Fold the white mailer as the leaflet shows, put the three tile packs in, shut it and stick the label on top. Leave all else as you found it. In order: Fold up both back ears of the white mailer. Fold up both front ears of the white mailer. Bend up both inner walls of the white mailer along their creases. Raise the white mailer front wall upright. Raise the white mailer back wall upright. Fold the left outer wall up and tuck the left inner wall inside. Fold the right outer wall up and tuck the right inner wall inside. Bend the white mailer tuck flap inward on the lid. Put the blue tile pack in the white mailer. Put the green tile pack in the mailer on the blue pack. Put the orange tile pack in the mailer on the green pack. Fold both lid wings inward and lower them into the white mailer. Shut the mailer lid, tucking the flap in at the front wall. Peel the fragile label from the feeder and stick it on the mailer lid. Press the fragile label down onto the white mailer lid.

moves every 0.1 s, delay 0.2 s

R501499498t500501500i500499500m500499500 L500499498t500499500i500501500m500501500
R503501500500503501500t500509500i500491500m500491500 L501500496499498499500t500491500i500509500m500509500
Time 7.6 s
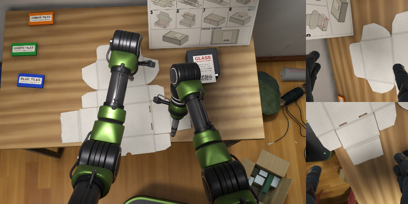C577 R518800312500600500518500598126t500425646i512574647m488574647e542720248 L480789359509588547485548414126t500575645i512426647m488426647e463726263

R506505502500507502500t500512500i500488500m500488500 L502501493497494497500t500488500i500512500m500512500
R510509504500512503500t500511500i500489500m500489500 L503503489494489495500t500489500i500511500m500511500
R514510504499516504500t500510499i500490499m500490499 L503505486492485493500t500489500i500511500m500511500
R519509503498518505500t500511500i500489500m500489500 L504506484490483492500t500489500i500511500m500511500
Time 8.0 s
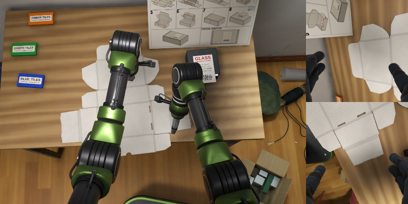C577 R519802313498600500524501597109t500436646i512562647m488562647e543718250 L480789358508589545491546411109t500564646i512437647m488437647e462726263

R521507501498519505500t500511500i500489500m500489500 L504506484489482492500t500489500i500511500m500511500
R524504499497520505500t500512500i500488500m500488500 L504506483489481492500t500489500i500511500m500511500
R525502497496520506500t500511500i500489500m500489500 L504506483489481492500t500489500i500511500m500511500
R526500496496520507500t500511500i500489500m500489500 L504506482489481491500t500489500i500511500m500511500
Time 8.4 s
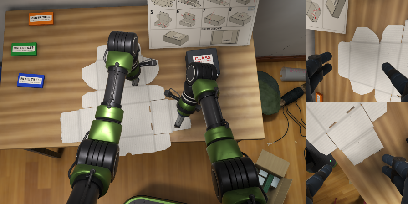C577 R524805314493600498542504591087t500447646i512551647m488551647e548718251 L481792353508593537511536407087t500553646i512448647m488448647e462726263

R526498496496520507500t500511500i500488500m500488500 L504506482489482491500t500489500i500511500m500511500
R526498495496520507500t500512500i500488500m500488500 L504507482489482491500t500489500i500512500m500512500
R526498496496520506500t500512500i500488500m500488500 L504507483489482491500t500488500i500512500m500512500
R526498496496520506500t500512500i500488500m500488500 L503506483489481492500t500488500i500512500m500512500
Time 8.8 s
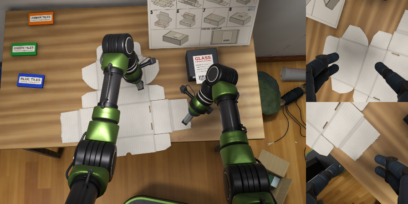C577 R534805313484599496564514576056t500463646i512536647m488536647e557723247 L483795347511596526537520409058t500538646i512463647m488463647e459726263

R525498497496520506500t500505499i500496499m500496499 L503506483488481492500t500495499i500504499m500504499
R525499496496520506500t500516495i500487497m500487497 L503506483488482492500t500484495i500513497m500513497
R524500497496520506500t500505499i500497499m500497499 L503506484488482491500t500496499i500503499m500503499
R524500497496520506500t500514496i500489498m500489498 L503506484489482491500t500486496i500511498m500511498
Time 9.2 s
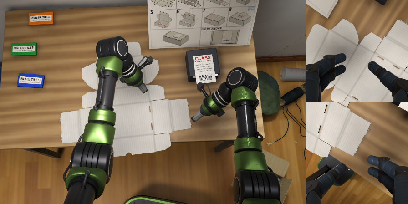C577 R541805313477597495577521561037t500473645i512527646m488527646e563726244 L484797342515597517555506417039t500528645i512472646m488472646e458727262

R524500497496520506500t500496502i500502501m500502501 L503506484489482491500t500503502i500499501m500499501
R525500497496520506500t500505499i500495499m500495499 L503506484488482492500t500494499i500505499m500505499
R525500496496520506500t500493503i500504502m500504502 L503505484488482492500t500506503i500497502m500497502
R525499496496520506500 L503505485488482492500
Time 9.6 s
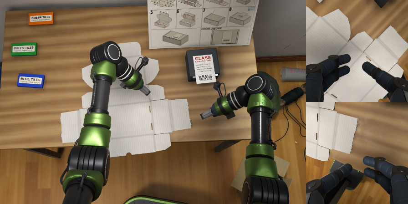C577 R549805312469595497587529540021t500481643i512520645m488520645e569729240 L485799337523597507571489430022t500519644i512480645m488480645e455729260

R525498496496520507500 L503506484488482491500
R525498495496520507500 L503506484488482491500
R525498495497520507500i500501500m500501500 L502506485488481491500t500501500i500499500m500499500
R524498495497519506500 L502505485488482492500
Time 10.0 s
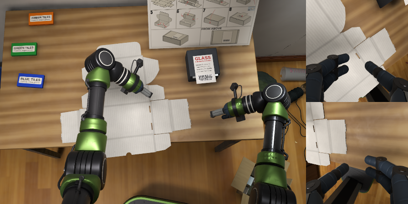C577 R558805311462592500591538517029t500477646i512522647m488522647e574732235 L486801332531595499582472450028t500523646i512478647m488478647e453732257

R523498495497518506500 L503505486488483492500
R520498496497516505500 L502505487490485493500
R517499497497514504500 L502505489491487494500
R512499497498510503500 L501503492494491496500
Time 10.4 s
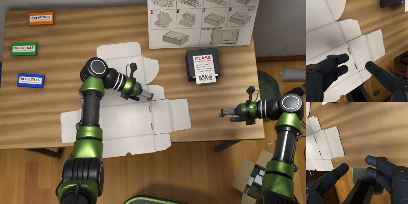C577 R566805310456589506589545495030t500476646i512523647m488523647e578735229 L488803327541591493587459472030t500524646i512477647m488477647e451735253

hold
hold
hold
hold
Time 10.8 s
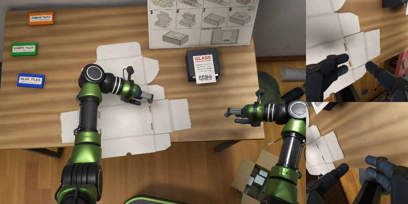C577 R570805310453588508587547484030t500476646i512523647m488523647e579737226 L488804325546588492587453484030t500524646i512477647m488477647e450737250

hold
hold
R499498498 L500498498
L500498497
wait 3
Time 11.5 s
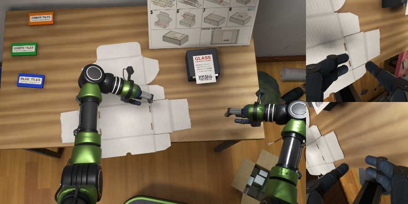C577 R569804310453588509587547485030t500476646i512523647m488523647e579737226 L488804324546588492587453484030t500524646i512477647m488477647e450737249

hold
B502503505
B508509519
B515518538
L496501502 B521526553
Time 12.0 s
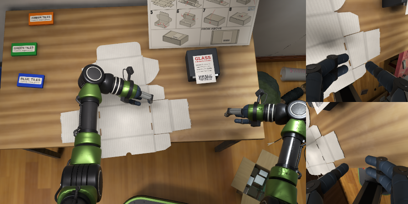C577 R568804311453588508587548485030t500476646i512523647m488523647e577737229 L486804325546589492587454485030t500524646i512477647m488477647e447737249

B524531561
B525532563
B523529558
B518522546
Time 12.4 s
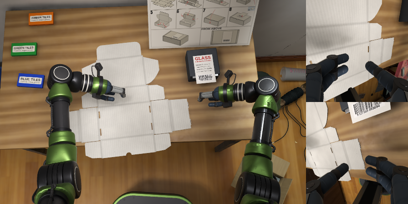C577 R535805331453588500588547499030t500476646i512523647m488523647e555737252 L452805331547588499588453499030t500524646i512477647m488477647e423737251

B511513529
hold
hold
hold
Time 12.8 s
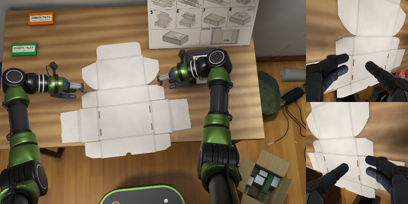C577 R507804341454588495588547510030t500476646i512523647m488523647e541738262 L425805332547588505588453510030t500524646i512477647m488477647e411738248

hold
hold
hold
hold
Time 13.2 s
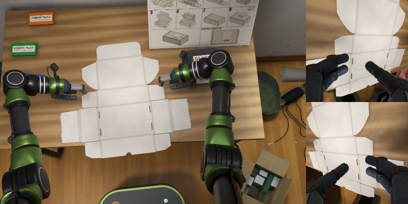C577 R510804340453588495587548510030t500476646i512523647m488523647e542737263 L428804331546589505588454509030t500524646i512477647m488477647e411737249

hold
hold
hold
hold
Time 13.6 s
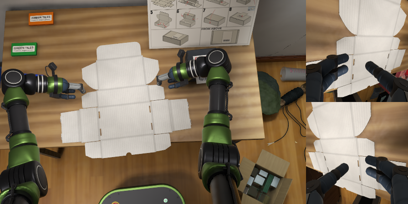C577 R508804341453588495588547510030t500476646i512523647m488523647e542737263 L426804332547588505588453509030t500524646i512477647m488477647e411737249

hold
hold
R500502499e500502502 L500502499e499502502
R500509498e500509502 L500509498e499509502
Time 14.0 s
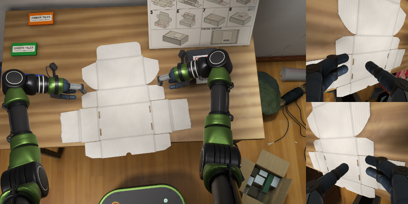C577 R509804341453588495588547510030t500476646i512523647m488523647e542737263 L427804332546588505588453509030t500524646i512477647m488477647e411737249

R500519498e500517503 L501519498e499517503
R500527499e500522504 L500527499e499522504
R500530499e500524505 L500530499e499524505
R500529500e500524504 L500529500e499524504
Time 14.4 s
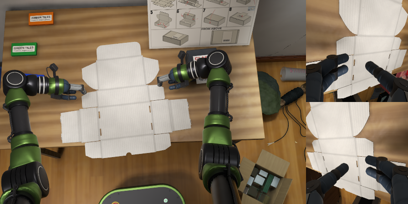C577 R509809340453588495588547509030t500476646i512523647m488523647e542742263 L427808332546588505588453509030t500524646i512477647m488477647e411742249

R500523499e500525501 L500523499e500526501
R500514499e500521500 L500514499e500521500
Re500512500 Le500512500
hold
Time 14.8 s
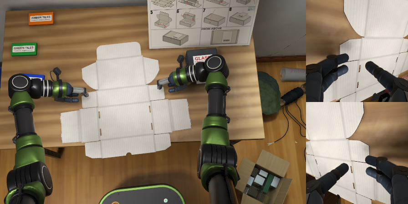C577 R509818341453588495588547510030t500476646i512523647m488523647e542748263 L427817332546588505588453509030t500524646i512477647m488477647e411748249

hold
hold
hold
R495517498 L499517497500499500500
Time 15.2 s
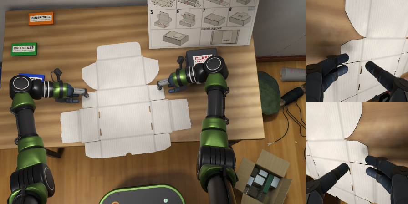C577 R509819341453588495588547510030t500476646i512523647m488523647e542752263 L427819332546588505588453509030t500524646i512477647m488477647e411752249

R491533497500499499500 L498533495
R490536497 L499536494
R493525498 L500526497
R495512499 L503513498
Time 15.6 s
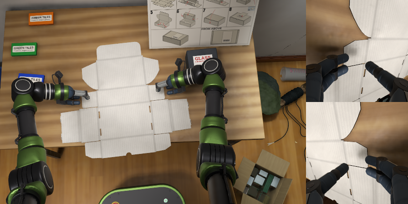C577 R507826340453588495588547510030t500476646i512523647m488523647e542751265 L426825331547588505588453510030t500524646i512477647m488477647e411751250

R495505498 L505505499
R495500498 L506501499
R495500497 L506500499
R496499498 L505499499
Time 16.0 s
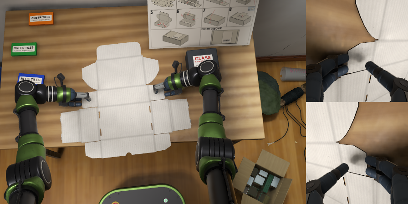C577 R505830340454588495588547510029t500476646i512522646m488522646e541748269 L427830331546588505588453510029t500524646i512478646m488478646e410749253

R496498498 L505498499
R496495498499500502500 L504495499500500498500
R496491498499500503500i500498500m500498500 L504492499500500497500
R496486498500500504500 L505487499500500496500
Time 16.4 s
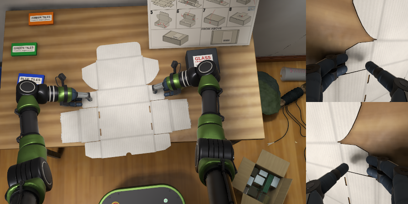C577 R504830340454589495588546510032t500476646i512525647m488525647e540749268 L428830331546589505588454510032t500524646i512475647m488475647e410749253

R495482497500500504500i500495499m500495499 L506482499501500496500i500504499m500504499
R492479496500500505500 L509478499501500496500i500506499m500506499
R488477496499500506500i500493498m500493498 L513477499501500495500i500507499
R483477496499500506500i500491498m500491498 L519477499501500493500i500509498m500509498
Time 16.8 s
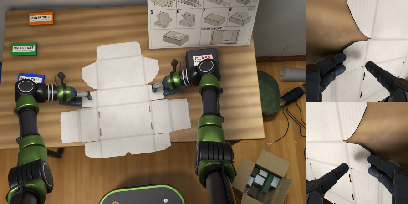C577 R503826340451587495587549510034t500476646i512528648m488528648e540750266 L429826331549587506586451510035t500524646i512472648m488472648e411750251

R477479495499500507500m500490498 L524478500500500493500i500510498m500510498
R472483495499499506500i500491498m500491498 L530483501500500493500i500511498m500511498
R468488494499499506500i500494499m500493499 L533488501500501494500
R467494494m500498501 L534494501i500503500
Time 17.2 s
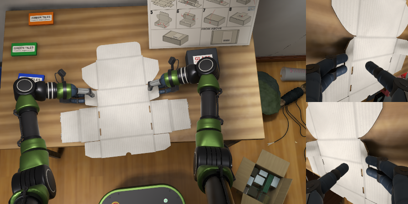C577 R497817339446584494583554510026t500476646i512520645m488520645e539752262 L435816332554584507583446510027t500524646i512480645m488480645e413753248

R467498494i500501501m500501501 L534499501i500499501m500499501
R470506493i500503502m500503502 L531506500i500497501m500497501
R474513493i500504502m500504502 L528514499i500496501m500496501
R479520493i500504502m500505502 L523520497i500495501m500495501
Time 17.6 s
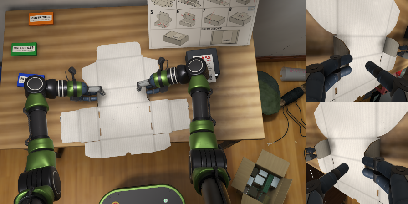C577 R488816338444582493582557510024t500476646i512517645m488517645e536753261 L445815333557582506582443509023t500524646i512484645m488483645e416754247

R483524493i500506502m500507502 L518524497i500493502m500493502
R487522495m500505501 L514523498i500494501
R490520495i500503500m500504500 L511520498i500495501
R493516496m500503500 L508516498i500496501
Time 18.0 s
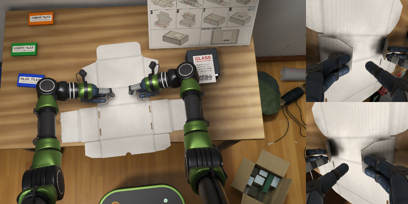C577 R480822336443582493581557510028t500476646i512521647m488521647e533752262 L452822333557582506581443509028t500524646i512479646m488479646e419753248

R495513497m500503500 L506512498
R497509498 L504509498
L502505499
R503495499 L498496499m500499500
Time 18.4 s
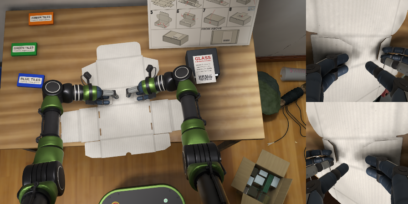C577 R478828336443582493581557510029t500476646i512522646m488523646e532750265 L455827333557582507581443509029t500524646i512477646m488478646e420751252

R508484499 L493484498
R517475501 L484475497m500498501
R525471500 L475471495m500499500
R534477494 L468477486
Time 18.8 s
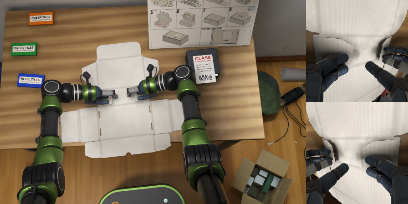C577 R479825336443582493581557510030t500476646i512523647m488524647e532751264 L453825333557582506581443509030t500524646i512476647m488477646e419752251

R538485484500500499500m500499500 L466485476500500501500i500501500
R535492470500500498500 L472491462500500502500
R529494457500500497500m500498500 L481495451499500503500i500502499
R526497447500500496500 L487497443499500504500
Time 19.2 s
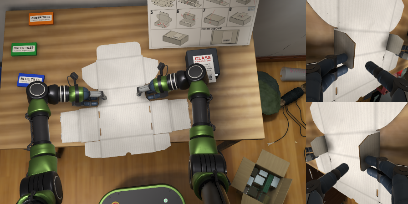C577 R491818333444582494582557510031t500476646i512523647m488525647e536755258 L443818328556582507582443509031t500524646i512475647m488477646e417756243

R525498444500500495500 L489498440499500505500
R526499444501500495500 L488499440499500505500
R526500446501500494500 L486500441499500505500
R526502448500500495500 L486502444499500505500
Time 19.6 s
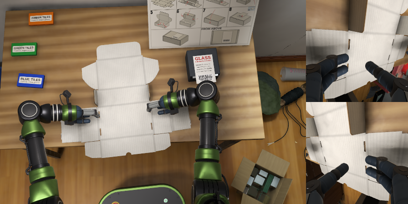C577 R500817317448585494584553510030t500476646i512523647m488523647e538762239 L438817309552585506584447510030t500524646i512477646m488477646e419763225

R525504451500500496500 L486504447499500505500
R522507458500499497500 L488507454
R519509466 L489509463
R512508479 L493508477
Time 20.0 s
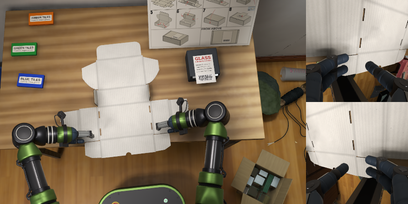C577 R509818299452588495587548510030t500476646i512523647m488523647e538765221 L433818290547588506587452511030t500524646i512477646m488477646e424765208

hold
R502502497499500500500
R500500499 L500500499
hold
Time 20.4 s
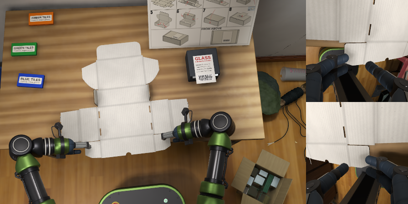C577 R513821293453588495588547511030t500476646i512523647m488523647e537766214 L431821283547588506588453511030t500524646i512477646m488477646e427766202

hold
R498514498 L501514499
R496527498 L502527499500501500500
R496530498 L503530500
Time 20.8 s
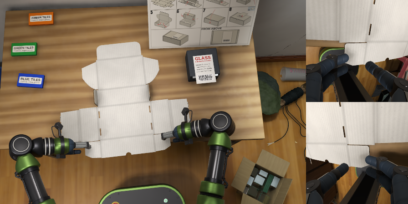C577 R513821293453588494588547510030t500476646i512523647m488523647e537766214 L431821283547588505588453511030t500524646i512477646m488477646e427766201

R496522499 L503522500
R496512499 L504512500
R495505499 L505505499
R495501498 L506501499
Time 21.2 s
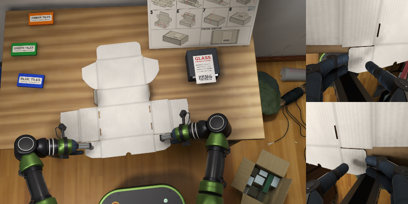C577 R511830292453588494588547510030t500476646i512523647m488523647e537766216 L432830283547588505588453510030t500524646i512477646m488477646e426766203

R495500498 L506500499i500499501
R496499498 L505499500
R496498498i500499500 L504498500m500501500
R496495498500500501500 L503495500500500499500m500502500
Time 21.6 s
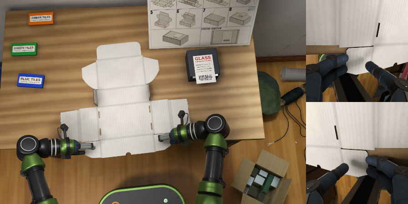C577 R510830292454588494588547510031t500476646i512524647m488524647e537766215 L433830283546588505588453510031t500524646i512476646m488476646e426766203

R497492498500500503500 L503492499501500497500i500502500
R496487498m500497499 L504487499i500503500m500504500
R495483498500500504500i500495499m500495499 L506483499501500496500i500505500
R491479498499500505500i500494499 L509480500500500495500i500506499m500506499
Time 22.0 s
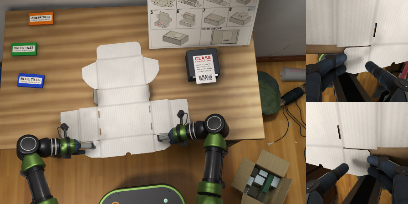C577 R509828292452588495587548510033t500476646i512527647m488527647e537766215 L434828283548588506587452510034t500524646i512473648m488473647e427766202

R488478497499500506500i500492499m500493499 L512478500500500494500i500508498m500508498
R483478496499500507500i500491498m500491498 L518477501500500493500i500509498m500510498
R478479496499500507500i500489498m500489498 L523479501501500493500i500511498m500511498
R472483495499500507500i500489498m500489498 L529483502501500493500i500511498m500511498
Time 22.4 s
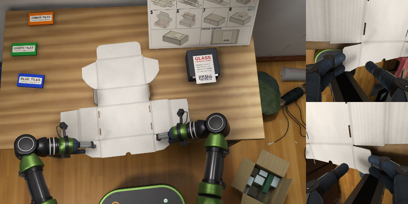C577 R507820292449586494585552510035t500476646i512528647m488528647e536766213 L436820284551586506585449510035t500524646i512472647m488472647e427766201

R468488495499500506500i500492499m500492499 L532489502501500494500i500509498m500509498
R467494495 L534494503i500503500
R467499495i500501501m500500501 L533499503i500499501m500500501
R470506496i500502501m500502501 L530506503i500497501m500498501
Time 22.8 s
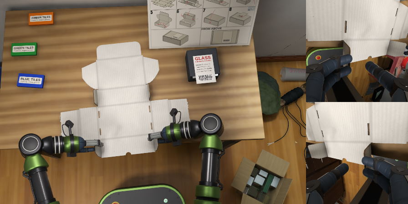C577 R497815291444583494582556509023t500476646i512516645m488516645e536766211 L446815285556583507582444510023t500524646i512484645m488484645e428766199

R474513497i500504501m500504501 L526513503i500496502m500495502
R478520499i500505501m500505501 L521520504i500495502m500494502
R482524501i500507502m500507502 L517525505i500493502m500492502
R486523502m500506501 L513523505i500494501
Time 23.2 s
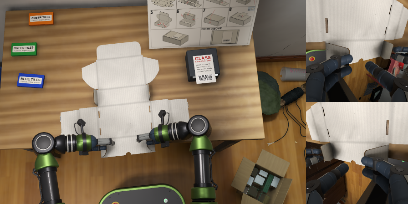C577 R489818290443582493582557509023t500476646i512516645m488516645e537766210 L454818286556582507582443509023t500524646i512483645m488483645e428766198

R490521501i500504501m500505501 L510520503i500495500m500497500
R493517499i500503501 L508516501i500498500
R495513498i500503500m500501500 L506513499
R497509499 L504510499
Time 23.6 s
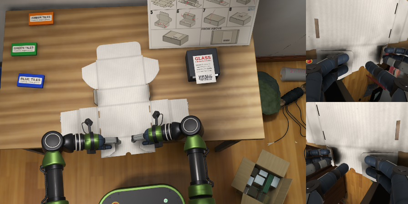C577 R484826291443582493581557509029t500476646i512522647m488523647e537766213 L459825288557582507581443510030t500524646i512477647m488477647e427766200

Ri500502500 L501506499
R503495500 L497495499
R508484500 L492484498
R517475501m500501501 L483474497
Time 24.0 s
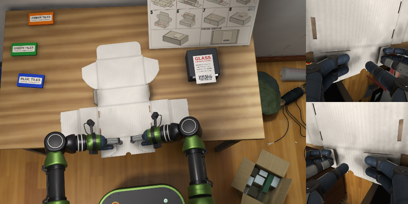C577 R483828290443582494582557509029t500476646i512522646m488522646e536766214 L460828288557582507582443509028t500524646i512479646m488478646e427766201

R526471502i500502501 L474472496
R537476505500500499500 L463477496500500501500
R546483510500500497500i500499500 L453483500499501502500m500501500
R552490519500499495500 L445490508499500504500m500501500
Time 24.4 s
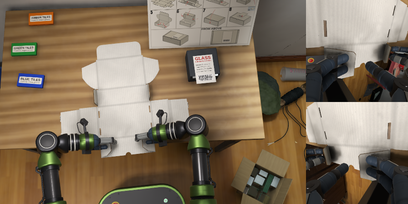C577 R489820291443582494581557509031t500476646i512525647m488523647e537766212 L454820287557582507581443510030t500524646i512477647m488477647e427766200

R555495528501499494500 L441495516499500506500
R554500535501499494500 L440500523499500506500
R553503539501500495500i500499500 L440503527499501506500
R551505540500500495500 L442505528499501505500
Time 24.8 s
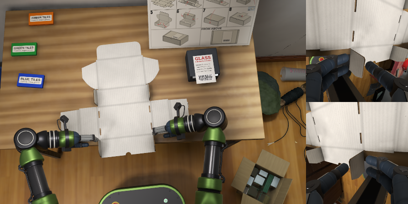C577 R509817300448585494584553510030t500476646i512524647m488523647e538765221 L433817291552585506584447510030t500524646i512477647m488477647e424765208

R548506539500500496500 L445506526499500505500
R542505534500500496500 L451505523500500504500
R535504527 L460504519500500503500
R523502517 L474502512
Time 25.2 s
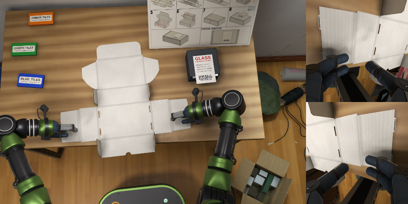C577 R525819313451587494587549510030t500476646i512523647m488523647e543763237 L414819300548587505587451510030t500524646i512477647m488478647e415763222

R511501508501500498500
hold
hold
hold
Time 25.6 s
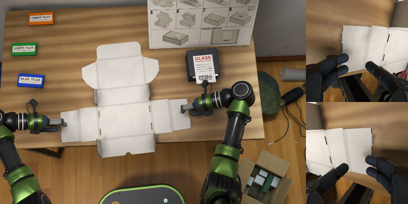C577 R531820318453588494588547510030t500476646i512523647m488523647e546761242 L407820304547588505587452510030t500524646i512477647m488478647e411761227

hold
hold
hold
L501500500
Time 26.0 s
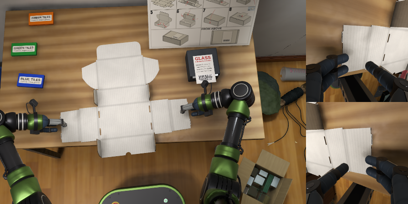C577 R531820318454588495588547510030t500476646i512523647m488523647e546761242 L407820304547588505588453510030t500524646i512477647m488478647e411761227

hold
R500500499
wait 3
R499514500t500495500i500505500m500505500 L501514500t500505500i500495500m500494500
R497526500 L503527501
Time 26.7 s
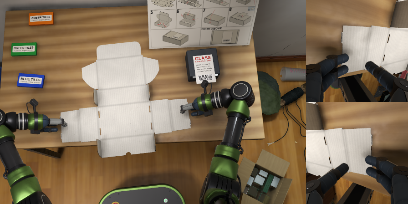C577 R531820318454588495588547510030t500476646i512523647m488523647e546761242 L407820304547588505588453510030t500524646i512477647m488478647e411761228

R496529499 L504530501m500495500
R495522499 L504522501
R495512499 L505512500
R494505498 L506505499
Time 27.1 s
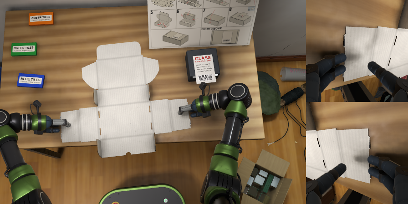C577 R530829318453588494588547510039t500471646i512528647m488528647e546760245 L408829305547588505587453510039t500529646i512472647m488472647e409760230

R494501498 L506501499
R494501498 L506501499
R495500498 L506500499500500500500
R496499498 L505500499
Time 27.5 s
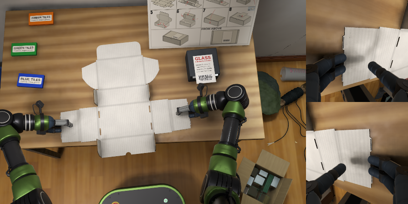C577 R528830318454589495588546510040t500471646i512528647m488528647e546760245 L409830305547588505588453510039t500529646i512472646m488472646e410760230

R496497498500500502500m500499500 L504497499500500498500
R497493498499500503500m500498500 L504493499500500497500
R496488498499500504500i500496500m500496500 L504488499500500496500m500503500
R496484498499500504500i500495499m500495499 L505484499501500496500i500504500m500504500
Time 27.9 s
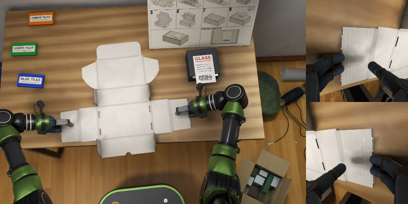C577 R527829318454589495588546510042t500471646i512531647m488531647e545760244 L410829305546588505588453510042t500529646i512469647m488469647e410760230

R494481498500500506500i500494499m500494499 L506481499501500494500i500506500m500506500
R492480497500500508500i500492499m500492499 L508480499501500492500i500508499m500508499
R489479497499500510500i500491498m500491498 L511480499501500491500i500510499m500510499
R486480497499500510500i500489498m500489498 L514480499501500490500i500511498m500512498
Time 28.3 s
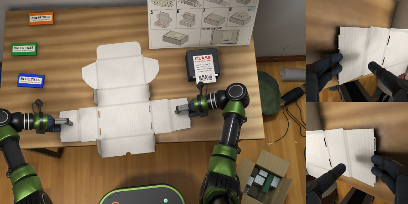C577 R527824318450587494586550510045t500471646i512533647m488533647e545761243 L411824305550586506586450510046t500529646i512466648m488466648e411760229

R481481496499499511500i500488498m500488498 L519481500502500489500i500513498m500513498
R477484495501499511500i500488498m500488498 L524483500503501489500i500514498m500514498
R472487494502499512500i500489499m500489499 L529487500504501489500i500513498m500513498
R470490494503500512500 L532491500505501489500m500508499
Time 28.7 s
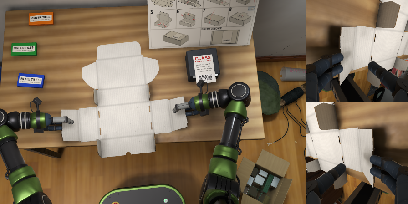C577 R522815317441581494580559510037t500471646i512526645m488526645e545761242 L415815305558581508580441509039t500529646i512473646m488473646e411761228

R469494494503500511500i500499501m500500502 L533494500505500490500i500501500m500501501
R468497494503500509500i500503501m500504502 L533497500505500492500i500497501m500497502
R469503494503499507500i500505501m500506502 L532503500505500494500i500495501m500495502
R471510494503500505500i500507501m500508502 L529510500504500495500i500493502m500493502
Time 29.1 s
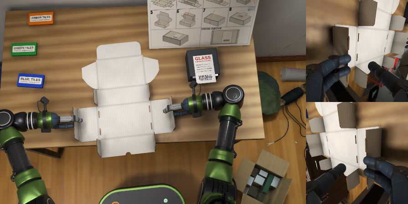C577 R513813316433574496574567512031t500471646i512520645m488519645e543762239 L424813306566575511574433505031t500529646i512481645m488482644e414762225

R477517495502500503500i500506501m500508502 L524517500i500494501m500492502
R482522496i500506502m500510503 L518522500i500494501m500490502
R490523498i500504501m500511503 L511523500i500495501m500489502
R495521499m500508501 L505521500i500498500m500492501
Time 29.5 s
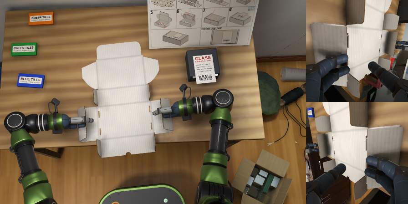C577 R504817315429571498570570514037t500471646i512527646m488524646e541763238 L434817307569571514571430502036t500529646i512474646m488476646e417763224

R499517499m500506501 L501517499m500493501
R501512499 L499512499
R502507499 L498507499
Rm500504500
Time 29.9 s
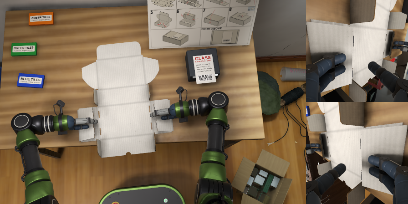C577 R502823315429571498570570514040t500471646i512528647m488529647e541762240 L435823307570570514571429502040t500529646i512472646m488471647e416762226

hold
hold
R503492500501500494500t500505500i500495500m500497500 L497492500500500507500t500495500i500504501m500502501
R507484500501501487500m500495500 L493485500499500514500i500504500m500504500
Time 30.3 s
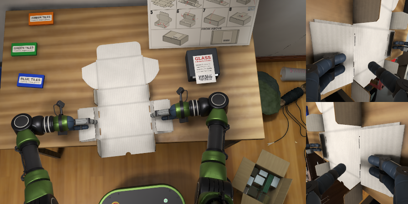C577 R503824315429571498570570514040t500471646i512528647m488529647e541762240 L435824307570570514571429502040t500529646i512472646m488471647e416762227

R515481501502502481500t500506500i500495500m500495500 L484481498498499520500t500495500i500505500m500505500
R523484502503502478500t500506500i500495500m500495500 L477483496498498522500t500494500i500506500m500506500
R527494502503502477500t500506500i500495500m500495500 L473494496498498523500t500495500m500505500
R526504502503502476500t500506500i500495500m500495500 L475504497498498523500t500495500i500505500m500505500
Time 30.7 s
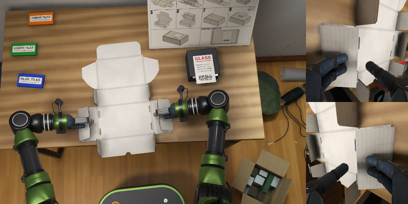C577 R507820315443582501582556514029t500478646i512523647m488524647e540763234 L430820307555583513583444504029t500523646i512477647m488476647e418763221

R519510502502502476500t500506500i500495500m500495500 L481510499497498523500t500494500i500505500m500506500
R511511501502502477500t500506500i500495500m500495500 L489511499497498523500t500495500i500505500m500506500
R505509500502502478500t500506500i500495500m500495500 L495509499498498523500t500494500i500505500m500506500
R502506500503502479500t500506500i500494500m500495500 L498506499498498521500t500494500i500505500m500506500
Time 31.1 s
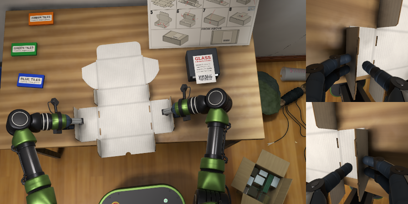C577 R515822316465594504593534514017t500484646i512518647m488519647e539764232 L423822306534594511594466507018t500517646i512482647m488482647e420764219

R499500499503502482500t500506500i500494500m500495500 L502500499499498518500t500494500i500506500m500506500
R495494498502501484500t500506500i500494500m500495500 L506494500499498516500t500494500i500506500m500506500
R488487498502501484500i500499500m500495500 L512487500499499516500t500494500i500506500m500506500
R483482498502501482500m500495500 L517482501498499518500i500506500m500506500
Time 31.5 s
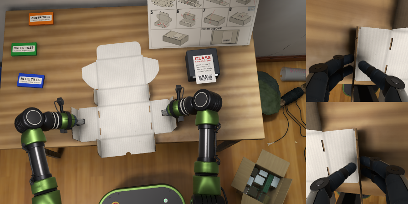C577 R515823316490599507599509512003t500492646i512511647m488513647e537765228 L422823306508599509599491511004t500509646i512489647m488489647e423765215

R477479497502502481500t500501499i500501499m500497499 L523479502498499519500t500497499i500503499m500503499
R474479496502502480500t500507497i500493498m500495498 L526479502498498520500t500491495i500507496m500508496
R470482496503502480500t500513494i500488496m500490496 L530482502498498520500t500485492i500511494m500512494
R468485496503502480500t500517491i500485495m500486494 L532485503498498520500t500484491i500512494m500514493
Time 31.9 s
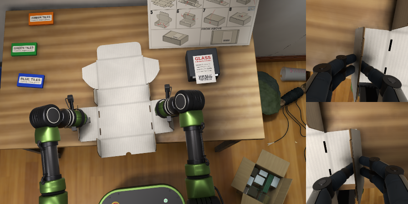C577 R509817316512599509599487510001t500493646i512511647m488512647e534765227 L428817307486599507598513512000t500508646i512491647m488490648e426765215

R468489496503502481500i500487494m500485493 L533489503499498519500
R470492496502502483500 L531492503499498517500
R479496497501501489500 L521496501499499511500
hold
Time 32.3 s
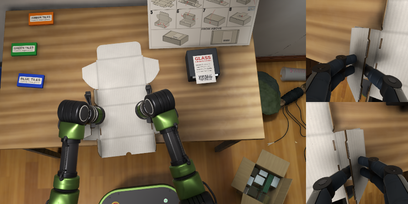C577 R500813315535593512593464507000t500494646i512510646m488512647e530764230 L438813308463593504592536514000t500507646i512492646m488490647e429764218

L504500499
L502501499
L501501499500500499500
hold
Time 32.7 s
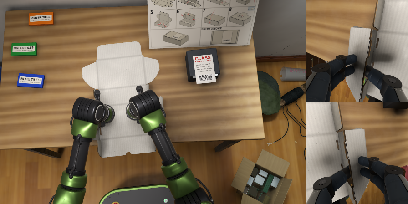C577 R497812314540591513591459507000t500494646i512510646m488512647e528764231 L440812308458591503590541514000t500507646i512491646m488489647e430764220

hold
R504499500499499507500t500508496i500493498m500492497 L496499499501500493500t500492496i500506498m500508497
R509498500499499513500t500501500i500499500m500499500 L491498498501501487500t500501500i500501500m500501500
R516498501498498519500t500499500i500502500m500502500 L484498497502501481500t500501500i500498500m500498500
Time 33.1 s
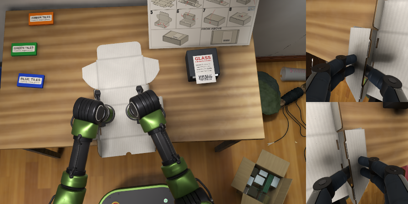C577 R497812314540591513591459507000t500494646i512510646m488512647e528764231 L440812308458591504590541514000t500507646i512491646m488489647e430764220

R520498501497498522500t500498500i500503500m500503500 L480498497502502478500t500502500i500497500m500497500
R521497501497498522500t500497499i500504500m500504500 L479497496502502477500t500503499i500496500m500496500
R520494501498499522500t500489499i500508500m500508500 L481494497502502478500t500509499i500492500m500492500
R516490500498499519500t500484500i500513500m500512500 L485489497502502481500t500514500i500487500m500488500
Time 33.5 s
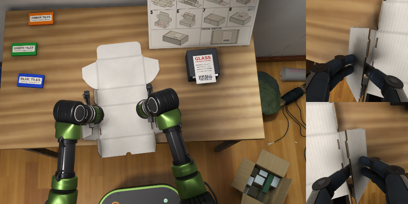C577 R502812315517598510598482510006t500491646i512514647m488515647e533765228 L435812307481598506598518512006t500510646i512488646m488487647e427765216

R509484500499499516500t500487500i500510500m500508500 L491484498502501484500m500492500
R498477500499499510500i500506500m500502500 L500478498503501490500t500507500i500494500
R486474500499499505500i500499500 L510476497504500495500
R470486503497500501500i500498500 L518485493509500499500
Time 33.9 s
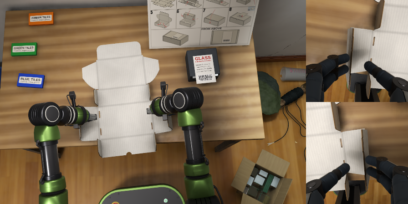C577 R506808315498600509599501511030t500477646i512524647m488525647e535765227 L432808307500600509599499511028t500523646i512477647m488477647e425765215

R456503505496500499500 L523498487515500501500
R446518506495500498500 L522508480519500502500
R442524505496500498500 L519510474521499502500
R444526504496500498500 L515509470522499503500
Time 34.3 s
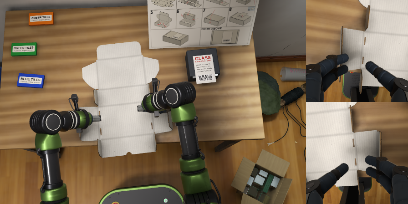C577 R493806317497600504599502511030t500476646i512523647m488523647e532764233 L439805304501597523599497511030t500524645i512477647m488477647e427766204

R450529503497500498500 L512508468522499503500
R465531502 L510507467522500503500
R482532500 L509506466522500504500
R495524499500500500500 L508507466521499504500
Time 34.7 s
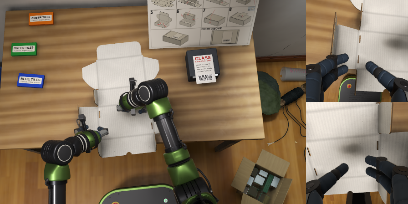C577 R477814318500600500599500511030t500476646i512523647m488523647e527762239 L443807296498590544599497511030t500524645i512477647m488477647e427764186

L506509469519499504500
L503517478513499503500
L501524488
L500521496
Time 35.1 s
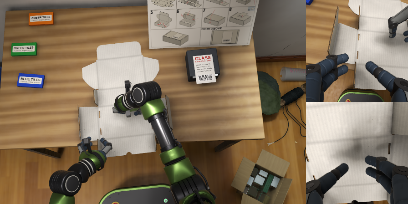C577 R474822318500600500599500511030t500476646i512523647m488523647e525761241 L445810286494577563599499511030t500524645i512477647m488477647e423758165

hold
hold
hold
hold
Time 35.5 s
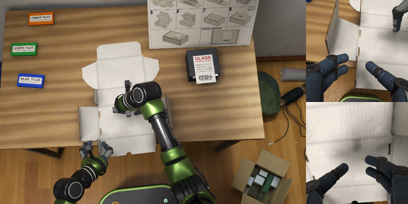C577 R474822318500600500599500511030t500476646i512523647m488523647e525761241 L445816284492575566599500511030t500524645i512477647m488477647e422756161

hold
hold
R501510500 L502508502t500495500i500505500m500506499
R502520500 L503516504
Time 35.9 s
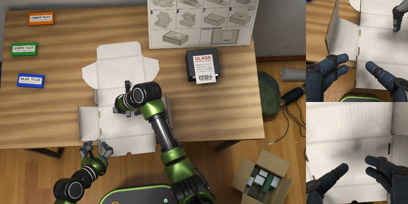C577 R474822318500600500599500511030t500476646i512523647m488523647e525761241 L445816284493575566599500511030t500524645i512477647m488477647e422756161

R502526500 L502519505t500495500i500505500m500506500
R501523500 L501516504t500495500i500505500m500505500
R501519499 L500510502t500495500i500505500m500505500
R500515498 Lt500495500i500505500m500505500
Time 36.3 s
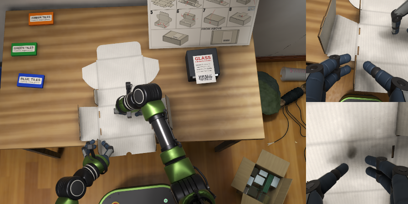C577 R475829319500600500599500511030t500476646i512523647m488523647e525761242 L446821286493575566599500511019t500518645i512482647m488483647e422758164

R500512499 Lt500495500i500505500m500505500
R500511499 Lt500495500i500505500m500505500
R501512499 L500499503499500500500t500495500i500505500m500505500
L500498508496500500500t500495500i500505500m500505500
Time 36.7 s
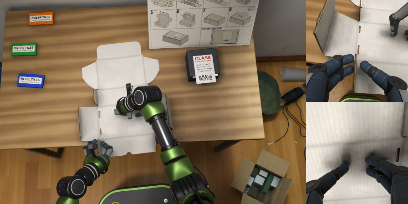C577 R475832318500600500599500511030t500476645i512523647m488523647e525760242 L446822286493575566599500511008t500513646i512487647m488488647e422758165

L499497514491500499500t500495500i500505500m500506500
Rt500499501 L498496518486500498500t500499500i500505500m500501500
L497497522482499498500t500495497i500504498m500505497
L497499523480499498500t500485492i500511495m500512494
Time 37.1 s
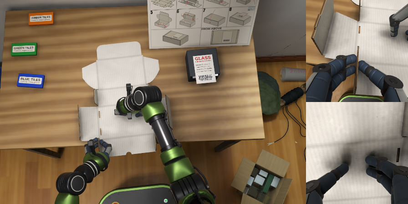C577 R475832318500600500599500511030t500476645i512523646m488523646e525760243 L446821289493580560599500511000t500509646i512492647m488492648e423760170

L497501524479500498500t500476486i500517491m500519490
L497503524479500498500t500476485i500518490m500520490
L497505524480500498500t500477486
L497508524481500498500i500518490
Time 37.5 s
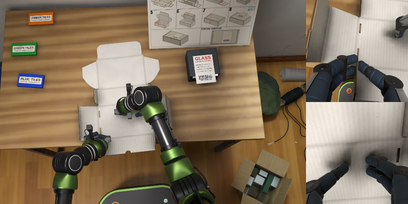C577 R475832319500600501599500511030t500476645i512523646m488523646e525760243 L445822295496592540599500512000t500507644i512493646m488493646e426764185

L498511523483500498500
L498514521485500498500t500478487
Rt500498502 L498516518487499499500
Rm500499501 L498517515490499499500
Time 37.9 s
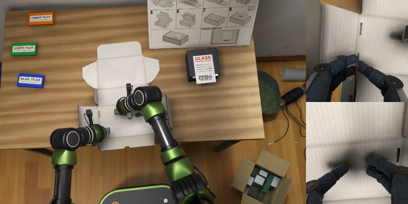C577 R475832319500600501599500511030t500476645i512523646m488523646e525760243 L444824300498598522599500511000t500506644i512493646m488493646e427766198

L499517512493500499500
L499517509496500499500t500479488i500520489
R501512498 L500517505
Ri500499501 L500517502
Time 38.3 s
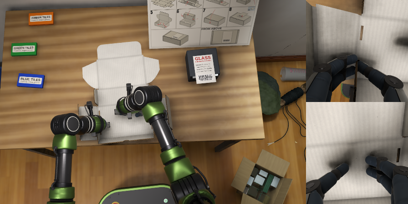C577 R475832319500600500599500511030t500477646i512523646m488523646e525760243 L444828304499600510599500512000t500506643i512492647m488493646e427765210

Rt500497501 L501516500500500500500
L501515499
hold
Rt500497501m500499501 L500512498
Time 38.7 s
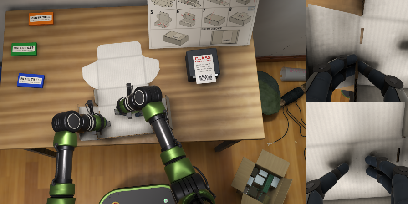C577 R475832319500600500599500511029t500476646i512523647m488523647e525760243 L444832305499600508599500512000t500506643i512492647m488493645e427765214

Lt500478487i500519489
hold
hold
R501510499 L500511498
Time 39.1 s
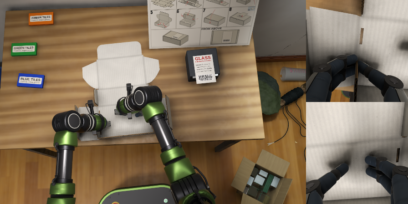C577 R475832319500600501599500511029t500476645i512523647m488523647e525760243 L444832305499600508599500511000t500506643i512492646m488493645e427765214

R501498500i500500501
R503483502
R509467509i500501500
R516455517t500501500
R524457525499500500500t500502499m500501499
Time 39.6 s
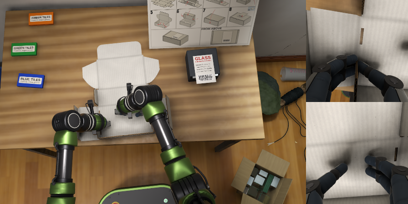C577 R475829319500600500599500511031t500474646i512523647m488522647e525761242 L443832305499600508599500512000t500506643i512492646m488493645e427765214

R528463531497500500500
R531476537495500499500
R531487539493500499500
R528496536493500499500
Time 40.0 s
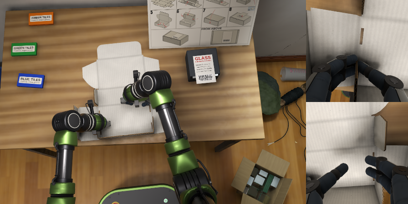C577 R483815327500600498599500511030t500476646i512523647m488523647e526759247 L443832305499600508599500512000t500506643i512492646m488493645e427765214

R523498531494500499500
R515499519496500499500
R507499510
hold
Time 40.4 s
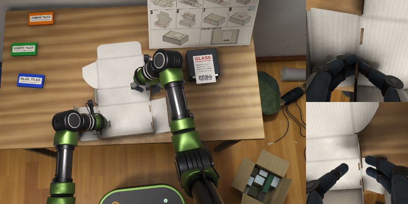C577 R493813340501599490599500511030t500476645i512523647m488523646e527751263 L443832305499600508599500512000t500506643i512492646m488493645e427765214

R500500500
hold
hold
hold
hold
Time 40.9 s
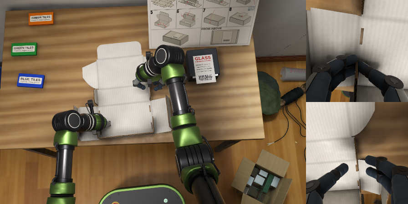C577 R493813340501599490599500511030t500476645i512523647m488523646e527751264 L443832305499600508599500512000t500506643i512492646m488493645e427765214

R499501500
hold
hold
R500501501
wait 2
R500500500
R500506501498500500500t500505500i500494500m500495500
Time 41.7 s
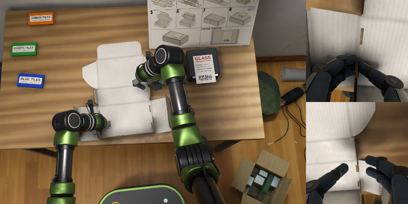C577 R493814341501599490599500511030t500476645i512523647m488523646e527750264 L443832305499600508599500512000t500506643i512492646m488493645e427765214

R499517504493500499500
R499525506490500499500t500505500i500494500
R499526507489500499500t500505500i500494500m500495500
R500520505491500499500t500505500i500494500m500495500
R500511502t500505500i500494500m500495500
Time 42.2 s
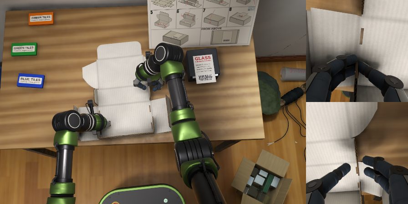C577 R493818342502599484599500511021t500480645i512518647m488519646e526746270 L443832305499600508599500512000t500506643i512492646m488493645e427765214

Rt500505500i500494500m500495500
Rt500505500i500494500m500495500
R499500499505501501500t500505500i500494499m500495500
R498500498512501501500t500505500i500495499m500495500
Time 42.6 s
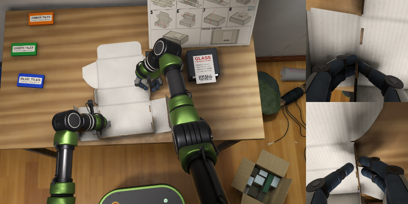C577 R493823343503597476599500511008t500487645i512510647m488513647e524739279 L443832305499600508599500512000t500506643i512492646m488493645e427765213

R498499495518500502500t500505500i500499500m500495500
R499497492522500502500t500499500m500495500
R500496489523500503500t500505497i500494497m500496498
R501495486524500503500t500515492i500486493m500490494
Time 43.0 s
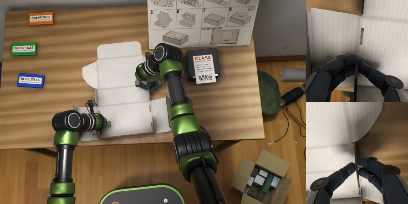C577 R492823342502599486599500511000t500491646i512508647m488509647e525746270 L443832305499600508599500512000t500506643i512492646m488493645e427765213

R501494485524500503500t500524486i500480490m500484491
R502495484524500502500t500525485i500479489m500483491
R501496484523500502500t500524486
R501498483523500502500
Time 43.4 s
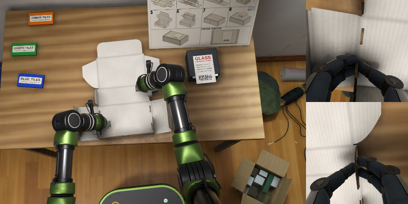C577 R493821339498599514599500511000t500492645i512507647m488507646e529758250 L444832305499600508599500511000t500506643i512492646m488493645e427765214

R501499483523500503500t500523487
R501500483524499503500
R500501483524499503500
R500502483524499503500
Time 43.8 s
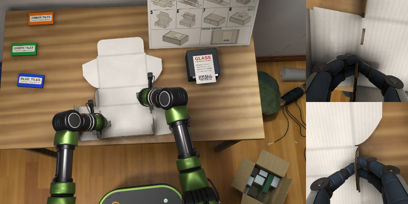C577 R493820335496592540599500510000t500493644i512507647m488506645e533764231 L444832305499600508599500511000t500506643i512493646m488493645e427765214

R500502486520500502500
R500502490
hold
R499502498
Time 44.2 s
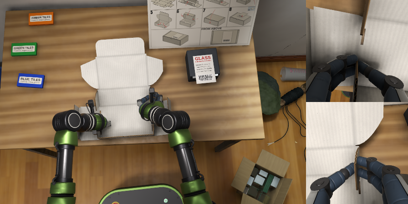C577 R494820330493578563599500511000t500492644i512507647m488506645e536766215 L444832305499600508599500511000t500506643i512493646m488493645e427765214

hold
hold
R501503492505503502500
R503505486509506504500
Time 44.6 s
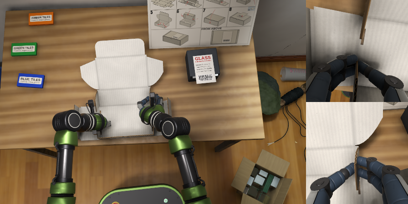C577 R494820330493574566599500511000t500492644i512507647m488506645e537766212 L444832305499600508599500511000t500506643i512493646m488493644e427765214

R504507482512507505500
R503507482513506505500
R502509483513504505500
R501510483513503505500
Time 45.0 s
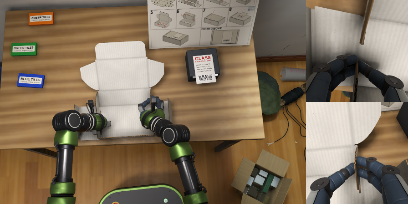C577 R495820326494567574600503505000t500492644i512506646m488507645e539765204 L444832305499600508599500511000t500506643i512493646m488493644e427765214

R500512484513503505500
R500514484513503506500
R500515485512503506500
R501517485511503506500
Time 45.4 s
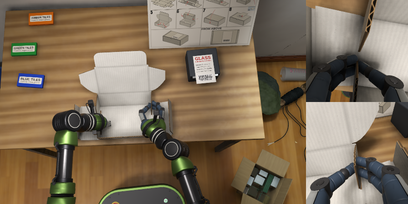C577 R495821322494553584600509502000t500492644i512505646m488508646e542764198 L444832305499600508599500511000t500506643i512493646m488493644e427765214

R501518487509503505500m500481490
R502518489507503505500
R502516492
hold
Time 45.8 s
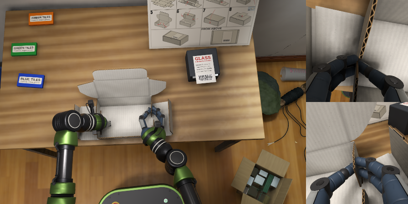C577 R495823318493541591599515501000t500492644i512505645m488508647e543764196 L444832305499600508599500511000t500506643i512493646m488493644e427765214

hold
hold
hold
L499509498t500483491i500514493m500515494
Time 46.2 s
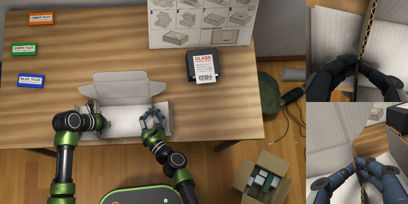C577 R496823318496539592599515498000t500492645i512504645m488508647e544764196 L444832305499600508599500511000t500506643i512493646m488493644e427765214

L499507498t500494497i500505498m500505498
L499498498t500501500i500499500m500499500
L499485498t500502500i500498500m500498500
L500467498t500502500i500496500m500497501
L499450499501500499500t500503500i500496500m500497500
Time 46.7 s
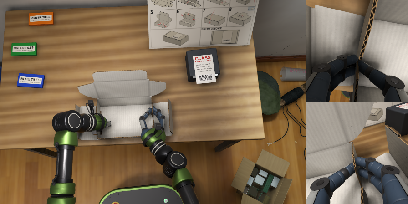C577 R496823318496539592599515498000t500492645i512504645m488508647e544764196 L444832305499600508599500511000t500508643i512492646m488492644e427765213

L490446500501500494500t500514501i500487500m500487501
L479451501501500489500t500520501i500481500m500482501
L464464508501500482500t500517501m500484501
L454476515500501479500t500510501m500490501
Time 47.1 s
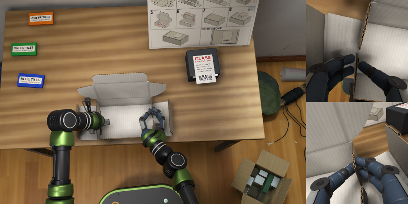C577 R496823317495539592599515499000t500492645i512504645m488508647e544764195 L443818305501600509599498512009t500513644i512486646m488487645e427765212

L449489521500501476500t500505501
L450497523500501476500
L452506524501500476500
L455510523501499477500i500500501m500499500
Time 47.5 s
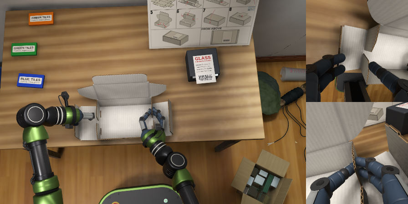C577 R496823317495539592599515499000t500492645i512504645m488508647e544763195 L428808309527596510595472511042t500530645i512471646m488471647e420763222

L458510517501501477500
L462508510500504479500
L475513503500505483500
L488520500500505489500
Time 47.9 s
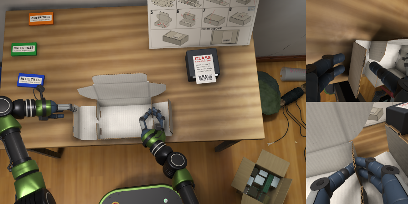C577 R496823317495539592599515499000t500492645i512504645m488508647e544763195 L415810316550586511586449510044t500531646i512470647m488471647e411759232

L499519499
hold
L502504500500500500500
L501501499
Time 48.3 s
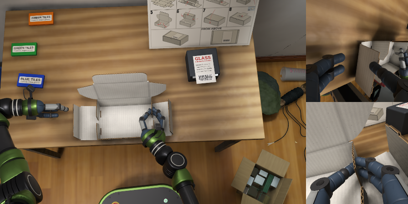C577 R496823317495539592599515499000t500492645i512504645m488508647e544763195 L409815317564577508576436505044t500531646i512470647m488470647e402753243

hold
hold
L506492496500500506500t500491500i500509500m500509500
L512483491500500511500t500497499i500503499m500503499
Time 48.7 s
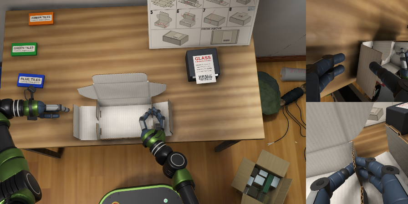C577 R496823317495539592599515499000t500492645i512504645m488508647e544763195 L409816317564576508576436505044t500531646i512470647m488470647e401752243

L523475485500500517500t500488497i500510498m500509498
L533472480500500521500t500495500i500506500m500505500
L542474479500499523500t500497501i500504501m500503501
L548479480501499523500t500499501i500502501m500503501
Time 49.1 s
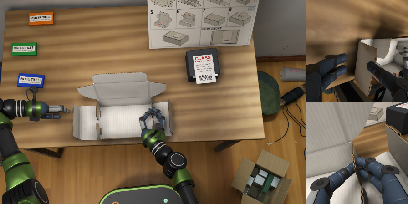C577 R496823317495539592599515499000t500492645i512504645m488508647e544763195 L412812314556583508583444505032t500525645i512476646m488476646e408757236

L551488482502499523500t500492498i500506498m500506499
L552496484502499523500t500499500i500501500m500502500
L549504484501500523500
L544511485501501522500
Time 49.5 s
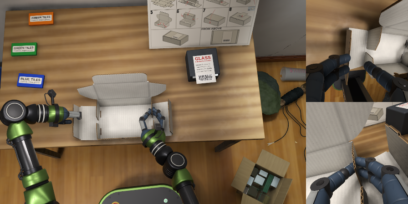C577 R496823317496539592599515499000t500492645i512504645m488508647e544763195 L426805308531595509595469506022t500520645i512481647m488481646e420764221

L533526488500501518500
L521538492500501512500
L510543496499500506500
L504538499
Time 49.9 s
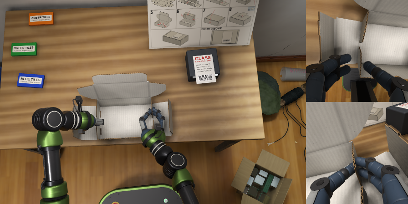C577 R496823317496539592599515498000t500492645i512504645m488508647e544763195 L441809303505599509600495506022t500520645i512481647m488481647e426765211

L501526500
hold
hold
hold
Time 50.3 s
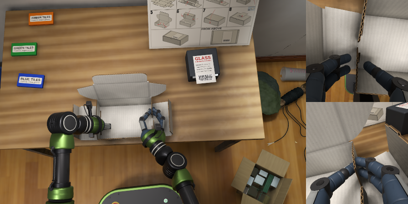C577 R496823317496539592599515498000t500492645i512504645m488508647e544763195 L443822301499600508600500506022t500520645i512481647m488481647e427765210

hold
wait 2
L500500502
hold
hold
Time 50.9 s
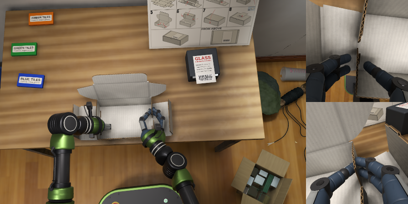C577 R496823317496539592599515498000t500492645i512504645m488508647e544763195 L443823301500600509600500506022t500520645i512481647m488481647e427765210

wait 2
R501514496 Lt500495500i500505500m500505500
R501512497501499502500
R500510498 Li500506500m500505500
R500508499501500502500 Lt500495500i500506500m500505500
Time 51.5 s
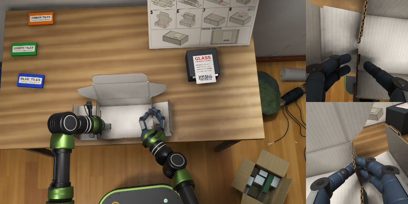C577 R496823317496539592599515498000t500492645i512504645m488508647e544763195 L443823302500600509600500506021t500520645i512482647m488482647e427765210

R500506499501500501500 Lt500495500i500506500m500505500
R501504500 Li500506500m500505500
R501502499 Lt500495500i500506500m500505500
R501501499 L500501500t500495500i500506500m500505500
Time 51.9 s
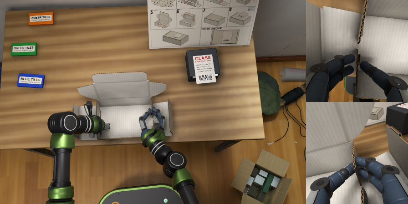C577 R496823317496540591599513499000t500492645i512505645m488508647e544764195 L443823302500600508600500506007t500513645i512489647m488488647e427765210

R501500499 L501503501t500498500i500502499m500505500
R501500499502500500500 L501505503t500492496i500508496m500506497
L502506503t500483490i500515492m500513493
R500501498 L502506503t500476485i500520489m500518489
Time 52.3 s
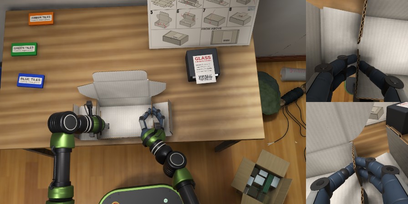C577 R496823318495540591599515499000t500492645i512504645m488508647e544763195 L444823302500600508600500506000t500510646i512493647m488493647e427765211

R500504497502500501500 L501505502
R500506495 L500505501t500478487i500520489
R500509494502500502500
R501511493502500502500 L500504500
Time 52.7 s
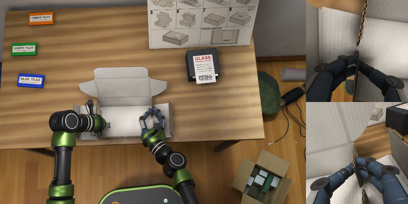C577 R496823317496539592599515498000t500492645i512505645m488508646e544763195 L444824303500600508600500506000t500507644i512494646m488493645e427765212

R501512493503500502500
R502512494503500502500 L500504499
hold
Rt500524486i500483492
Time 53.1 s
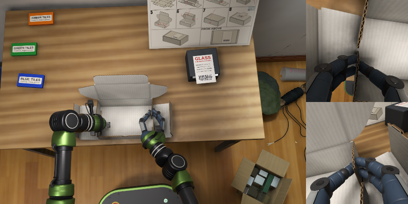C577 R496824316495538592599517498000t500492645i512504645m488508647e544763195 L444825304500600509600500505000t500507644i512494646m488493645e427765212

R501507499500500500500
hold
hold
hold
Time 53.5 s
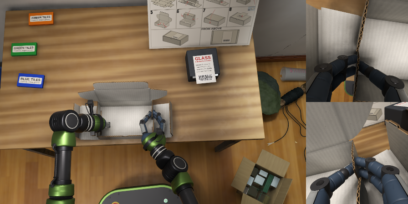C577 R496825315495535594598518499000t500492645i512504645m488508647e544763195 L444825304500600509600500505000t500507644i512494646m488493645e427765212

L500502499t500484491i500516492m500514494
L500500499t500494498i500506498m500505499
L500491499t500501500i500499500m500499500
L499480500t500502500i500498500m500498500
L495466502500501497500t500503499i500497499m500497499
L487458506499501493500t500503499i500496499m500496499
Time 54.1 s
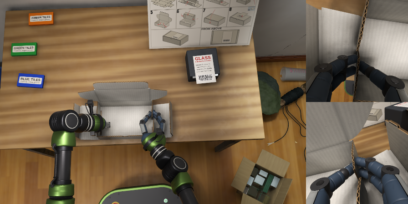C577 R496825315495535594598518499000t500492645i512504645m488508647e544763195 L444824304500600508600500506000t500509645i512493647m488493646e427765212

L475459512499500487500t500513501i500485500m500487501
L463466518499500482500t500519501i500479500m500481501
L453475522498501478500t500516501m500483501
L448484523498501477500i500490500
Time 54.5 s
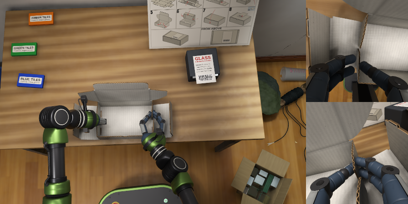C577 R496825315495535594598518499000t500492645i512504645m488508647e544763195 L440812305507599508600493505010t500514644i512488646m488487645e426765214

L451495527500499478500
L457505531502495480500t500502500
L463515530502493481500
R501506500 L465520525501494481500
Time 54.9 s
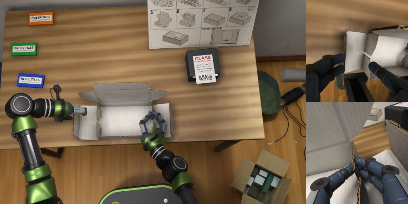C577 R496825315495535594598518499000t500492645i512504645m488508647e544763195 L423805314535593507593465505042t500530645i512471646m488471646e416761230

L468517510500501481500
L472511497500507483500
L483513491500509487500
L495518491500507491500
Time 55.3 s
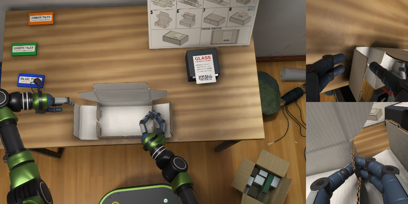C577 R496825315495535594598518499000t500492645i512504645m488508647e544763195 L413810322553584510584446509043t500531645i512471646m488470646e407756239

L502517494
hold
hold
hold
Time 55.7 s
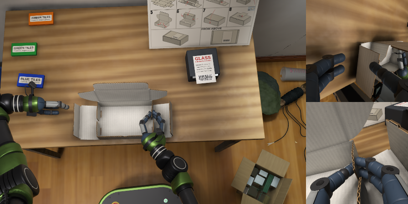C577 R496825315495535594598518499000t500492645i512504645m488508647e544763195 L409815319564576505577436502043t500531645i512471646m488470646e400750248

hold
hold
hold
L501499498
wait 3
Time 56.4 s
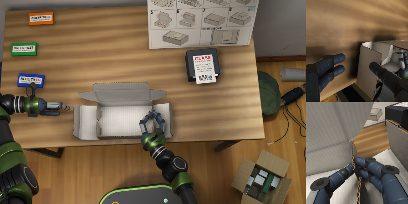C577 R496825315495535594598518499000t500492645i512504645m488508647e544763195 L409816319564577505577436502043t500531645i512471646m488470646e400749248

hold
L506517499501498498500
L514533499503495496500
L529536499502496495500
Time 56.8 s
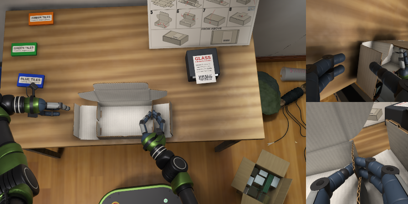C577 R496825315495535594598518499000t500492645i512504645m488508647e544763195 L410817318564576505576435502043t500531645i512471646m488470646e400749248

L540526500501498495500
L542513500501500495500
L536505500501500495500
L527500499502500496500t500501501
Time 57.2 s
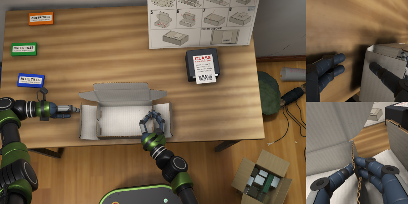C577 R496825315495535594598518499000t500492645i512504645m488508647e544763195 L419826319568572509573431503043t500531645i512471646m488470646e400747251

L519495500504498496500
L513489498507494495500
L511483498509490495500
L512479497511488496500
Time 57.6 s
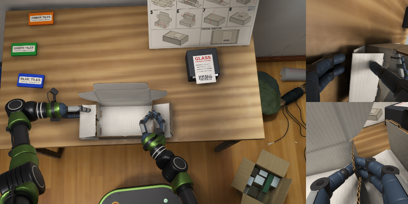C577 R496825315495535594598518499000t500492645i512504645m488508647e544763195 L428826319572568513568427502043t500531646i512471646m488470646e406752247

L515477497512487499500
L520478497513487505500
L524481497513487510500
L527485497512489515500
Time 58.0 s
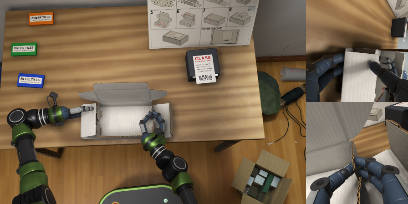C577 R496825315495535594598518499000t500492645i512504645m488508647e544763195 L433819319570564532567426502045t500532646i512470646m488470646e415761229

L528490498511490518500m500501501
L527495498510492520500
L525499498510493521500
L520503499511494522500m500503500
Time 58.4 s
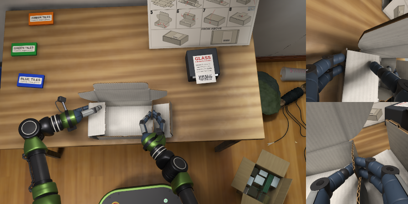C577 R496825315495535594598518499000t500492645i512504645m488508647e544763195 L440815318554570547579438502045t500532646i512470646m488468647e422765215

L514507499511494522500
L510511499511495522500
Rt500524485i500484492 L507512498511496521500m500503499
L504509499508498515500
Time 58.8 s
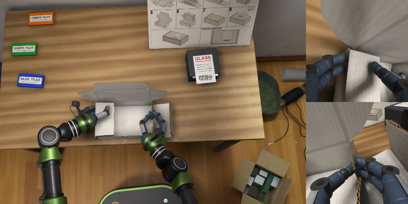C577 R496825315495535594598518499000t500492645i512504645m488508647e544763195 L446817318531575558592461502045t500532646i512470646m488469647e427766203

hold
Lt500499500
hold
hold
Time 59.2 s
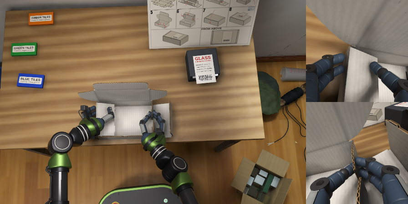C577 R496825315495535594598518499000t500492644i512504645m488508647e544763195 L447819318517574565597476502044t500531646i512470646m488471646e427766197

Lm500501500
L501503500502499503500i500508500m500500501
L502508499506498509500i500512500
L502512499510498512500i500512500
L500512498511498511500t500496499i500500499m500503499
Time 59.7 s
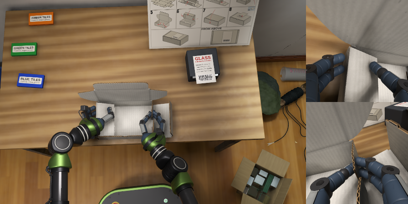C577 R496825315495535594598518499000t500492644i512504645m488508647e544763195 L447820318515573566597478502042t500531646i512473646m488470647e427765196

L499511498511499507500t500490497i500504498m500507498
L498510498509499504500t500484496i500508497m500512497
L496507499507499502500t500486496i500511497m500511497
L496505500t500488497i500514496m500512497
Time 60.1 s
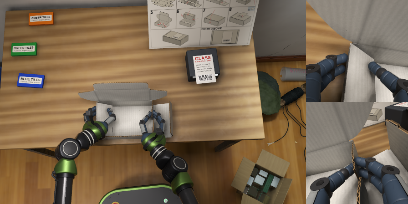C577 R496825315495535594598518499000t500492644i512504645m488508647e544763195 L447823318506567574599488502036t500528645i512476646m488473646e427765193

L497505499503500500500i500513496m500512497
L497505499t500493499i500512497
L497506499501500501500t500492498
L497506499500500502500t500491498m500508499
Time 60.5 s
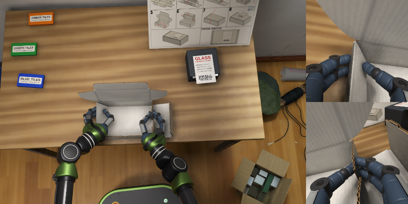C577 R496825315495535594598518499000t500492644i512504645m488508647e544763195 L445824318504561579599490502018t500517643i512483644m488481644e427765192

L497509500499500503500t500490497
L498513500
L498515500499500502500
L498516500499500503500
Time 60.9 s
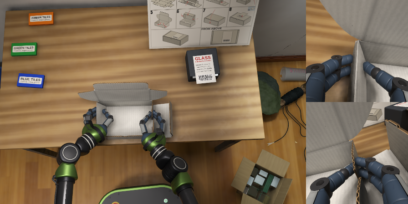C577 R496825315495535594598518499000t500492644i512504645m488508647e544763195 L445825318503560580600492502016t500518643i512486644m488484644e427765192

L498514500499500504500t500490497i500508498m500506498
L499515500499500504500t500490497m500506498
L499515500500500504500m500506498
Lt500492497i500507498m500506498
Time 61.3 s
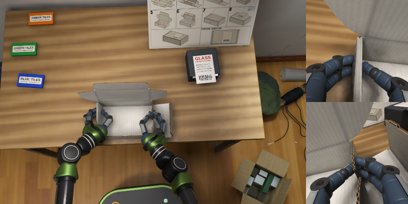C577 R496825315495535594598518499000t500492644i512504645m488508647e544763195 L444827318501561579600495502009t500514642i512488644m488487644e427765193

Li500508498m500506499
Ri500485493m500479489
Lt500493498
Lm500506498
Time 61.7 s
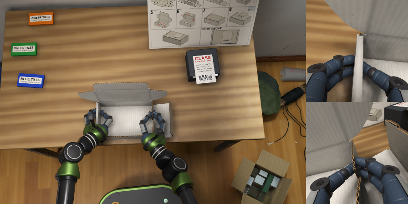C577 R496825315495535594598518499000t500492644i512504645m488508647e544763195 L444829318498563577600499503005t500511642i512489644m488488644e427765193

Lt500494498i500506498m500505499
L500513500t500498499i500502500m500502500
L500517500502501501500t500500499i500501500m500501500
L500520500502501502500i500501500m500501500
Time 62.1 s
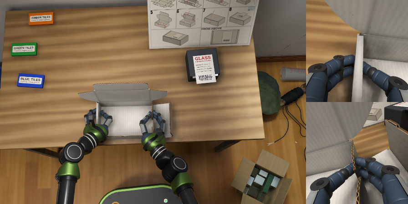C577 R496825315495535594598518498000t500492644i512504645m488508647e544763195 L444829318498563577600499504005t500511642i512489645m488488644e427765193

L500521501m500501499
L500520501505502501500
L500521500t500498500
L500522500
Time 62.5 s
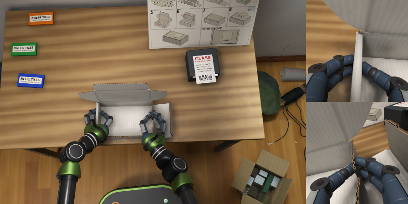C577 R496825315495535594598518498000t500492644i512504645m488509647e544763195 L444830318496564577600504502007t500512642i512488645m488488644e427765194

L499521500i500502499
L499517500t500498500
L499511499t500497499i500503498
L499505499
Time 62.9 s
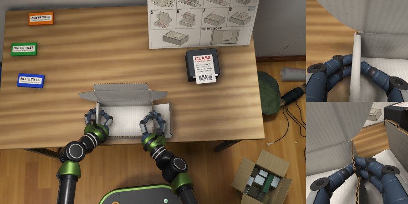C577 R496825315495535594598518498000t500492644i512504645m488509647e544763196 L444829318497564577600505500007t500512642i512487645m488488644e427765194

L500500500i500503499m500501500
L500498500i500503499
Lt500496498i500503499
Li500504499
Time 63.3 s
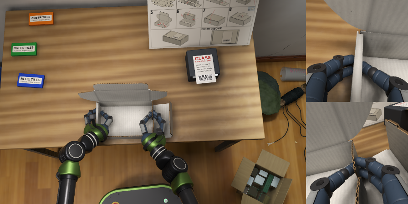C577 R496825315495535594598518498000t500492644i512504645m488509647e545764195 L444830318497565576600502503007t500512643i512488644m488488644e427765193

hold
Lt500496498
Li500504498
Rt500513494i500492497m500489495 L500502501t500501501i500501500m500500501
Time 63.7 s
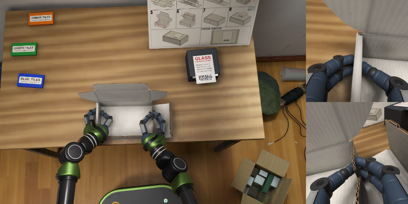C577 R496825315495535594598518499000t500492644i512504645m488509647e545763195 L444829318497563577600502503006t500512642i512488645m488488645e427765193

R500504501t500501500i500499500m500499500 L500504501502501499500t500496499i500505499m500504499
R500498501t500499500i500501500m500501500 L500505501t500491496i500508497m500508497
R500489501t500498500i500503500m500503500
R500475502499499501500t500497499i500504499m500504499 Lt500491497i500509497
R500461503499498503500t500492499i500510500m500508499 Lt500491497m500508498
R500456504496496506500t500483500i500518501m500515499
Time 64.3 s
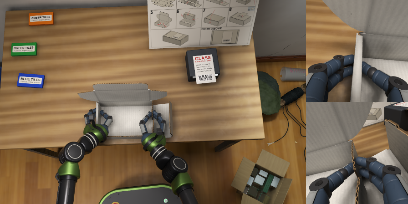C577 R496823315495536593598518498002t500490645i512507645m488511647e545763193 L444829318498564577600501502005t500511642i512489645m488489644e427765193

R501461505492493509500t500482501i500520502m500517500 Li500509497
R503472506487491510500 Lt500490496i500510497m500509497
R507483506483490508500
R511488507480490506500m500502500
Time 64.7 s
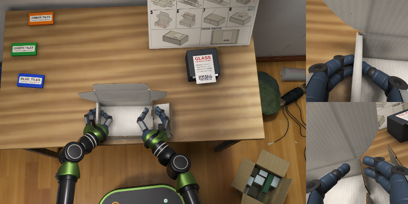C577 R496811316489539591597524502030t500476645i512522646m488523646e545762189 L444829318497564577600501502005t500511643i512489645m488489645e427765193

R516489508479490505500i500502500
R520489509478491505500t500499500
R524488510478491504500
R526490510479491505500
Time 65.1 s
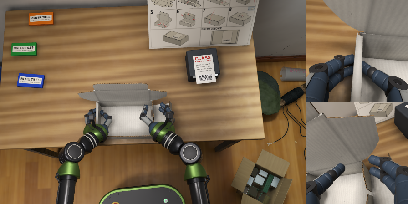C577 R499805318475555579594533507043t500470645i512529647m488530647e539763191 L444829318497564577600501503004t500511643i512489645m488489645e427765193

R527493509479491505500
R526498507479491506500
R526502505479491507500
R527505504480491508500
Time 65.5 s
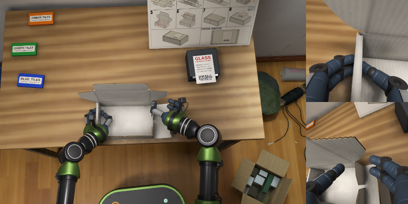C577 R507802320463571561591540508044t500469645i512530647m488530647e535765203 L444829318497564577600501503004t500511643i512489645m488489645e427765193

R528507504480491508500
R529509504480491508500
R529510503480490508500
R528511501481490508500
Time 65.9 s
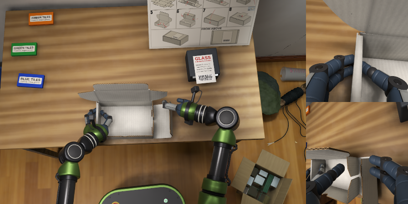C577 R516804321451579538586550507044t500469645i512530647m488530647e537766218 L444829318497564577600501503004t500511643i512489645m488489645e427765193

R526512500481490509500
R519516499484492508500
R509524499489494506500
R500525499494497503500
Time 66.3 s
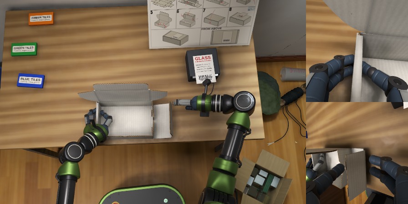C577 R525808321440579514580560504044t500469645i512530647m488530647e544763234 L444829318497564577600501503004t500511643i512489645m488489645e427765193

R497517499
hold
R499502500
hold
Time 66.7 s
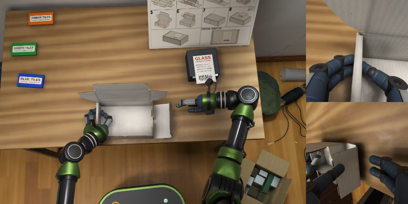C577 R527815321435576502576565502044t500469645i512530647m488530647e547761242 L444829318497564577600501502004t500511643i512489645m488489645e427765193

hold
R493517499501501505500
R486532498502503509500
R474535498503504509500
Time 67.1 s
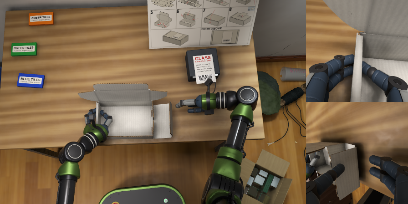C577 R527816321435576503576565502044t500469645i512530647m488530647e547760243 L444829318497564577600501502004t500511643i512489645m488489645e427765193

R466524498504505507500
R464512498505505504500
R467503497505505503500
R474493498506506504500
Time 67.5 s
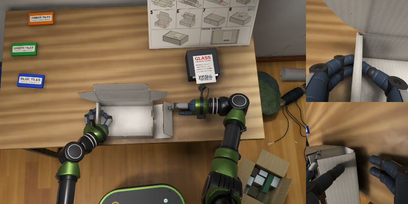C577 R517826321428569509569572501043t500469645i512530647m488530647e546761243 L444829318497564577600501502004t500510643i512489645m488489645e427765193

R481487498507507504500
R484482498509510504500
R484479498510512501500
R480479497512513496500t500499501
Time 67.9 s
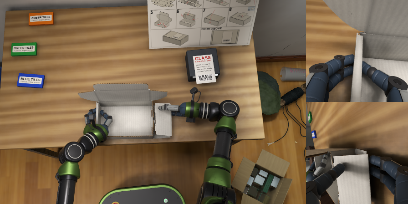C577 R510823320427565518567575501044t500469645i512530647m488530647e543763237 L444829318497564577600501502004t500511643i512489645m488489645e427765193

R477482497512512490500
R473487496512511485500 L500505500
R472491497512510482500t500501500
R473495497511508480500
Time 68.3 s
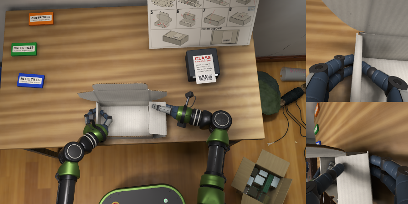C577 R503816320437567539573568501046t500468646i512530647m488531647e537766217 L444829318498564577600501502004t500511643i512489646m488489645e427765193

R475499498511507479500
R480504498511506479500m500498500
R485508499511506479500m500497500
R490511499511505479500
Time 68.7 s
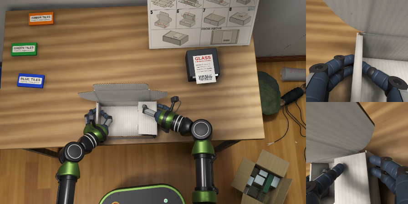C577 R495815319456574551586551501045t500469646i512530647m488531647e536765208 L444829318497564577600501502004t500511643i512489646m488489645e427765193

R493512499511504479500
R496509499508502485500t500500499
Rm500498500
R499502500
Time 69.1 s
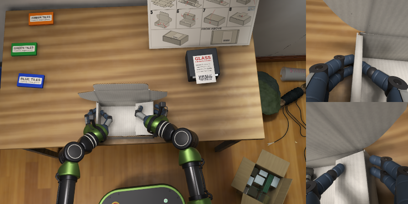C577 R493819319479574564597526502044t500469646i512530647m488530647e539765202 L444829318497564577600501502004t500511643i512489646m488489645e427765193

hold
hold
R498506500504501494500i500491500m500499500
R498510499509502489500t500499501i500488500
R498512499512502488500i500488500
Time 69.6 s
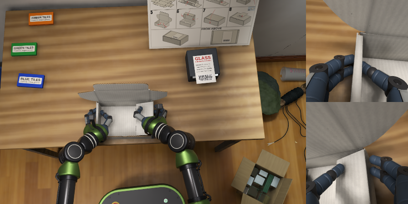C577 R492820319481574565597524502044t500469645i512530647m488530647e540765201 L444829318497564577600501502004t500511643i512489646m488489645e427765193

R500511498512502491500t500503499i500499499m500497499
R501511499510501495500t500511498i500496498m500493499
R503509499508501498500t500516495i500491496m500489497
R504506500506500499500t500514496i500489496m500489497
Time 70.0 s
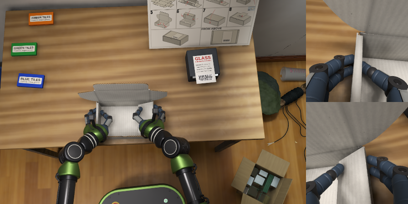C577 R493822319490568573599512501041t500468645i512525648m488529647e541764200 L444829318497563577600501502004t500511643i512489646m488489645e427765193

R504505500504500500500t500512497i500486496m500487497
R503505500502500500500i500487497m500488498
R503505499t500506499
R503505499500500498500t500507498i500490498m500491498
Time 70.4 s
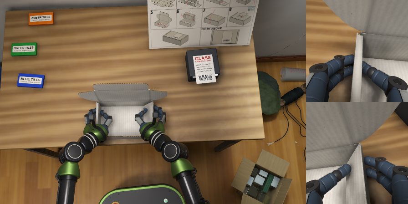C577 R494825319492561579599510502019t500482642i512518644m488520644e542764198 L444829318497564577600501502004t500511643i512489646m488489645e427765193

R502507500499500497500t500509498
R502510500499500497500t500510497
R502514500499500498500i500492498m500493499
R502516500499500497500
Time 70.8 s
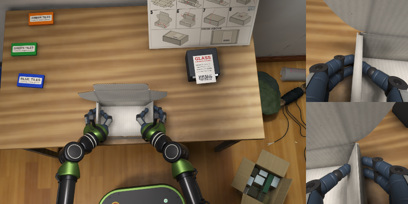C577 R495825319493561579600509502017t500481643i512515645m488516644e542764198 L444829318497564577600501502004t500511643i512489646m488489645e427765193

R502516500499500496500
R501515500499500496500t500509498i500492498m500493498
R501515500500500496500
R501514500t500508498i500492498m500493498
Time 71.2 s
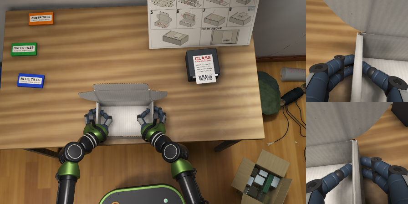C577 R495827319495561579600505502011t500485642i512513644m488514644e541764199 L444829318497563577600501502004t500511643i512489646m488489645e427765193

R500513500t500507498i500491498m500493498
Rm500493498
R499510500503498500500i500491497
Rt500507497m500493498
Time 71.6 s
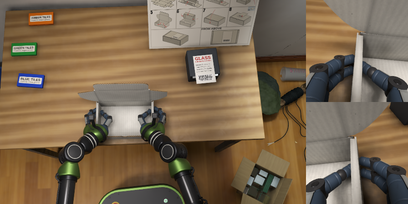C577 R496829319499563577600502500005t500489642i512511645m488512644e541764200 L444829318497563577600501503004t500511643i512489646m488489645e427765193

Rt500508497
hold
Ri500490497
R500512500t500504499i500495499m500496499
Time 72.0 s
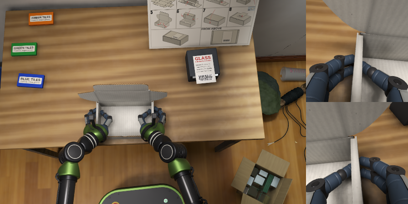C577 R496829319500563577600501500005t500489642i512511645m488511644e541765200 L444829318497563577600501503004t500511643i512489646m488489645e427765193

R500515500503498499500t500499500i500499500m500499500
R500519500503498498500i500500499m500501500
R500521500i500500499m500500499
R500523500501500501500i500499500m500499500
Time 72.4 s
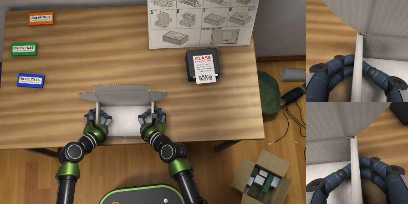C577 R496829319500563578600500500006t500489642i512511645m488512644e541764200 L444829318497563577600501503004t500511643i512489646m488489645e427765193

R501523499t500501500i500498500m500499500
R501524499t500502500m500498500
R502523499502502502500i500496499
R502520499i500495499m500497499
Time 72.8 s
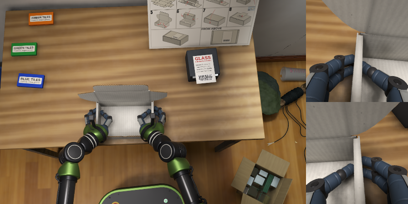C577 R495829319499563578600497504008t500489642i512514646m488513645e541765201 L444829318497563577600501503004t500511643i512489646m488489645e427765194

R502515499
R502509499i500494498m500496499
R502503499i500494498
R501500499t500501499i500494498
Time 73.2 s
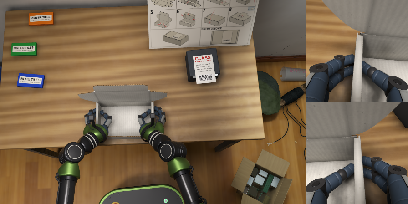C577 R496829319499563577600496504007t500489642i512514646m488513645e541765201 L444829318497563577600501503004t500511643i512489646m488489645e427765194

Ri500495498
Rt500503498m500498499 L500505500503501499500
R499500500t500504498
hold
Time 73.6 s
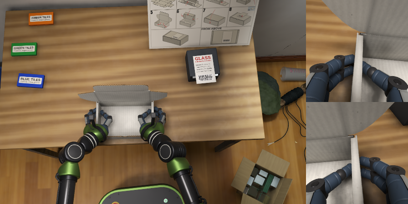C577 R496829319501564577600498501006t500488643i512511645m488511644e542765200 L444829318497564577600501503004t500511643i512489646m488489645e427765193

Rt500505498
R500500500t500501499i500500498m500502499
R500497500t500488501i500514499m500515500
R500494500t500477502i500523500m500525501
R499492500502499501500t500474502i500523501m500521502
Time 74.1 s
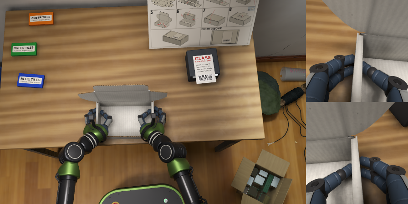C577 R496829319501563577600498501007t500488642i512512645m488512644e542765200 L444829318497563577600501503004t500511643i512489646m488489645e427765193

R499492500t500486502i500513502m500512502
R499493500
R499492500t500501501
R500485500
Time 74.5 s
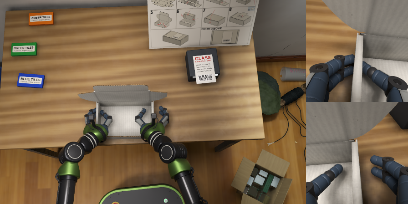C577 R496827319500562579600499501053t500464645i512533645m488534646e542764199 L444829318497563577600501503004t500511643i512489646m488489645e427765193

R500476500
R500469499500497496500 L500505500
R500465498500493492500
R499467497500489488500
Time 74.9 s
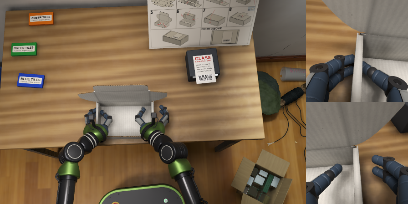C577 R496821319499562579600499502053t500465645i512534646m488535647e543764197 L444829318498563577600501503004t500511643i512489646m488489645e427765193

R499472496500486485500
R496476495499485484500
R494477495499484483500
R489475496498485483500
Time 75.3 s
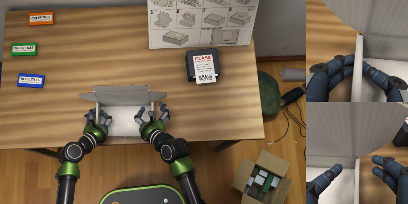C577 R496811318498562579598487512053t500465645i512534647m488535647e543764196 L444829318498563577600501503004t500511643i512489646m488489645e427765193

R484473496497485482500
R480471497497485482500
R478470498496485482500
R478470499496485482500
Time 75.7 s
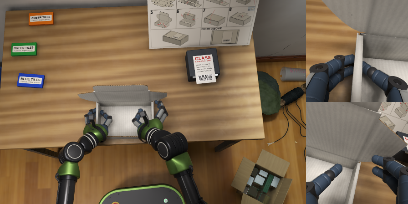C577 R492801316496564577588466532053t500465645i512534647m488535647e542765201 L444829318498563577600501503004t500511643i512489646m488489645e427765193

R479471500496485482500
R481473500497485482500
R483474500498486482500
R484474500499486482500
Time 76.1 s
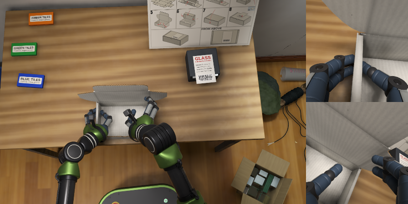C577 R485792315497568574572451548053t500465645i512534647m488535647e538766211 L444829318498563577600500503004t500511643i512489646m488489645e427765193

R485475500500486482500
R486477500502485482500
R487478500504485483500
R489480501506486483500
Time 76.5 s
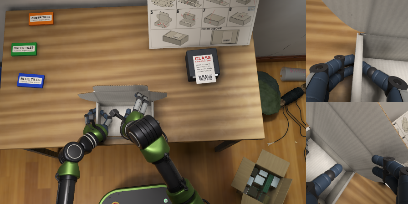C577 R480784315499568573554439558053t500465645i512534647m488535647e534766218 L444829318498563577600500503004t500511643i512489646m488489645e427765193

R490482502507486483500
R491484502507486483500
R491485504507486483500
R491487509507487483500
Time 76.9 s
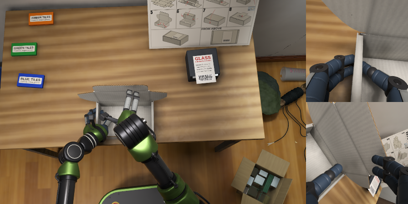C577 R476776316499563577527425561053t500465645i512534647m488535647e529765223 L444829318498563577600500503004t500511643i512489646m488489645e427765193

R492490517507488484500
R495497530505492489500
R497506538
R499518532
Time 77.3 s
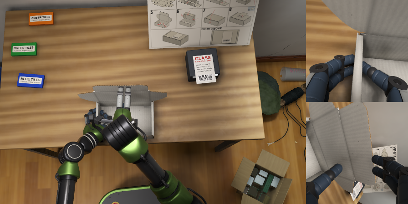C577 R473772318499557582505418557053t500465645i512534647m488535647e526764226 L444829318498563577600500503004t500511643i512489646m488489645e427765193

R500526518
R500522505
hold
R500504499
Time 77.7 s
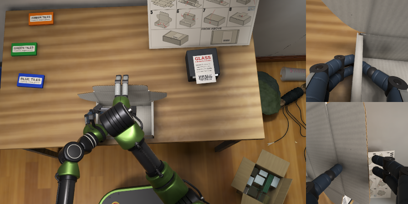C577 R472776329499556583499417556053t500465645i512534647m488535647e523763231 L444829318498563577600500503004t500511643i512489646m488489645e427765193

hold
hold
hold
R500500497507500500500t500505500i500495500m500495500
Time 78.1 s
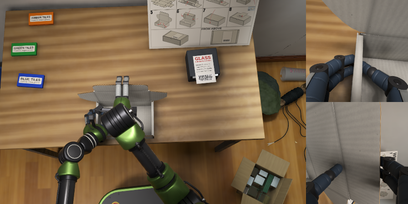C577 R472779329499556583499417556053t500465645i512534647m488535647e524763230 L444829318498563577600500503004t500511643i512489646m488489645e427765193

R500501495515500500500
R500501492521500500500t500505500i500495500m500495500
R500501491524500500500t500502500i500499500m500499500
R501501491524500500500t500507498i500495499m500495499
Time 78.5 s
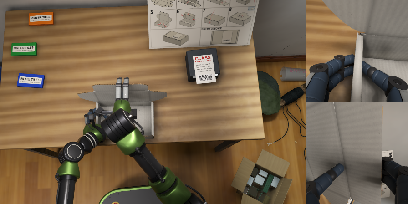C577 R472779328499547588499412547046t500468646i512531647m488531647e525764227 L444829318498563577600500502004t500511643i512489646m488489645e427765193

R500501491524499500500t500514496i500490498m500490498
R500501492524499500500t500517495i500487497m500487497
R500502492525499501500i500490498m500490498
R500503492525500501500t500508499
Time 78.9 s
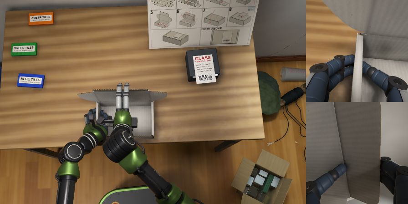C577 R472779325499519598499402519031t500476643i512525645m488525645e535766216 L444829318498563577600500503004t500511643i512489646m488489645e427765193

R500503492525500501500t500505500i500497500m500497500
R500503493525500500500t500503501i500500501m500500501
R500504493525499500500t500502501
R500504493525499500500t500501500i500501500m500501500
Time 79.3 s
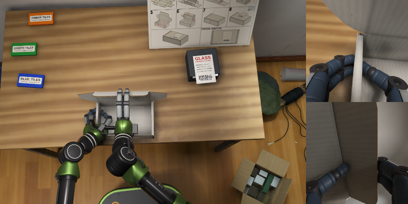C577 R473780322499491600500400491031t500475644i512523646m488523646e540766211 L444829318498563577600500503004t500511643i512489646m488489645e427765193

R500505493523499500500t500501500i500501500m500501500
R500509491t500501500i500501500m500501500
R500514489506500500500t500501500i500501500m500501500
R500519490499500500500t500499500
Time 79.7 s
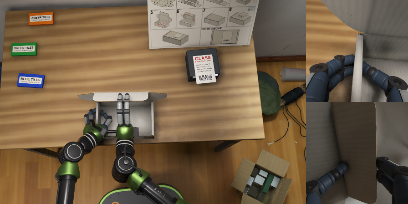C577 R473781320498466594500406466034t500474645i512526646m488526646e541765211 L444829318498563577600500503004t500511643i512489646m488489645e427765193

R500524492495500500500
R500527496493500500500t500496501i500499500m500499500
R500527498491500500500
R500526501490500499500
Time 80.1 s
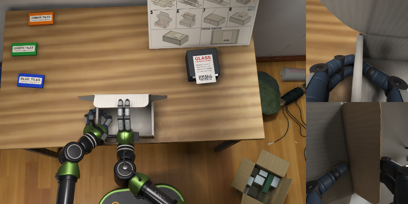C577 R473787316498469595501405469039t500473645i512530647m488530647e542765210 L444829318498563577600501503004t500511643i512489646m488489645e427765193

R500524502489500499500i500496499m500495499
R500518502i500494499m500494499
R500509501i500493499m500493499
R500494496i500493499m500493499
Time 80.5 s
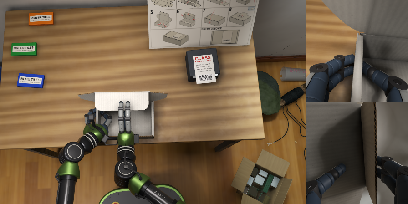C577 R472794317498478597501403478043t500471646i512532647m488532647e541765211 L444829318498563577600501503004t500511643i512489646m488489645e427765193

R501480491500501500500i500493499m500493499
R501468488i500494499m500494499
R500464489m500495499
R500472493
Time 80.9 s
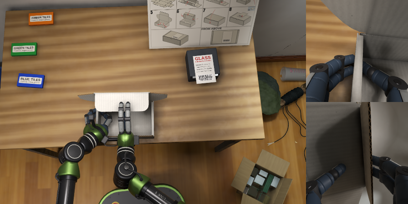C577 R473791315498479598501402479039t500471646i512527647m488527647e542765210 L444829318498563577600501503004t500511643i512489646m488489645e427765193

Ri500501500m500501500
R500495499i500503501m500503501
Rm500504501
hold
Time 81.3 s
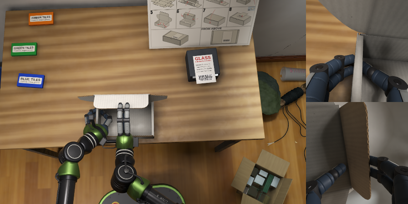C577 R473783313498479598501402479036t500471646i512525646m488525646e545765208 L444829318498563577600501503004t500511643i512489646m488489645e427765193

hold
Ri500501500
R500500493t500502500i500499500m500498500 L500503500t500495498i500505498m500504498
R500501481 L500499500t500501500i500501500m500501500
R505504471498499499500 L500496500t500502500i500498500m500499500
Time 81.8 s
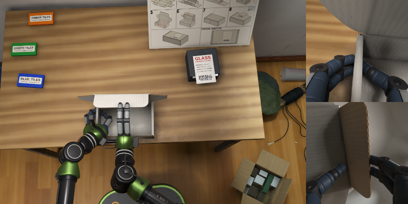C577 R473783312499479598501402479039t500471646i512527647m488528647e545765208 L444829318498563577600500503004t500511643i512489646m488489645e427765193

R515508467495499499500 L500494500t500502500i500497500m500497500
R530512475489499499500 L500493500t500503500i500496500m500496500
R545514489484498500500 L501493500t500509501i500490500m500490500
R556512503480498502500 L501489497t500519502i500482501m500483501
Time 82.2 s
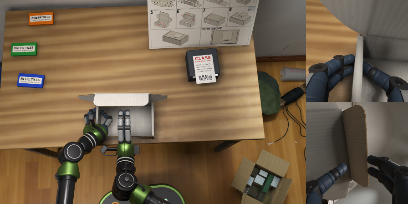C577 R474784305498482598500402482036t500473646i512527647m488526647e551764206 L444828318498563578600500502009t500513643i512488646m488488646e427765192

R562505511479498504500 L501482493t500525502i500476501m500476501
R562496517480499505500 L498471489500500500500t500529501i500472500m500472500
R559487523483499505500 L495462486499500500500t500529500i500471500m500471500
R556482528486498506500 L483460490495500500500t500529500i500471500m500471500
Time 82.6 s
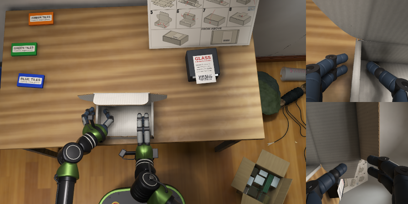C577 R491789304496503600501400503036t500473646i512526647m488526647e560761195 L444825317498562579600500502041t500530645i512472647m488472646e427765191

R554479532489497506500 L465468497490500500500t500524500i500475500m500479501
R555479532492496506500 L448477502485499500500i500484499m500484499
R557479530493495507500 L439484502483498500500m500491499
R560480523495494508500 L436487497483497501500
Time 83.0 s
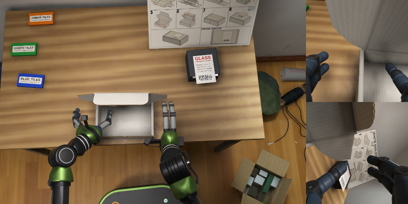C577 R513784314492522597508403523036t500473646i512526647m488526647e545760183 L437812314499567574600500502116t500568646i512434647m488436647e428765188

R563480514496493509500 L436487492483496502500
R565482501499492510500 L439485487484496502500
R565483488501492510500 L442483484484496502500
R561486475503492511500 L449483482486497502500
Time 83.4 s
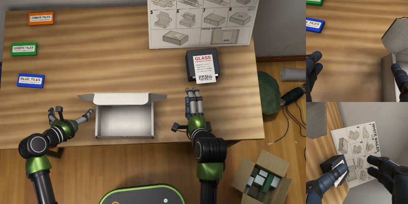C577 R533777322482527595515406530036t500473646i512526647m488526647e532763192 L416807313496580560600501504125t500572646i512430647m488430646e428766198

R556489465505492510500 L458483484488498502500
R548494455507493510500 L471487488491499501500
R539498447509495510500 L484492492494500501500
R526501440511498509500
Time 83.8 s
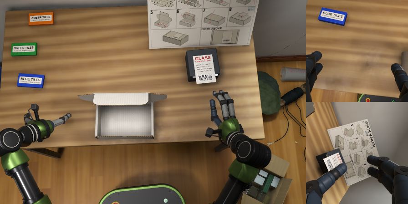C577 R553773314470521593524407529036t500473646i512526647m488526647e525764199 L399802307494588547600504507125t500572646i512430647m488430646e425766205

R513504435513502509500
R497506436514506507500
R481508440514510505500
R471507451512513503500
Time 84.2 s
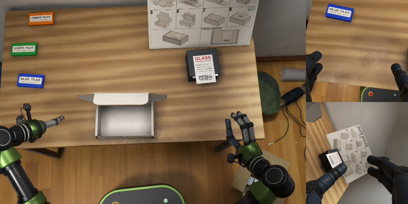C577 R562772297466508594532407520036t500473646i512526647m488526647e516762200 L396801306493590543600504507125t500572646i512430647m488430646e424766206

R467506463508513502500
R473503477505511501500
R484502488
hold
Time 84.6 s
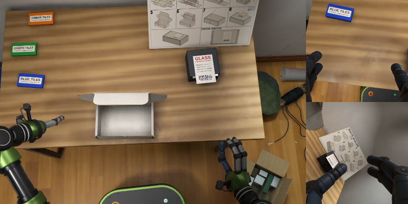C577 R555774279478493597538408502036t500473646i512526647m488526647e492753201 L396801306493590543600505507125t500572646i512430647m488430646e424766206

hold
hold
hold
hold
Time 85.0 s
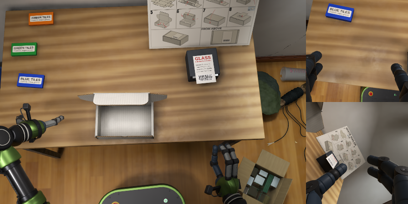C577 R551774277483491598538408498036t500473646i512526647m488526647e484749202 L396801306493590543600504507125t500572646i512430647m488430646e424766206

hold
hold
R502499498
hold
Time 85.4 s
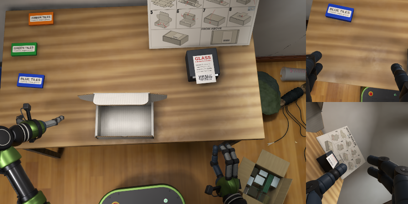C577 R551774277483491598538408498036t500473646i512526647m488526647e484749202 L396801306493590543600504507125t500572646i512430647m488430646e424766206

hold
hold
hold
B502502499
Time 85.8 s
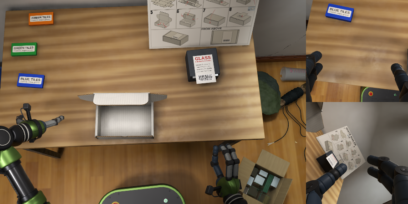C577 R551774276483491598538408498036t500473646i512526647m488526647e484749202 L396801306493590543600505507125t500572646i512430647m488430646e424766206

B509509496
B520519491
B530529487
B537536483
B542541481
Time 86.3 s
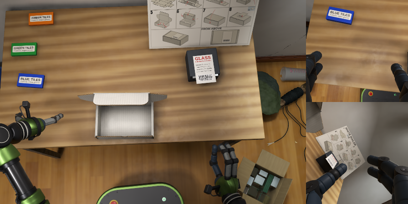C577 R548774279485490598539408497036t500473646i512526647m488526647e477749209 L394800311493589544600505505125t500572646i512430647m488430646e417766214

B545543480
R501500500 B545542480
B541539481
B535533484
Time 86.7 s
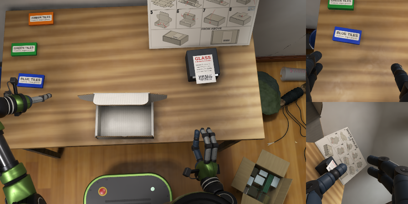C577 R534774291490491599538408495036t500473646i512526647m488526647e463749221 L382801331496590544600504500125t500572646i512430647m488430646e403766229

B528526488
B519518492
hold
hold
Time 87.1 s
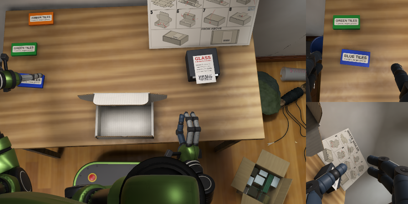C577 R522774304495491599538408493036t500473646i512526647m488526647e447749239 L372801351498590544600504495125t500572646i512430647m488430646e388766249

hold
L502498498
hold
hold
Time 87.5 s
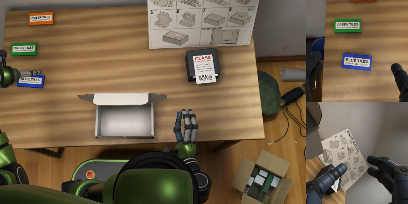C577 R522774303495490599538408493036t500473646i512526647m488526647e447749239 L372801351498590544600505495125t500572646i512430647m488430646e388766249

hold
hold
hold
hold
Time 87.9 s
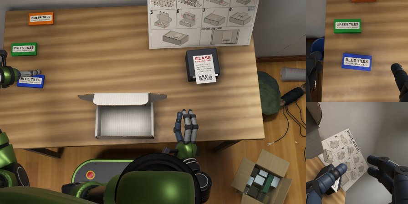C577 R522774304495491599538408493036t500473646i512526647m488526647e447749238 L372801352498590544600504495125t500572646i512430647m488430646e388766250

R501501498 L501500499
R500507499e500507499 L500507499e500507500
R500516500e500516500 L500515500e500516500
R500525500e500524500 L500525499e500524500
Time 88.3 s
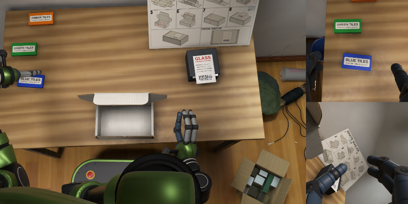C577 R522774304495491599538408493036t500473646i512526647m488526647e447749238 L372801351498590544600505495125t500572646i512430647m488430646e388766250

R501531499e501528500 L501531499e500527499
R501531499e501528500 L501531499e500527499
R501529499e501527500 L501529499e500527499
R501526499e500526500 L500525499e500526500
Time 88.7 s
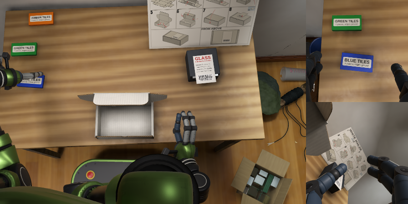C577 R521782304495491599538408493036t500473646i512526647m488526647e447755238 L372808352498590544600504495125t500572646i512430647m488430646e388772249

R500526499e500526500 L500525499e500526500
R500524499e500526500 L500523499e500526500
R500519499e499525500 L501518499e500526501
L501510499
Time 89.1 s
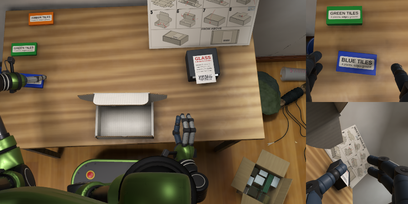C577 R522793304495491599538408493036t500473646i512526647m488526647e447767238 L372819352498590544600504495125t500572646i512430647m488430646e388783249

R501504499
hold
hold
L500511502t500496500i500505500m500505500
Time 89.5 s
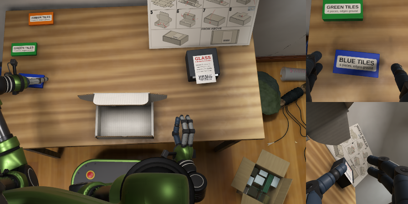C577 R522796304495491599538408493036t500473646i512526647m488526647e447771238 L372823352498590544600505495125t500572646i512430647m488430646e388788250

L500522505t500489500i500512500m500512500
L500526505t500489500i500512500m500512500
L500522503t500490500i500510500m500511500
L501513500t500497499i500504500m500505500
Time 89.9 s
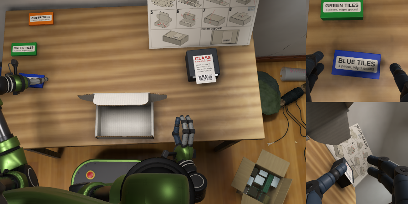C577 R522796304495491599538408493036t500473646i512526647m488526647e447771238 L372826352498590544600504495115t500567646i512435647m488435647e388787250

L501506499i500503500m500500501
Lt500495501i500503501m500506501
Lt500489502i500508501m500512501
Lt500483502i500512501m500516501
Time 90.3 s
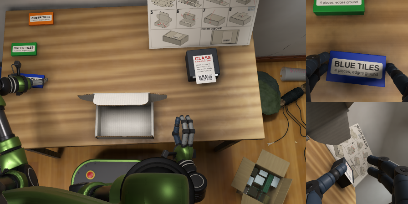C577 R522796304495491599538408493036t500473646i512526647m488526647e447771238 L372832353498590544600505495101t500560645i512444647m488441646e388787250

L500498499
L502489498t500483501i500510500m500517501
L505480495t500483501i500507500
L517475485i500506500m500518501
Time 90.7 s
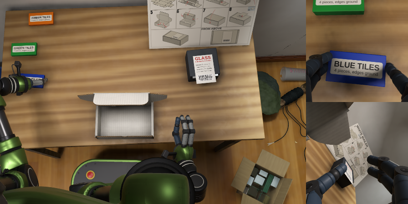C577 R522796304495491599538408493036t500473646i512526647m488526647e447771238 L372832353498590544600505495096t500558646i512449647m488442647e388787250

L530477474500499500500
L541481463
L546483459
L548484456501499500500
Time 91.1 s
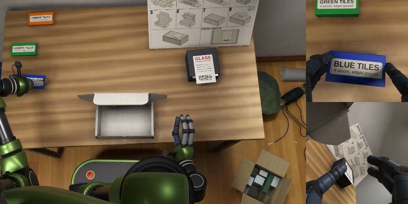C577 R522796304495491599538408493036t500473646i512526647m488526647e447771238 L376825349498590544600505495095t500558646i512449647m488441647e389788246

L548484456
L548484456500499499500
L548483458
L549483459499500499500
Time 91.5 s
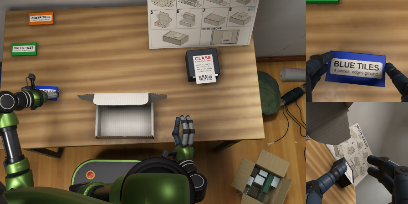C577 R522796304495491599538408493036t500473646i512526647m488526647e447771238 L392820335497590544600505496095t500558646i512449647m488441647e393786228

L549482460499500500500
L550483460
L551484461499500500500
L552487462500500499500
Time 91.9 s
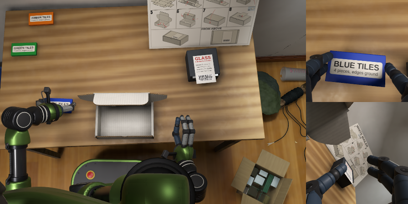C577 R522796304495491599538408493036t500473646i512526647m488526647e447771238 L409814322497590544600505497095t500558646i512449647m488441647e388782214

L554489464
L556492467501501498500
L559494471501501497500
L562497477501500497500
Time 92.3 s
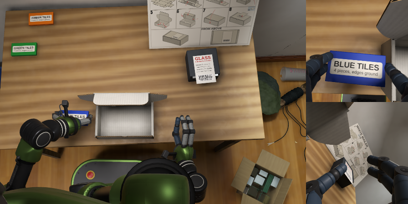C577 R522796304495491599538408493036t500473646i512526647m488526647e447771238 L426809309496590543600505498095t500558646i512449647m488441647e372779211

L565500482501499498500
L565502487500498499500
L564503491500497500500
L557503495499496501500
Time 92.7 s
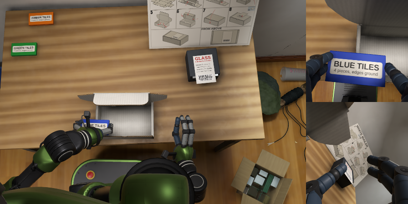C577 R522796304495491599538408493036t500473646i512526647m488526647e447771238 L446808301498590544600504498095t500558646i512449647m488441647e365782226

L548503497
L531502498499498500500
hold
L504500499
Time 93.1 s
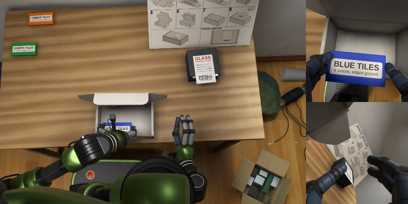C577 R522796304495491599538408493036t500473646i512526647m488526647e447771238 L468810299495590544600505502095t500558646i512449647m488441647e380787241

hold
hold
hold
hold
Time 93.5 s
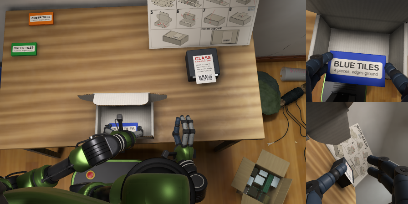C577 R522796304495491599538408493036t500473646i512526647m488526647e447771238 L470810299495590544600504503095t500558646i512449647m488441647e381787241

hold
hold
L499500500
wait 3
L500508508
L500517517
L500529522
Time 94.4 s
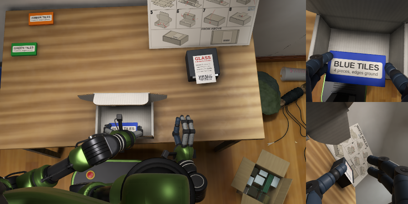C577 R522796304495491599538408493036t500473646i512526647m488526647e447771238 L470810299495590543600504503095t500558646i512449647m488441647e380787241

L500537521
L500539516
L499537511
L499529506
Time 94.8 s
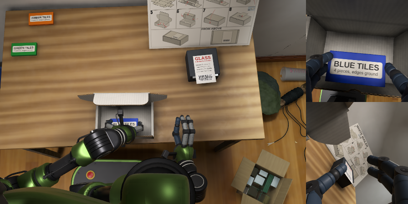C577 R522796304495491599538408493036t500473646i512526647m488526647e447771238 L470820306495590543600504503095t500558646i512449647m488441647e381787240

L499522503
L500512501
hold
L500501500
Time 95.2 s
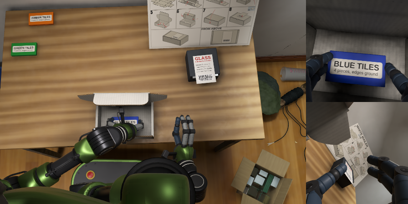C577 R522796304495491599538408493036t500473646i512526647m488526647e447771238 L470829308495590543600504503095t500558646i512449647m488441647e381787240

hold
hold
Lt500492501i500503500m500509501
L500498500t500499500i500500501m500500501
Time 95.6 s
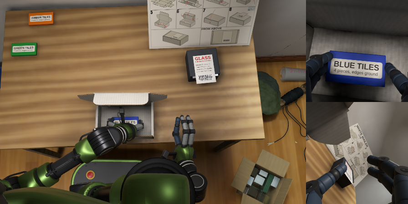C577 R522796304495491599538408493036t500473646i512526647m488526647e447771238 L470831308495590544600504503095t500558646i512449647m488441647e381787240

Lt500502500i500498500m500499500
L500495499t500503500i500497500m500498500
L500484497t500504500i500496500m500497500
L500471493t500508500i500488500m500493500
L501458486t500511500i500484500m500490500
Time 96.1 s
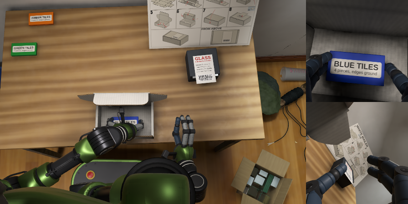C577 R522796304495491599538408493036t500473646i512526647m488526647e447771238 L470830309495590543600504503100t500560646i512447647m488439647e381787240

L498451480t500508500i500486499m500494500
L486455477
L471465477500501500500
L453479485501501501500
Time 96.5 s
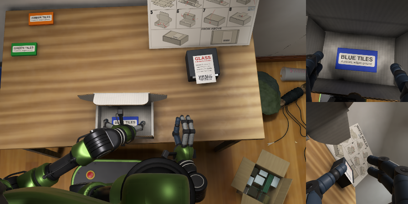C577 R522796304495491599538408493036t500473646i512526647m488526647e447771238 L469814303496590544600504502124t500571646i512431647m488429646e380787240

L441488495501502501500
L435494504
L433496510500501501500
L435498514500499502500
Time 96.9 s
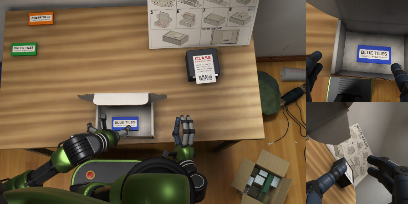C577 R522796304495491599538408493036t500473646i512526647m488526647e447771238 L454809300496590544600504501124t500571646i512430647m488430646e370785234

L436499518500498503500
L438502523500497504500
L440504528500497504500
L443508534500497504500
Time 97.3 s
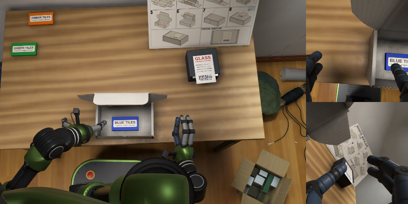C577 R522796304495491599538408493036t500473646i512526647m488526647e447771238 L429808306493590544600506502124t500571646i512430647m488430646e367779213

L446510539500498504500
L450512544500498503500
L453512548501498502500
L456512551
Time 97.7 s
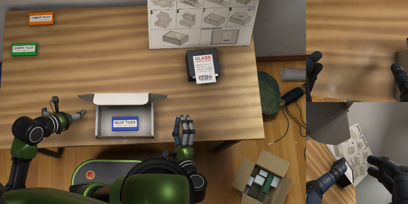C577 R522796304495491599538408493036t500473646i512526647m488526647e447771238 L410811318489589543599510504124t500571646i512430647m488430646e383781211

L459512553501499500500
L462511555501499499500
L464510556
L464509557501499499500
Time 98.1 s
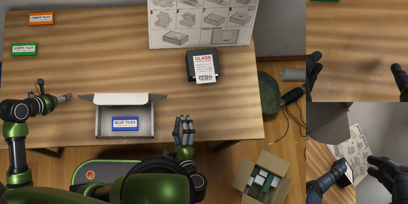C577 R522796304495491599538408493036t500473646i512526647m488526647e447771238 L397815333489589544599510505124t500571646i512430647m488430646e390785222

L465508557501499499500
L464508557
L464507556500500498500
L463506556
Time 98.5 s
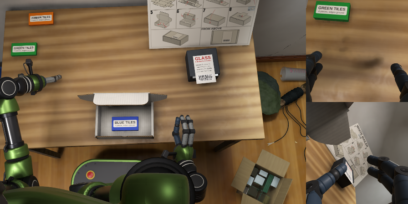C577 R522796304495491599538408493036t500473646i512526647m488526647e447771238 L385819353490589545599508506124t500571646i512430647m488430646e390787242

L463505555500500498500
L465505553
L467504549499500499500
L472503541499500499500
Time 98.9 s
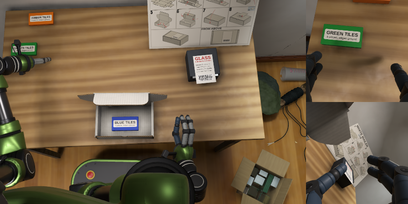C577 R522796304495491599538408493036t500473646i512526647m488526647e447771238 L372821372492589544600506506124t500571646i512430647m488430646e384786263

L478502533500500499500
L486501520
hold
hold
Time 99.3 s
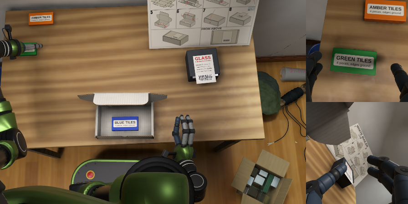C577 R522796304495491599538408493036t500473646i512526647m488526647e447771238 L362823387493590543600504506124t500571646i512430647m488430646e377780280

hold
hold
hold
hold
hold
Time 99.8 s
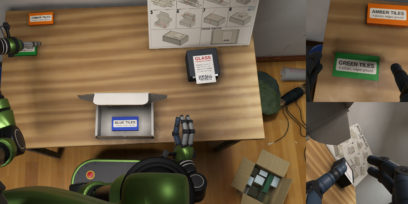C577 R522796304495491599538408493036t500473646i512526647m488526647e447771238 L362823388493590544600505506124t500571646i512430647m488430646e377779281

L502498499
hold
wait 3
L499511499t500492500i500508500m500509500
L499522499t500489500i500512500m500512500
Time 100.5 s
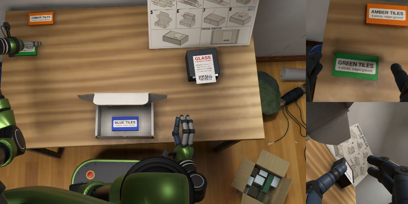C577 R522796304495491599538408493036t500473646i512526647m488526647e447771238 L362823388493590544600505506124t500571646i512430647m488430646e377780281

L499526499t500489500i500512500m500512500
L499521500t500495500i500501500m500501500
L500513499t500496500i500503500m500504500
Lt500495501i500504501m500505501
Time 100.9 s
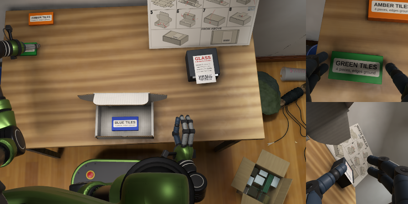C577 R522796304495491599538408493036t500473646i512526647m488526647e447771238 L362829388493590544600504506101t500560646i512442647m488441647e377780281

Lt500494501i500506501m500508501
Lt500493501i500506501m500508501
Lt500492501m500509501
L501498499t500491501i500505500m500510501
L502489496t500490501i500505500m500511501
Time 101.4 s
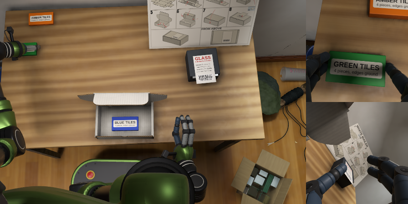C577 R522796304495491599538408493036t500473646i512526647m488526647e447771238 L362832388493590544600505506099t500559646i512445647m488441647e377780281

L505480491t500489501i500506500m500512501
L513476476502501499500t500488500i500506500m500514501
L522479461503501499500t500487500i500506500m500516501
L530484447503501499500t500486500m500517501
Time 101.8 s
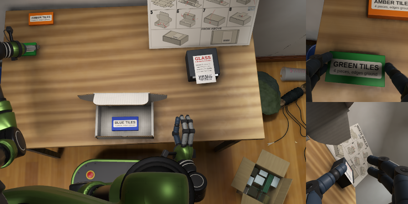C577 R522796304495491599538408493036t500473646i512526647m488526647e447771238 L362828386493590544600505506096t500557646i512449647m488440646e377780280

L534486442504501499500t500485501i500507500m500518501
L536487440
L537488440503500500500t500486501i500506500m500516501
L538488441t500488501m500515501
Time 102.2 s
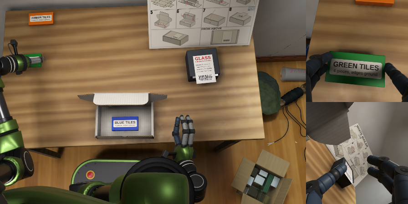C577 R522796304495491599538408493036t500473646i512526647m488526647e447771238 L372823369495588548600503505095t500557645i512449647m488441646e383785264

L539488442502499500500i500505500m500514501
L540488443t500489501m500515501
L541488444i500504500
L542488445499501500500
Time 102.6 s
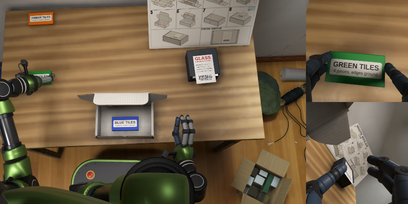C577 R522796304495491599538408493036t500473646i512526647m488526647e447771238 L387818347494586550600503506096t500557645i512448647m488440646e392787236

L544488446498501500500t500490501
L545488448497502500500m500514501
L547488449497502500500
L548487451497502500500i500503500
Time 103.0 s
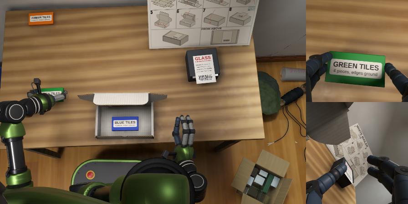C577 R522796304495491599538408493036t500473646i512526647m488526647e447771238 L400815331494587549600504505096t500557645i512449647m488440646e392784221

L550487454497502499500
L553488457497503498500
L556490460497503498500
L560492465
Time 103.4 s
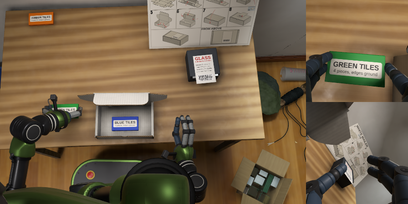C577 R522796304495491599538408493036t500473646i512526647m488526647e447771238 L418810313495589545600504503096t500557645i512448647m488440646e377779208

L563494469499502499500
L566496475
L568499479501501499500
L569501484
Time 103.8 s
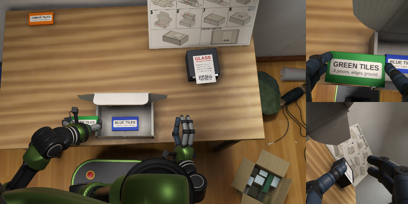C577 R522796304495491599538408493036t500473646i512526647m488526647e447771238 L436808304497590544600503501096t500557645i512448647m488440646e365779215

L568503488500499500500
L562503493499498501500
L552503496
L533502498499499501500
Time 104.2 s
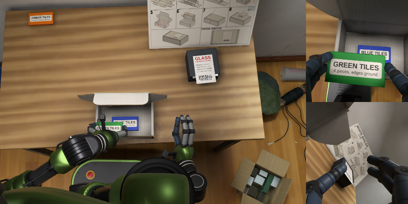C577 R522796304495491599538408493036t500473646i512526647m488526647e447771238 L462809299496589545600504502096t500557645i512448647m488440646e373786237

L516501499
hold
hold
L500499499500500499500
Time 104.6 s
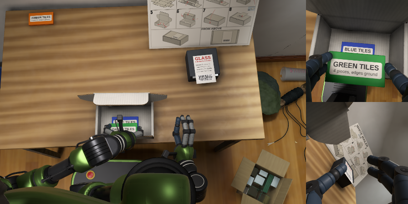C577 R522796304495491599538408493036t500473646i512526647m488526647e447771238 L470810298494590544600505503096t500557645i512448647m488440646e381787241

hold
hold
L500511511
L499523522
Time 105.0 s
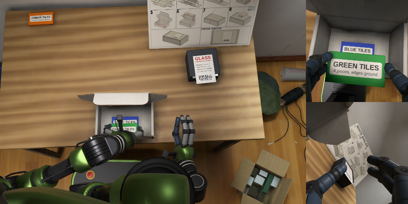C577 R522796304495491599538408493036t500473646i512526647m488526647e447771238 L470810298495590544600504503096t500557645i512448647m488440646e380787241

L499535527
L499540523
L500537516
L500529509
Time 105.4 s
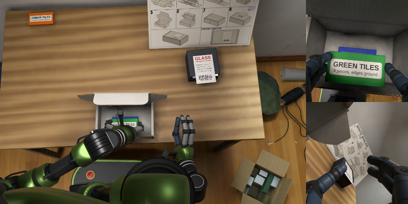C577 R522796304495491599538408493036t500473646i512526647m488526647e447771238 L470820306495590544600504503096t500557645i512448647m488440646e381787241

L500517504
L500508501
hold
hold
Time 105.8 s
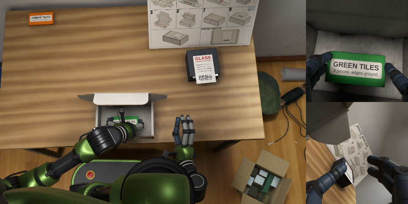C577 R522796304495491599538408493036t500473646i512526647m488526647e447771238 L470827309495590544600504503096t500557645i512448647m488440646e381787240

hold
hold
hold
L499500500t500491501m500513501
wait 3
Lt500493501i500502500m500510501
L500498500t500498500i500501500m500503500
L500497499t500501500i500499500m500499500
L500495499t500502500i500497500m500498500
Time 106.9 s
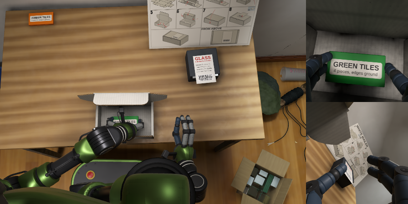C577 R522796304495491599538408493036t500473646i512526647m488526647e447771238 L470828309495590544600504503096t500558645i512449647m488440646e381787240

L500485495t500503500i500496500m500497500
L500473490t500504500i500495500m500496500
L500460481t500511500i500485500m500489500
L497455474t500511500i500485500m500492500
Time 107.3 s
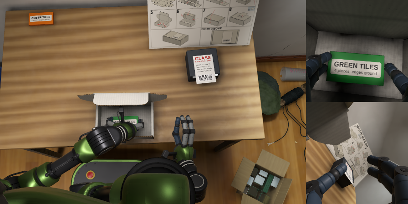C577 R522796304495491599538408493036t500473646i512526647m488526647e447771238 L470825308495590544600504503102t500561645i512446647m488437646e381787240

L480462476500501500500
L460474484501502501500
L443486494501502501500m500501501
L436491502502502501500i500499500
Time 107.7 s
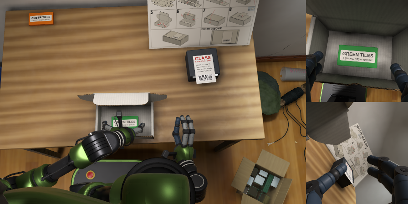C577 R522796304495491599538408493036t500473646i512526647m488526647e447771238 L468812301496590544600504502124t500571645i512431647m488429646e379787240

L434495508502501501500
L434497512502500502500t500499500
L435499515502499503500
L436501519503498504500
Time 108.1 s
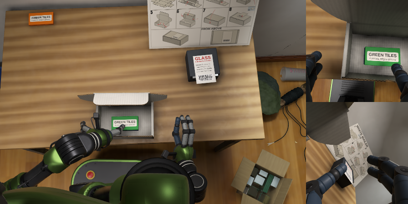C577 R522796304495491599538408493036t500473646i512526647m488526647e447771238 L448808301496589546600504500126t500572645i512429647m488429647e365783228

L438504523504497505500
L441507528504496505500
L445510535504496505500
L449513541504496504500
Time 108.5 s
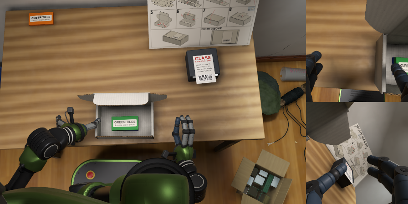C577 R522796304495491599538408493036t500473646i512526647m488526647e447771238 L423809308492587548600508502125t500571645i512429647m488430647e370777207

L455513548505496503500
L461514552505497502500
L467512556505498501500
L471511560504499500500
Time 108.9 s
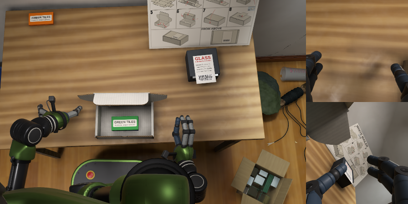C577 R522796304495491599538408493036t500473646i512526647m488526647e447771238 L406813322486584552599512507125t500571645i512429647m488430647e385781210

L475508562504499499500
L478507563503500498500
L481505564503500498500
L482505564502500498500
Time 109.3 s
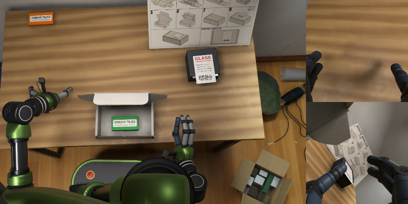C577 R522796304495491599538408493036t500473646i512526647m488526647e447771238 L397817340486582555599511509125t500571645i512429647m488430647e390785223

L483504565502500498500
L483503565501500498500
L483503565500500498500
L484503565
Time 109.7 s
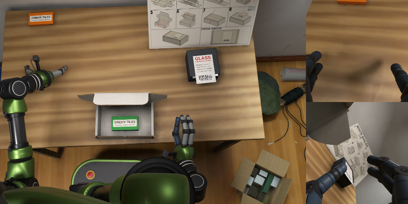C577 R522796304495491599538408493036t500473646i512526647m488526647e447771238 L391819362488581557599509509125t500571645i512429647m488430647e390788244

L484504565499500499500
L485504564498500499500
L486504564497500499500
L487504564497499499500
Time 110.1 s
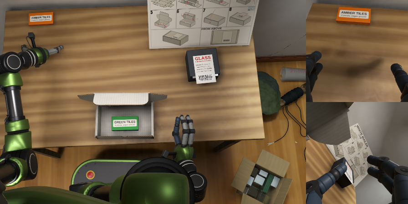C577 R522796304495491599538408493036t500473646i512526647m488526647e447771238 L385820385490582557599507509125t500571645i512429647m488430647e386785267

L487503562498499499500
L488502558498499499500
L490501549
L493500538499499500500
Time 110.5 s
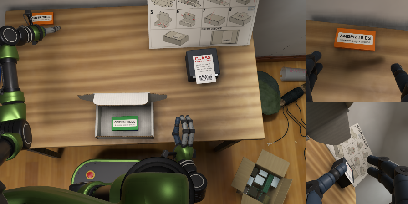C577 R522796304495491599538408493036t500473646i512526647m488526647e447771238 L380822407490584554599506509125t500571645i512429647m488430647e382776290

L496500523
hold
L500499502500500500500
hold
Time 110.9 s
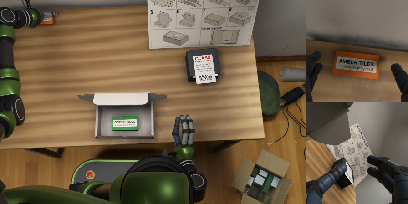C577 R522796304495491599538408493036t500473646i512526647m488526647e447771238 L377823421490585552599505510125t500571645i512429647m488430647e379765305

hold
hold
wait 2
L501498498
hold
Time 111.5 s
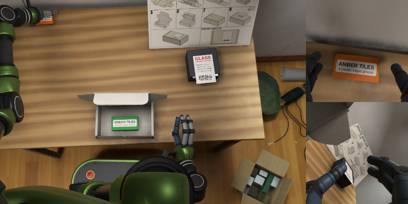C577 R522796304495491599538408493036t500473646i512526647m488526647e447771238 L377823422490585552599505510125t500571645i512429647m488430647e379764307

hold
hold
L500510501494501499500t500495500i500504500m500504500
L499521503489501498500t500488500i500512500m500511500
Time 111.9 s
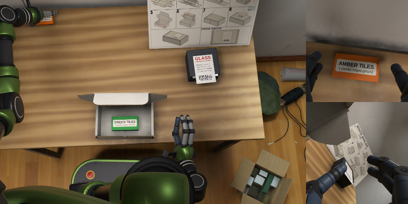C577 R522796304495491599538408493036t500473646i512526647m488526647e447771238 L377823422491585552599505510125t500571645i512429647m488430647e379764306

L499524502490501498500t500488500m500511500
L499520500t500490500i500511500m500510500
L500512498498500500500i500504500m500503500
Lt500499500i500504500m500499500
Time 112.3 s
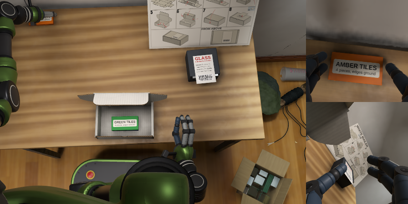C577 R522796304495491599538408493036t500473646i512526647m488526647e447771238 L377830423493590544600504508101t500559645i512441647m488440647e377756315

Lt500493501m500504500
Lt500487501i500507501m500510501
Lt500482501i500511501m500515501
L501498498
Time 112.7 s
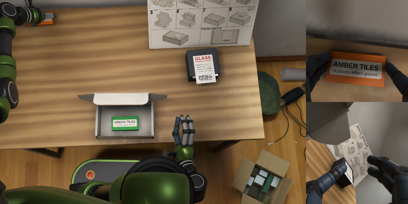C577 R522796304495491599538408493036t500473646i512526647m488526647e447771238 L377832423493590543600504508099t500558645i512444647m488440647e377755316

L501490495t500482500i500510500m500518501
L503482489500501500500t500483500i500508500
L508481473t500485500i500507500m500517501
L513487454500502500500t500487501i500506501m500514502
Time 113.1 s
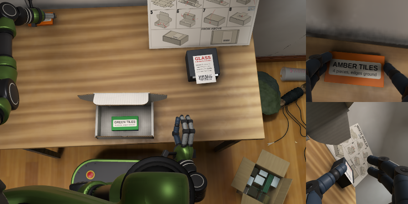C577 R522796304495491599538408493036t500473646i512526647m488526647e447771238 L377830422492590543600505508095t500555645i512447647m488439646e378758313

L517493439500502501500t500489501i500505500m500513501
L518494433500503501500t500491501i500504500m500512501
L519494432501502501500i500503500m500512501
L519494431501502501500t500491501
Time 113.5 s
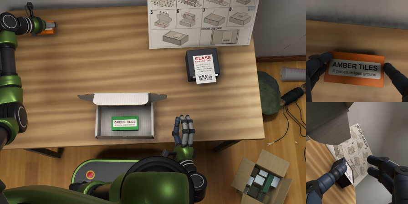C577 R522796304495491599538408493036t500473646i512526647m488526647e447771238 L381826407493590543600505506096t500556645i512447647m488439646e381770299

L519493431i500502500m500511502
L519492432t500492501
L519492432500501501500m500512502
L518493432500501502500m500514502
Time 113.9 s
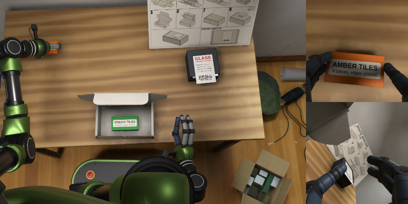C577 R522796304495491599538408493036t500473646i512526647m488526647e447771238 L387824384493589545600506504096t500556645i512447647m488439646e385782276

L518493431500501503500t500490501i500503501m500515502
L517493431
L518491432499500503500i500504500
L519489433t500487501m500516502
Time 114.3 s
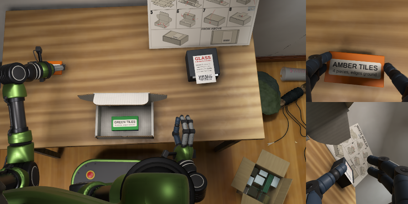C577 R522796304495491599538408493036t500473646i512526647m488526647e447771238 L394822358491589545600509503096t500556645i512447647m488439646e389787248

L522486434499500502500t500486501i500505500m500517502
L525485436499501501500
L530483439499502499500t500487500m500516501
L534481442498503498500m500515501
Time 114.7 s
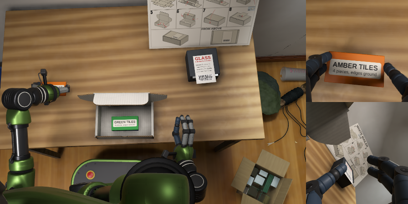C577 R522796304495491599538408493036t500473646i512526647m488526647e447771238 L401818336489589544599511503095t500556645i512447647m488439646e389786227

L539481445498503497500t500488500i500504500
L543482449497504497500t500489501m500513501
L549485454498503497500t500491501i500503500m500512501
L554487459499502497500t500493501i500501500m500510501
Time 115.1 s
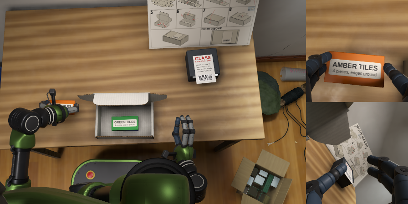C577 R522796304495491599538408493036t500473646i512526647m488526647e447771238 L412813319492590543600509500095t500556645i512447647m488439646e385782214

L559490465500501497500t500494501
L563493470501501497500i500499500m500509501
L567496476502501496500
L569500479502500496500t500493501i500501500m500512502
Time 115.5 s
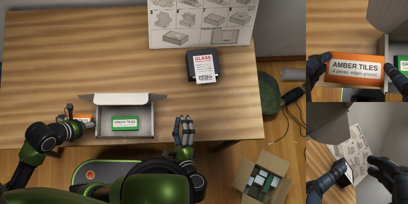C577 R522796304495491599538408493036t500473646i512526647m488526647e447771238 L430808306495591542600507498096t500556645i512447647m488439646e370780213

L569502484502499497500i500503501
L568504488501498498500t500492501m500513502
L562504493500497499500t500491501i500503501m500513502
L553503496499496501500t500488501i500505500m500515502
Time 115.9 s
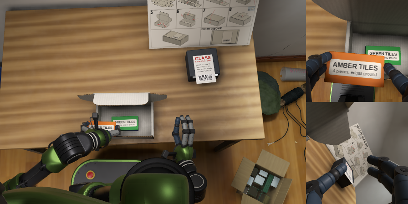C577 R522796304495491599538408493036t500473646i512526647m488526647e447771238 L456809299497589545600504499096t500557645i512448647m488439646e369784233

L534502499t500486501i500506500m500517502
L517500499t500485501i500507500
hold
Li500506500
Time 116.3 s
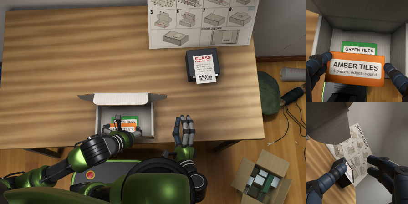C577 R522796304495491599538408493036t500473646i512526647m488526647e447771238 L470810299494590544600505503095t500557645i512448647m488440647e380787241

hold
hold
hold
L500500500
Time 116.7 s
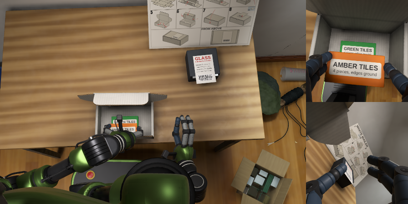C577 R522796304495491599538408493036t500473646i512526647m488526647e447771238 L470810298495590544600505503095t500556645i512448647m488440647e380787241

hold
L499501500
hold
L500500500
hold
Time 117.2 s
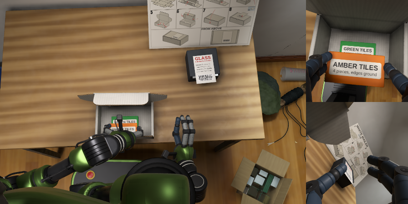C577 R522796304495491599538408493036t500473646i512526647m488526647e447771238 L470810299495590544600504503095t500556645i512448647m488440647e380787241

hold
L500509510t500487500i500506500
L500519520
L500529525
L500533522t500487501i500505500m500514501
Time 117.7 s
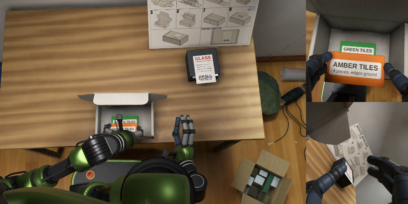C577 R522796304495491599538408493036t500473646i512526647m488526647e447771238 L470811299495590544600505502095t500556645i512448647m488440647e380787241

L500530516t500489501i500504500m500513501
L499523511t500490501i500503500m500512501
L499513506t500492501i500502500m500511501
hold
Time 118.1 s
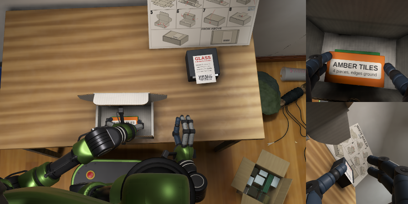C577 R522796304495491599538408493036t500473646i512526647m488526647e447771238 L470821307495590543600505503096t500556645i512448647m488439646e382787241

Lt500493501i500501500m500510501
hold
hold
Lt500496501m500505501
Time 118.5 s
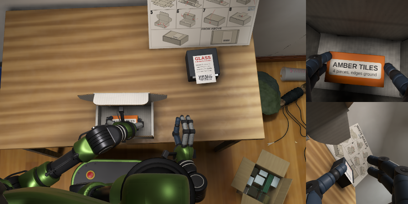C577 R522796304495491599538408493036t500473646i512526647m488526647e447771238 L470824309495590544600505503096t500557645i512447647m488439646e382787240

L500498499t500500499i500501500m500501500
Lt500502500i500498500m500499500
L500495499t500503500i500497500m500497500
L500487494t500504500i500495500m500496500
L500478488t500508500i500490500m500493500
L500468479i500490500m500496501
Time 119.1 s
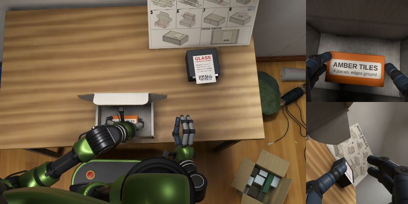C577 R522796304495491599538408493036t500473646i512526647m488526647e447771238 L470824309495590544600505503101t500559645i512446647m488437646e382787240

L500463473m500500501
L500464470t500501501
L500469471m500503500
L500480479
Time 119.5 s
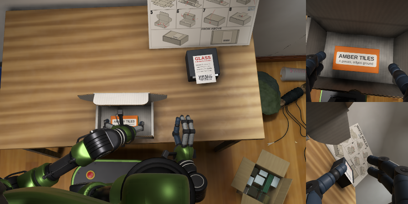C577 R522796304495491599538408493036t500473646i512526647m488526647e447771238 L470815303495590544600504502116t500567645i512436647m488432647e381787241

hold
hold
hold
hold
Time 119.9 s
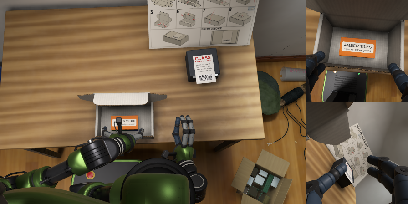C577 R522796304495491599538408493036t500473646i512526647m488526647e447771238 L470807295495590544600504503114t500566646i512435647m488435647e380787241

B497498500
B488493500
B476485500
B464478499
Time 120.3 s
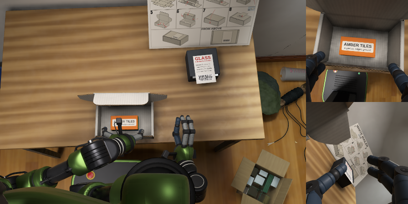C577 R522796303495491599538408493036t500473646i512526647m488526647e447771238 L470807295495590543600504503114t500566646i512435647m488435647e380787241

B454473499
B449470499
B448469499
B452471499
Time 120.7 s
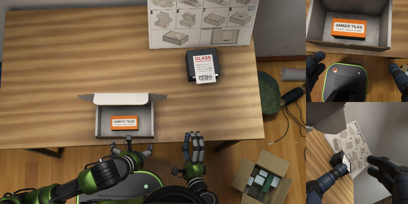C577 R532796287496491599538408493036t500473646i512526647m488526647e455771225 L480807278495590544600504502114t500566646i512435647m488435647e388787227

B458475500
B468481500
B480488500
hold
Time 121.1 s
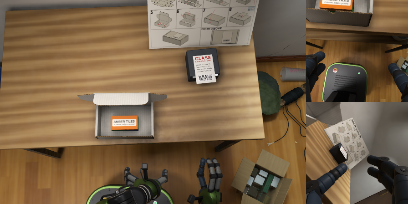C577 R544796266496490599538408493036t500473646i512526647m488526647e467771203 L492806257495590544600505502114t500566646i512435647m488435647e401787206

hold
R499500504499500500500 L497500505m500501500 B500500500
R506500504498498503500 L493498508501502500500t500491500i500508500m500509500
R516501503496495507500 L488495512502504500500t500489500i500511500m500512500
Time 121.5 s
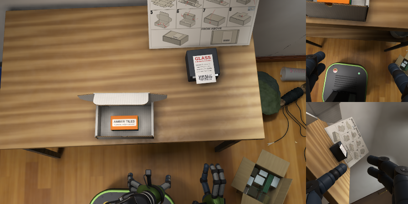C577 R545796264495491599538408493036t500473646i512526647m488526647e470771197 L493807255495590544600504502114t500566646i512435647m488435647e404787201

R522501507493492511500 L480494520503507499500t500489500i500510500m500512500
R524502514490491514500 L474493528504509499500t500489500i500510500m500512500
R522502521488491515500 L469492534504510499500t500489500i500511500m500512500
R518502525487492516500 L466492536505510498500t500489500i500511500m500512500
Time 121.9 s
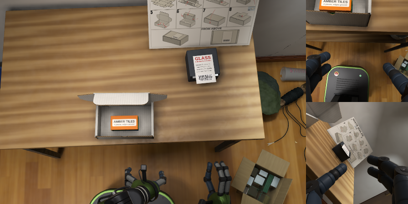C577 R550797265490495599546411500036t500473646i512526647m488526647e477775196 L489805260498589546600504497092t500555646i512446647m488447647e402787199

R511501529486493516500 L464492536506510498500t500489500i500511500m500512500
R503501531485494516500 L463492535507510498500t500489500i500511500m500512500
R493500532485495515500 L463492535507510498500t500489500i500512500m500512500
R484501533484496515500 L462492534507510498500t500488500i500512500m500511500
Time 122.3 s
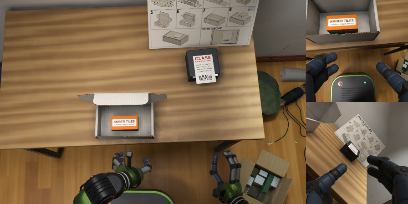C577 R556798275480510597562424521036t500473646i512526647m488526647e498783193 L476802274507586551599502484062t500540646i512460647m488463647e399785190

R474501533483496515500 L461493534508511497500t500495500i500511500m500505500
R467501532483496515500 L461494534508511497500t500494500i500506500m500505500
R461500530483497514500 L460495533509511496500t500497499i500502499
R459500529482498513500 L460495533509511496500t500491498i500505499m500507499
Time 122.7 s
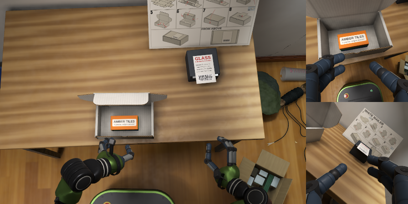C577 R550799285473523594571439535036t500473646i512526647m488526647e505785191 L465800284515582556596501473043t500531646i512471647m488471647e403785186

R458498528482498513500 L459495531510510496500t500497499i500503499m500502499
R458497528482498513500 L458495530510511496500t500499500i500501500m500499500
R459496528481498513500 L457496530510511495500t500502501
R460494528481497512500 L456496529510511495500
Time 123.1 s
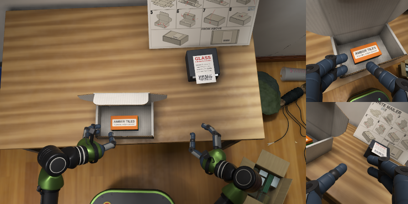C577 R534799296465539585579463549036t500473646i512526647m488526647e514786191 L450798296528573562591499459033t500525645i512475646m488476646e412786188

R460493528481497511500 L456497527510510495500
R461493527482497511500 L458497525510510495500
R464494524483498510500 L462497522509509496500
R470494520485499509500 L468497518507508496500
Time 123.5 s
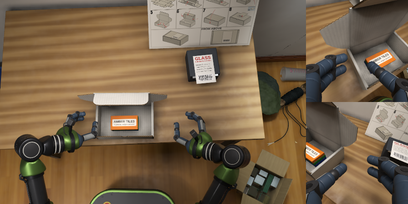C577 R522798305458550576581483556036t500473646i512526647m488526647e520787197 L437797305539565565586499449036t500527646i512475646m488474647e415787195

R480495512490499506500 L479498511
L489498505502502499500
hold
R500499499
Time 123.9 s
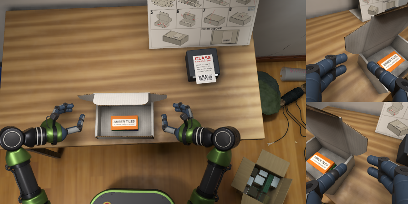C577 R512796311452558566581500559036t500473646i512526647m488526647e525787206 L427796311548558566581499442036t500527646i512475646m488474647e413788205

hold
hold
hold
hold
R501499500
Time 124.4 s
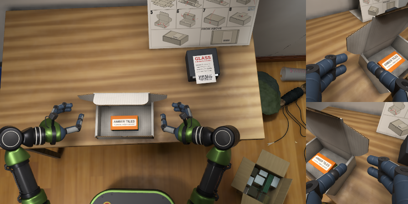C577 R512796311451558566580500559036t500473646i512526647m488526647e525787207 L427796311548558566581500442036t500527646i512475646m488474647e413788206

hold
hold
hold
R499499518 L501500518
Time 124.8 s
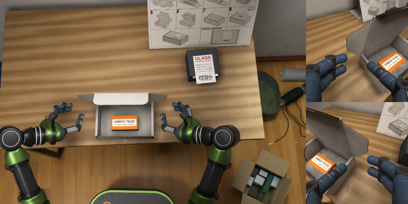C577 R512796311451558566580500559036t500473646i512526647m488526647e525787207 L427796311548558566581500442036t500527646i512475646m488474647e413788206

R497499535 L504500536
R491500542500501500500 L510500542
R484500535500502500500 L516500535500498500500
R477499520500505500500 L523499520501495500500
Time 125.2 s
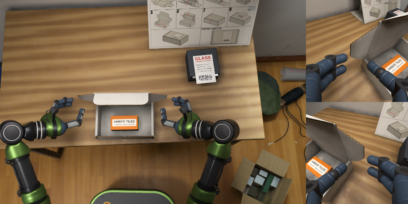C577 R512796318451557566580500559036t500473646i512526647m488526647e527787211 L428796318548558566581500442036t500527646i512475646m488474647e411787210

R473498507501507500500 L527498507501493500500
R479498499 L522497499
R488499497
hold
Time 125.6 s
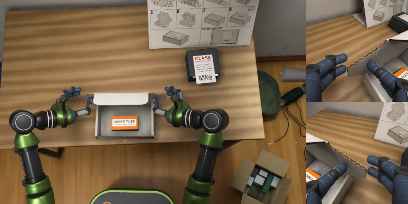C577 R504796326455558568584500555036t500473646i512526647m488526647e527786216 L435796326544558569584500446036t500527646i512475646m488474647e411787215

hold
hold
hold
hold
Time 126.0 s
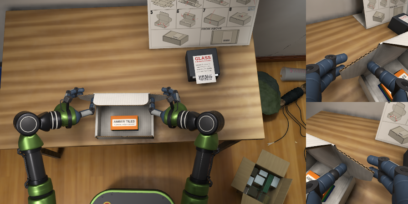C577 R502796326456557569584500554036t500473646i512526647m488526647e526787215 L437796326543558570585500447036t500527646i512475646m488474647e412787214

hold
R500499498 L500499498
hold
hold
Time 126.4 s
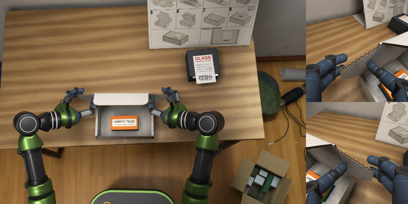C577 R502796325456557569584500554036t500473646i512526647m488526647e526787214 L437796325543557570585500447036t500527646i512475646m488474647e412787214

R500499498500503500500t500505500i500495500m500495500 L499499498500498500500t500496500i500504500m500504500
R501499498500504500500i500494500m500494500 L499499498500496500500t500495500i500505500m500505500
R501499498500504500500t500505500i500494500 L499499498500496500500t500495500m500505500
Rt500505500i500494500m500501500 Lt500499500i500505500m500505500
Rt500506500i500494500 Li500505500m500499500
R500499498500501500500t500500499i500494500 L500500498500499500500t500501500i500505500m500499500
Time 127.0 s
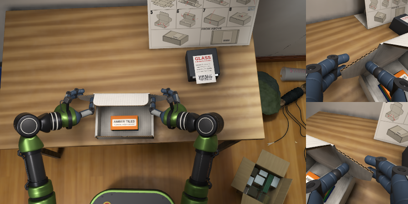C577 R503796325458557571586500551027t500478646i512521647m488522647e526787213 L437796325541558571586500450029t500523646i512479646m488477647e412787212

R500499496t500499499i500494499 L500500496i500505500
R501499494500502500500i500494499 L500499493500498500500i500505500
R501499492500502500500t500499500i500494499 L499499491500498500500i500505500
R501499491500502500500i500495500 L499499490500498500500i500505500
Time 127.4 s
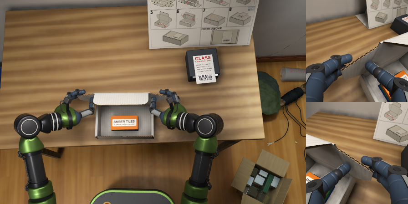C577 R503796325459557571587500550023t500479645i512514647m488525647e525787212 L437796325540558571587500451026t500524646i512485647m488477647e412787211

R501499490500502500500i500496500 L499499491500498500500i500505500
R501499491i500496500 L499499491i500505500
R501500491i500495500 L499499492i500505500
R500500493t500504499i500498499m500495499 L499500493i500505500
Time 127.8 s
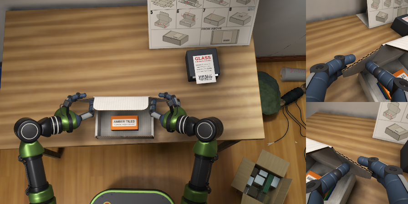C577 R503796322461557572588500548021t500478645i512509646m488525647e525787209 L436796322538558572588500453024t500524646i512489647m488476647e413787208

R500500494500501500500t500510497i500495497m500490497 L500499495501499500500t500491497i500505497m500507498
R500499496500502500500t500510497i500495497 L500499496t500482493i500510494m500514495
Rt500509497m500491497 L501499497500498500500t500477490i500514492m500519493
Rt500508497i500495497m500491497 L500499497500499500500t500483492i500511494
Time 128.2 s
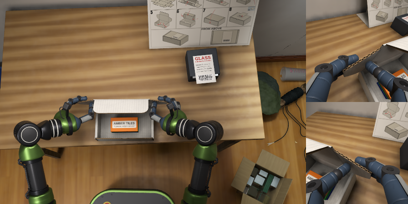C577 R503796320462558572588500547012t500483644i512504645m488521646e524787206 L436796320538557573589500454015t500520644i512496645m488478646e413788205

Rt500509496i500493496m500491497 Lt500486494i500513493
Rt500510495i500491495m500490497 L499499499i500514493m500510497
Rt500512494i500490494m500490496 Lt500487495
Rt500514494i500488494m500489496
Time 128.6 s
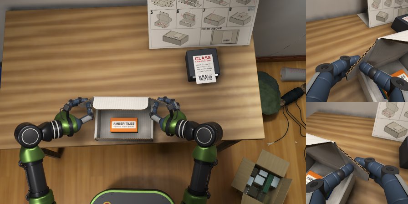C577 R503796320462558573589500546007t500486643i512503644m488518645e524787206 L436796319537557573589500455002t500512641i512499644m488487644e413788204

Lt500486494
Rt500515494i500486493m500489497 Lt500485494i500514492m500509497
R500499498501502500500 L501500498500498500500
R496499494501506500500i500486493 L505500494500494500500
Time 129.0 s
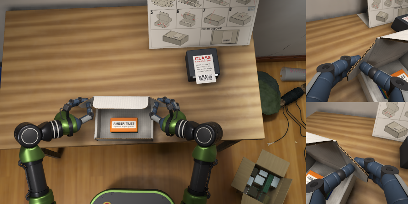C577 R503796320462558572589500546004t500487642i512501644m488515644e524787206 L436796319537557573589500455002t500513642i512500644m488488644e413788205

R490499489500512500500t500516493i500485492 L510500489500488500500i500516491
R483499487499517500500 L517499486499483500500
R478498487498519500500t500514494i500483491m500491497 L522499487498481500500i500518490m500509497
R474497491498517500500t500512495i500480489m500491497 L526498491498484500500t500488495i500520489
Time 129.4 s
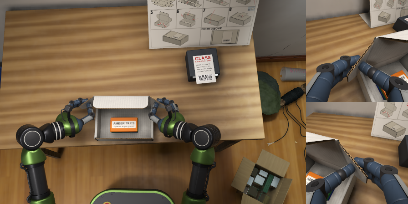C577 R502796319466558575591500541001t500489642i512502644m488512644e523787202 L437796318533558575592500460000t500510642i512499644m488488644e414787201

R474498495499512500500i500477488m500493498 L526498495499488500500i500522488m500505499
R479501495504507500500i500476486m500497499 L521501494504493500500i500524487m500501500
R486505491509502500500t500513494i500478489m500501501 L514505490509497500500t500486493i500521489m500498501
R492509485514499499500t500512494m500495497 L508510484513501501500t500487494m500505498
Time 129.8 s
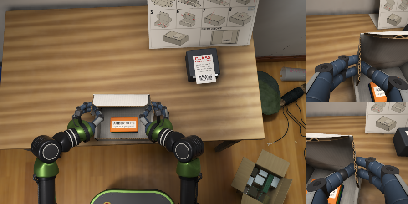C577 R496796315482559578598500522000t500491642i512505646m488506643e524787193 L444796315517559579598500479000t500510643i512495646m488495642e413787193

R496513481516497498500 L505513481516503502500
R497514482516497498500 L503515482516504502500
R497515485514497498500 L503515485514504502500
R497515488513497498500i500475487m500498499 L503515488513504502500
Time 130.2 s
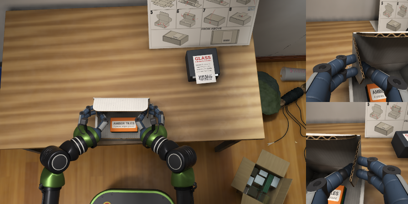C577 R493797312485548586598497519000t500490643i512508647m488504642e525785183 L446797312514548586598503483000t500510643i512492647m488496642e410785183

R498515489513496498500 L503516489513503502500
R498520488516496498500 L502520487516503503500
R499525486519496497500 L502525486519504503500t500488494i500525487m500503498
R500528487521497495500 L501528487520504505500
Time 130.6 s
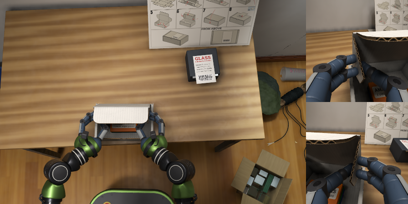C577 R494801307484531594598492520000t500490643i512508646m488504641e526782172 L446801307515530594598508482000t500510643i512492646m488497642e409781172

R500528489519497494500 L500528489519504505500
R500521494513497495500 L500521494513503505500m500501499
R499513498
L503506500502502502500
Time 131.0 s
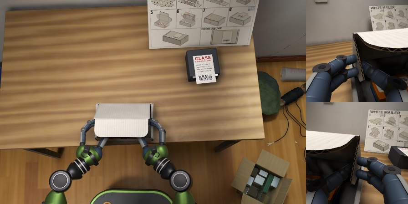C577 R494807303483510598597484519000t500490643i512507646m488504641e525781168 L445807303516511598597516482000t500511643i512492646m488497642e409780168

Ri500473486m500499500 Li500526487
hold
Ri500475487
L503502500t500494497i500513495m500501500
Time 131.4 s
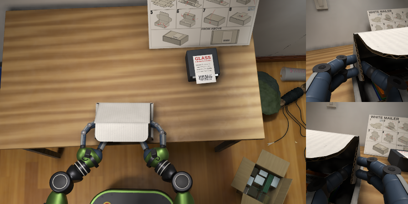C577 R495810302482505598596481519000t500490643i512507645m488504641e525781168 L445810302517504598597519482000t500511643i512493646m488497641e409780168

L503502499t500499500i500501500m500500501
L502502498t500501500i500499500m500498500
Ri500473485 Lt500503500i500498500m500497500
Rt500513494i500472484 L501501499t500504500i500498499m500496500
L500500499t500509500i500490499m500490501
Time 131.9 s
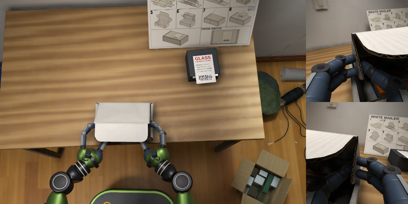C577 R495810302481505598596481519000t500489643i512506645m488504642e525781168 L445810302518505598596519482002t500512644i512490647m488496642e409780168

Rt500513494i500474485m500497498 L499499492t500517501i500480499m500479503
L496498480500500501500t500524501i500470498m500471504
L495493470502503506500t500528501i500470499m500462502
L495484465506506515500t500522500i500479500m500473501
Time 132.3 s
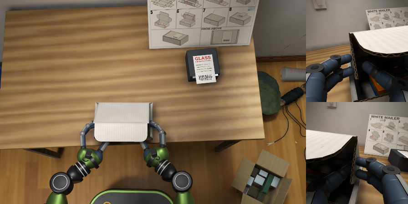C577 R494810302481505598596481519000t500488644i512505645m488503641e525781168 L445810301518505598596519481021t500521644i512480646m488486643e409780167

L497476466510510524500t500513500
L499473469512512529500t500506500i500497501m500495500
L501473473513513531500
L504474477514514531500
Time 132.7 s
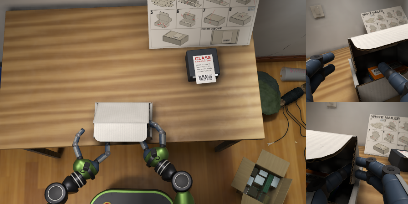C577 R494810302481505598596481519000t500488644i512505645m488502640e525781168 L444806290523503597591534477080t500548645i512451646m488451646e411775157

L508474482516516530500
L513473488518518527500
Ri500474485m500499500 L517472494520520525500
L520471499521522522500
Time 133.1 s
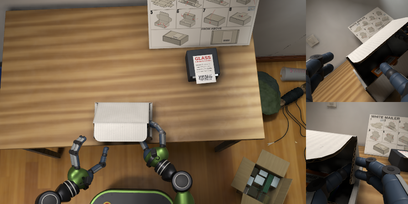C577 R494810302481505598596481519000t500488644i512505645m488502640e525781168 L446797281539499592568568472083t500551645i512451647m488450646e415770150

L521471503520524521500
L520472506519525520500
L518474509518526520500
L515476511517527521500
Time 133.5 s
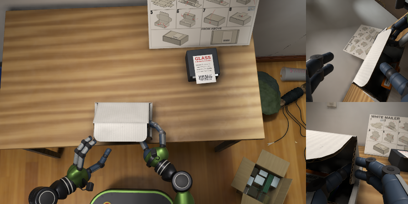C577 R494810302481505598596481519000t500488644i512504645m488502641e525781168 L454785280564492576536591479083t500551645i512451647m488450646e416775157

L511479512516527521500
L508482512516526522500
L506486512516526522500
L505490512517526522500
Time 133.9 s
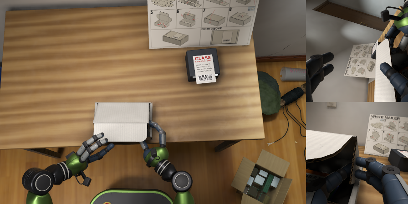C577 R494810302481505598596481519000t500488644i512504645m488502641e525781168 L459778283586498551507599491083t500551645i512451647m488450646e415783175

L505493513517526521500
L505496513518526520500
L505498514518526520500
L505500515518527520500
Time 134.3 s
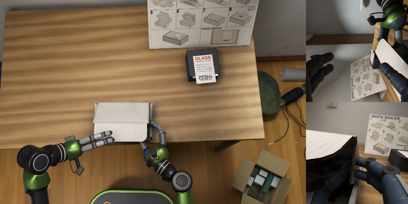C577 R494810302481505598596481519000t500488644i512504645m488502641e525781168 L461775286595512528485598510083t500551645i512451647m488450646e414786190

L505502515517527520500
L505503516517527520500
L504504516517526521500
L504505516516526521500
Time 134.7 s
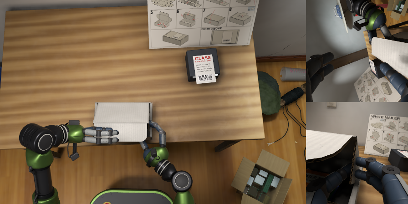C577 R494810302481505598596481519000t500488644i512504645m488502641e525781168 L463775290595532502470588537083t500551645i512451647m488450646e413787209

L504507515515526522500
L504510514514527523500
L504511513514527523500
L504512512513527523500
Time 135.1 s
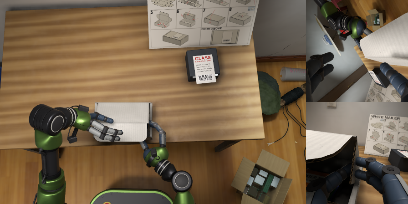C577 R494810302481505598596481520000t500488644i512504645m488502641e525781168 L464778295581555482466571562083t500551645i512451647m488450646e416785225

L504513510512527523500
L504513509511527524500
L504513509510527524500
L504512508509528524500
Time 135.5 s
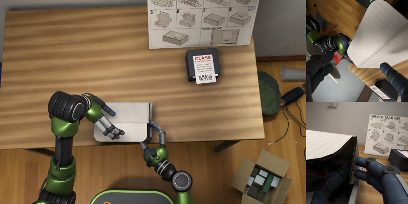C577 R494810302481505598596481520000t500488644i512504645m488502641e525781168 L465783299555578470473551581083t500551645i512451647m488450646e421782235

L503512507509527523500
L503514505508525522500
L502519501506520518500
L501525495
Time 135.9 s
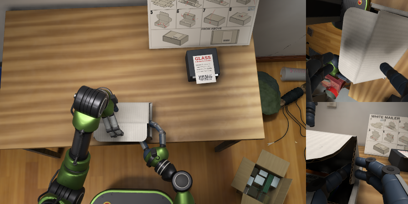C577 R494810302481505598596481520000t500488644i512504644m488502641e525781168 L466788302521592467489536593083t500551645i512451647m488450646e428779240

L499524493
L499516494
L499507497
hold
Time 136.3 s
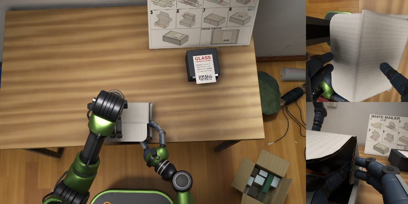C577 R494810302481505598596481520000t500488644i512504644m488502641e525781168 L466795302500595469500531595083t500551645i512451647m488450646e431780237

hold
hold
Rt500514494i500474484
hold
hold
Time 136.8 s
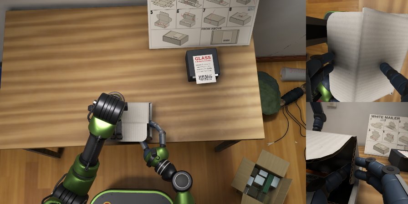C577 R494810302481505598596481520000t500487644i512504644m488502641e525781168 L466797302500595470500530595083t500551645i512451647m488450646e430781236

L498500500
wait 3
L497502499502500500500t500495500i500504500m500505500
L495505498505500500500i500505500m500506500
L496507497510500500500t500495500i500505500
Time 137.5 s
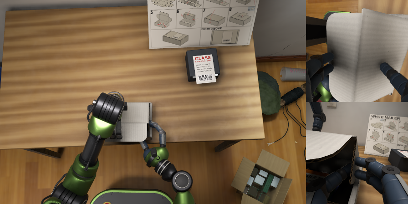C577 R494810302481505598596481520000t500487644i512504644m488502641e525781168 L465797302500595470500530595082t500550645i512451647m488451646e430781235

L497508498515500500500t500495500i500505500m500505500
L498508498517500500500t500495500
L499507499517500500500t500494500i500504500m500505500
L499506499516500500500t500494500i500506500m500506500
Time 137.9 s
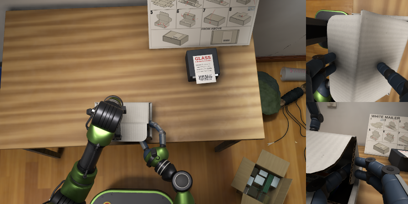C577 R494810302481505598596481520000t500487644i512504644m488502641e525781168 L465800302500599484500516599071t500544645i512456647m488456646e427784228

L499506500515500500500t500494500i500506500m500506500
L499505500511500500500t500495500m500506500
L499503500t500495500i500505500m500506500
Lt500495500i500505500m500506500
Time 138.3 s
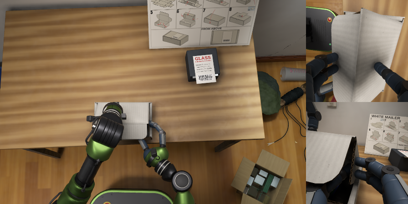C577 R494810302481505598596481520000t500487644i512504644m488502641e525781168 L465801302500600499500501600063t500539645i512459646m488460646e424785221

Li500505500
Li500504500m500504500
Lt500498500i500503500m500503500
R499500499t500507497i500486493 Lt500499500i500502500m500502500
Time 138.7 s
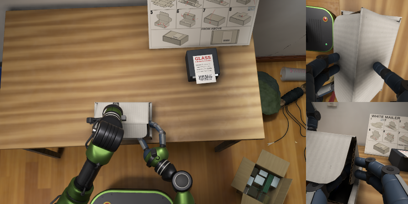C577 R494810302481505598596481520000t500487644i512504644m488502641e525781168 L465802302500600503500497600059t500538646i512461647m488461646e423786219

R499500498t500499500i500499500
R499500497t500499500i500501500m500502500 Li500501500
Rt500498500i500503500m500503500 Lt500499500m500502500
R499500498t500497500i500503500m500505501
R500499498t500491500i500512500m500511502 Lt500500499m500502500
R502499490i500516501m500514504
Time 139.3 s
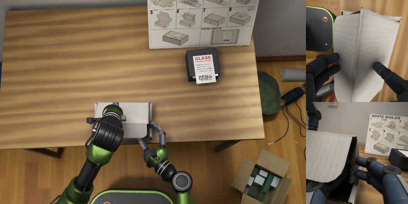C577 R494810302481506598596481520002t500485645i512506645m488503641e525781168 L465802302500600503500497600060t500538646i512461647m488461646e423786219

R505498477i500513501m500514504
R506498472t500498501m500510504 Lt500500501
R505498479t500499501m500506503 Lt500500501
Rm500504501 Lm500501500
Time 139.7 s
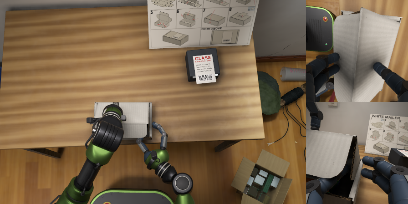C577 R495810299480506598596481520024t500477645i512520646m488516644e525780165 L465802302500600503500497600060t500538645i512461647m488461646e423786219

Li500501500
hold
Ri500501500
R499500499
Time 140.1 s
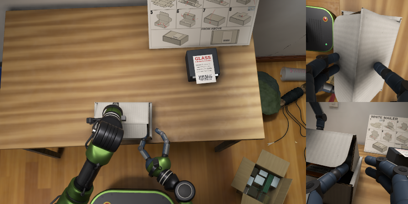C577 R496810294481506598596480520029t500476646i512522646m488522646e523778161 L464802302500600503500497600061t500539646i512461647m488461646e423786219

hold
R505499494501501498500 L499501500502500500500t500494499i500506499m500506499
R515498484501503495500 L499503501506500500500
R524497484501505489500 L499504501510500500500m500506500
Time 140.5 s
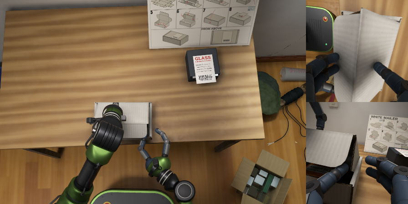C577 R496810294481506598596480520030t500476646i512523646m488523646e523777160 L464802302500600503500497600061t500539646i512460647m488461646e423786219

R528497495501507484500 L499505501513501500500i500506500m500506500
R527500511502508480500 L499507499516500500500t500496500i500506500m500507500
R527504524503508478500 L499511497518500500500
R525507531505507477500 L500513495519500500500i500503500m500504500
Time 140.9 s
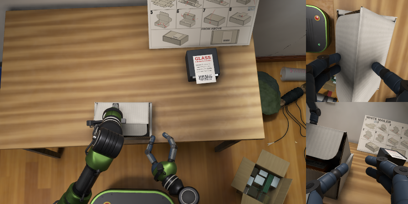C577 R504809291487506599594468514030t500476646i512523646m488523646e519775156 L464803303500599514500486599054t500535645i512464646m488464646e420787215

R523510535505505477500 L500514494518501500500t500495500i500504500m500505500
R522511537506503477500 L500514493516501500500
R521511538505501477500 L500514494515500500500t500497500
R523509538505500476500 L500514494514500500500t500499500i500502500m500502500
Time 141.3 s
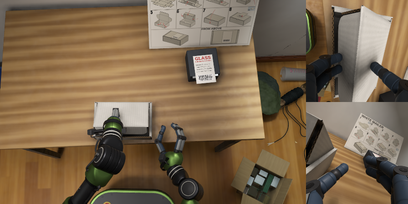C577 R513812303496502600581441504030t500476646i512523646m488523646e518779165 L464807302500593536500464593048t500532645i512467646m488467646e411787202

R525508536504499476500 L500513496513500500500i500501500m500501500
R522505528503499481500 L500510497509500500500t500501500i500500501
R514503516502499488500 L500506498505500500500
Lm500500501
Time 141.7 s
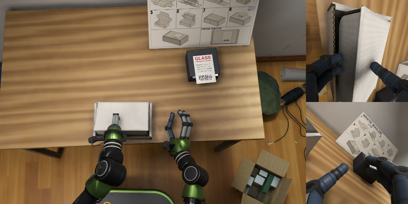C577 R520815314495498600564423501030t500476646i512523646m488523646e518783174 L464810300500587548500452587048t500532645i512467646m488467646e406787197

Li500499500
R500499500 Li500498500
hold
Lt500501500m500500499
hold
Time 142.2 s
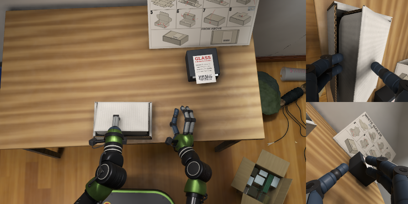C577 R523815316494497600558419501030t500476646i512523646m488523646e518784179 L464811300500586551500449586050t500534645i512468646m488466647e405787196

R499500500
R499500501
hold
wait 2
R511501509500500492500 L499501501497500499500
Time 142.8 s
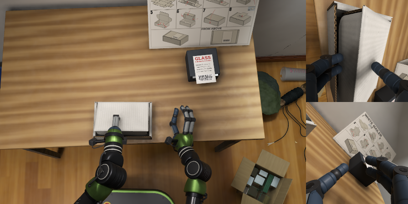C577 R523815317495497600558419501030t500476646i512523646m488523646e519784179 L464811300500586551500449586051t500535645i512468646m488466646e405787196

R522502518501499484500 L499500501493500499500i500499500
R532502525501499478500 L499501499491500500500t500501500m500499500
R535503526501499477500 L499502497490500500500t500502500i500498500m500498500
R536503526501500476500 L500504494489500500500t500503500i500498500m500497500
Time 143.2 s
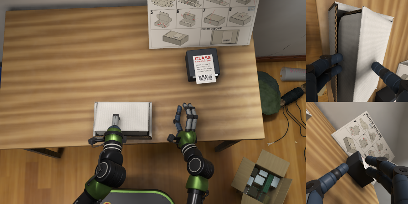C577 R528816322493496600546411500030t500476646i512523646m488523646e519786184 L464811300500589546500454589053t500536645i512466646m488465646e406787197

R535503525501500476500 L500505493487500500500t500504500i500496500m500496500
R534502523500500477500 L499507491484500500500t500508500i500490500m500492500
R533502521500499478500 L499509491483500500500t500508500
R528503517499499482500 L500511492484500500500t500507500
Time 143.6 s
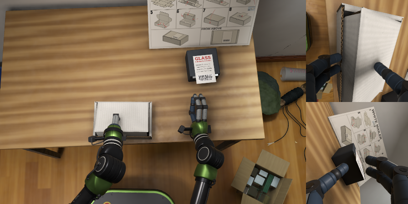C577 R540817331491497600520402499030t500476646i512523646m488523646e521787194 L464812298500594533500467594063t500542645i512462646m488461646e409787200

R523503514499499485500 L500512495487500500500
R514502508499500491500 L500512497t500503501
L499510498
L499507498t500501501
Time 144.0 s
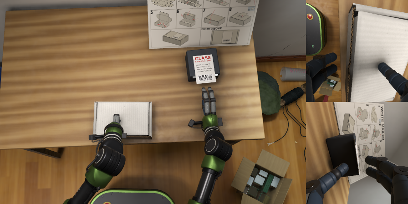C577 R548818336490499599502400500030t500476646i512523646m488523646e523787200 L464815295500598520500480598074t500547645i512456646m488457646e411787202

Lt500500501
Lt500498500
hold
Lt500497500
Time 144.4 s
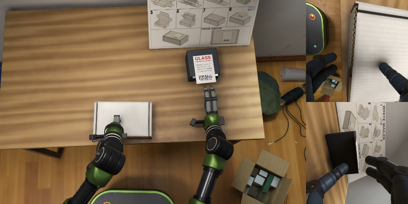C577 R549818336490500599500400500030t500476646i512523646m488523646e523787201 L464817295501598518500482598075t500549646i512456646m488457646e412787203

L499502499t500496500
Lt500496500
Lt500496500
Lt500495500
R499499501t500505500i500497501m500497501 L499499498
R498499511i500496501m500496501 L499488498t500495500
R497499523t500505500i500496500m500495500 L499475500t500495500
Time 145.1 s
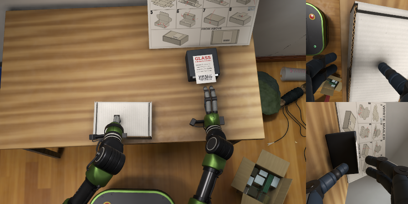C577 R549818336490500600500400500029t500477646i512523646m488523646e523788201 L464817295500598518500482598073t500546645i512456646m488457646e412787203

R497499528t500505500i500494500m500494500 L497463509497500500500t500499500
R497500526t500503499i500497499m500497499 L495461516495500500500t500502500
R498500517t500510496i500491497m500492497 L495470515
Rt500503499i500498499m500497499 L497484508
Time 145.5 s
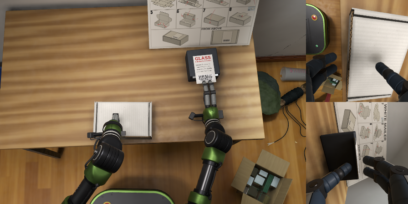C577 R548818344490500600500400500017t500483646i512517647m488517647e525787208 L463807297501599515500485599070t500543645i512456646m488457646e415787207

Rt500507497i500494498m500494498
Rt500496502i500503501m500503501
Rt500501500i500499500m500499500
Rt500495503i500503502m500503502
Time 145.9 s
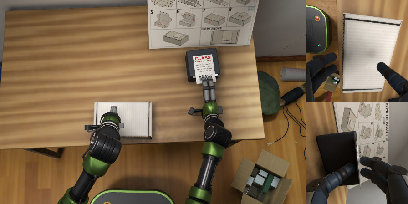C577 R548818347490500600500400500006t500489643i512513645m488512645e526787210 L463803300500599513500487599071t500545645i512456646m488457646e417787211

R500499500t500502501i500498501m500498501 L497496510497500500500t500495500i500505500m500505500
R499499501t500502501i500497501m500497501 L491490527493500500500
R499499501t500504500i500496500m500495500 L487484542489500500500t500495500i500505500m500505500
Rt500504500i500495500m500495500 L484482548488500501500t500495500i500505500m500505500
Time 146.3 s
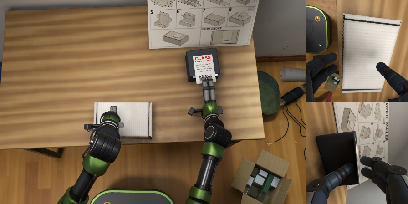C577 R548818347490500600500400500010t500487645i512514646m488513647e526787210 L462803301500599512500488599067t500543645i512458646m488458646e418787211

Rt500504500i500495500m500495500 L484481546488500501500t500495500i500505500m500505500
R500499499t500504500i500495500m500495500 L486483540490500500500t500495500i500505500m500505500
Rt500501500i500499500m500499500 L489487528493500500500t500495500i500505500m500505500
Rt500504498i500496498m500496498 L494492515t500495500i500505500m500504500
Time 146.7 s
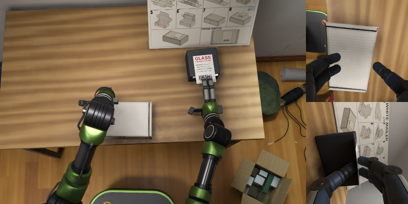C577 R548818347490500600500400500000t500492645i512509647m488509647e526787210 L457797318500600496500504600054t500536645i512464646m488465646e426782233

R500500497t500510494i500491495m500491495 Lt500495500i500504500m500505500
R500499496t500516491i500486493m500485493 Lt500495500i500504500m500504500
R500499493t500516491m500486493 Lt500495500i500504500m500504500
R500498490t500516491m500485493 Lt500495500i500504500m500504500
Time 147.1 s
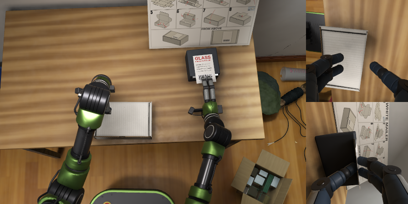C577 R548818347490500599500400500000t500493644i512508646m488508647e526787210 L455795322500600493500507600044t500530645i512469646m488470646e427780238

R501496482 Lt500495500i500504500m500504500
R502492473t500515492i500486493 Lt500495500i500504500m500504500
R502480470t500512495i500485493m500484492 Lt500495500i500504500m500504500
R502465472t500511495i500484492 L499500500t500495500i500504500m500504500
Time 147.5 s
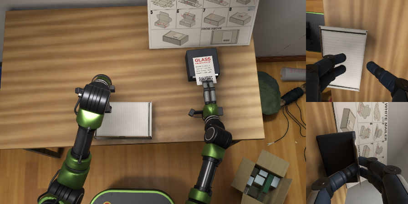C577 R548817344490500600500400500000t500497642i512508647m488508647e526787208 L455795322500600493500507600035t500525645i512473646m488474646e427780238

R495454476 Lt500495500i500504500m500504500
R482452479500501499500 Lt500495500i500504500m500504500
R466461481499502499500 Lt500495500i500504500m500504500
R450474481499503499500 Lt500495500i500504500m500504500
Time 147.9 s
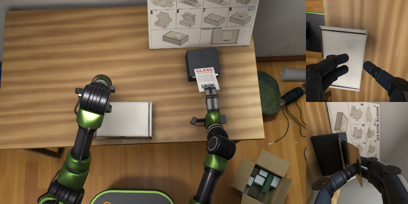C577 R547804334490501600500400501000t500497642i512508647m488508647e522787198 L455795322500600493500507600023t500519645i512478646m488479646e427780238

R440486481500504499500 Lt500495500i500504500m500504500
R435493480t500510495m500483491 Lt500495500i500504500m500504500
R434496479501503500500 Lt500495500i500504500m500504500
R434496477 Lt500495500i500504500m500504500
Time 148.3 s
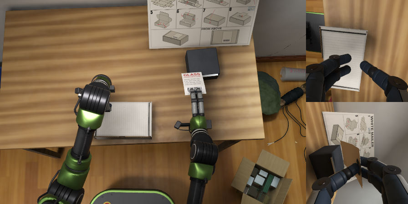C577 R529798328495502600499400502000t500497642i512508647m488508647e522786187 L455795322500600493500507600013t500513645i512483646m488483646e427780238

R435496476502501501500 Lt500495500i500504500m500504500
R435495474503501500500 Lt500495500i500504500m500504500
R436495473503501500500 Lt500497500i500504500m500504500
R436496471503501500500 Li500504500m500504500
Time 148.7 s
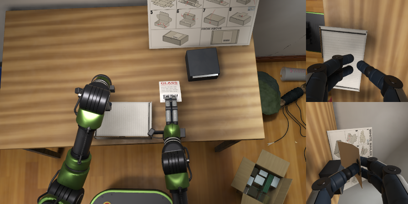C577 R510797321497501600499400501000t500497642i512508647m488508647e527785181 L455795322500600493500507600004t500508646i512486646m488487646e427780238

R438496471504501501500 Li500504500m500504500
R440497471504501501500 Li500504500m500504500
R446498473504501501500t500510496i500483491 Li500504500m500504500
R454499476504501501500 Li500504500m500504500
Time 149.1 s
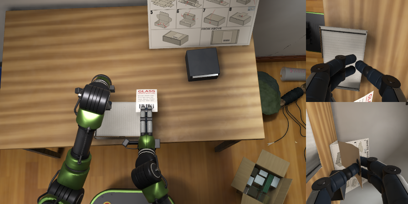C577 R488796312499497600499400497000t500497642i512508647m488507647e536785183 L455795322500600493500507600000t500505646i512491646m488491646e427780238

R467498482 Lt500497499i500501500m500501500
Lt500491496i500505498m500505498
R493499495 Lt500485492i500510495m500510495
Lt500485492i500511495m500511495
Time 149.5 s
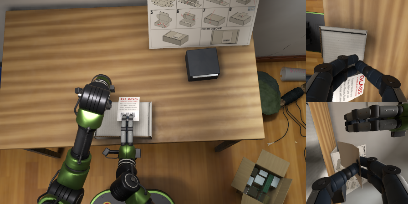C577 R474795304500493600500400493000t500496643i512508646m488507647e538785189 L455795322500600493500507600000t500505645i512494646m488494647e427780238

Lt500493496i500505497m500506497
Lt500501500i500499500m500501500
hold
Lm500500499
Lm500500499
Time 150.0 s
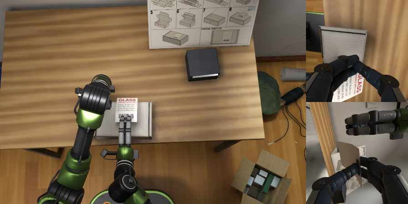C577 R473795304500493600500400493000t500496643i512508646m488507647e538786190 L455795322500600493500507600000t500503644i512494646m488495646e427780238

Rt500509496m500483491 L501500499
Lt500499500i500501500m500501500
hold
hold
hold
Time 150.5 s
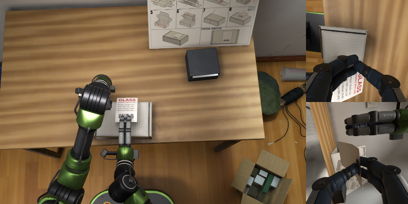C577 R473795304500493600500400493000t500496643i512508646m488507647e538786190 L456795322500600493500507600000t500503644i512494646m488494646e427780238

R499506499495501500500 L507502498499500500500
R499513499490501500500 L516506497498500500500
R499521498485501500500 L527511496496500500500
R500524497482501500500 L533516495496500500500
R500524495483501500500 L535522494496500500500
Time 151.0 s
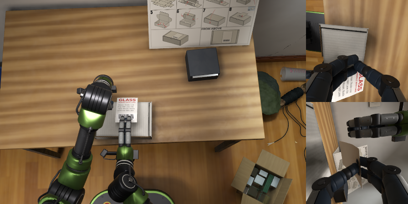C577 R473798304501500600500400500000t500496643i512508646m488507647e537786191 L459796322500600492500508600000t500503644i512494646m488494646e429780239

R500520494486500500500 L533526494496500500500
R499513495491500500500t500508497i500483491m500482490 L524528495
L515527496
L507524497
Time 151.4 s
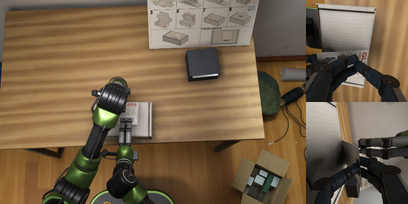C577 R473806303502517599500401517000t500496643i512508646m488507647e535786192 L469803320499599487500513599000t500503644i512494646m488494646e432779240

L503519498
L500514499
L499511499
L499508499
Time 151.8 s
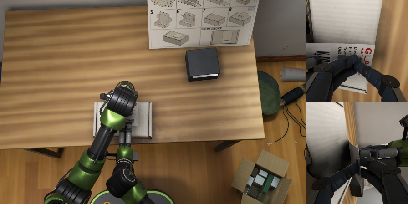C577 R473807302502521598500402521000t500496643i512507646m488507647e535786192 L473812320500599486500514599000t500503644i512494646m488494646e432779238

L500506499
L500505499t500497499i500503499m500504499
Lt500491495i500509496m500509496
Lt500485491i500513493m500514493
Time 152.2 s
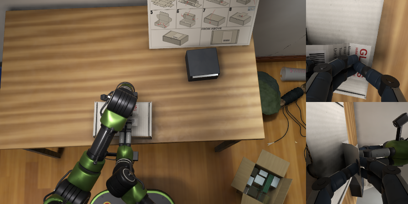C577 R473807302502521598500402521000t500496643i512507646m488507646e535786192 L473814320500599486500514599000t500502644i512494646m488494646e432780238

Li500513494
hold
Lt500487493i500511495
hold
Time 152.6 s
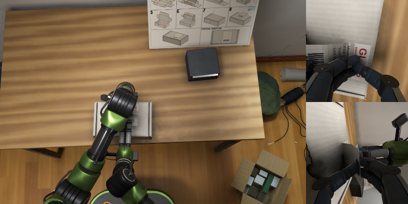C577 R473807302502521598500402521000t500496643i512507646m488507646e535786192 L473815320500599486500514599000t500500642i512496645m488496645e432780238

hold
R500498499t500504499i500491496m500491496
R500497499t500499500i500499500m500499500
R500497499t500498500i500502500m500502500 Lt500490494i500509496m500510496
R500497499t500497500i500503500m500503500 Lt500496498i500504499m500504499
Rt500497500i500504500m500504500 Lt500503501i500499501m500499501
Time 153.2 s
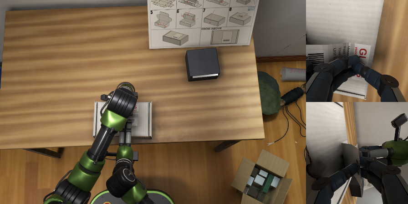C577 R473807302502521598500402521000t500494644i512508647m488508647e535786192 L473815320500599486500514599000t500500643i512496645m488496645e432780238

R500498498t500491501i500508500m500508500 Lt500503501i500498501m500498501
R500498496t500488501i500508500m500508500 Lt500499500i500501500m500501500
R500499492t500487502 Lt500492496i500506497m500507497
R502499482t500489501 Lt500486492i500511494m500512494
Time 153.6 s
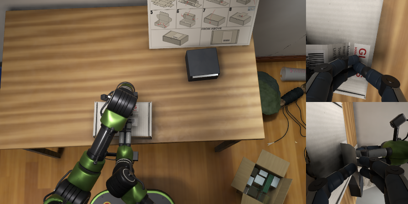C577 R473806302502521598500402521011t500486644i512515647m488514647e535786192 L473814320500599486500514599000t500502643i512495645m488495645e432779238

R506498471t500492501 L499502498
R518495463 L499497498t500487493i500511495m500512495
R530492461t500502500 L499492498
R543490468t500505500 L499488492
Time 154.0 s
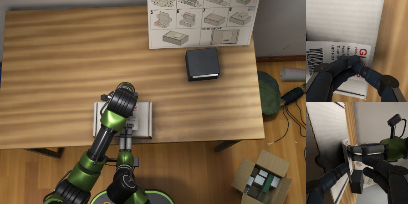C577 R474806295502521598500402521025t500476646i512518647m488518647e538786191 L473815320500599486500514599000t500499642i512496645m488496645e432780238

R552489478t500506500 L500486485i500511495
R555489488 L500490477
R553489494 L499495474
R545491497 L499503479t500493497i500507498m500507497
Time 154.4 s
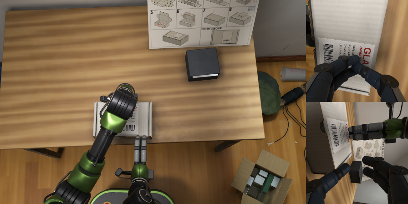C577 R489803286501521598500402521021t500480646i512518647m488518647e551780180 L473811317500599486500514599000t500499642i512496645m488497645e432780237

R535493498 L499509486t500499500i500501500m500501500
R522495499 L499512493t500503502i500498501m500498501
L499513497
Lt500502500m500499500
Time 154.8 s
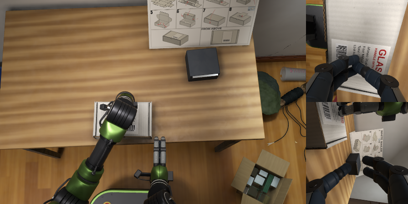C577 R505800285501521598500402521019t500481646i512518647m488518647e550774161 L473813310500599486500514599000t500501644i512495646m488495646e430782231

Lt500502500
L499497499t500499499i500502499m500502499
L499492498t500492495i500507496m500508496
L499489493t500486492i500512494m500513494
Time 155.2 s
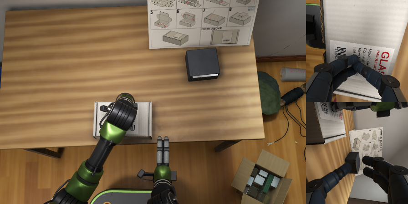C577 R505800285501521598500402521019t500481646i512518647m488518647e550773161 L473815310500599486500514599000t500502643i512494646m488495646e429782230

L500488486m500512494
L499492478
L499497474t500488494i500511495m500511495
L499504479
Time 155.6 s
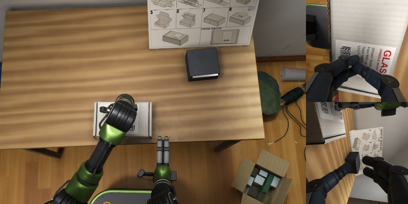C577 R505800285502521598500402521019t500481646i512518647m488518647e550773161 L473811307500599486500514599000t500499642i512496645m488497645e429783229

L499508487
L500511494t500491495i500508496m500509496
L500511497t500497498i500503498m500504498
L500508499t500504501i500498500m500499500
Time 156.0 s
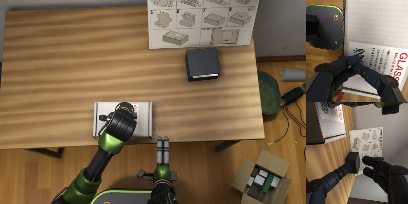C577 R505800285502521598500402521019t500481646i512518647m488518647e550773161 L473813301500599486500514599000t500499642i512496645m488496645e427784225

Li500498501m500498501
Lt500503501
L499501499
hold
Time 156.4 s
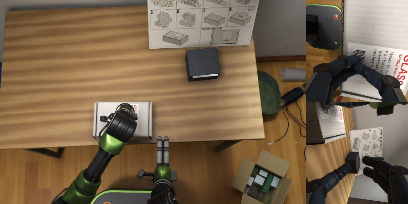C577 R505800285502521598500402521019t500481646i512518647m488518647e550773161 L473815301500599486500514599000t500502643i512494646m488495645e427784224

hold
L495487498502500500500t500504501i500497501m500496501
L487473496504500500500t500514502i500489501m500487501
L471463492511500500500t500525502i500480501m500479501
L455464487516500500500t500524501i500480500m500479500
L445468483519500500500
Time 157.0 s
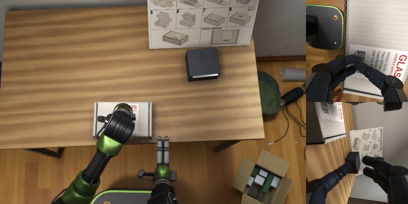C577 R505800285502521598500402521019t500481646i512518647m488518647e550773161 L471810301500599489500511599004t500510644i512489647m488489646e426785223

L443471483520500500500t500507500i500493500m500493500
L451475486518500500500
L461481489514500500500
L476488493509500500500
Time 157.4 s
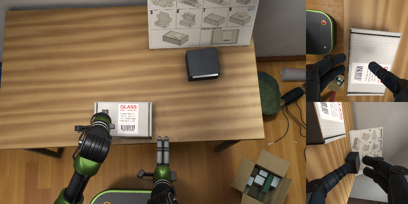C577 R505799285501521598500402521019t500481646i512518647m488518647e550773161 L453799296500599511500489599041t500530645i512472647m488471647e416787210

Lt500499501m500501500
hold
Lt500499500
hold
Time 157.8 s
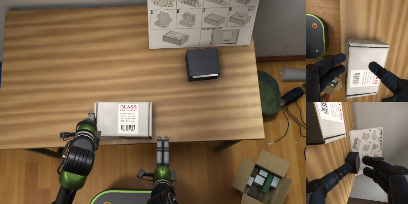C577 R505800285502521598500402521019t500481646i512518647m488518647e550773161 L445795294501598521500479598041t500530646i512472647m488471647e410787199

hold
hold
hold
hold
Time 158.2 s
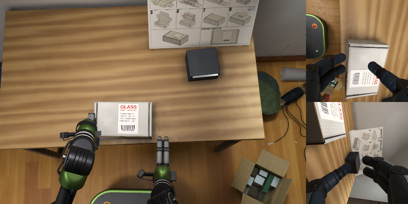C577 R505800285502521598500402521019t500481646i512518647m488518647e550773161 L445795294500598521500479598040t500529645i512472647m488472647e410787199

hold
hold
hold
hold
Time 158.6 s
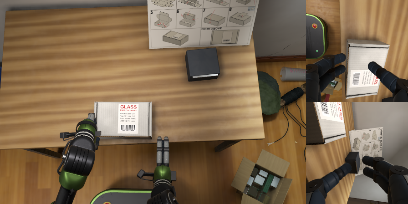C577 R505800285502521598500402521019t500481646i512518647m488518647e550773161 L445795294500598521500479598040t500529645i512472647m488472647e410787199

done
